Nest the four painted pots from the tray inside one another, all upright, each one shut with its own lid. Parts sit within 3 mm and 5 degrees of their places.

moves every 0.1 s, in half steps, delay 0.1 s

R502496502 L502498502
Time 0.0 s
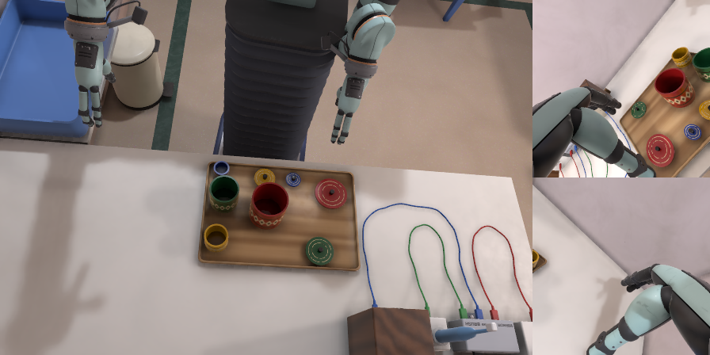C564 R442655360500600500487500401080t513490603i518589604m503590605e424659436 L560678372500600500513500599081t513510603i518411604m503411605e579689440

Le508500496
Le518502491
hold
hold
hold
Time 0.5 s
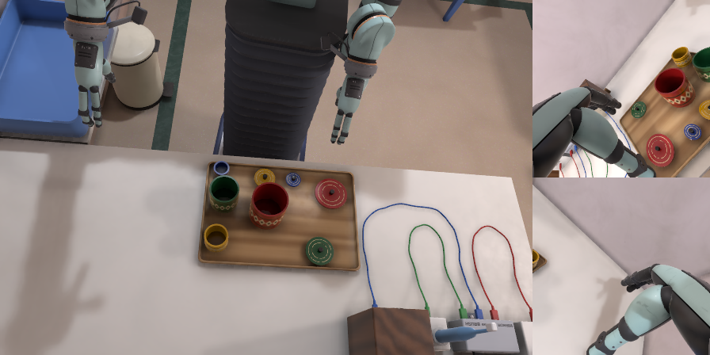C564 R442655360500600500487500401080t513490603i518589604m503590605e424659436 L560678372500600500513500599081t513510603i518411604m503410605e582689439

B502499500
B509493502
B521485505
B533478508
B540473509
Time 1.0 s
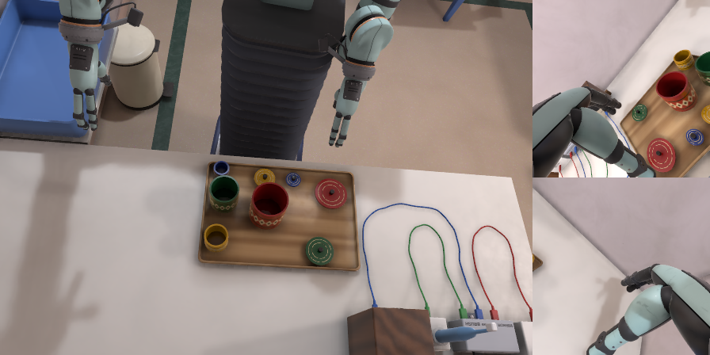C564 R438654353499600499488499401080t513490603i518589604m503590605e418659426 L555677367500600499512501599081t513510603i518411604m503411605e575689432

B542471510
B538473509
B529479507
B517488504
hold
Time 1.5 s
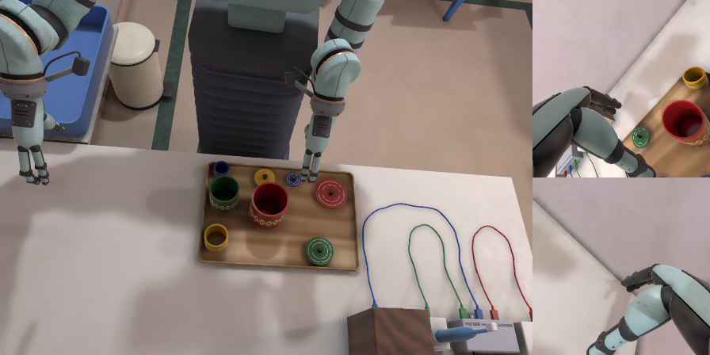C564 R424657331501600501491501400080t513490603i518589604m503590605e406659409 L541679348501600501509499600081t513510603i518411604m503410605e563689419

hold
hold
hold
hold
hold
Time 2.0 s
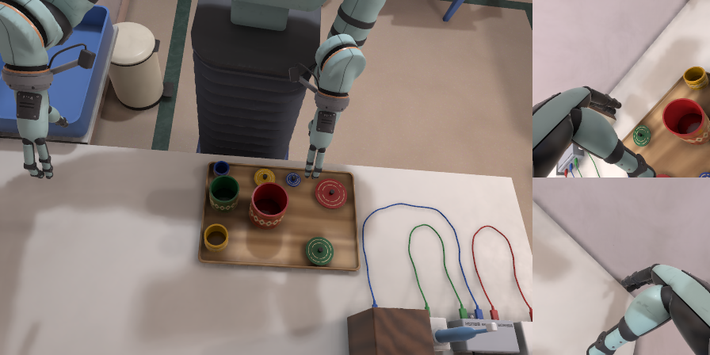C564 R426655333500600500491500400080t513490603i518589604m503590605e405659407 L543678350500600500509500600081t513510603i518411604m503410605e562689417

hold
hold
hold
hold
hold
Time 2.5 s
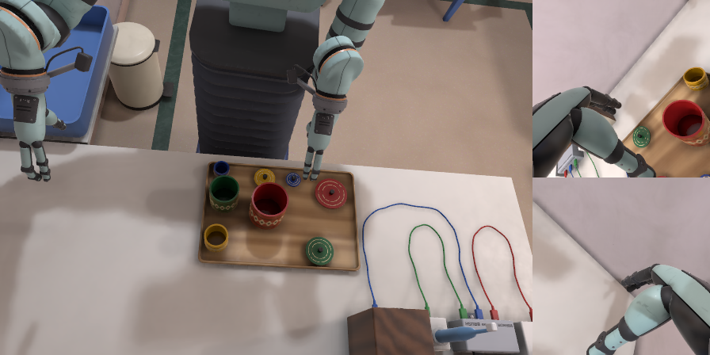C564 R426655333500600500491500400080t513490603i518589604m503590605e405659407 L543678350500600500509500600081t513510603i518411604m503410605e562689417

Ri498500500m500490501
Ri497500500m500463490
Ri496500500m501450470
Rm502461461
Ri498500500m502481469
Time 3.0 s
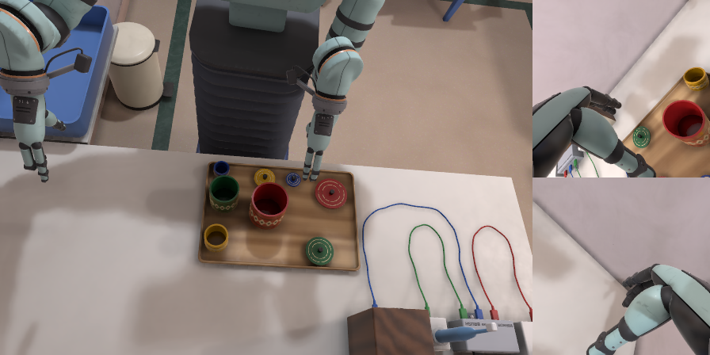C564 R426655332500600500491500400063t513490603i514589604m504541580e405659407 L542678349500600500509500600081t513510603i518411604m503411605e562689417

Rm501495485
Rm500498494
Rm500499496
Rm500500497
Li499500500m500510501
Li497500500m500537490
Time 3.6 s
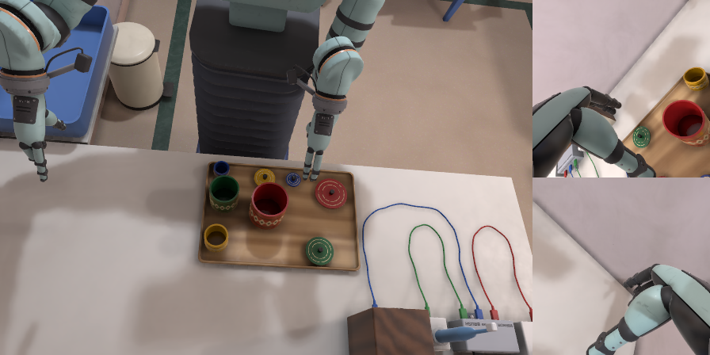C564 R426655332500600500491500400061t513489603i513589604m505537563e405659407 L542678349500600500509500600081t513510603i518411604m503412605e562689417

Li496500500m501550470
Li496500500m502539461
Lm502519469
Lm501505485
Lm500502494
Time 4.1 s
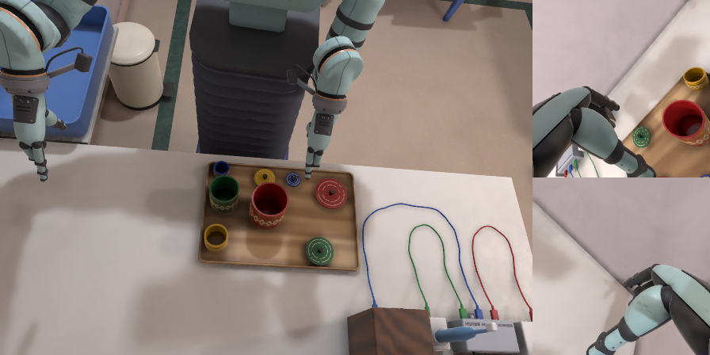C564 R426655332500600500491500400061t513489603i513589604m505537563e405659407 L543678349500600500509500600061t513511603i513412604m505463567e562689417

Lm500500496
R504500504500498500500 L500500502500502500500m500500497
R510506508500494500500 L498504504500506500500e516502498
R518516512502486502500 L494510508502512498500e532504497
R527528521504478504500 L490518514504520498500e546504497
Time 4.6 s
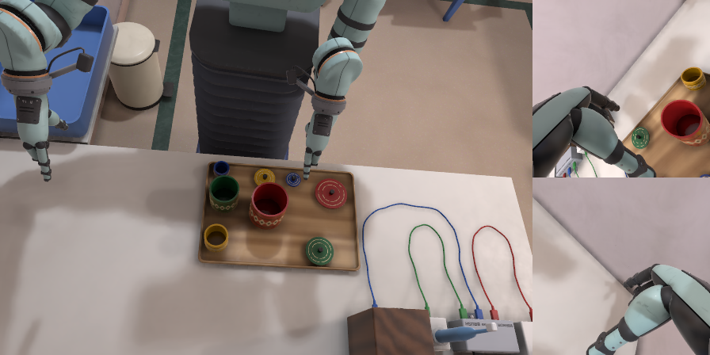C564 R427658334500600501497501400061t513489603i513589604m505537563e405660408 L541679350501600501514499599060t513511603i513412604m505463563e565690417

R535538525504470504500 L486526516504526496500e560504496
R539546529506466504500 L482530517504530496500e570500492
R541548531506464504500 L482532517504532496500e574494488
R541548531506464504500 L482532517504534496500e564492488
R541550531504464506500 L479534519504534496500e546492493
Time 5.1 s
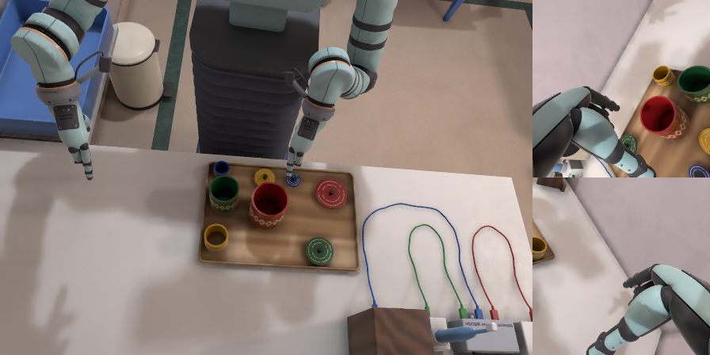C564 R436669340495600504525505403061t513489603i513589604m505537563e408667414 L537687354507600503538495593060t513511603i513412604m505463563e580689415

R541550531504464506500 L477532519504534496500
R541548533504462506500 L479532519504534494500
R541550533504462506500 L480532517502534494500
R541550531504464506500e525528525 L478532517502534496500
R541550531502464506500 L479532519502532494500
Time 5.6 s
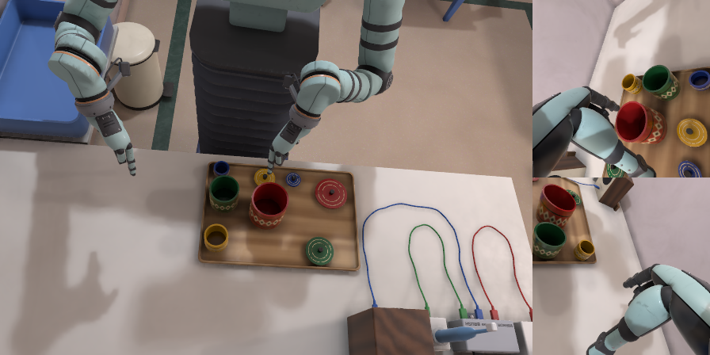C564 R448686350486599504559512420061t513489603i513589604m505537563e415676422 L530698359514599503567488573060t513511603i513412604m505463563e590688414

R541550533502464506500 L479532519502532494500
R541550533502464506500 L479532519500534494500
R541548533502464506500 L479532519500534494500
R541550533502462506500e523520523 L479532519500532494500
R541550533500462506500 L477534519500532494500
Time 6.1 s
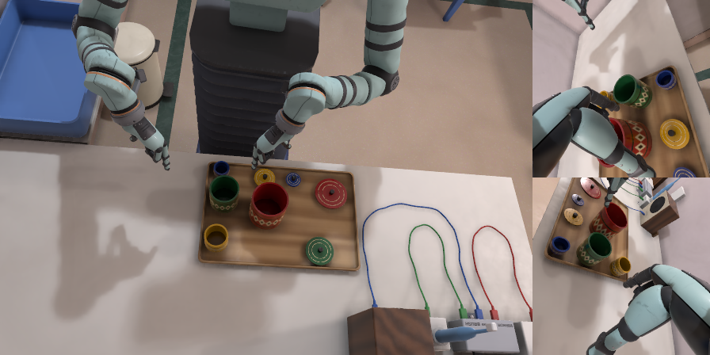C564 R458699357479598500580517443061t513489603i513589604m505537563e419681428 L525707363521598498584483551060t513511603i513412604m505463563e592686413

R541548533500464508500 L477534519500534494500
R541550533498464508500 L479532519498534494500
R539550533498464506500 L479530519498534494500
R539550533498464506500e521514521 L477532519498532494500
R541550531498464506500e524514517 L475534519498530496500
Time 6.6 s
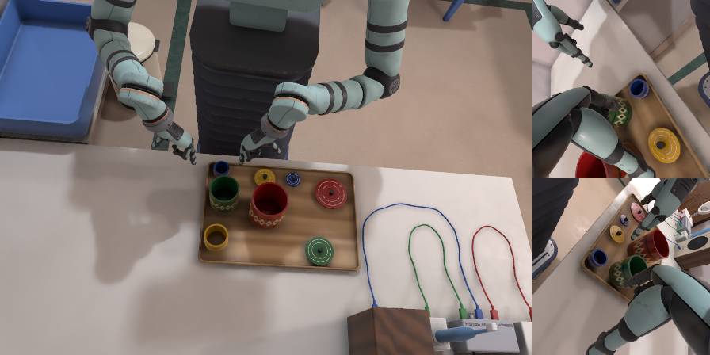C564 R469714366474596490594522474061t513489603i513589604m505537563e424685434 L519717368526596489595477522060t513511603i513412604m505463563e592686410

R543550527498470504500e522512515 L474536517498526496500
R545548521498478502500e526510511 L468536511498520498500
R542540515498486502500e526508507 L468532507498512500500
R532528509e522506503 L476524505
R518516504500498500500e514504500 L484514504
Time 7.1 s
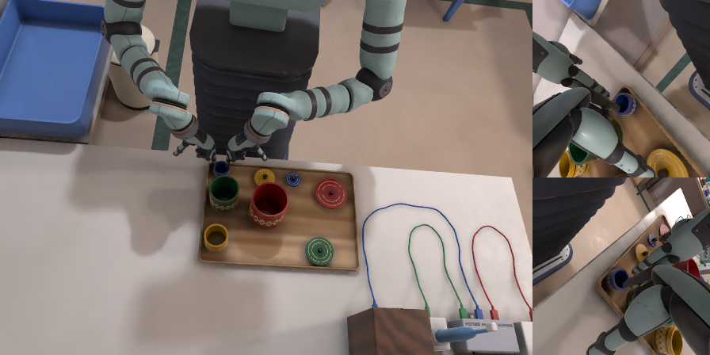C564 R481728371474595483596526495061t513489603i513589604m505537563e432689437 L510728371526595483597475504060t513511603i513412604m505463563e587686408

R508506502 L494504502500500500500
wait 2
L500498502
hold
R500494502
hold
R500494502
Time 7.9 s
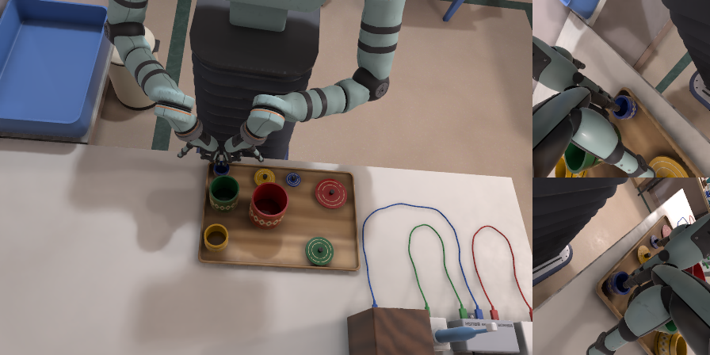C564 R482729371474595483597526496061t513489603i513589604m505537563e433689437 L509729371526595483597475504060t513511603i513412604m505463563e586686408

hold
hold
hold
R502502500 L502502500
R504510498 L502508498
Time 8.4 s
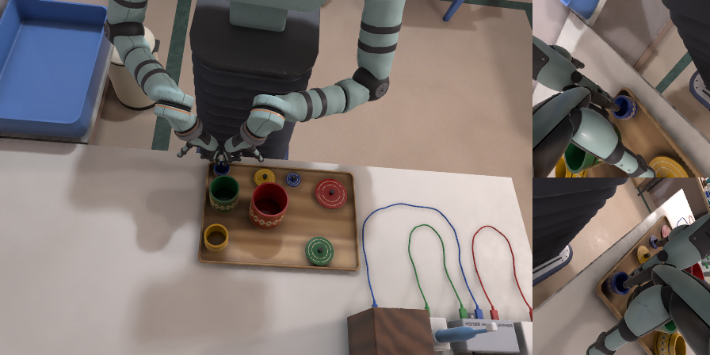C564 R482729371474595483597526495061t513489603i513589604m505537563e433689437 L509729371526595483597475504060t513511603i513412604m505463563e586686408

R504516498 L502516498
R502520500 L504520500
R502518500 L502514500
R502512502 L500508502
hold
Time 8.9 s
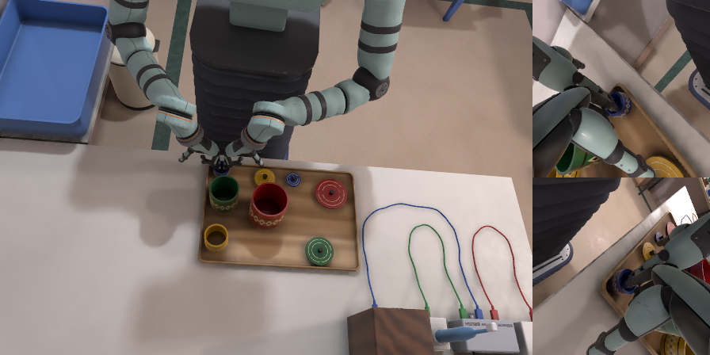C564 R483734370474595483597526495061t513489603i513589604m505537563e434689437 L510734370526595483597475504060t513511603i513412604m505463563e586686409

R500498502
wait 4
L502496502
L502494502
hold
hold
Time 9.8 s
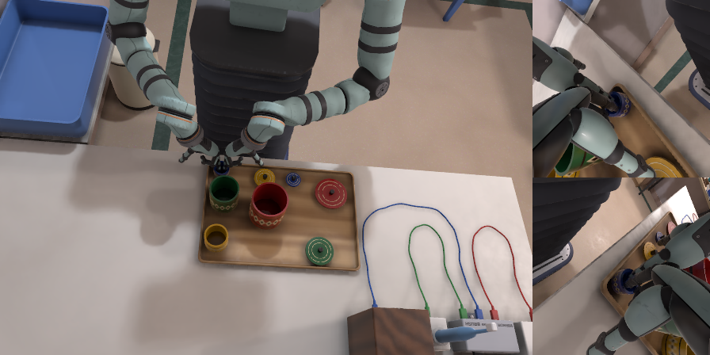C564 R482734370474595483597526495061t513489603i513589604m505537563e434689438 L510734370526595483597475504060t513511603i513412604m505463563e586686409

hold
R502498502t500505501i500496501 L500498502t500495501i500505501
R502500502 L500500502
R500502502 L500502502t500495501
Rt500503501i500496501 Lt500495501i500501500
R498500502t500507502i500491503m500500498 L504500502t500489502i500508501m500500498
R498498502t500502500i500495501m500500499 Lt500481502i500516502m500500497
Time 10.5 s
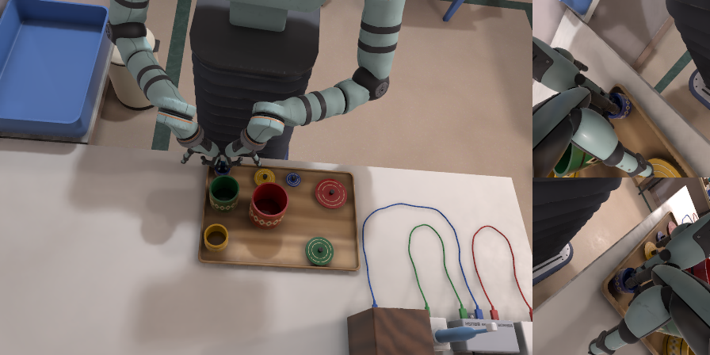C564 R483735370474595483597525495054t513495605i513586605m505537563e434689438 L510734370526595483597475504051t513504605i513419606m505463563e586686409

R498496502m500499500 L504496502t501479502i501520502
R496492500t500498499i500493501m500500501 L506494500t500484500i501518501m500500497
R496482498i500489503 L506482498t500492499i501512500m500500497
R494470496i500485504 L506470496t500499500i501508500
R494454492i500482505 L504454490t500522498i500487497m500501503
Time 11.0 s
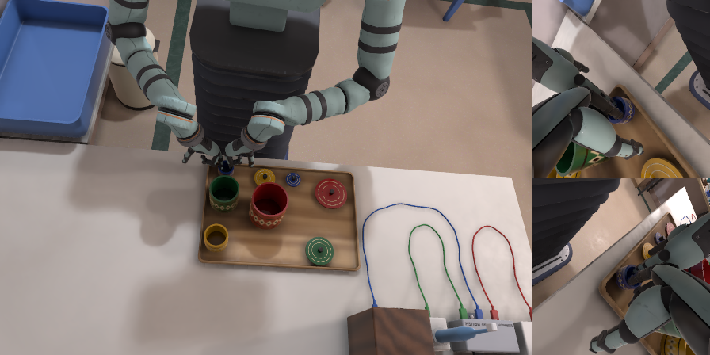C564 R483732370475595483597525496056t513496605i513593602m505537562e433689437 L510732370525595483597475504023t513482606i513430608m505463558e586686408

R494440486i500480505e497496476 L504440486i500484496m500500505
R495428480i500480504e497494466 L504430482i500484495
R497422478i500484502e493488456 L505424476i500492496
R497428472e493484448 L503426470
R497438462i500492501e496480442 L501436464i500502498
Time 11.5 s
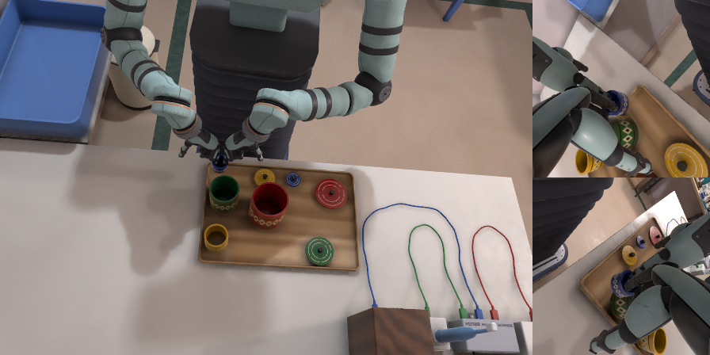C564 R482715365474595483597525496048t513496605i512577606m505537562e432686427 L510715365525595483597475504055t513503604i513409603m505463562e585683400

R497454450i501495501e502480438 L499454450i500505500e483480462
R498468438i501497501e508478438 L500470438i500508502
R496484428500500500500i501498501e514478440 L500484430i500509503
R496494422i500499500e520478443 L500496422i500510504
R498506422i500499500e525478447 L500508422i500511504
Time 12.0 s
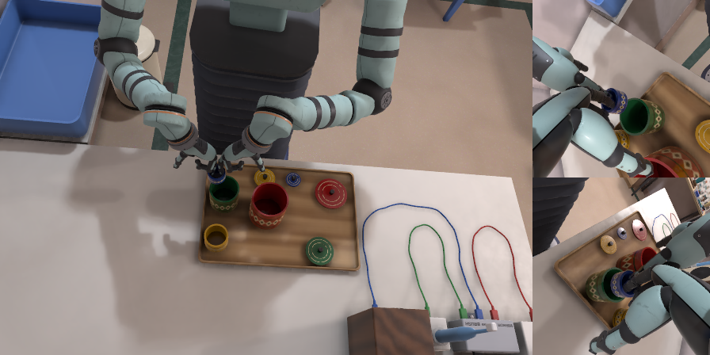C564 R482707348474595484597525496049t513496604i513579606m505537562e435680410 L509706349526595484597475504055t513504604i513410602m505463562e580676389

R498516424e527478453 L500516424i500511504
R496526428i500498500e527478457 L502526428i500511503
R496534434 L502536434i500510503
R498534442 L500536444i500510502e483474470
R497530452e515476464 L501532452i500509502e489472470
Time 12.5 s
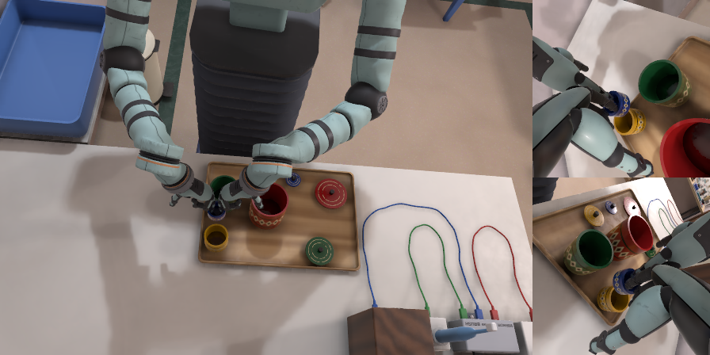C564 R481714328475595484597525496051t513496605i513584605m505537562e442674398 L509714329526595484597475504052t513504604i513416605m505463562e574670381

R499520468e503478472 L505522466
R496510482i500494502e498482482 L504512482
R496502492i500493502e498490490 L504504492
hold
Ri500491502
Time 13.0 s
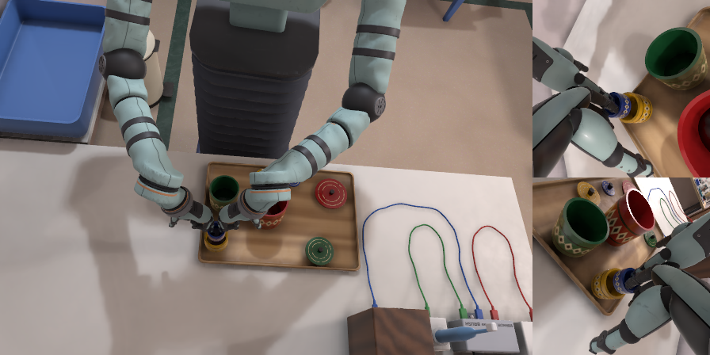C564 R481719321475595484597525496052t513496605i513585605m505537562e442671394 L509718322526595484597475504051t513504604i513418605m505463562e572667379

Ri500491502
Ri500491502 L502500500
R496502500i500491502 L502502500
R496506500502500502500i500491502 L504506502502500500500
R498516502i500490501 L504518502
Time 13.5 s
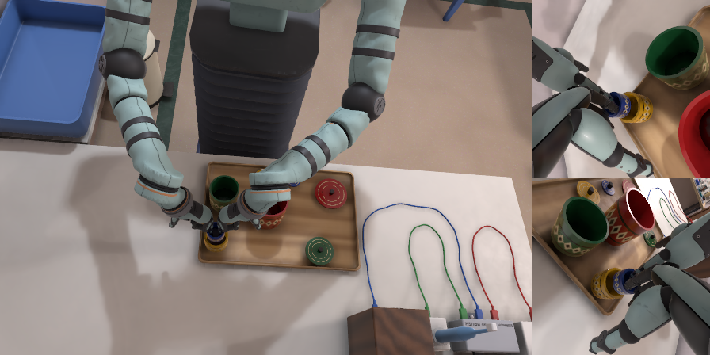C564 R481719321475595483597525496051t513496605i513584605m505537562e442671394 L508719321525595483597475504051t513504604i513417605m505463562e571667379

R500528502502500500500 L502530500
R500540502 L502540502500500498500
R500544502 L502546502
R500540502 L502542502
R502532502 L502532502
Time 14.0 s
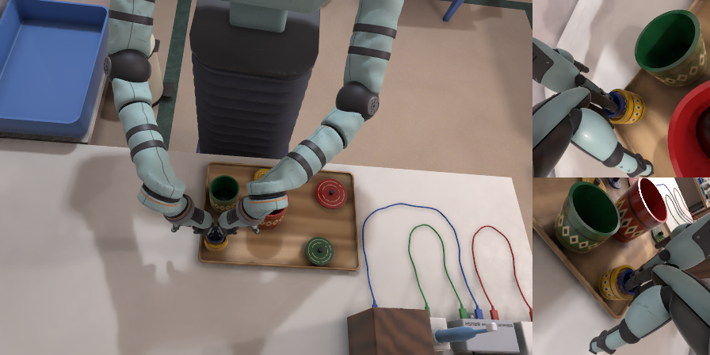C564 R482729321475596485597525496050t513496605i512581605m505537562e446671393 L508729321526595485597475504051t513504604i513417605m505463562e567668380

R502520502i501494501 L500520502
R502508502i501495501 L500510502
R500502502i501496501 L502504502
Ri500497501
Ri500497501 L502498502500500500500i500504501
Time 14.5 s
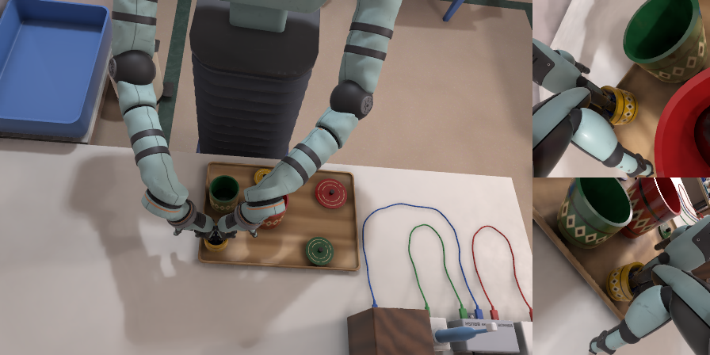C564 R482734321475596485597525496050t513496604i513580606m505537562e448671393 L508733321526595485597475504050t513504604i513420606m505463562e565668380

Ri500497501 L502498502
R500496502t500497500i500500501 Lt499502500i500500501
Rt500493499i500505499 Lt500506499i501495499
R502496502i500507498 L500498502i501493498
Ri500507498 L500496502t500504499i501493498
R500494502
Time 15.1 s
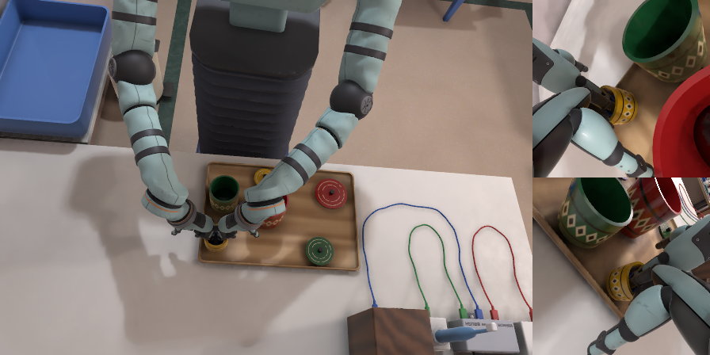C564 R482734321474595485597525496058t513490603i513585605m505537562e448671393 L508733321526595485597475504058t513509603i513415605m505463562e565668380

R500492502 L502492504i500496499
R502490502i500502499 L502490504i499496499
R502484502i500502499 L500486502
R500478502 L500478502i499497499
R500466502 L500466502
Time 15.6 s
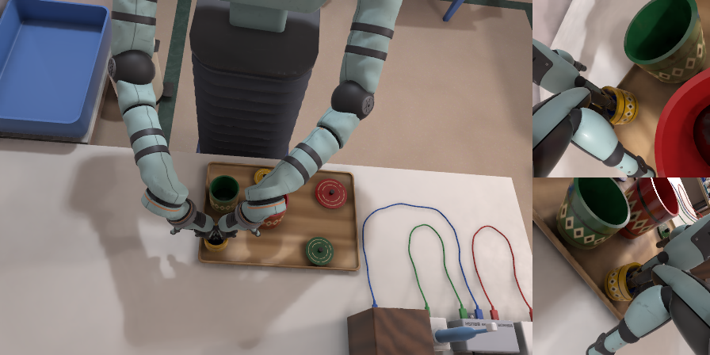C564 R482732321474595485597525496060t513489603i513586605m505537562e447671393 L508731321526595485597475504060t513510603i513411604m505463562e567668380

R500458502 L500458502i500499500
R500462502e482490494 L500462502
R500472502i500505498e480488491 L500472502
R500484502i500504499e490492494 L502484502
Ri500503499
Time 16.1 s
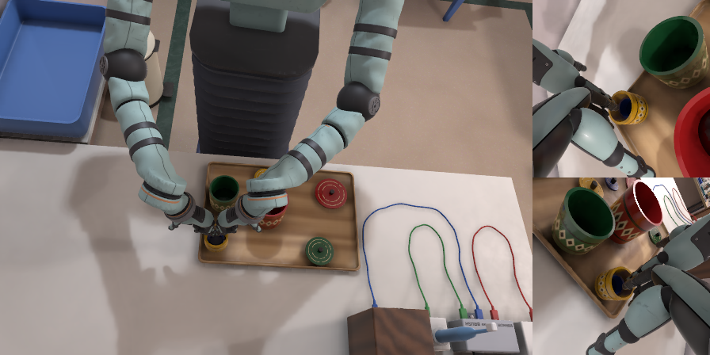C564 R482724321474595485597525496060t513489603i513586605m505537562e443670393 L508723322526595485597475504061t513510603i513411604m505463562e569668379

Li500499500
L500498502
hold
Li500498499
hold
Ri500502499 Li500497499
hold
Ri500503499 Li500496499
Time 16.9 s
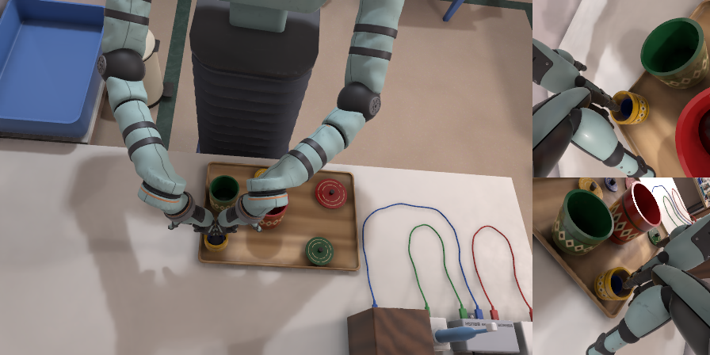C564 R482723321474595485597525496060t513489603i513587604m505537562e443669392 L508723321526595485597475504060t513510603i513413604m505463562e569668379

Ri500504499
hold
Ri500504498
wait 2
Ri500505498 Li500497499
hold
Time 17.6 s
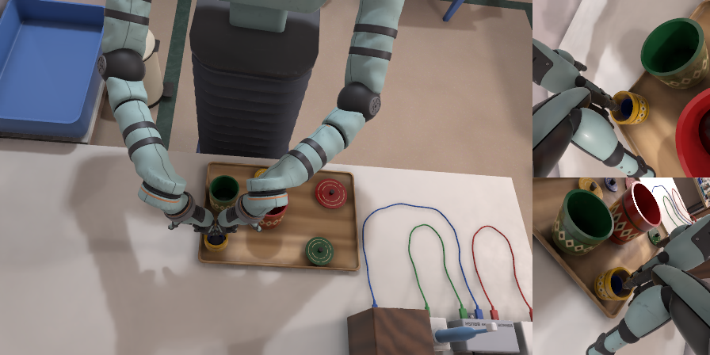C564 R482723321474595485597525496060t513489603i513588604m505537562e443669392 L508723321526595485597475504060t513510603i513412604m505463562e569668379

Ri500506498 Li500497499
hold
Ri500506497
Rt500503501i500504498 Li500496498
R508492506500502500500t500511501i500496501 L506492498
R516484512500506498500t500516501i500490501 L514486492
R529470523502510496500i500484502 L531476481i500495498
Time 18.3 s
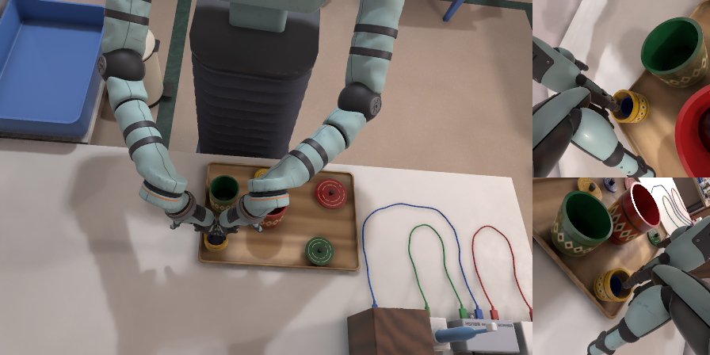C564 R484722322474596485597525494050t513498605i513585605m505537562e442670393 L509722320526595485597475504060t513510603i513412604m505463562e570667378

R545456533502514496500t500511500i500485501 L551464469i500498499
R557446542502518494500t500512500i500487500 L563454460i500499500
R565440546504522492500t500507500i500490500 L569450454
R569444548504524492500t500505500i500496500 L563456460i500499500
R571452552504524492500t500502500i500496500e506502502 L549464469
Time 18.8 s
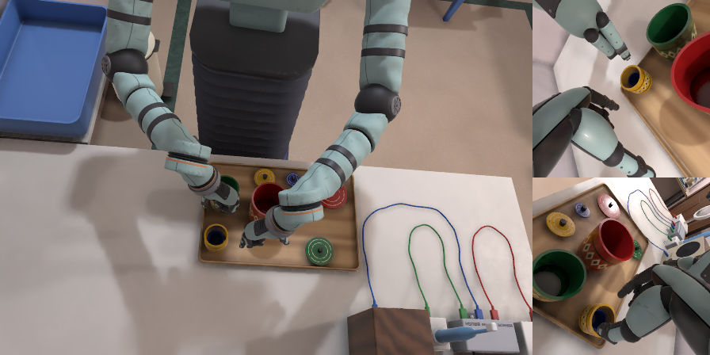C564 R500708333478597492595520477026t513512604i513565605m505537562e444674397 L525711309525595485597475504061t513510603i513410604m505463562e579661374

R575464554502522490500t500502500i500498500e506498498 L531476481
R576478556502522490500t500503499i500494499e506496494 L514488492
R578488560502522490500t500512498i501486497m500500498e508492490
R580496562502522490500t500501500i500501500m500499500e514492488 L500496502
R582498560502522490500i500504501m500500501e518488483
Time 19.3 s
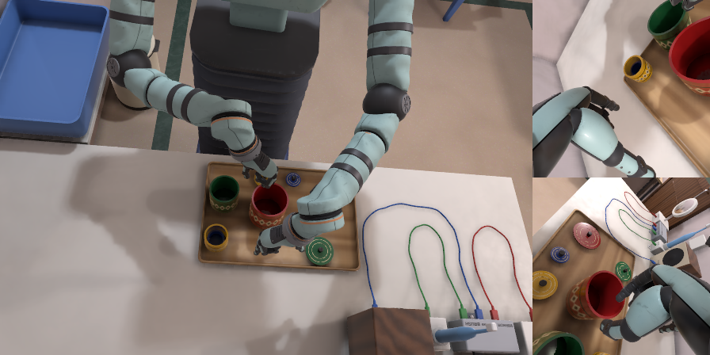C564 R519703347484599497590513459015t513519604i513556604m505537562e445673396 L530708306526595485597475504060t513510603i513412604m505463562e580659372

R580502558502522490500m500500501e530496489
R571514554500522490500 L500496502
R559534546500522490500
R545556535500522492500
R531578527498522492500
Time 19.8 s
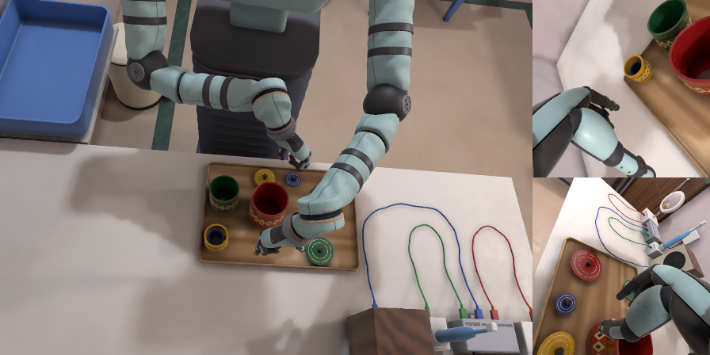C564 R540712362493600501579506439022t513516604i513563606m505536562e456677400 L530708306526595485597475504060t513510603i513412604m505463562e580659372

R519588519498520490500
R516584514498520492500
R510566512498516494500
R506544510498510496500
R502524504
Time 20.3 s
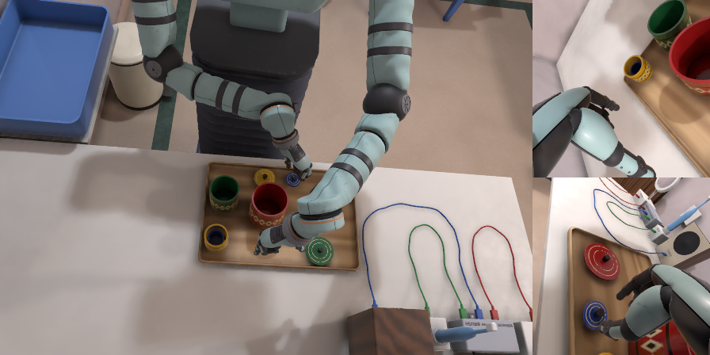C564 R545731365499600501569501427022t513515604i513563606m505536562e460683409 L530708306526595485597475504060t513510603i513412604m505463562e580659372

R500508502498502498500
hold
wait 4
L498496504
hold
hold
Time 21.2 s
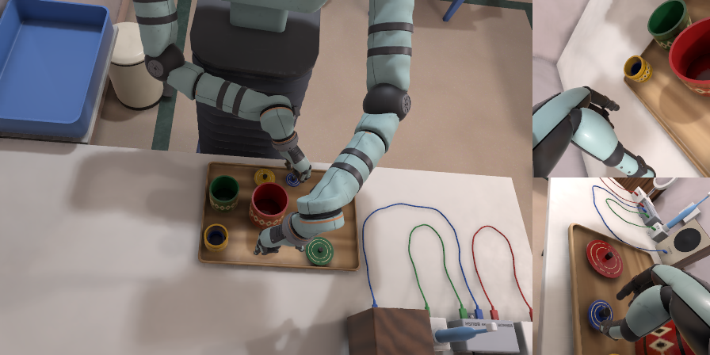C564 R545733365500600500567500426022t513515604i513563606m505536562e461683410 L530708307526595485597475504060t513510603i513412604m505463562e580659372

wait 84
R500510502t500503500i500497500
R500522500t500505500i500495500
R500520500t500505500i500495500
R500512500t500505500i500494500
R498506502t500504500i500494500
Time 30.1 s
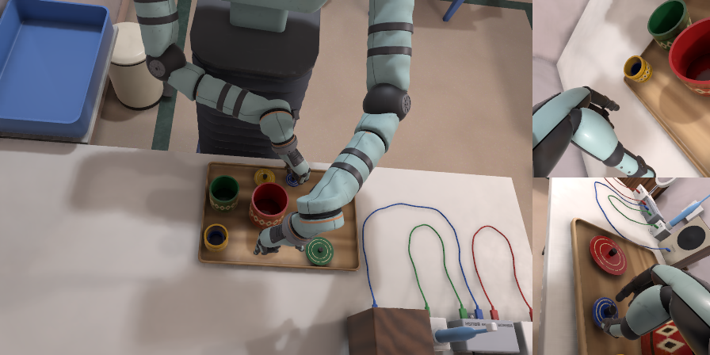C564 R546737365500600500567500426015t513520604i513559606m505536562e462683411 L530708307526595485597475504060t513510603i513412604m505463562e580659372

R498502502t500504500i500494500
Rt500504500i500494500
Rt499504500i500494500
Rt499504500i500494500
Rt500504500i501493500
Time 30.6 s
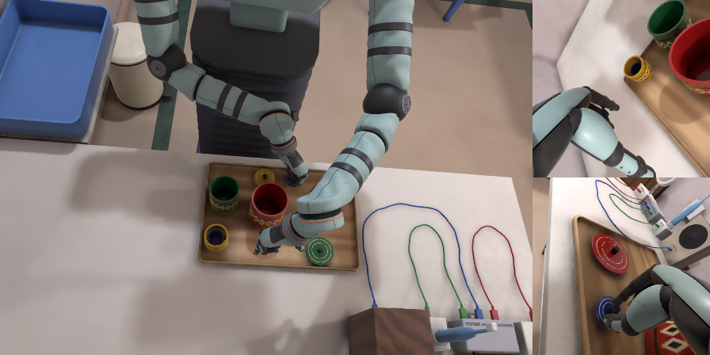C564 R546738365500600500567500426006t513525604i513551606m505536562e462683411 L530708307526595485597475504060t513510603i513412604m505463562e580659372

Rt500505500i501493499
Rt501503499i501495498m500500499
Rt501504499m500500498
Rm500500497
hold
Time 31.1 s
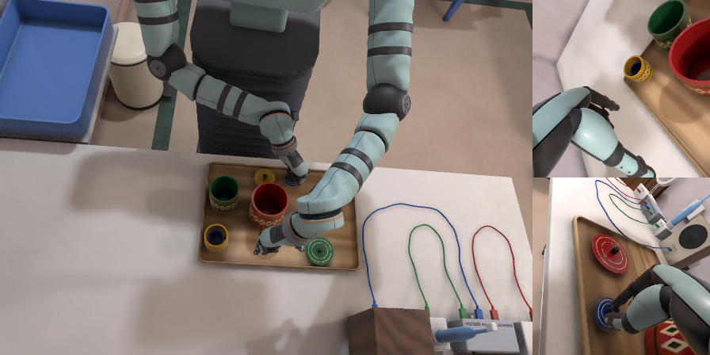C564 R546738365500600500567500426003t513526605i514547606m505537561e462683411 L530708307526595485597475504060t513510603i513412604m505463562e580659372

Rm500500497
hold
hold
R498494502
R498490502
R496476500e492494488
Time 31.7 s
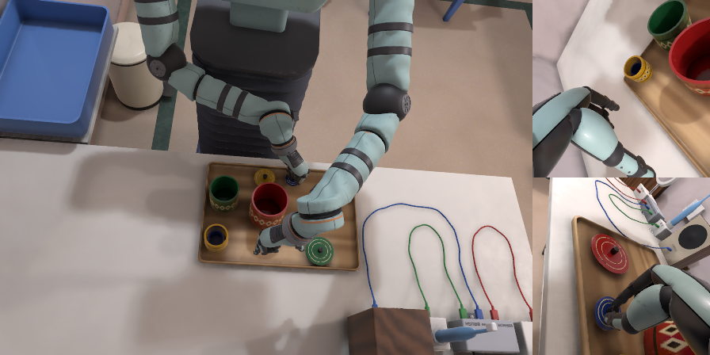C564 R545737365500600500567500426003t513526605i514547606m505537558e462683411 L530708307526595485597475504060t513510603i513412604m505463562e580659372

R494462498e488494486
R490444494502498500500i500497499e486494488
R484428488
R480416485500500500500t500503499
R478410483
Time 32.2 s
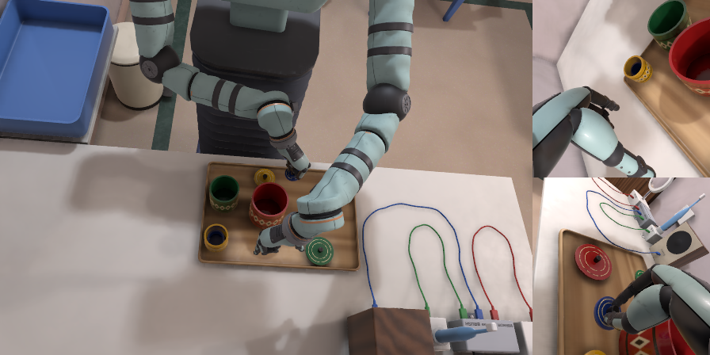C564 R542721362500600500568500426003t513526605i513548606m505537558e458682407 L530708306526595485597475504060t513510603i513412604m505463562e580659372

R475414479
R469424475
R459442465e469476463
R445464454e447462451
R435482446e445468462
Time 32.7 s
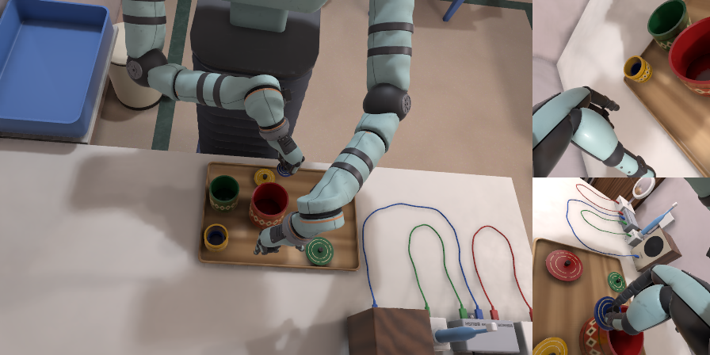C564 R534704355500600500568500426003t513526605i513548606m505537558e453678402 L530708307526595485597475504060t513510603i513412604m505463562e580659372

R430492440e454482485
R428500440e458486493
R430506440
R436518444
R439532446
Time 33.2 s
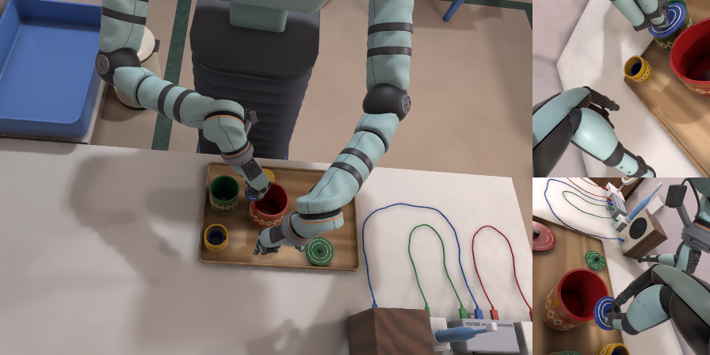C564 R513705336500600501568500426003t513526605i513548606m505537558e438671396 L530708307526595485597475504060t513510603i513412604m505463562e580659372

R441546450
R443554452
R447554457
R455548463
R467534473
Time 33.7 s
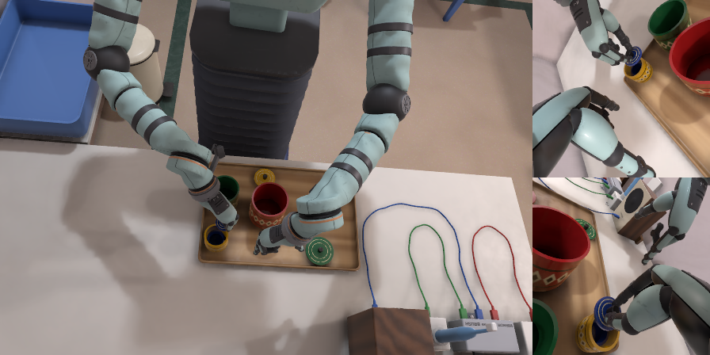C564 R498720323500600501568501426003t513526605i513548606m505537558e434669395 L530708306526595485597475504060t513510603i513412604m505463562e580659372

R480520485
R492508494
R498500500
hold
hold
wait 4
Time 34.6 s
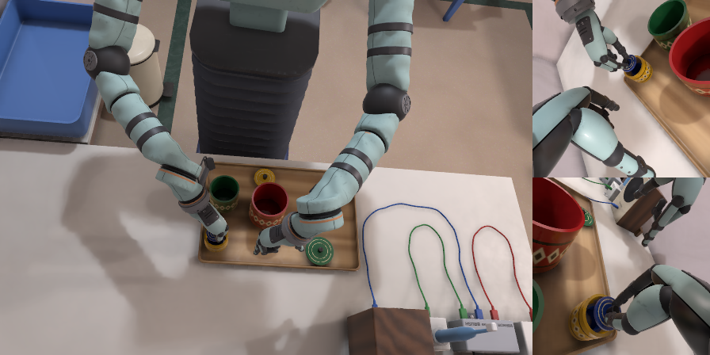C564 R495723321500600500568500426003t513526605i513548606m505537558e435669395 L530708306526595485597475504060t513510603i513412604m505463562e580659372

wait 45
R500498502
R502500502500500502500
R502506502500500504500
R502514500502500504500
R502522500502500504500
R502526502
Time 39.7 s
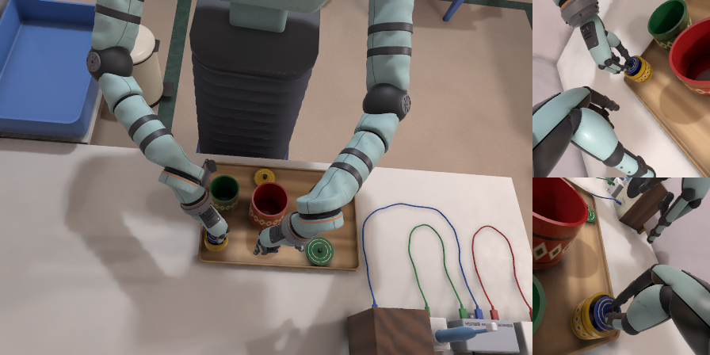C564 R495726320497600501568503426003t513526605i513548606m505537558e436669394 L530708307526595485597475504060t513510603i513412604m505463562e580659372

R500522504
R500516502
R500508502
R500504502
hold
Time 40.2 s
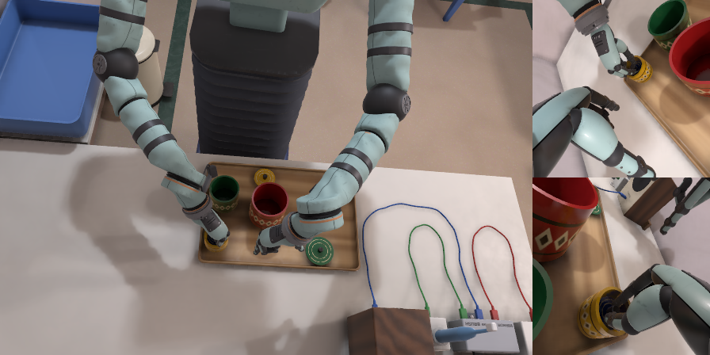C564 R495732320497600501568503426003t513526605i513548606m505537558e439670394 L530708307526595485597475504060t513510603i513412604m505463562e580659372

hold
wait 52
Rt500502500i500499500
R500494502t500501500i500499500
R500492502t500499500i500501500
Rt500498500i500501500
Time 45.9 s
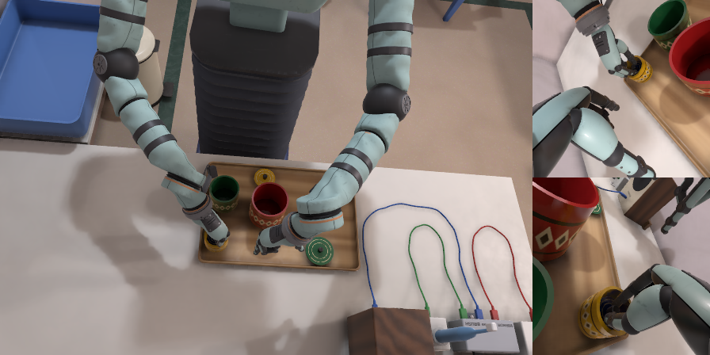C564 R495731320497600501568503426004t513526605i513548606m505537558e439670394 L530708306526595485597475504060t513510603i513412604m505463562e580659372

R500492502t500497500i500503500
R500486502t500497500
R500472502t500497500i499506500m500500501
R500462504t500499500m500500502
R500462504t500501500
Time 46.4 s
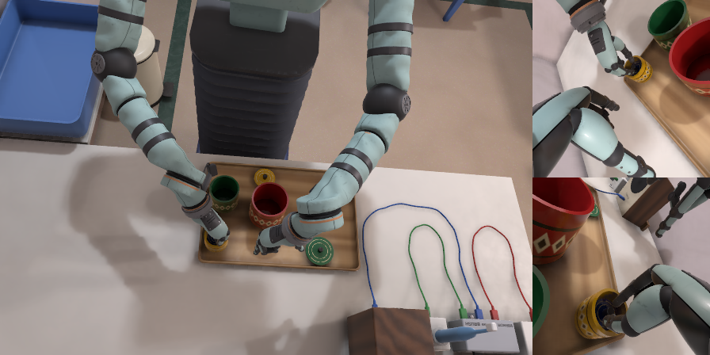C564 R495727320497600501568503426010t512522605i513552606m505537558e437669394 L530708306526595485597475504060t513510603i513412604m505463562e580659372

R500468502m500500502
R500480502m500500502
hold
R500498502m500500502
hold
hold
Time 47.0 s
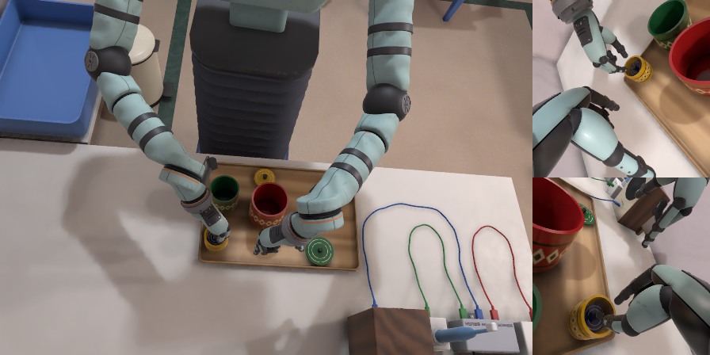C564 R495722320497600501568503426010t512523605i512555606m505536562e436668393 L530708306526595485597475504060t513510603i513412604m505463562e580659372

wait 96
R498496504498498502500t500499500i500502500 L498498504
R496496504t500493500i500507500 L496500506498500500500
R492494506500496506500t500487500i500512500 L492502510496502500500
R488494510500492508500t500483500i500516500 L488506514496504500500
R486494510498490510500t500481499i500518499 L486508516494504500500
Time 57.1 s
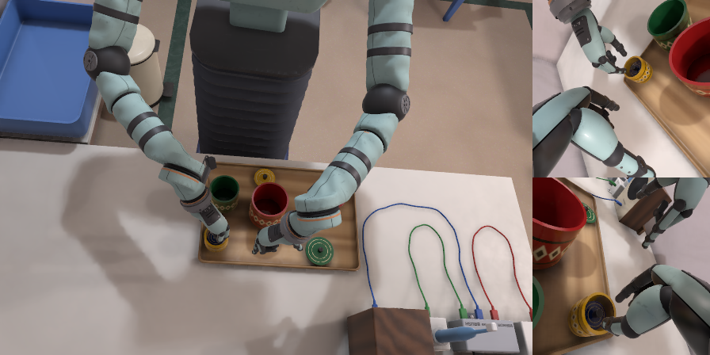C564 R494722321493600500570505428022t512515605i512564606m505537562e434668394 L528709308526595483597475504060t513510603i513412604m505463562e580661374

R484494512496490512500t500481499i500519499 L484508518494504500500
R482494511496490512500t500482498i500517498 L484508518494504502500
R482494511498490510500 L484510518494504502500
R484492512498490510500 L484508518494504500500
R484494512498490512500 L484508518494502500500
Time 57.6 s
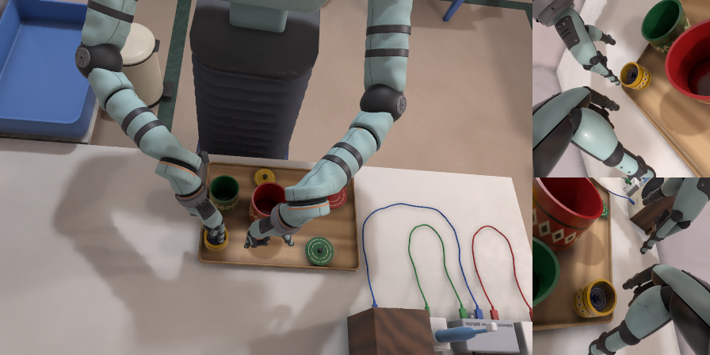C564 R489721324483599496575510435059t512491603i512588604m505537562e430667394 L524712311524594476597475501060t513510603i513412604m505463562e580665377

R484494512498490512500 L484510518494504500500
R484494510496490510500 L484510516494504500500
R484494510496488510500 L484508516494504502500
R484494512496488512500 L484508518494504502500
R484494512496490512500 L484510518492504500500
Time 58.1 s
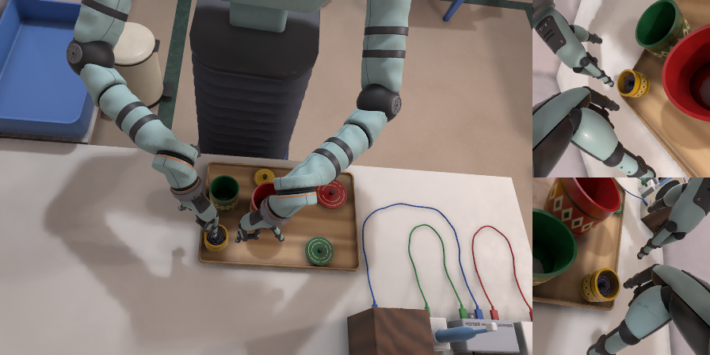C564 R484720326474596490580516443061t512489603i512589604m505537562e426666395 L519716315523593470597475499060t513510603i513412604m505463562e580668380

R482494511496490510500 L486510516494504500500
R484494512496488510500 L486510516496502500500
R484494512496488510500 L484510514496502500500
R490498508496490510500 L484512512
R496504506496492508500 L486512510
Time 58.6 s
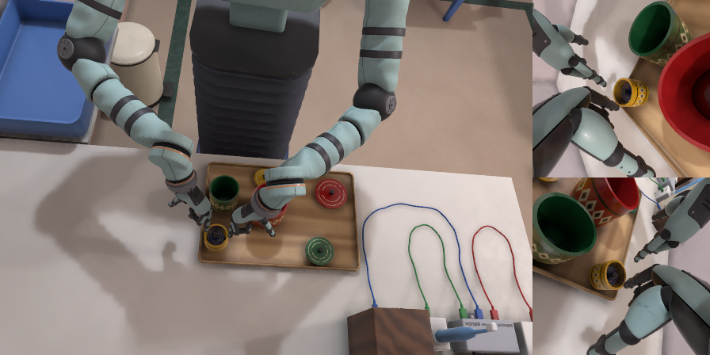C564 R479719328466592483584522451061t512489603i512589604m505537562e422664396 L514719319523591465597475498060t513510603i513412604m505463562e578671382

R506510502 L488512506498500500500
R514512500500498502500 L488510506
R514510498500498502500 L490506506
R510508498 L496504504
R506502500 L498500502
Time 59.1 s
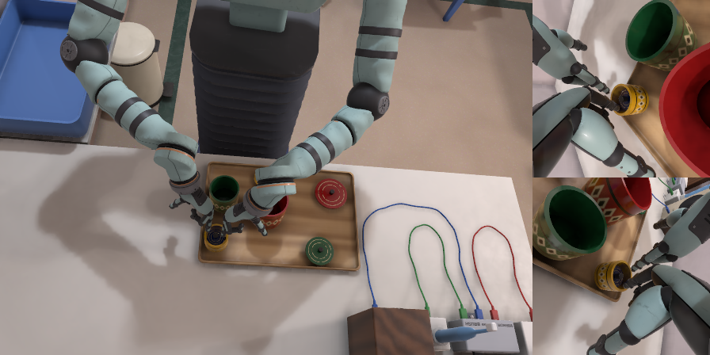C564 R481723328463591480585524454061t512489603i512589604m505537562e425666396 L511723320523591464597475498060t513510603i513412604m505463562e576671383

hold
hold
hold
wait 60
R502502502 L502502502
R502508502 L502508502
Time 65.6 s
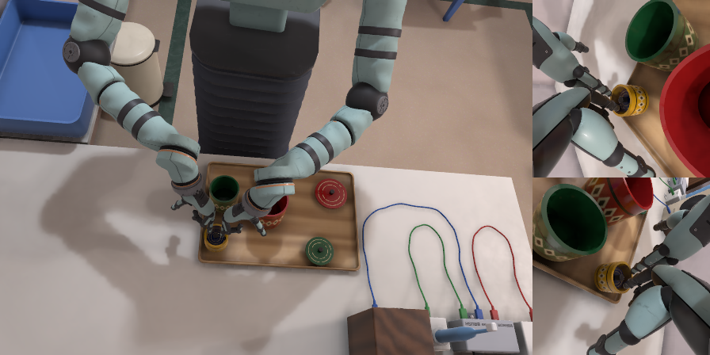C564 R481723328463591480585524454061t512489603i512589604m505537562e425666396 L511723320523591464597475498060t513510603i513412604m505463562e575671383

R502514502 L502514502
R502516502 L502518502500500502500
R500514502 L502514502
R500508502 L502508502
R500504502
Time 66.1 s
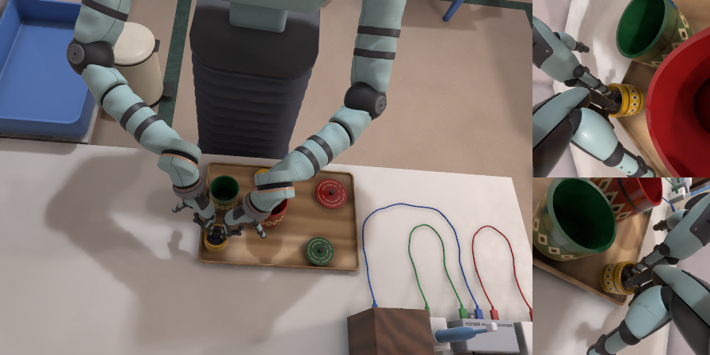C564 R481728328463591480585524454061t512489603i512589604m505537562e427667396 L511728320522591465597476498060t513510603i513412604m505463562e575672383

hold
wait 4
L502498500
hold
hold
hold
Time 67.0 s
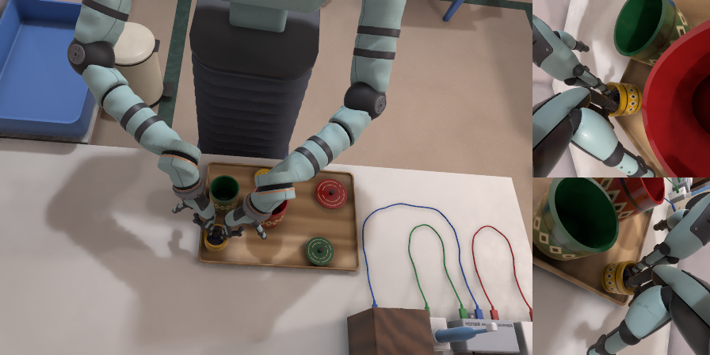C564 R481728328463591480585524454061t512489603i512589604m505537562e427667396 L511728320522591465597476498060t513510603i513412604m505463562e575672383

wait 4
Rt500507501i500495501 L500498502t500494501i500505501
R500500502 L500500502
Rt500506501 Lt500495501i500503501
R500500502i500497501 L502500502t500491502i500505501m500500499
R500500502i500496501 L504500502t500485502i500511502m500500497
R498498502 L506498502t500481501i500517502
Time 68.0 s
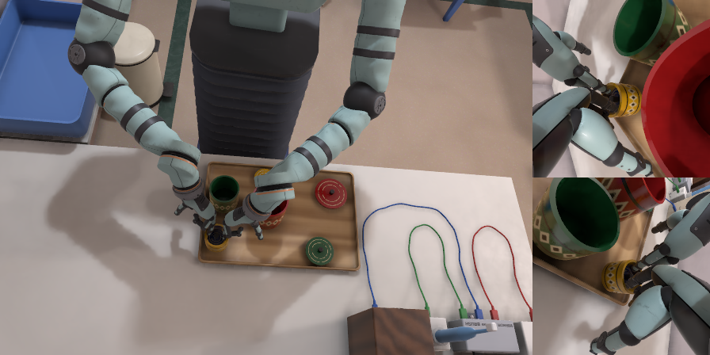C564 R481729328463591480585524454052t512496604i512586605m505537562e427667397 L511729320522591465597476498049t513502605i513417606m505463562e574672383

R498496502i500495501 Lt500486500i500514502m500500497
R498492502i500493502 L504492500t500511499i500497499m500500502
R498480504500498502500i500490503 L504480504t500516499
R496466504500496502500i500489503 L504464508500494500500i500494498
R496448506500490500500i500491502 L504448514500488500500
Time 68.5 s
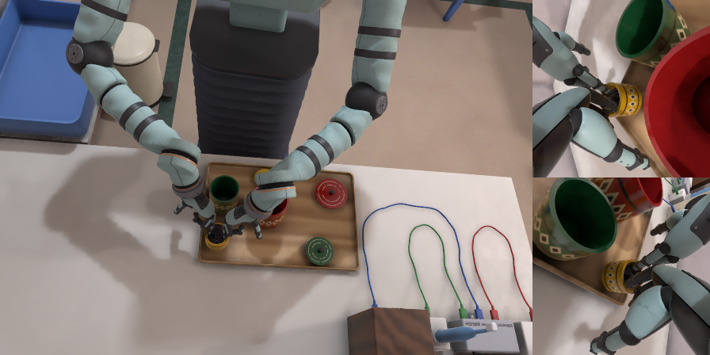C564 R481725328463591480586525455051t512496604i513584605m505537562e425666396 L511725321522591465597476500051t513502605i513414604m505463562e576672384

R498436508500486500500i500492501 L503436522500486498500i499502500
R498432514500482500500 L503432532500482498500i499505501
R497432522500480500500 L503434540500480500500i499507502
R499446534500480500500i500496500 L505446554500478500500i500508502
R501464546500480500500 L506464566500478498500i500509502e505526532
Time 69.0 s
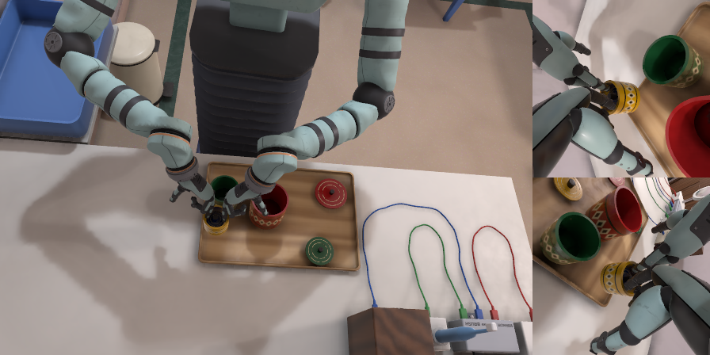C564 R481709333468591473592524470050t512496604i513581605m505537562e417659395 L512709330528591469596476516054t513504605i512412604m505463562e581674387

R502480558502480502500i500496501 L506482578502480498500i500509502
R502492566502480502500 L508492586502480500500i500509502
R502498560500482500500 L508496580500482500500i500509502
R503500552502486500500 L506498566500484498500i500509502
R503498536502490500500 L505500546502488498500i500509502
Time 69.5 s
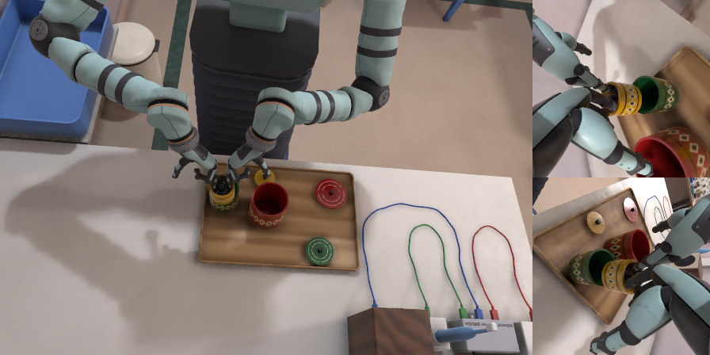C564 R482706348473591468596524487052t512496604i513585605m505537562e410659401 L513706351532591474592477532052t513504605i513415605m505463562e582683399

R501498520500494500500i500492502 L503500528i500509502
R500500510 L504498512500496498500i499509502
Ri500491502 L504498504500498498500
Li499509502
Ri500490501 Li500510502
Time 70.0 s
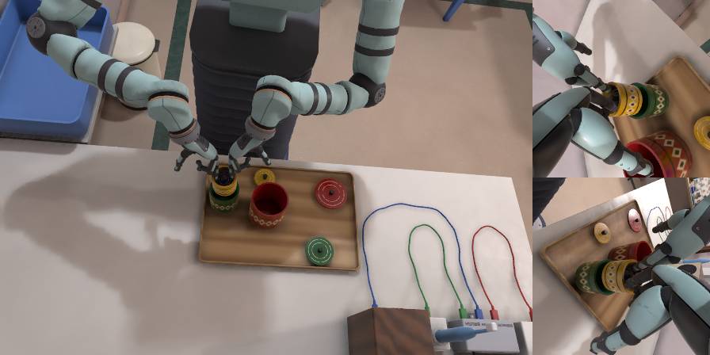C564 R483707350474591467597524489052t512496604i513585605m505537562e409659402 L513706354534591475591476535052t513504605i512416605m505463562e582684402

hold
Ri500490501
Ri500490502
R498498500500500502500 L504500502
R500500498i500489502 L504502500i500511502
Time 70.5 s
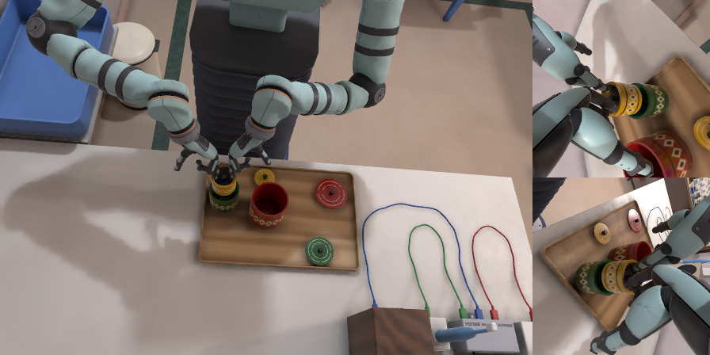C564 R483707351474591467596524490051t512496604i513584605m505537562e409659402 L513706354534591476591476535052t513504605i513416605m505463562e582684402

R500502498 L506504500i500511501
R500510498i500489502 L506512498
R500520498 L506522498i500511501
R500530498i500489502 L506530500
R500538500i500488502 L504538500
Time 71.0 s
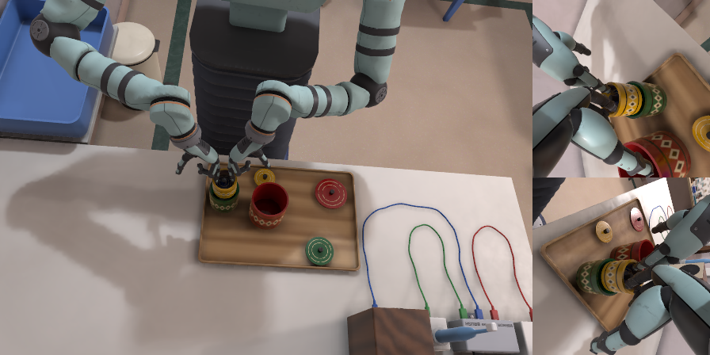C564 R483711350474591467596524490051t512496604i513584605m505537562e411661402 L514711354534591476591476535051t513504605i513417605m505463562e583684402

R500542502 L502544500
R500544502 L504544502
R500544502 L504544502
R500542502 L502542502i499510502
R500532502 L502534502
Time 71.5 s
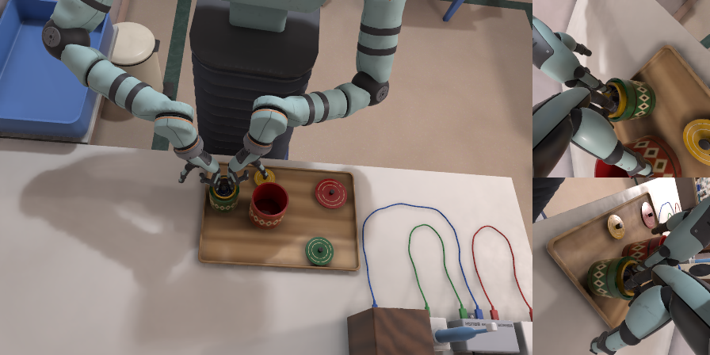C564 R484722350474591468596524490050t512496604i513581606m505537562e413665405 L513722354534591476591476535051t513504605i513418605m505463562e584685404

R500524502 L502524502
R500516502 L502516502
R500508500i499492501 L502508502i500508501
L502504502i500507501
R498500502
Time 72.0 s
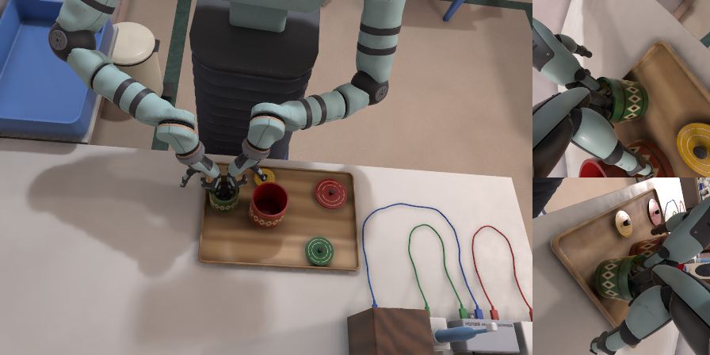C564 R484728350474591467596524490050t512496604i512580606m505537562e415668406 L513728354534591476591476535050t513504605i512420606m505463562e584685404

Ri500494501 Li500506501
Li500505501
Rt500498500i500496501 Lt500503500i500501501
R500498500t501493499i501502500 L502498500t500507499i501496500
R502498502i501504499 L500498500i501496499
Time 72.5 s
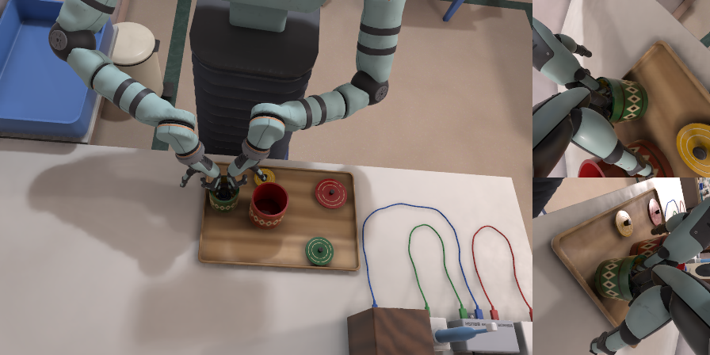C564 R484728350474591467596524490052t512494604i512581606m505537562e415668406 L513728353534591476591476535054t513507604i512417606m505463562e584685404

R502496502i501505499 L500498502i501496499
R500494502t500499500i501506499 L502494502i500495498
R498492502i500505499 L504492502i500494498
R498490502i500503499 L506490504
R498488500 L504488504
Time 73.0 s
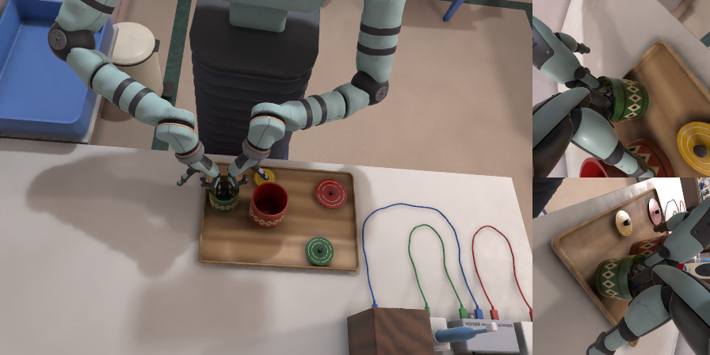C564 R484727350473591467596525490060t513490603i513588604m505537562e415667406 L514727354534591476590476535060t513511603i513414605m505463562e585685404

R498484502500502504500 L502486502502498498500
R500482504500504510500 L502482502502496490500
R502480504500506514500 L500478504502496486500
R502480502502506514500 L498480504504496488500
R502486502500504510500 L498486502502496490500e482494486
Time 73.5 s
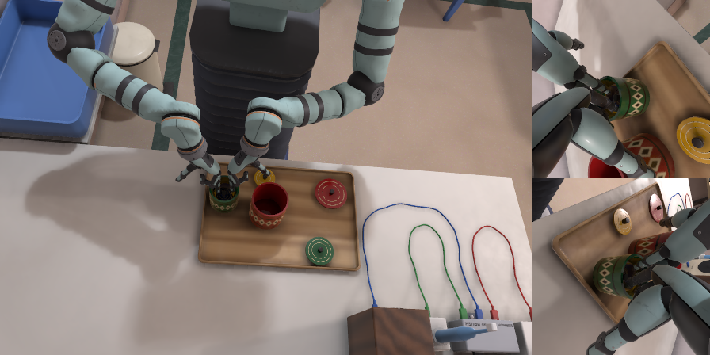C564 R483722350464588469593533486060t513490603i513589604m505537562e416666403 L514722354542588479587468537060t513511603i513413605m505463562e580685403

R504492504500502506500 L500492502500498494500e492492486
hold
R502496502
hold
hold
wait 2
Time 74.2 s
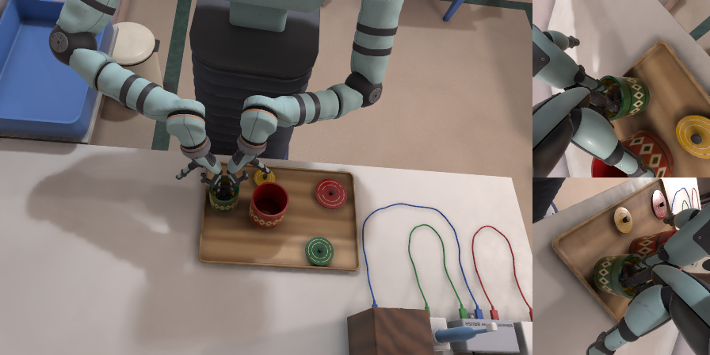C564 R483722350462587469592535485060t513490603i513589604m505537562e417666402 L514722354544587480586465538060t513511603i513413605m505463562e580684402

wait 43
R498498502500498500500t500501500i500499500 L502496504502498498500t500494501i500502500
R496498500t500504501i500496501 Lt500492502i500504501
R494498500t500505501i500494501 L504498502t500481503i500515503m500500498
R494496500t500506502i500493502 L508498502t500495501i500501500m500501500
R494496500t500510502i500490502m500500498 L510498502t500487501i500509501m500500499
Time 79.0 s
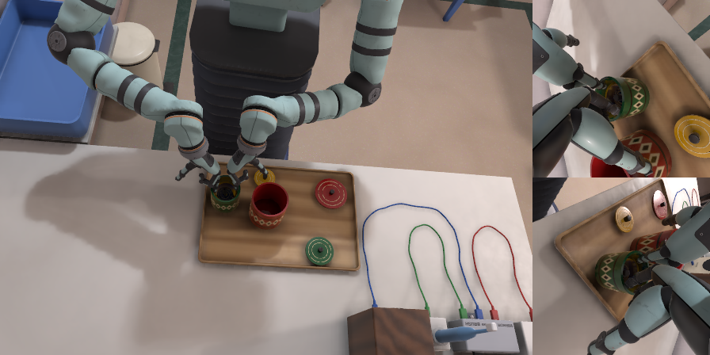C564 R482722350462587469593535486055t513494604i513587604m505537562e416666403 L514722355545587481585464538042t513497606i513423607m505463561e580684402

R492498500t499502500i499495501m499500500e498504506 L510498502t501481500i501518501m500500497
R494496502i499494501m500500501 L508496502t501480500i501521501m500500497
R494494502t500497499i499491502m500500501 L508494502t500512498i499494498m500500502
R492482498i499485504 L508482502i499486496
R494468498i499482505 L510468500i499484495
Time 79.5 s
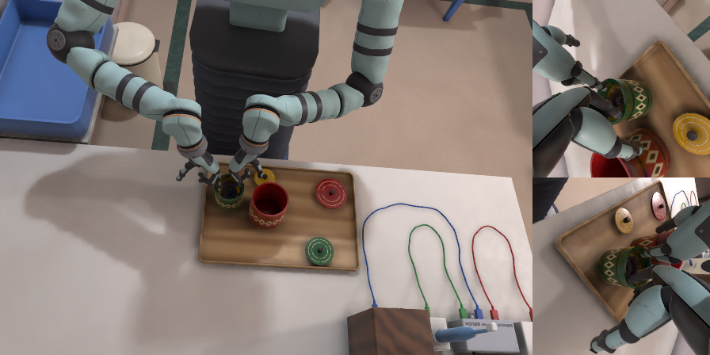C564 R482720350463587469593535487054t513497605i513590603m505537563e415665403 L516720355545587481586465538040t513494606i513420606m505464561e580685403

R502452498i499484504 L510450498i499492496
R506438498i499486503 L510436498
R508426498i500488502 L512426498t500502500i499501498e501486472
R510418498i500491501 L514420498i500505499e503480464
R514418496i500493501 L518420496i500508501e493486476
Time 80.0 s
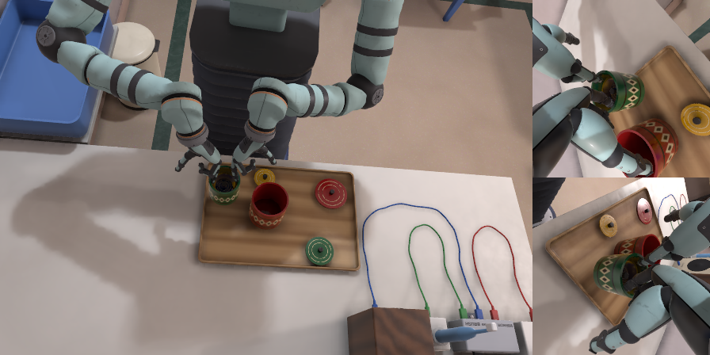C564 R483705349463587469593535486049t513496605i512579606m505537563e414660399 L518705354545587481586465538056t513504604i512407601m505463563e580683400

R522426495i500495501 L524428495i500510503e501484472
R534442491i500496501 L538444491i500512504e525478467
R548460487 L552460487i500512505e539482479
R562482484i500495501 L566482484i499513505
R571498482 L575500480i499513504
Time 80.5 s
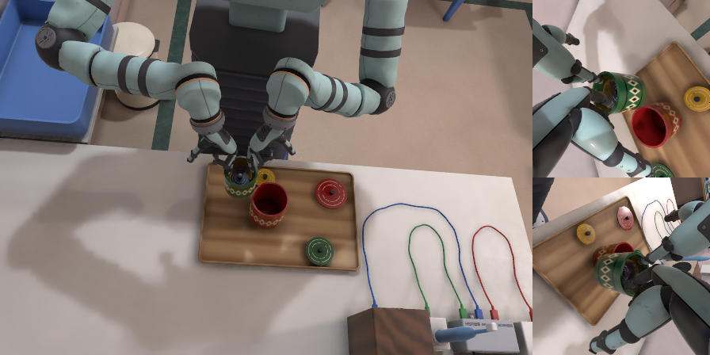C564 R493690347462587469593535486050t513496605i512582606m505537563e419652388 L527690351544587480586465538055t513504604i513411603m505463563e584679393

R567506482 L573510482i500514504
R554510485500500500500i500493501 L562512486i500514503
R536510491i500492501 L542512491i500514503
R518506494i500490501 L526508495
R506502498 Li500513502
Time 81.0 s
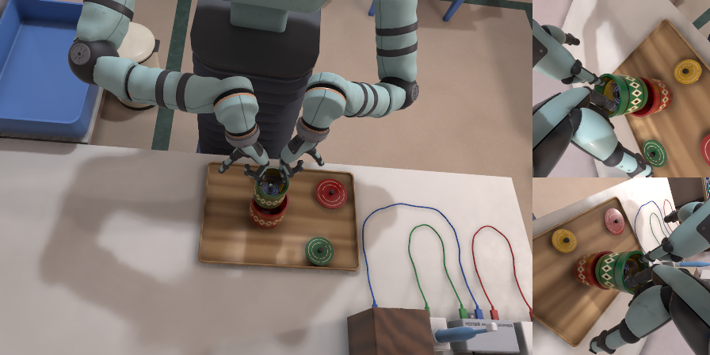C564 R509693342462587470593535487052t513496605i513586604m505537563e436653381 L543693347544588481586465538052t513504604i512416605m505463563e598677397

Ri500488502
Ri500488502 Li500513502
hold
Ri500487503 L504500502
R494502500 L504502500498500498500
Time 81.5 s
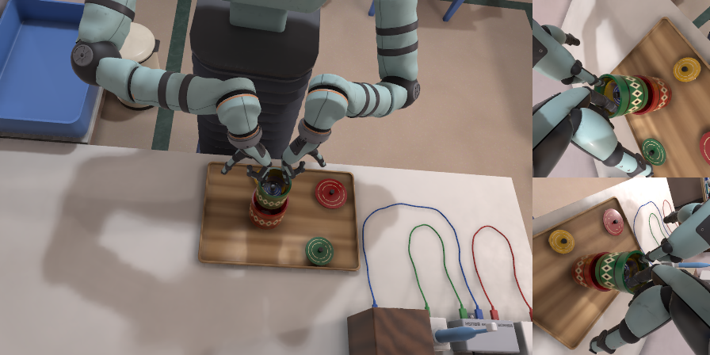C564 R509693342463588469593535487052t513496605i513585604m505537563e436653381 L543693347544587481586465538052t513504604i513417605m505463563e598677397

R494506498498502502500i500486503 L504506500
R496514498496502502500i500485502 L504514500496498498500
R496522498496500500500 L504522498
R496532498496500500500i500485502 L504534500e501512520
R494542500i500485502 L504544502e501514524
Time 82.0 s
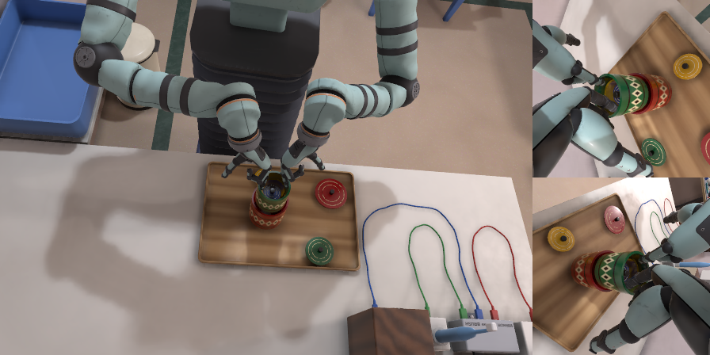C564 R510698342463587467593534486051t513496605i513583605m505537563e436656383 L543698346545587479585465539052t513504604i513417605m505463563e598679400

R494546502 L502546502i500513502
R496546502 L502546502
R496548502 L504548502i500514502
R496546500 L504548502
R496546500 L504546502
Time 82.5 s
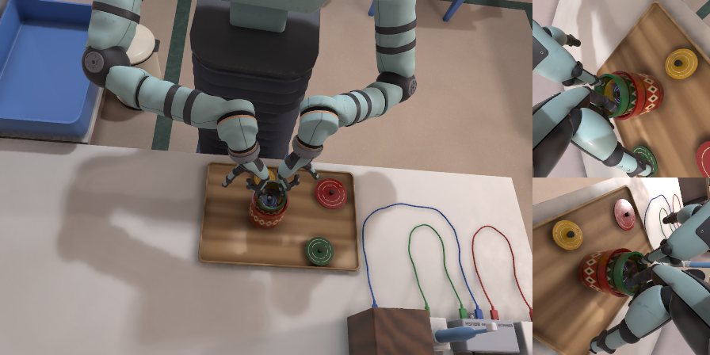C564 R510711342463587467593534486050t513496605i513582605m505537563e438662387 L543711346545587479585465539052t513504604i513417605m505463563e599681405

R496544502 L504544502
R496536502 L502538502
R496526502i499488502 L502530502498500500500
R496518502 L502520502
R496510502 L502510502
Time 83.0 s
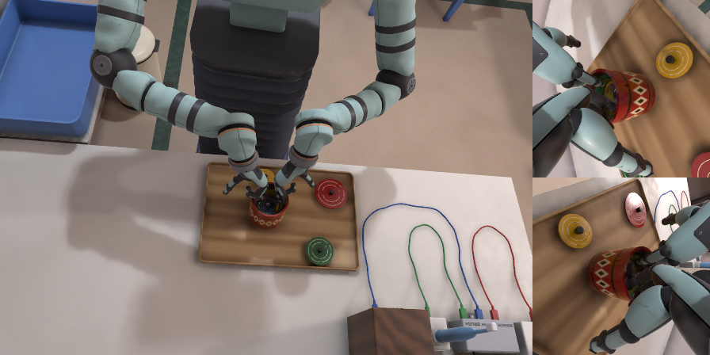C564 R510720342463587467593534486050t513496605i512581606m505537563e440665389 L542720346545587479586466539051t513504604i513419606m505463563e600682407

R496504500i500489501 Li501511501
Ri500490501 Li501510501
Ri500491501 L502500502
Li500509501
Rt500497500i500495501 Lt500502500i499506501
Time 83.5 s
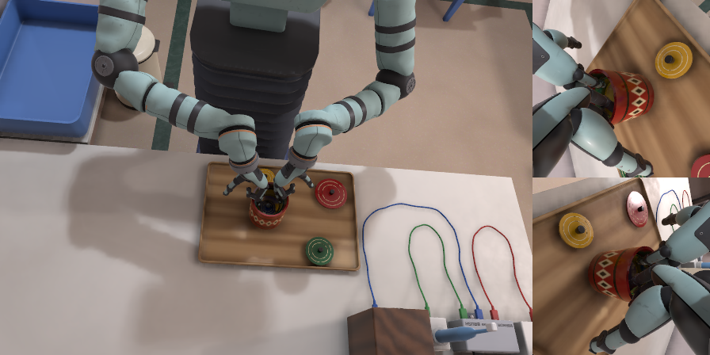C564 R511721342463587467593534486049t513496605i512580606m505537563e440666389 L542721346545587479586466539050t513504604i513420606m505463563e600682407

R498498502t500493498i500501500 L500500502t500506499i499500501
R500498502t500494499i501502500 L498500500i499498500
R502498502i501503500 L496498500i500497500
R504496502i501504499 L496496502i500496499
R504492502i500505499 L496492502i500494498
R500490502i500505498 L498490502
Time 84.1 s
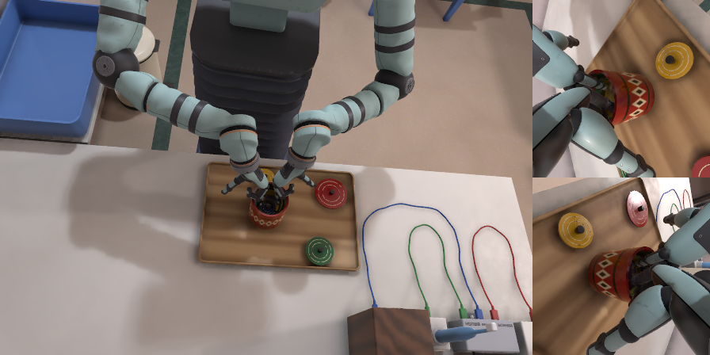C564 R511721342463587467593534485058t513490603i513584606m505537563e441666389 L542721346545587479585465539058t513510603i513416606m505463563e599682407

R498486502 L498486502i500495499
R500478502 L500480502
R500468502 L500468502
R498460502 L500458500
R498462502 L498464502
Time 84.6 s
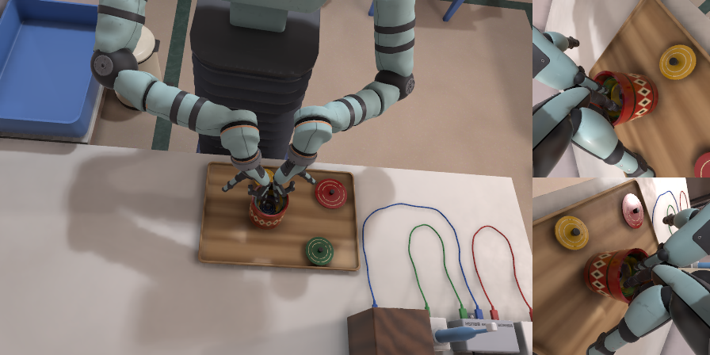C564 R511716342463587467593534486060t513490603i513589604m505537563e440664388 L542716346545587478585465539060t513510603i513412604m505463563e599682406

R500472502 L498474502
L500484502
R500494502
hold
hold
hold
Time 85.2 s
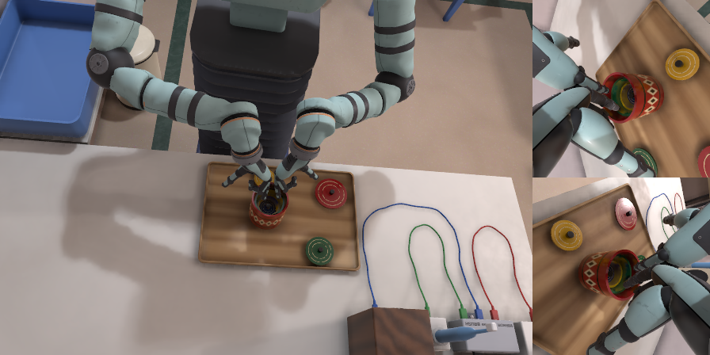C564 R511711342463587467593534485060t513490603i513589604m505537563e439662386 L541711346545587479585465539061t513510603i513411604m505463563e598681404

hold
L498498502
hold
L498496502
L498496502
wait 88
R496494500 L496494506t500494501i500507502
R492492498 L492492512502500504500t500488501i500513502
R488488496 L485488520504498508500t500485501i500516501
R484486494 L479484525504498510500t500488500i500513500
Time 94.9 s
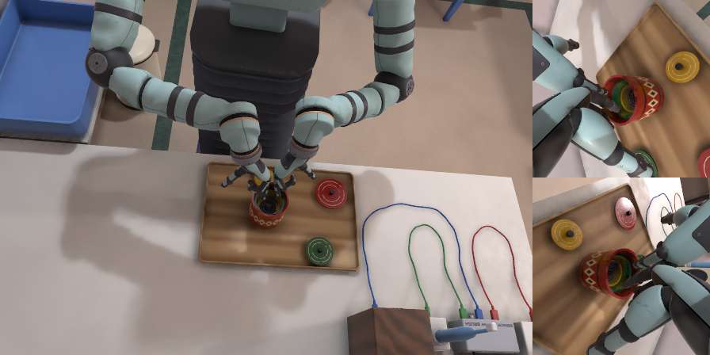C564 R510710341463587467593534486060t513490603i513589604m505537563e438661386 L540710348543588480586467539048t513502605i513420606m505463563e598682405

R478484491 L475484531506498512500t500489500i500511500
R476480489 L473486535506498514500t500496500i500503500
R476480489 L473492535506498514500t500488499i501511499m500500499
R476482489 L475500533508498516500t500499500i500502500m499500500
R478480489 L479514527508498516500t500496500i500504500m499500500
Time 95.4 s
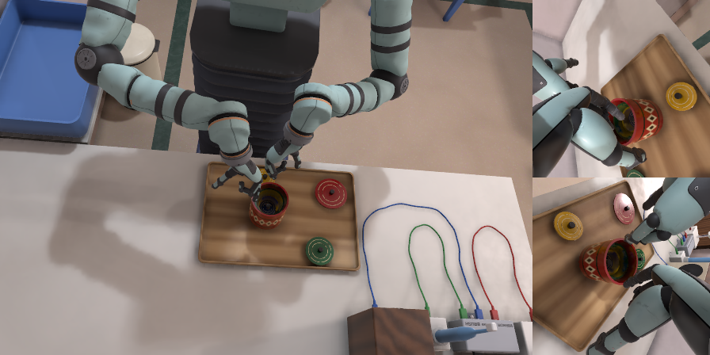C564 R504706338463587467593534486060t513490603i513589604m505537563e433658385 L533707356532594485589476539026t513488604i513435605m505463562e596685410

R478480487 L485526522506498514500t500496500i500505500m500501500
R478480487 L490536518506498514500t501480496i502520495m501500498e503510534
R476482489 L492542516508500516500t500499500i500501500m501500500e505508534
R476482489 L492544514508500516500t500503501i500495501
R478480489 L492544514506500516500i499489502
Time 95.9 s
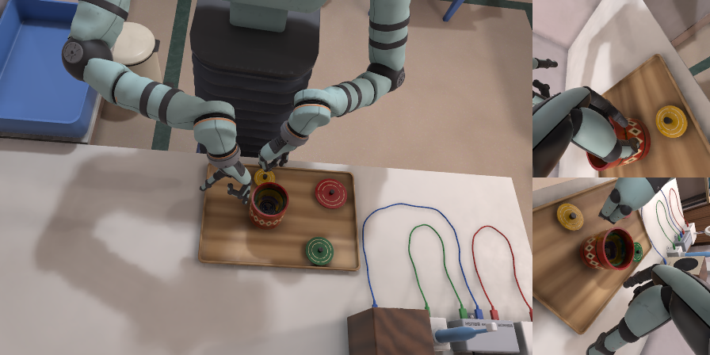C564 R498701334463587467593534485060t513490603i513589604m505537563e429655385 L529717362518598492591486539012t513478603i514445604m505464561e597687418

R478480489e490494502 L492544514506500516500
R478480489 L492542512506500516500t500501500
R480482491 L494540512506500514500
R482486494 L494536512506500512500
R488490496 L496524510504500510500
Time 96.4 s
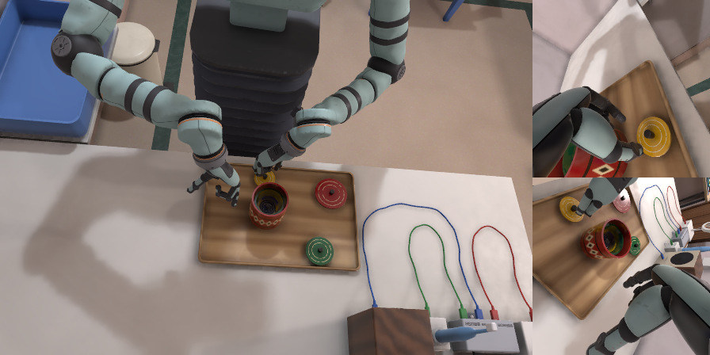C564 R492697331463587467593534485060t513490603i513589604m505537563e425653385 L526730365504600498592497539022t513485605i513437605m506464562e598687424

R492492498 L498514506502500506500
hold
hold
hold
hold
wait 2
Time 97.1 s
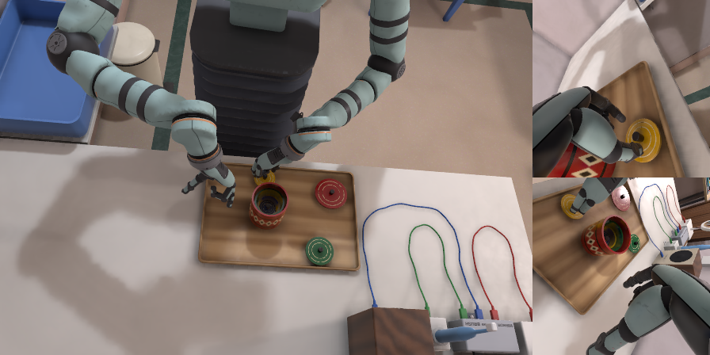C564 R491696330463587467593534485060t513490603i513589604m505537563e425652385 L525733366500600500592500538022t513485605i513437605m506464562e598687424

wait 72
L500512502t500498500
L500524502t500494500i500504500
L502522502502500502500
L502512502t500494500i500504500
L500506500t500495500i500504500
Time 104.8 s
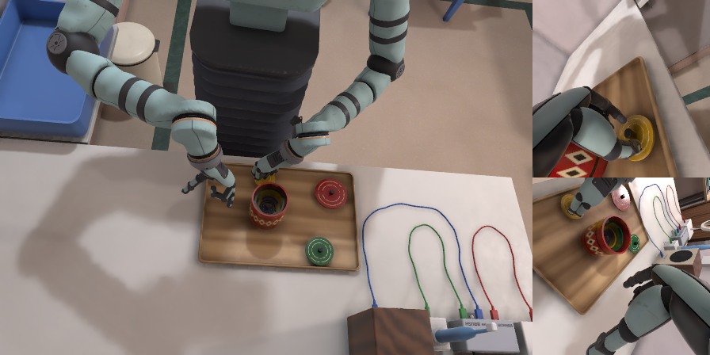C564 R491696330463587467593534485060t513490603i513589604m505537563e425652385 L526737366500600501592500538015t513479605i513440605m506464562e598688425

Lt500495500i500504500
R500496502 L500498502t500496500i500504500
Lt500495500i500504500
L500498502t500495500i500504500
Lt500495500i500504500
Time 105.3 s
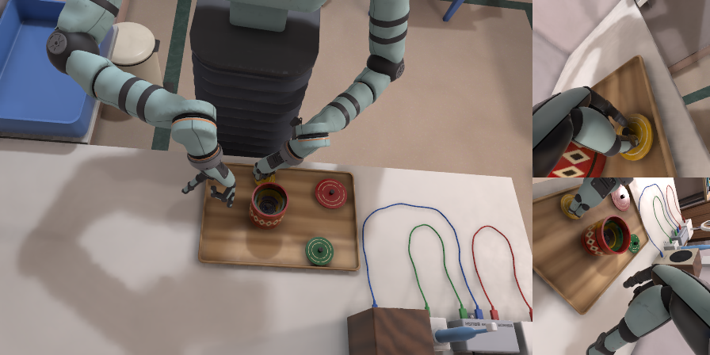C564 R491696330463587467593534485060t513490603i513589604m505537563e425652385 L526738366500600501592500538006t513473605i513445605m506464562e598688425

Lt500495500i500504500
Lt499495500i500505500
Lt500498499i500501500
Lt500495498i501504499m500500499
Lm500500497
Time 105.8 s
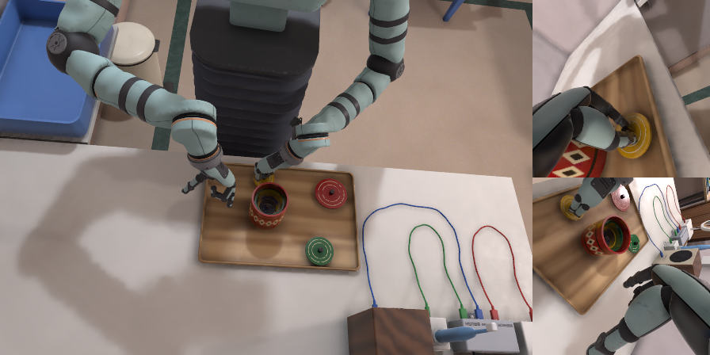C564 R491696330463587467593534485060t513490603i513589604m505537563e425652385 L525738366500600501592500538001t513470605i513448606m506464562e598688425

Lt500493498i501506498
Lt500494499m500500497
L500494502
L500492502
L500480500i500505499m500500499
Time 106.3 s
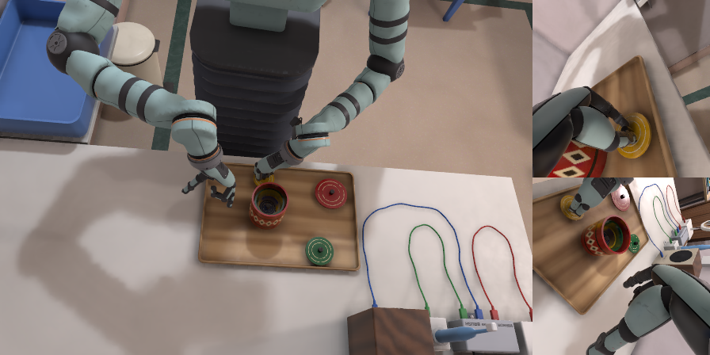C564 R491696330463587467593534485060t513490603i513589604m505537563e425652385 L525738366500600501592500538000t513469605i513449605m506463558e598688425

L500466498t501494498
L500450498e504500492
L500436496e504498486
L500422492e507492474
L500412488e509488464
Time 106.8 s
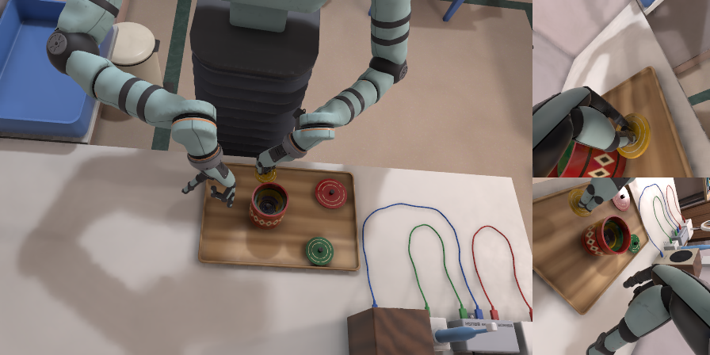C564 R491696330463587467593534485060t513490603i513589604m505537563e425652385 L526725364500600500592500538000t513468605i513448606m506463558e599687423

L501420480e507486456
L503432470e503484450
L503454454e497482446
L502478438e489482446
L502496432e485486452
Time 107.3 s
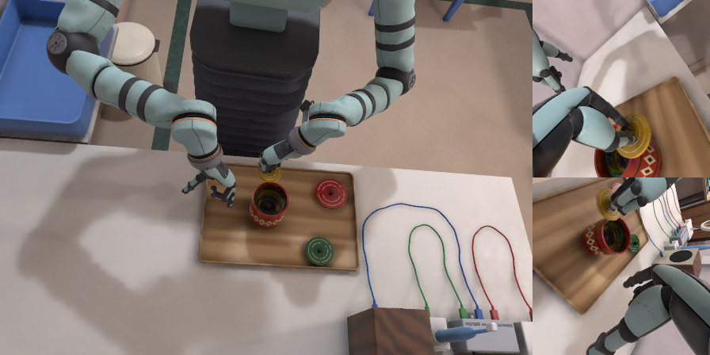C564 R491696330463587467593534485060t513490603i513589604m505537563e425652385 L526708353500600501592500538000t513468605i513448606m506463558e600682408

L504506434e483488460
L503510450498500500500
R500496502 L501508470
L500504488
hold
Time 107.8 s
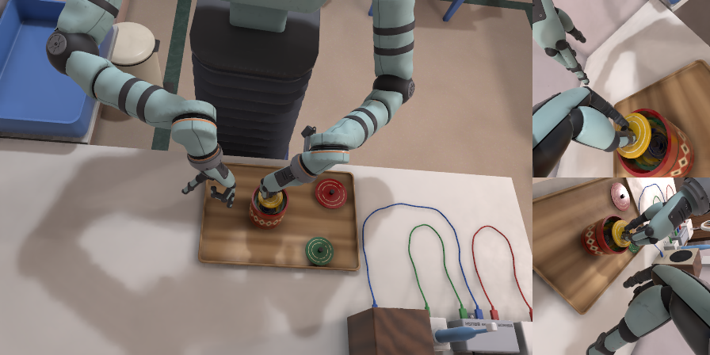C564 R491696330463587467593534485060t513490603i513589604m505537563e425652385 L527710341500600501592500538000t513468605i513448606m506463558e597680401

hold
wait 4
L500496502
hold
hold
hold
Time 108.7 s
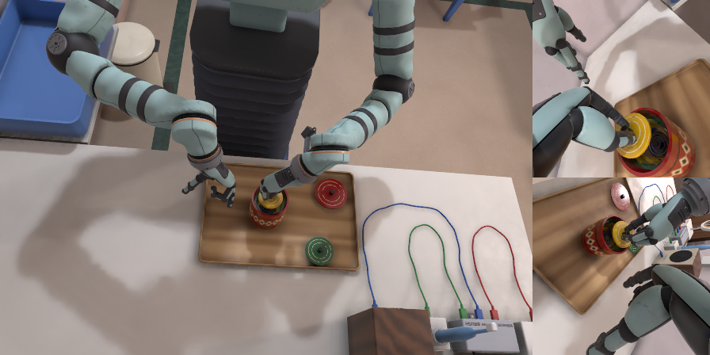C564 R491696330463587467593534485060t513490603i513589604m505537563e425652385 L527711341500600500592500538000t513468605i513448606m506463558e597680401

Lt501496499
hold
hold
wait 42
L500500502
L502504504500500502500
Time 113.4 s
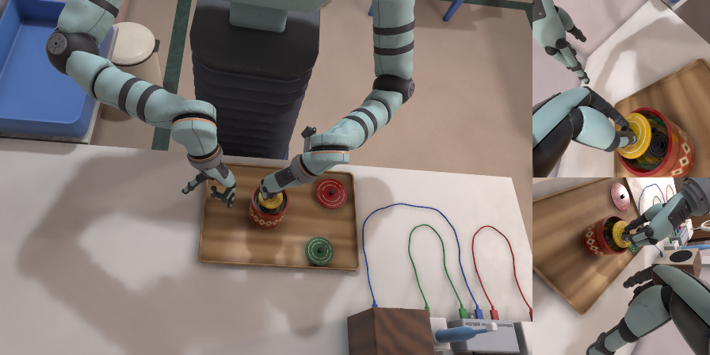C564 R491696330463587467593534485060t513490603i513589604m505537563e425652385 L527711341500600500592500538000t513469605i513449606m506463558e597680401

L502514506502500504500
L502526504
L502536504
L500542504
L500538502
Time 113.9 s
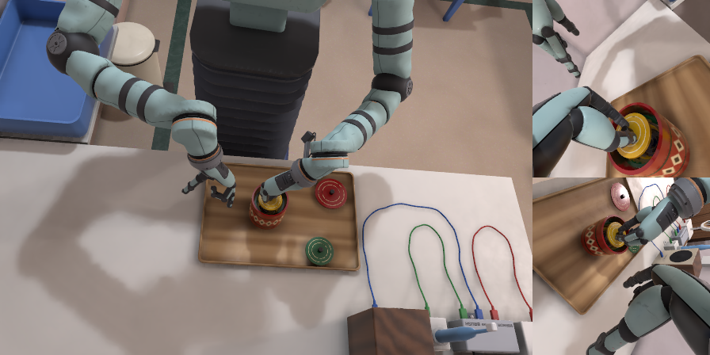C564 R491696330463587467593534485060t513490603i513589604m505537563e425652385 L527718341498600501592501538000t513469605i513449606m506463558e596682404

L500528502
L500516502
L500508502
hold
hold
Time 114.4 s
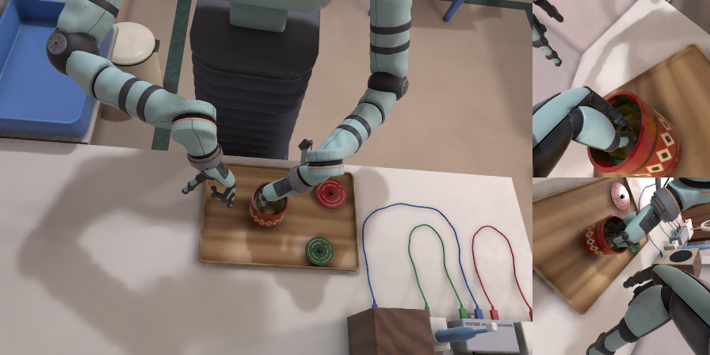C564 R491696330463587467593534485060t513490603i513589604m505537563e425652385 L527724341498600501592501538000t513469605i513449606m506463558e595683405

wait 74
L500496502t500496499i501504499
L500494502t500499500i500502500
Lt500501500i500499500
Lt500501500i500499500
L500492502t500502500i500498500
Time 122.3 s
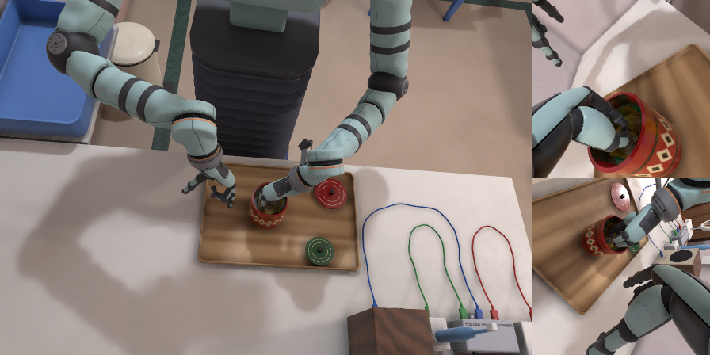C564 R491696330463587467593534485060t513490603i513589604m505537563e425652385 L527724341498600501592501538002t513470605i513448606m506463558e595683405

L500488502t500502500i499497500
L500482500t500506500i499495500m500500501
L500474500t500511499i500491499m500500502
L500468502t500513499i500490499e500498494
L500462502i500494499m500500502
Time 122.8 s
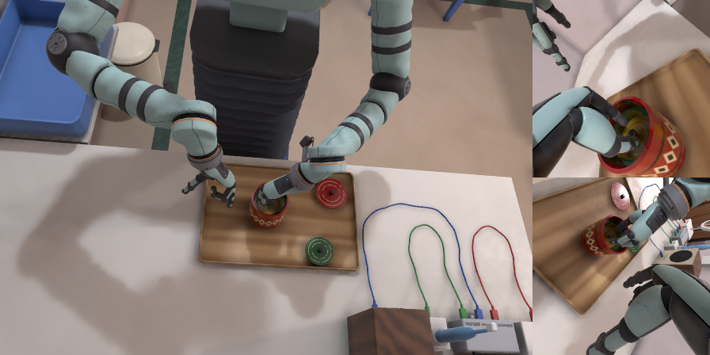C564 R491696330463587467593534485060t513490603i513589604m505537563e425652385 L527720341498600501592501538013t513478605i512441605m506463559e596682404

L500460502i500497500m500500503
L500460502t500502500
L500468502
L500478502
L500488502
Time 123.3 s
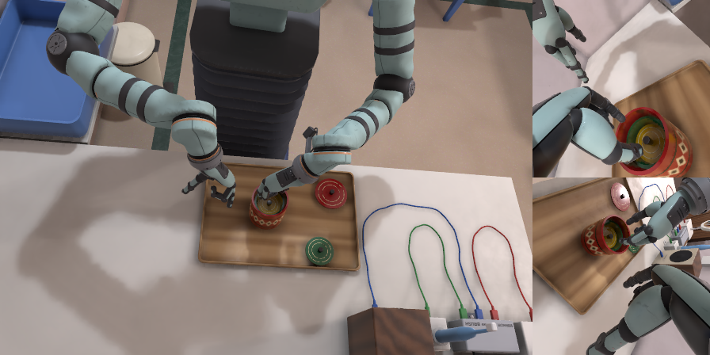C564 R491696330463587467593534485060t513490603i513589604m505537563e425652385 L527711341498600501592501538023t513485604i513436605m506464562e597680402

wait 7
Lt500502500i500498500m499500502
Lt500508501i502490501m499498515
Lt500517501i504482501m498486533
Lt500522499i506479499m500459539
Lt500518498i505486499m501450528
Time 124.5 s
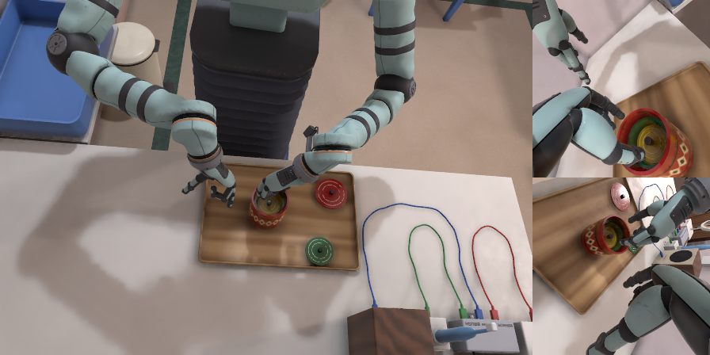C564 R491696330463587467593534485060t513490603i513589604m505537563e425652385 L527710341498600501592501538043t512496606i515423607m504459586e598680401

Li504491498m502461512
Lm501479501
hold
hold
hold
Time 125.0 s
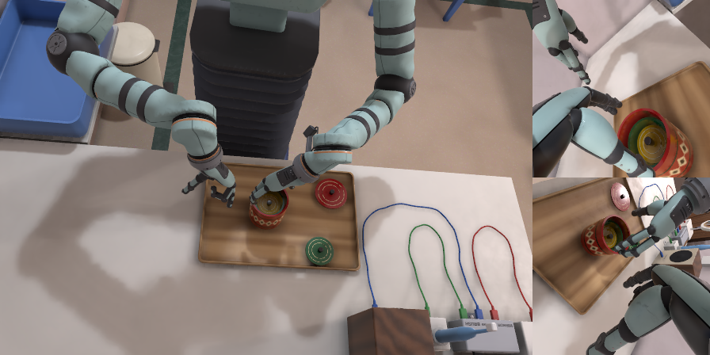C564 R491696330463587467593534485060t513490603i513589604m505537563e425652385 L527710341498600501592501538081t512510603i520411604m505411605e598680401

hold
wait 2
L506498498t500499500i500501500m500501500
L512496492500498500500t500494501i500507501m500507500
L522496483500496500500t500489501i500512501m500512500
L535498475500494500500t500485501i500514501m500512500
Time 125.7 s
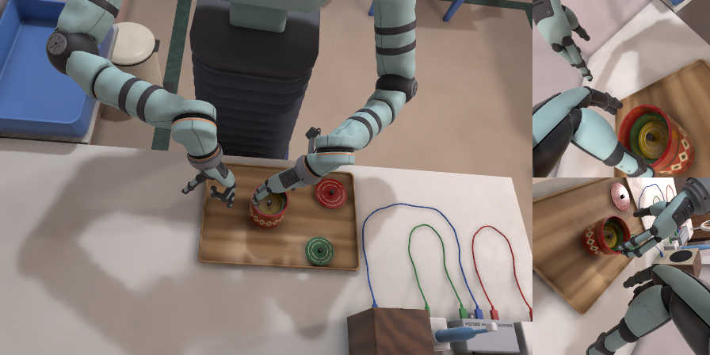C564 R491696330463587467593534485060t513490603i513589604m505537563e425652385 L530710339498600501592501540075t513505604i520418605m505417605e599679401

L543498471498492500500t500487500i500512500m500512500
L545498469498492500500t500489500i500511500m500512500
L545498467500492500500t500489500i500511500m500512500e508492494
L547498467500492498500t500494500i500505500m500505500
L543500469500492498500t500495500i500504500m500505500
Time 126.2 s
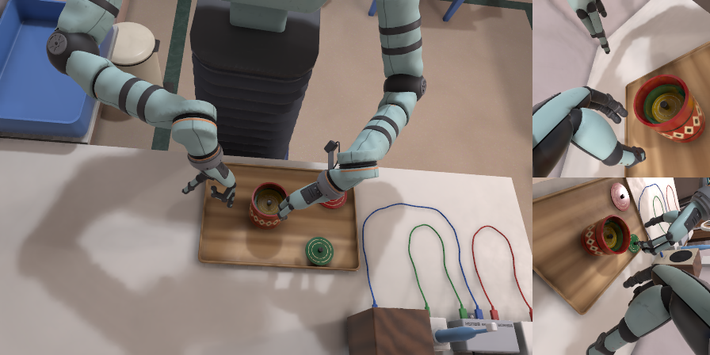C564 R491696330463587467593534485060t513490603i513589604m505537563e425652385 L541710331498600501589502546043t513489605i520434606m505433605e602677400

L541506469498492498500m500502500
L537520473498492498500t501487498i500507499m500507498
L533530477498490500500t500499500i500502500m500501500
L529538481498490500500i500499500
L524544483500492498500i500497500
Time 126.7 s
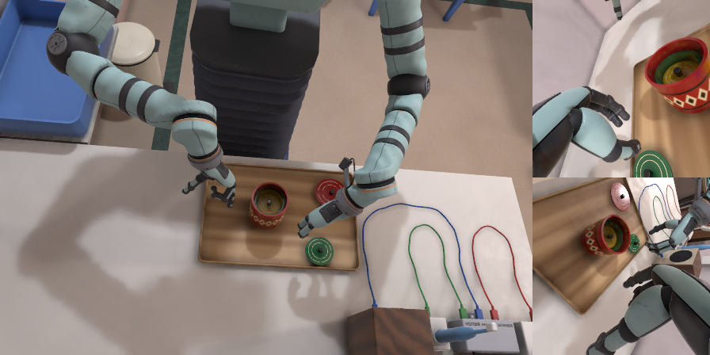C564 R491696330463587467593534485060t513490603i513589604m505537563e425652385 L553717322498600500584501554032t513482604i520438605m505437605e604676399

L522548483500492498500
L522546483498492498500
L522542485498492498500
L520538489498492498500
L514526492
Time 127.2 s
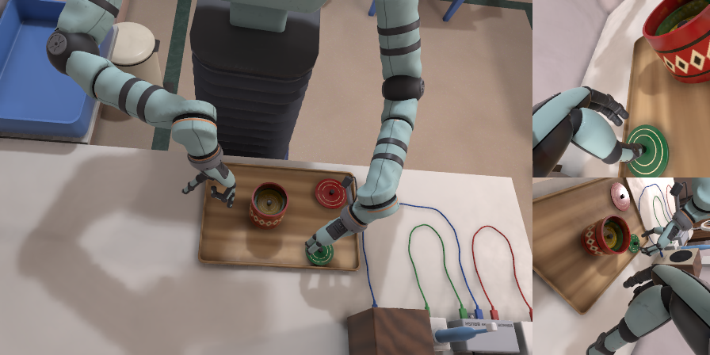C564 R491696330463587467593534485060t513490603i513589604m505537563e425652385 L559730317499600500581500559036t512485605i520436605m505437605e601677398

L508514496500498500500
L504504498500498500500
hold
hold
hold
hold
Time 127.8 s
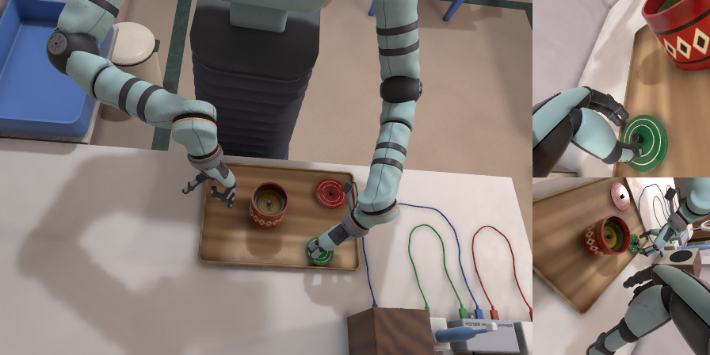C564 R491696330463587467593534485060t513490603i513589604m505537563e425652385 L560733316500600500580500561036t512485605i520436605m505437605e600677397

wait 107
L502512504t500495500i500504500m500504500
L504524504t500494500m500505500
L502520502t500494500i500504500m500505500
L500512502t500495500i500504500m500505500
L500504502t500495500i500504500m500505500
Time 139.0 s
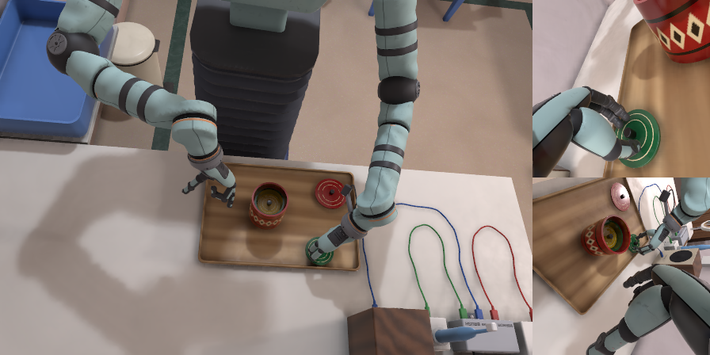C564 R491696330463587467593534485060t513490603i513589604m505537563e425652385 L561738316500600500579500561025t513479605i520441605m505442605e598677397

L500500502t500496500i500504500m500505500
Lt500496500i500504500m500505500
Lt500495500i500504500m500505500
Li500504500m500505500
Lt500495500i500504500m500505500
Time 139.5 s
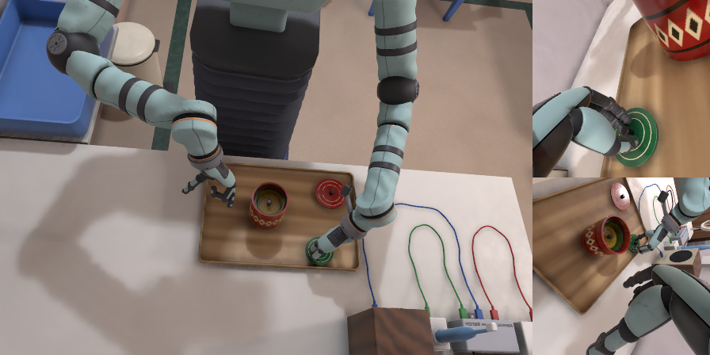C564 R491696330463587467593534485060t513490603i513589604m505537563e425652385 L561738316500600500580500561012t513473605i520447605m505449605e598677397

Lt500495500i500504500m500505500
Lt500495500i500504500m500501500
Lt500500499i500505500m500500499
Lt500500499i500505500
Li500505500
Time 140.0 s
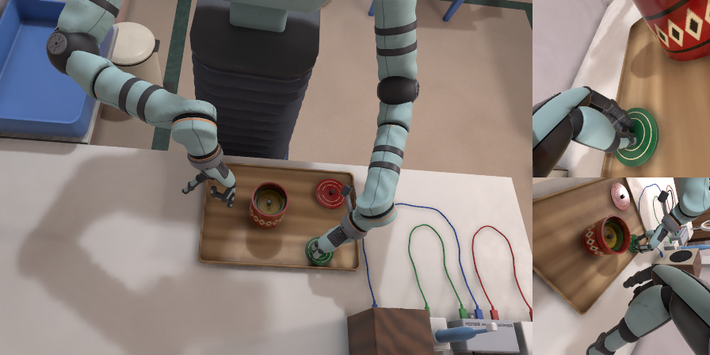C564 R491696330463587467593534485060t513490603i513589604m505537563e425652385 L561738316500600500580500561007t513471605i520452605m505451606e598677397

Lt500494498i500500499m500503499
Lt501489498i499501499m500504499
hold
L500494502t500493499
L498486502m500503499
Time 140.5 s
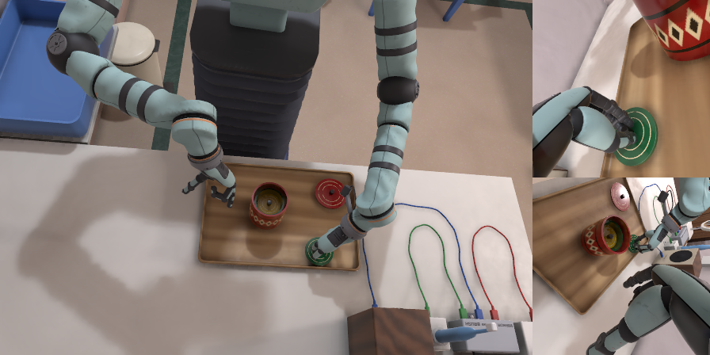C564 R491696330463587467593534485060t513490603i513589604m505537563e425652385 L561738316500600500579500561005t513469605i520452605m505451606e598677397

L494474504t500495499
L490460510t500495498
L484446516m500504498e510504512
L475434519
L469424523
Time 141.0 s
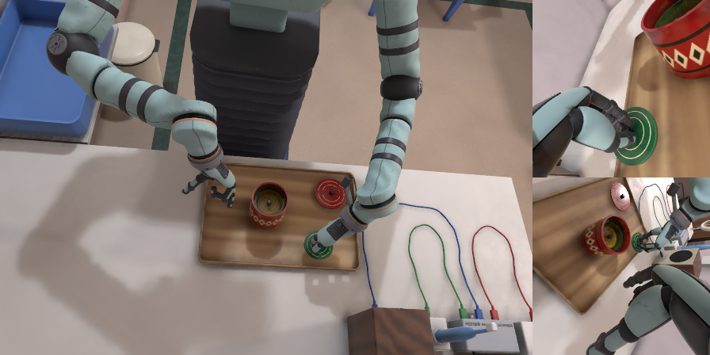C564 R491696330463587467593534485060t513490603i513589604m505537563e425652385 L558728318500600500579500561005t513469605i520452605m505451606e600678399

L465422527500500500500
L461426529
L455434531
L447452537
L441472542
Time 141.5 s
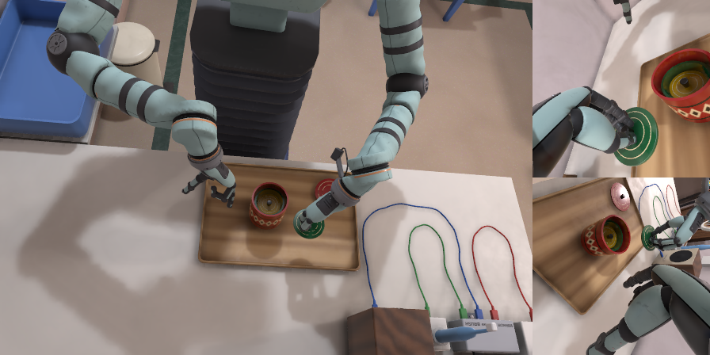C564 R491696330463587467593535485060t513490603i513589604m505537563e425652385 L546709327500600499579500561005t513470605i520452605m505451605e603677401

L435492548
L433504550e464524517
L439510544
L449510537
L465506527
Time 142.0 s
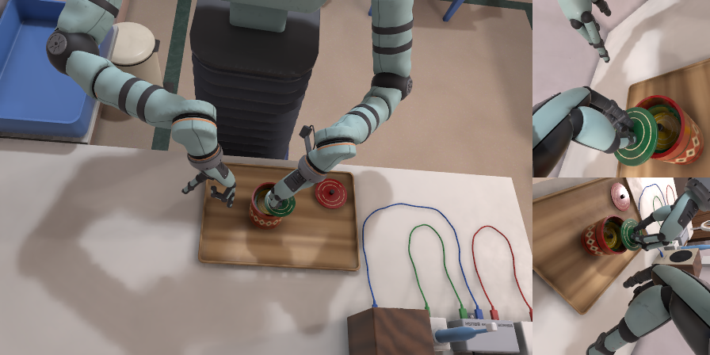C564 R491696330463587467593534485060t513490603i513589604m505537563e425652385 L529710339500600500579500561005t513470605i520452605m505451605e595683405

L482504515
L492500508
hold
hold
hold
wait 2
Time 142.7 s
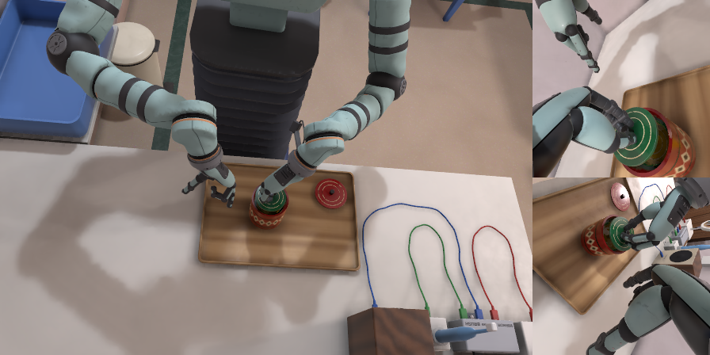C564 R491696330463587467593534485060t513490603i513589604m505537563e425652385 L527711341500600500579500561005t513470605i520452605m505451605e594683406

hold
hold
hold
hold
hold
L500498502
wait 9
Lm500502500
hold
hold
hold
hold
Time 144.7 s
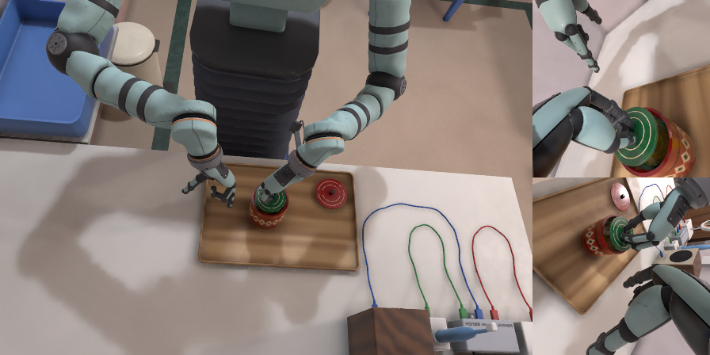C564 R491696330463587467593534485060t513490603i513589604m505537563e425652385 L527711341500600500579500561006t513469605i520452605m506451606e594683406

hold
hold
hold
hold
hold
Lt500495499m500503498
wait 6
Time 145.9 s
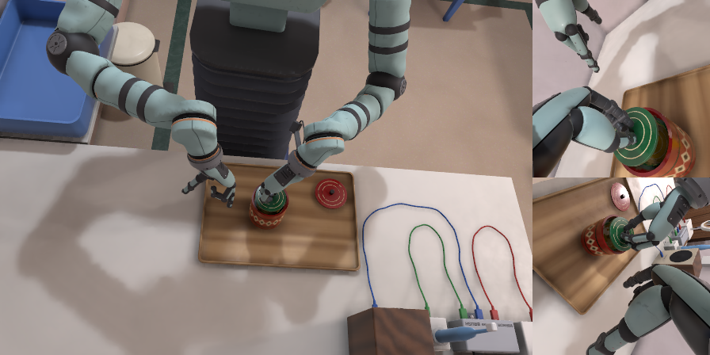C564 R491696330463587467593534485060t513490603i513589604m505537563e425652385 L527711341500600500579500561006t513470605i520452605m506451605e594683406

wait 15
L500498502
L502500504
L502508504
L502514504
L500522504
L500526504
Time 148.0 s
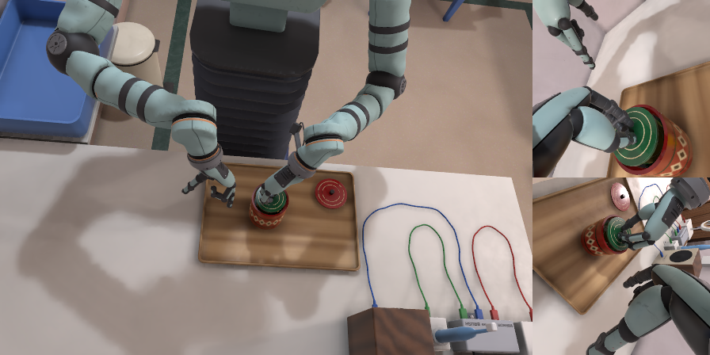C564 R491696330463587467593534485060t513490603i513589604m505537563e425652385 L527714341500600500579500561006t513470605i520452605m506451605e594684407

L500522502
L500518502
L500510502
L500504502
hold
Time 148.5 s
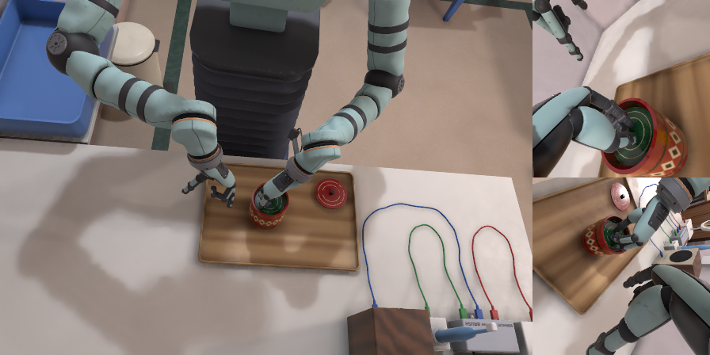C564 R491696330463587467593534485060t513490603i513589604m505537563e425652385 L527719341500600500579500561006t513470605i520452605m506451605e594685409

hold
hold
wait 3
L500498502
hold
hold
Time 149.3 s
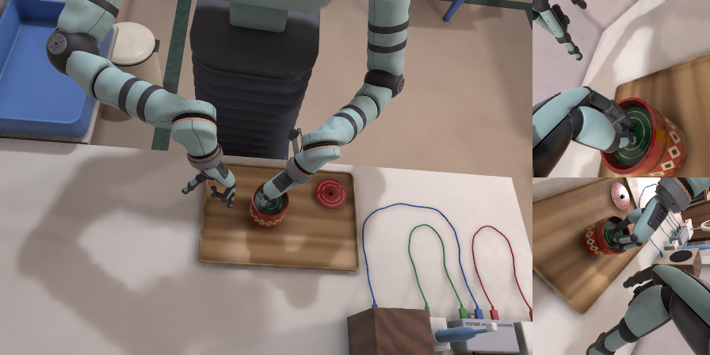C564 R491696330463587467593534485060t513490603i513589604m505537563e425652385 L527719341500600500579500561006t513470605i520452605m506451605e594685409

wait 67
L500496502t501496499i500502499m500502499
Lt500498500i500501500m500501500
L500494502t500501500i500499500m500499500
Lt500501500
L500494502t500502500i500498500m500498500
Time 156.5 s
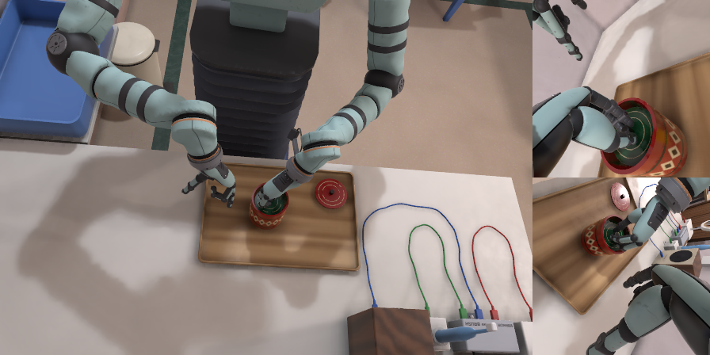C564 R491696330463587467593534485060t513490603i513589604m505537563e425652385 L527719341500600500579500561007t513470605i520452606m506450606e594685409

L500490502t500503500i500497500m500497500
L500484502t500506500i500494500m500494500
L502476502t500510500i500490500m500490500
L506470504t500512500i500488500m500488500
L514466506t500509499m500492500
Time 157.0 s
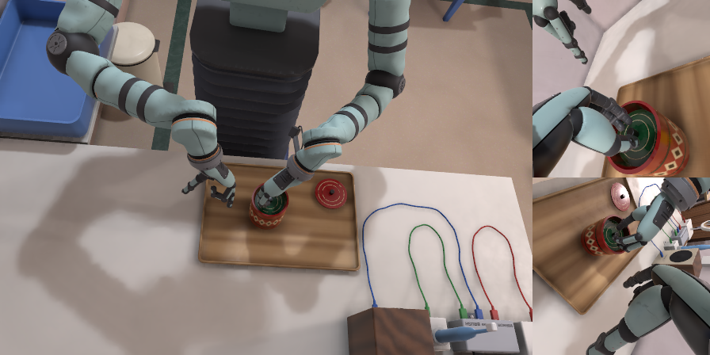C564 R491696330463587467593534485060t513490603i513589604m505537563e425652385 L527715341500600500579500561023t513478605i520443606m506442606e595684408

L534470515
L557480524e541494527
L579488530e557492544
L595496535e569486552
L595512535
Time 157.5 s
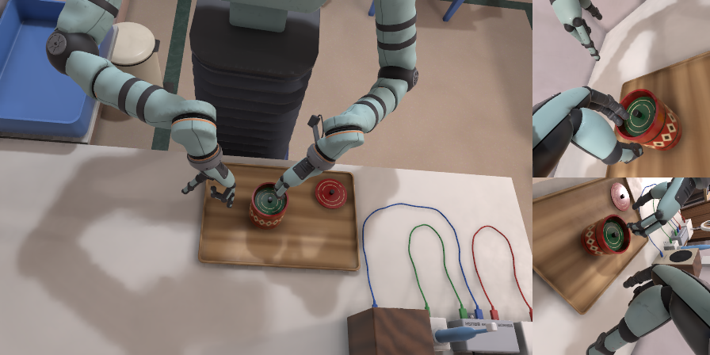C564 R491696330463587467593534485060t513490603i513589604m505537563e425652385 L542710347500600499579501561036t513485604i520436606m506436606e609682417

L587528532
L575548528
L565566524
L555570522e505500546
L547566519
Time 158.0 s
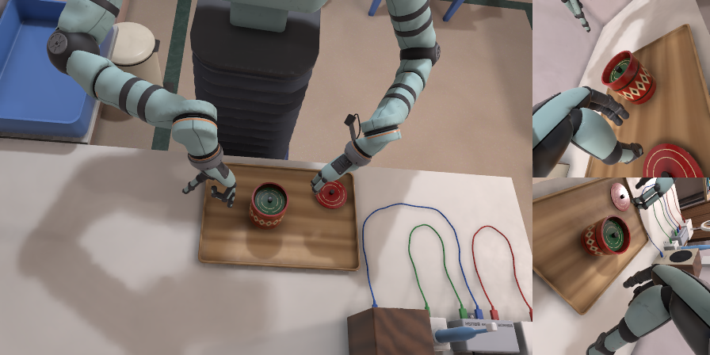C564 R491696330463587467593534485060t513490603i513589604m505537563e425652385 L564723354499600500579500561036t513485604i520436606m506436606e618679432

L534550515
L520530511
L508512506
L502500502
hold
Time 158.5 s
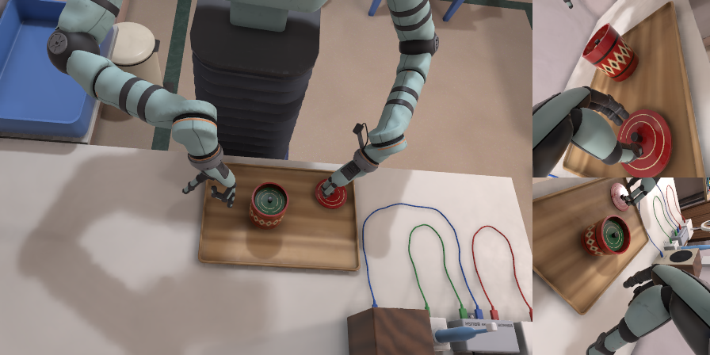C564 R491696330463587467593535485060t513490603i513589604m505537563e425652385 L571733357500600500579500561036t513485604i520436606m506436606e618679436

hold
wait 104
L498500502t500499500i500501500m500501500
L500512502t500495500i500506500m500506500
L502522500
L500520500500498498500i500506500m500506500
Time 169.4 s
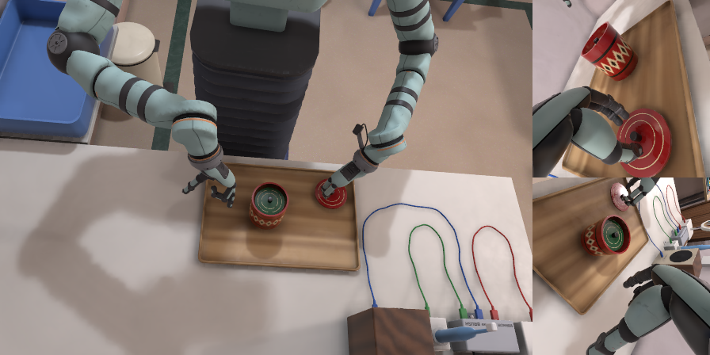C564 R491696330463587467593534485060t513490603i513589604m505537563e425652385 L571734357500600500579500561034t513484604i520438606m506438606e618679436

L500512500t500496501i500506500m500506500
L500506502t500497501i500506500m500506500
Lt500496500i500506500m500506500
Lt500494500i500506500m500506500
Lt500493500i500506500m500506500
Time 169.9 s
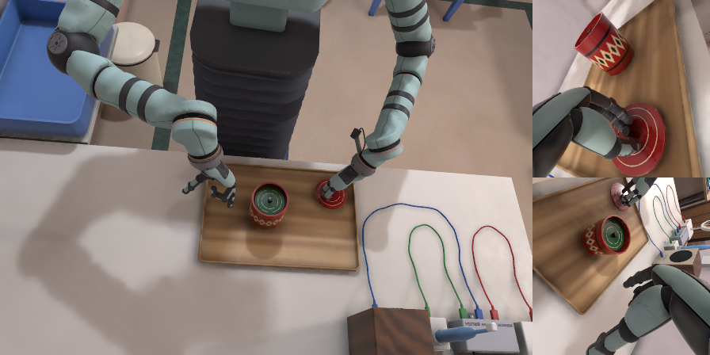C564 R491696330463587467593534485060t513490603i513589604m505537563e425652385 L571738356501600500579499561018t513478605i520447606m506447606e616680435

Lt500494500i500507500m500506500
Lt500494499i500507499m500506499
Lt500498499i500504499m500502499
Lt500493498m499503498
Lt501489496i499503498m499504497
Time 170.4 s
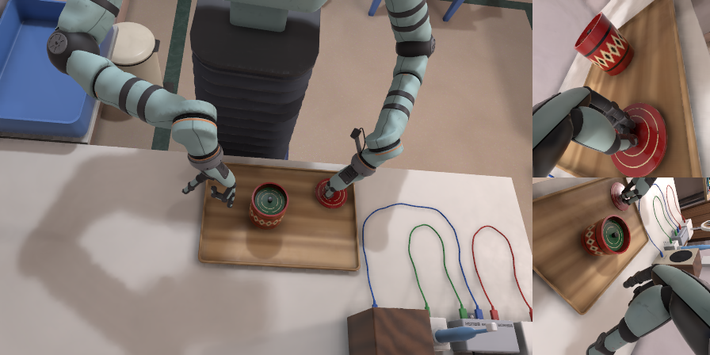C564 R491696330463587467593534485060t513490603i513589604m505537563e425652385 L571738356501600500579499561006t513473605i521455606m506453606e616680435

Lt501488497
hold
Li498504498m500505498
Lt500491497
Lt500493498i499504499m500504499
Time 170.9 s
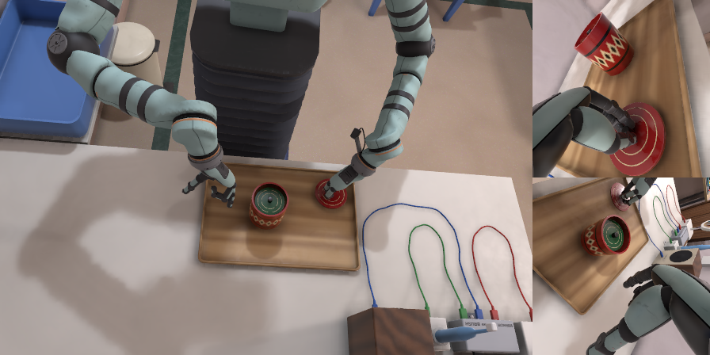C564 R491696330463587467593534485060t513490603i513589604m505537563e425652385 L571738356501600500579499561004t513470605i521454605m505453605e616680435

L498494502t500495499i499503500m500503499
L496484500t500496499
L492470500i499503499
L484456498
L472440493
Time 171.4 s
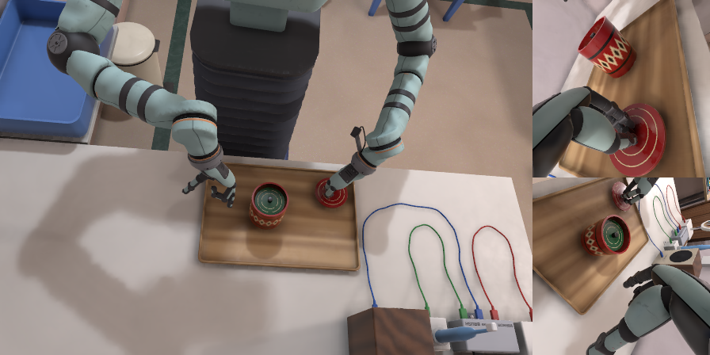C564 R491696330463587467593535485060t513490603i513589604m505537563e425652385 L571735356501600500579499561005t513471605i520454606m506453606e617679435

L462428489i500502499e499500474
L456422485e497500464
L452422485e495498456
L448426485t500494498m500504498e491498450
L443440480e480502443
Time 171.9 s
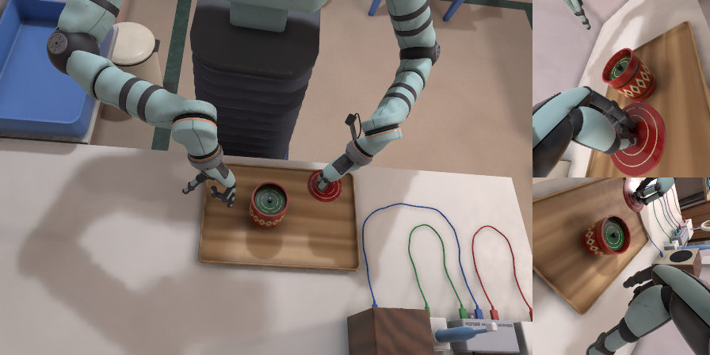C564 R491696330463587467593535485060t513490603i513589604m505537563e425652385 L561716353501600500579499561005t513471605i521454605m506453606e617679427

L433460476e466508441
L423478474m499503499e450514443
L417496474e439516448
L415506474e435514454
L421510476e437512462
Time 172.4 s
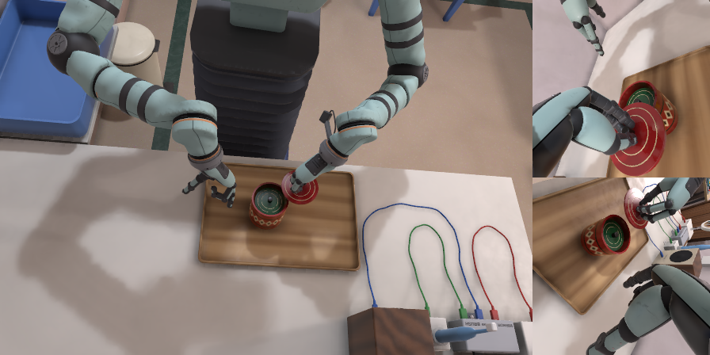C564 R491696330463587467593535485060t513490603i513589604m505537563e425652385 L541708345501600500579499561005t513471605i521454605m505453606e606681412

L439510480e449508473
L458506487
L476502493
hold
hold
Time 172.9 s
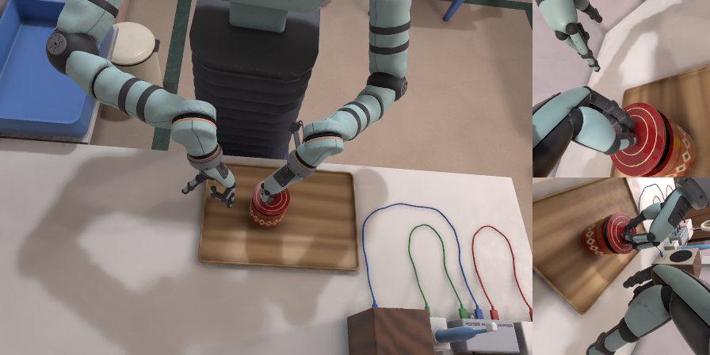C564 R491696330463587467593534485060t513490603i513589604m505537563e425652385 L526711340501600500579499561005t513471605i521454605m505453606e594683405

hold
hold
hold
L502498502
hold
hold
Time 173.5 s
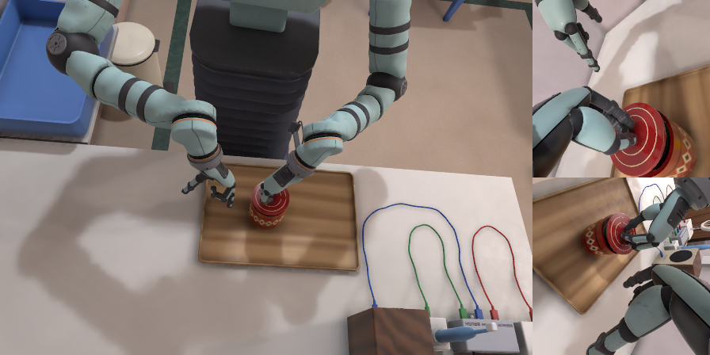C564 R491696330463587467593534485060t513490603i513589604m505537563e425652385 L527711340501600500579499561005t513471605i521454605m505453606e594683405

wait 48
L500498502
L500500504
L500504506498500502500
L502506506
L502508504
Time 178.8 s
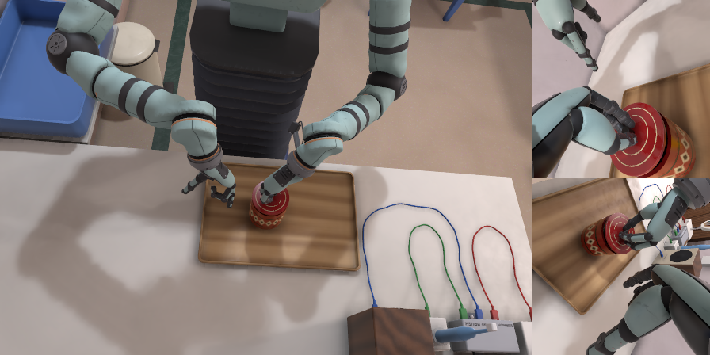C564 R491696330463587467593534485060t513490603i513589604m505537563e425652385 L527712341500600499579501561005t513471605i521454605m505453606e595683406

L500510502
L500508502
L500504502
hold
hold
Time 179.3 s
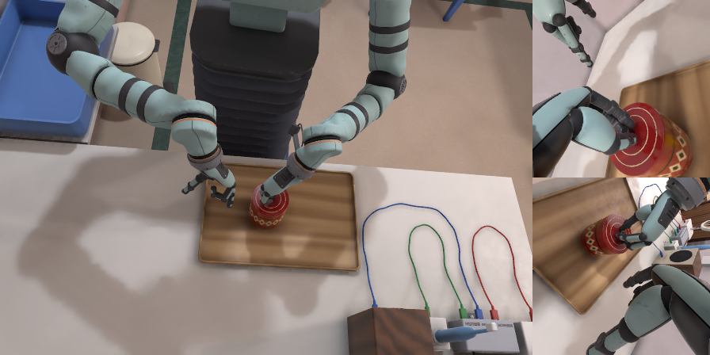C564 R491696330463587467593534485060t513490603i513589604m505537563e425652385 L527715341500600499579501561005t513471605i521454605m505453606e595684407

hold
hold
Lt500496499i499503499m500504498
hold
hold
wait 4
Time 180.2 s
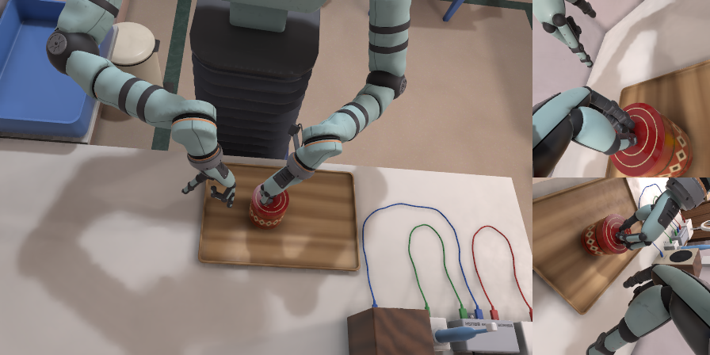C564 R491696330463587467593534485060t513490603i513589604m505537563e425652385 L527714341500600499579501561005t513471605i520454605m505453605e595684407

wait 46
L500496502m500503499
L500494502t500498500i500501500m500501500
Lt500501500i500499500m500499500
L500494502t500501500
L500492502t500502500i500498500m500498500
L500490502t500502500i500497500m500498500
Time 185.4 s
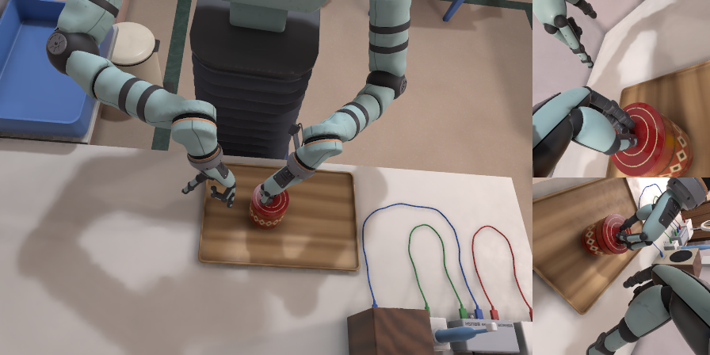C564 R491696330463587467593534485060t513490603i513589604m505537563e425652385 L527714341500600499579501561007t513473605i521454605m505452606e595684407

L500484502t500504500i500496500m500496500
L500478502t500508500i500489500m500490500
L502470508t500513500i500485500m500486500
L508462516t500516500i500481500m500482500
L517462536t500518500i499481500m500482500
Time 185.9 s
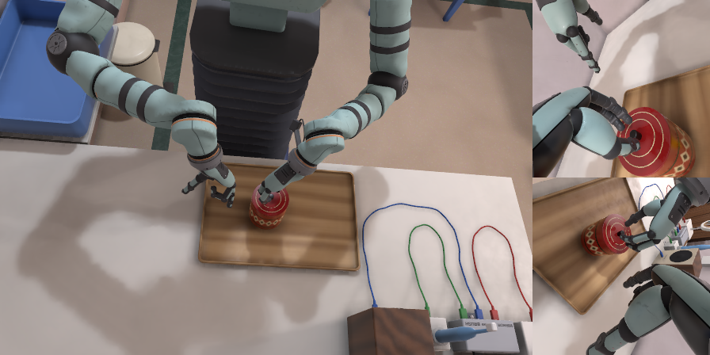C564 R491696330463587467593534485060t513490603i513589604m505537563e425652385 L527708342500600499579501561030t512483605i521441606m505440606e596683406

L524464557t500518500i499482500m500482500
L534464573t500512499e537504547
L540466585m500493499e542502559
L540470585500502500500e544496557
L534474575
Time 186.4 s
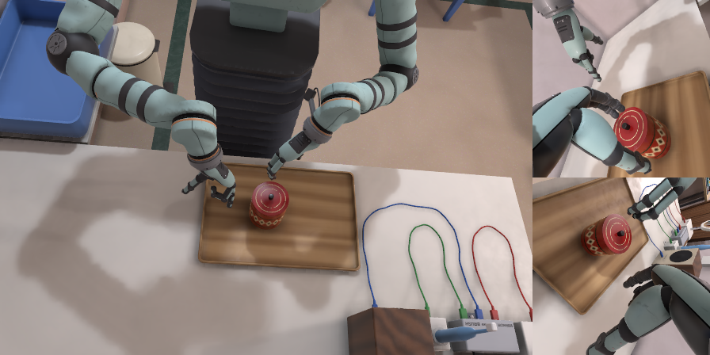C564 R491696330463587467593534485060t513490603i513589604m505537563e425652385 L536699360500600498579502561069t512502605i520420606m505420605e607683419

L524482555
L515488534
L507492518
hold
hold
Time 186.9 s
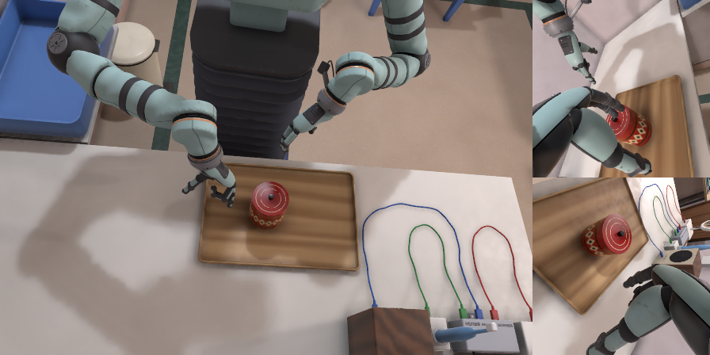C564 R491696330463587467593534485060t513490603i513589604m505537563e425652385 L541695370499600498579501561070t512502604i520420606m505419605e612682425

hold
hold
hold
hold
hold
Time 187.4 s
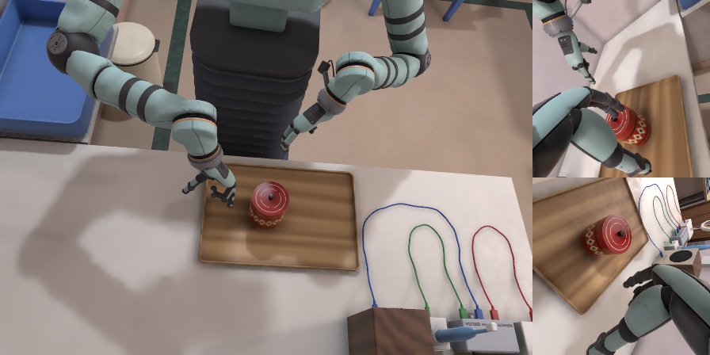C564 R491696330463587467593534485060t513490603i513589604m505537563e425652385 L541695370500600499579501561070t512502604i520420606m505419605e612681425

hold
hold
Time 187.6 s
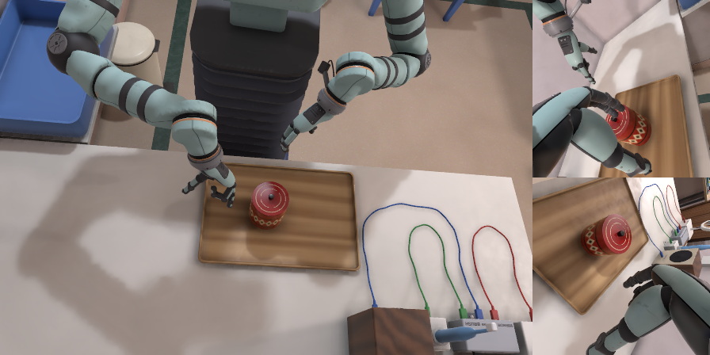C564 R491696330463587467593534485060t513490603i513589604m505537563e425652385 L541695370500600499579501561070t512502604i520420606m505419605e612681425

hold
hold
hold
hold
hold
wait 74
done
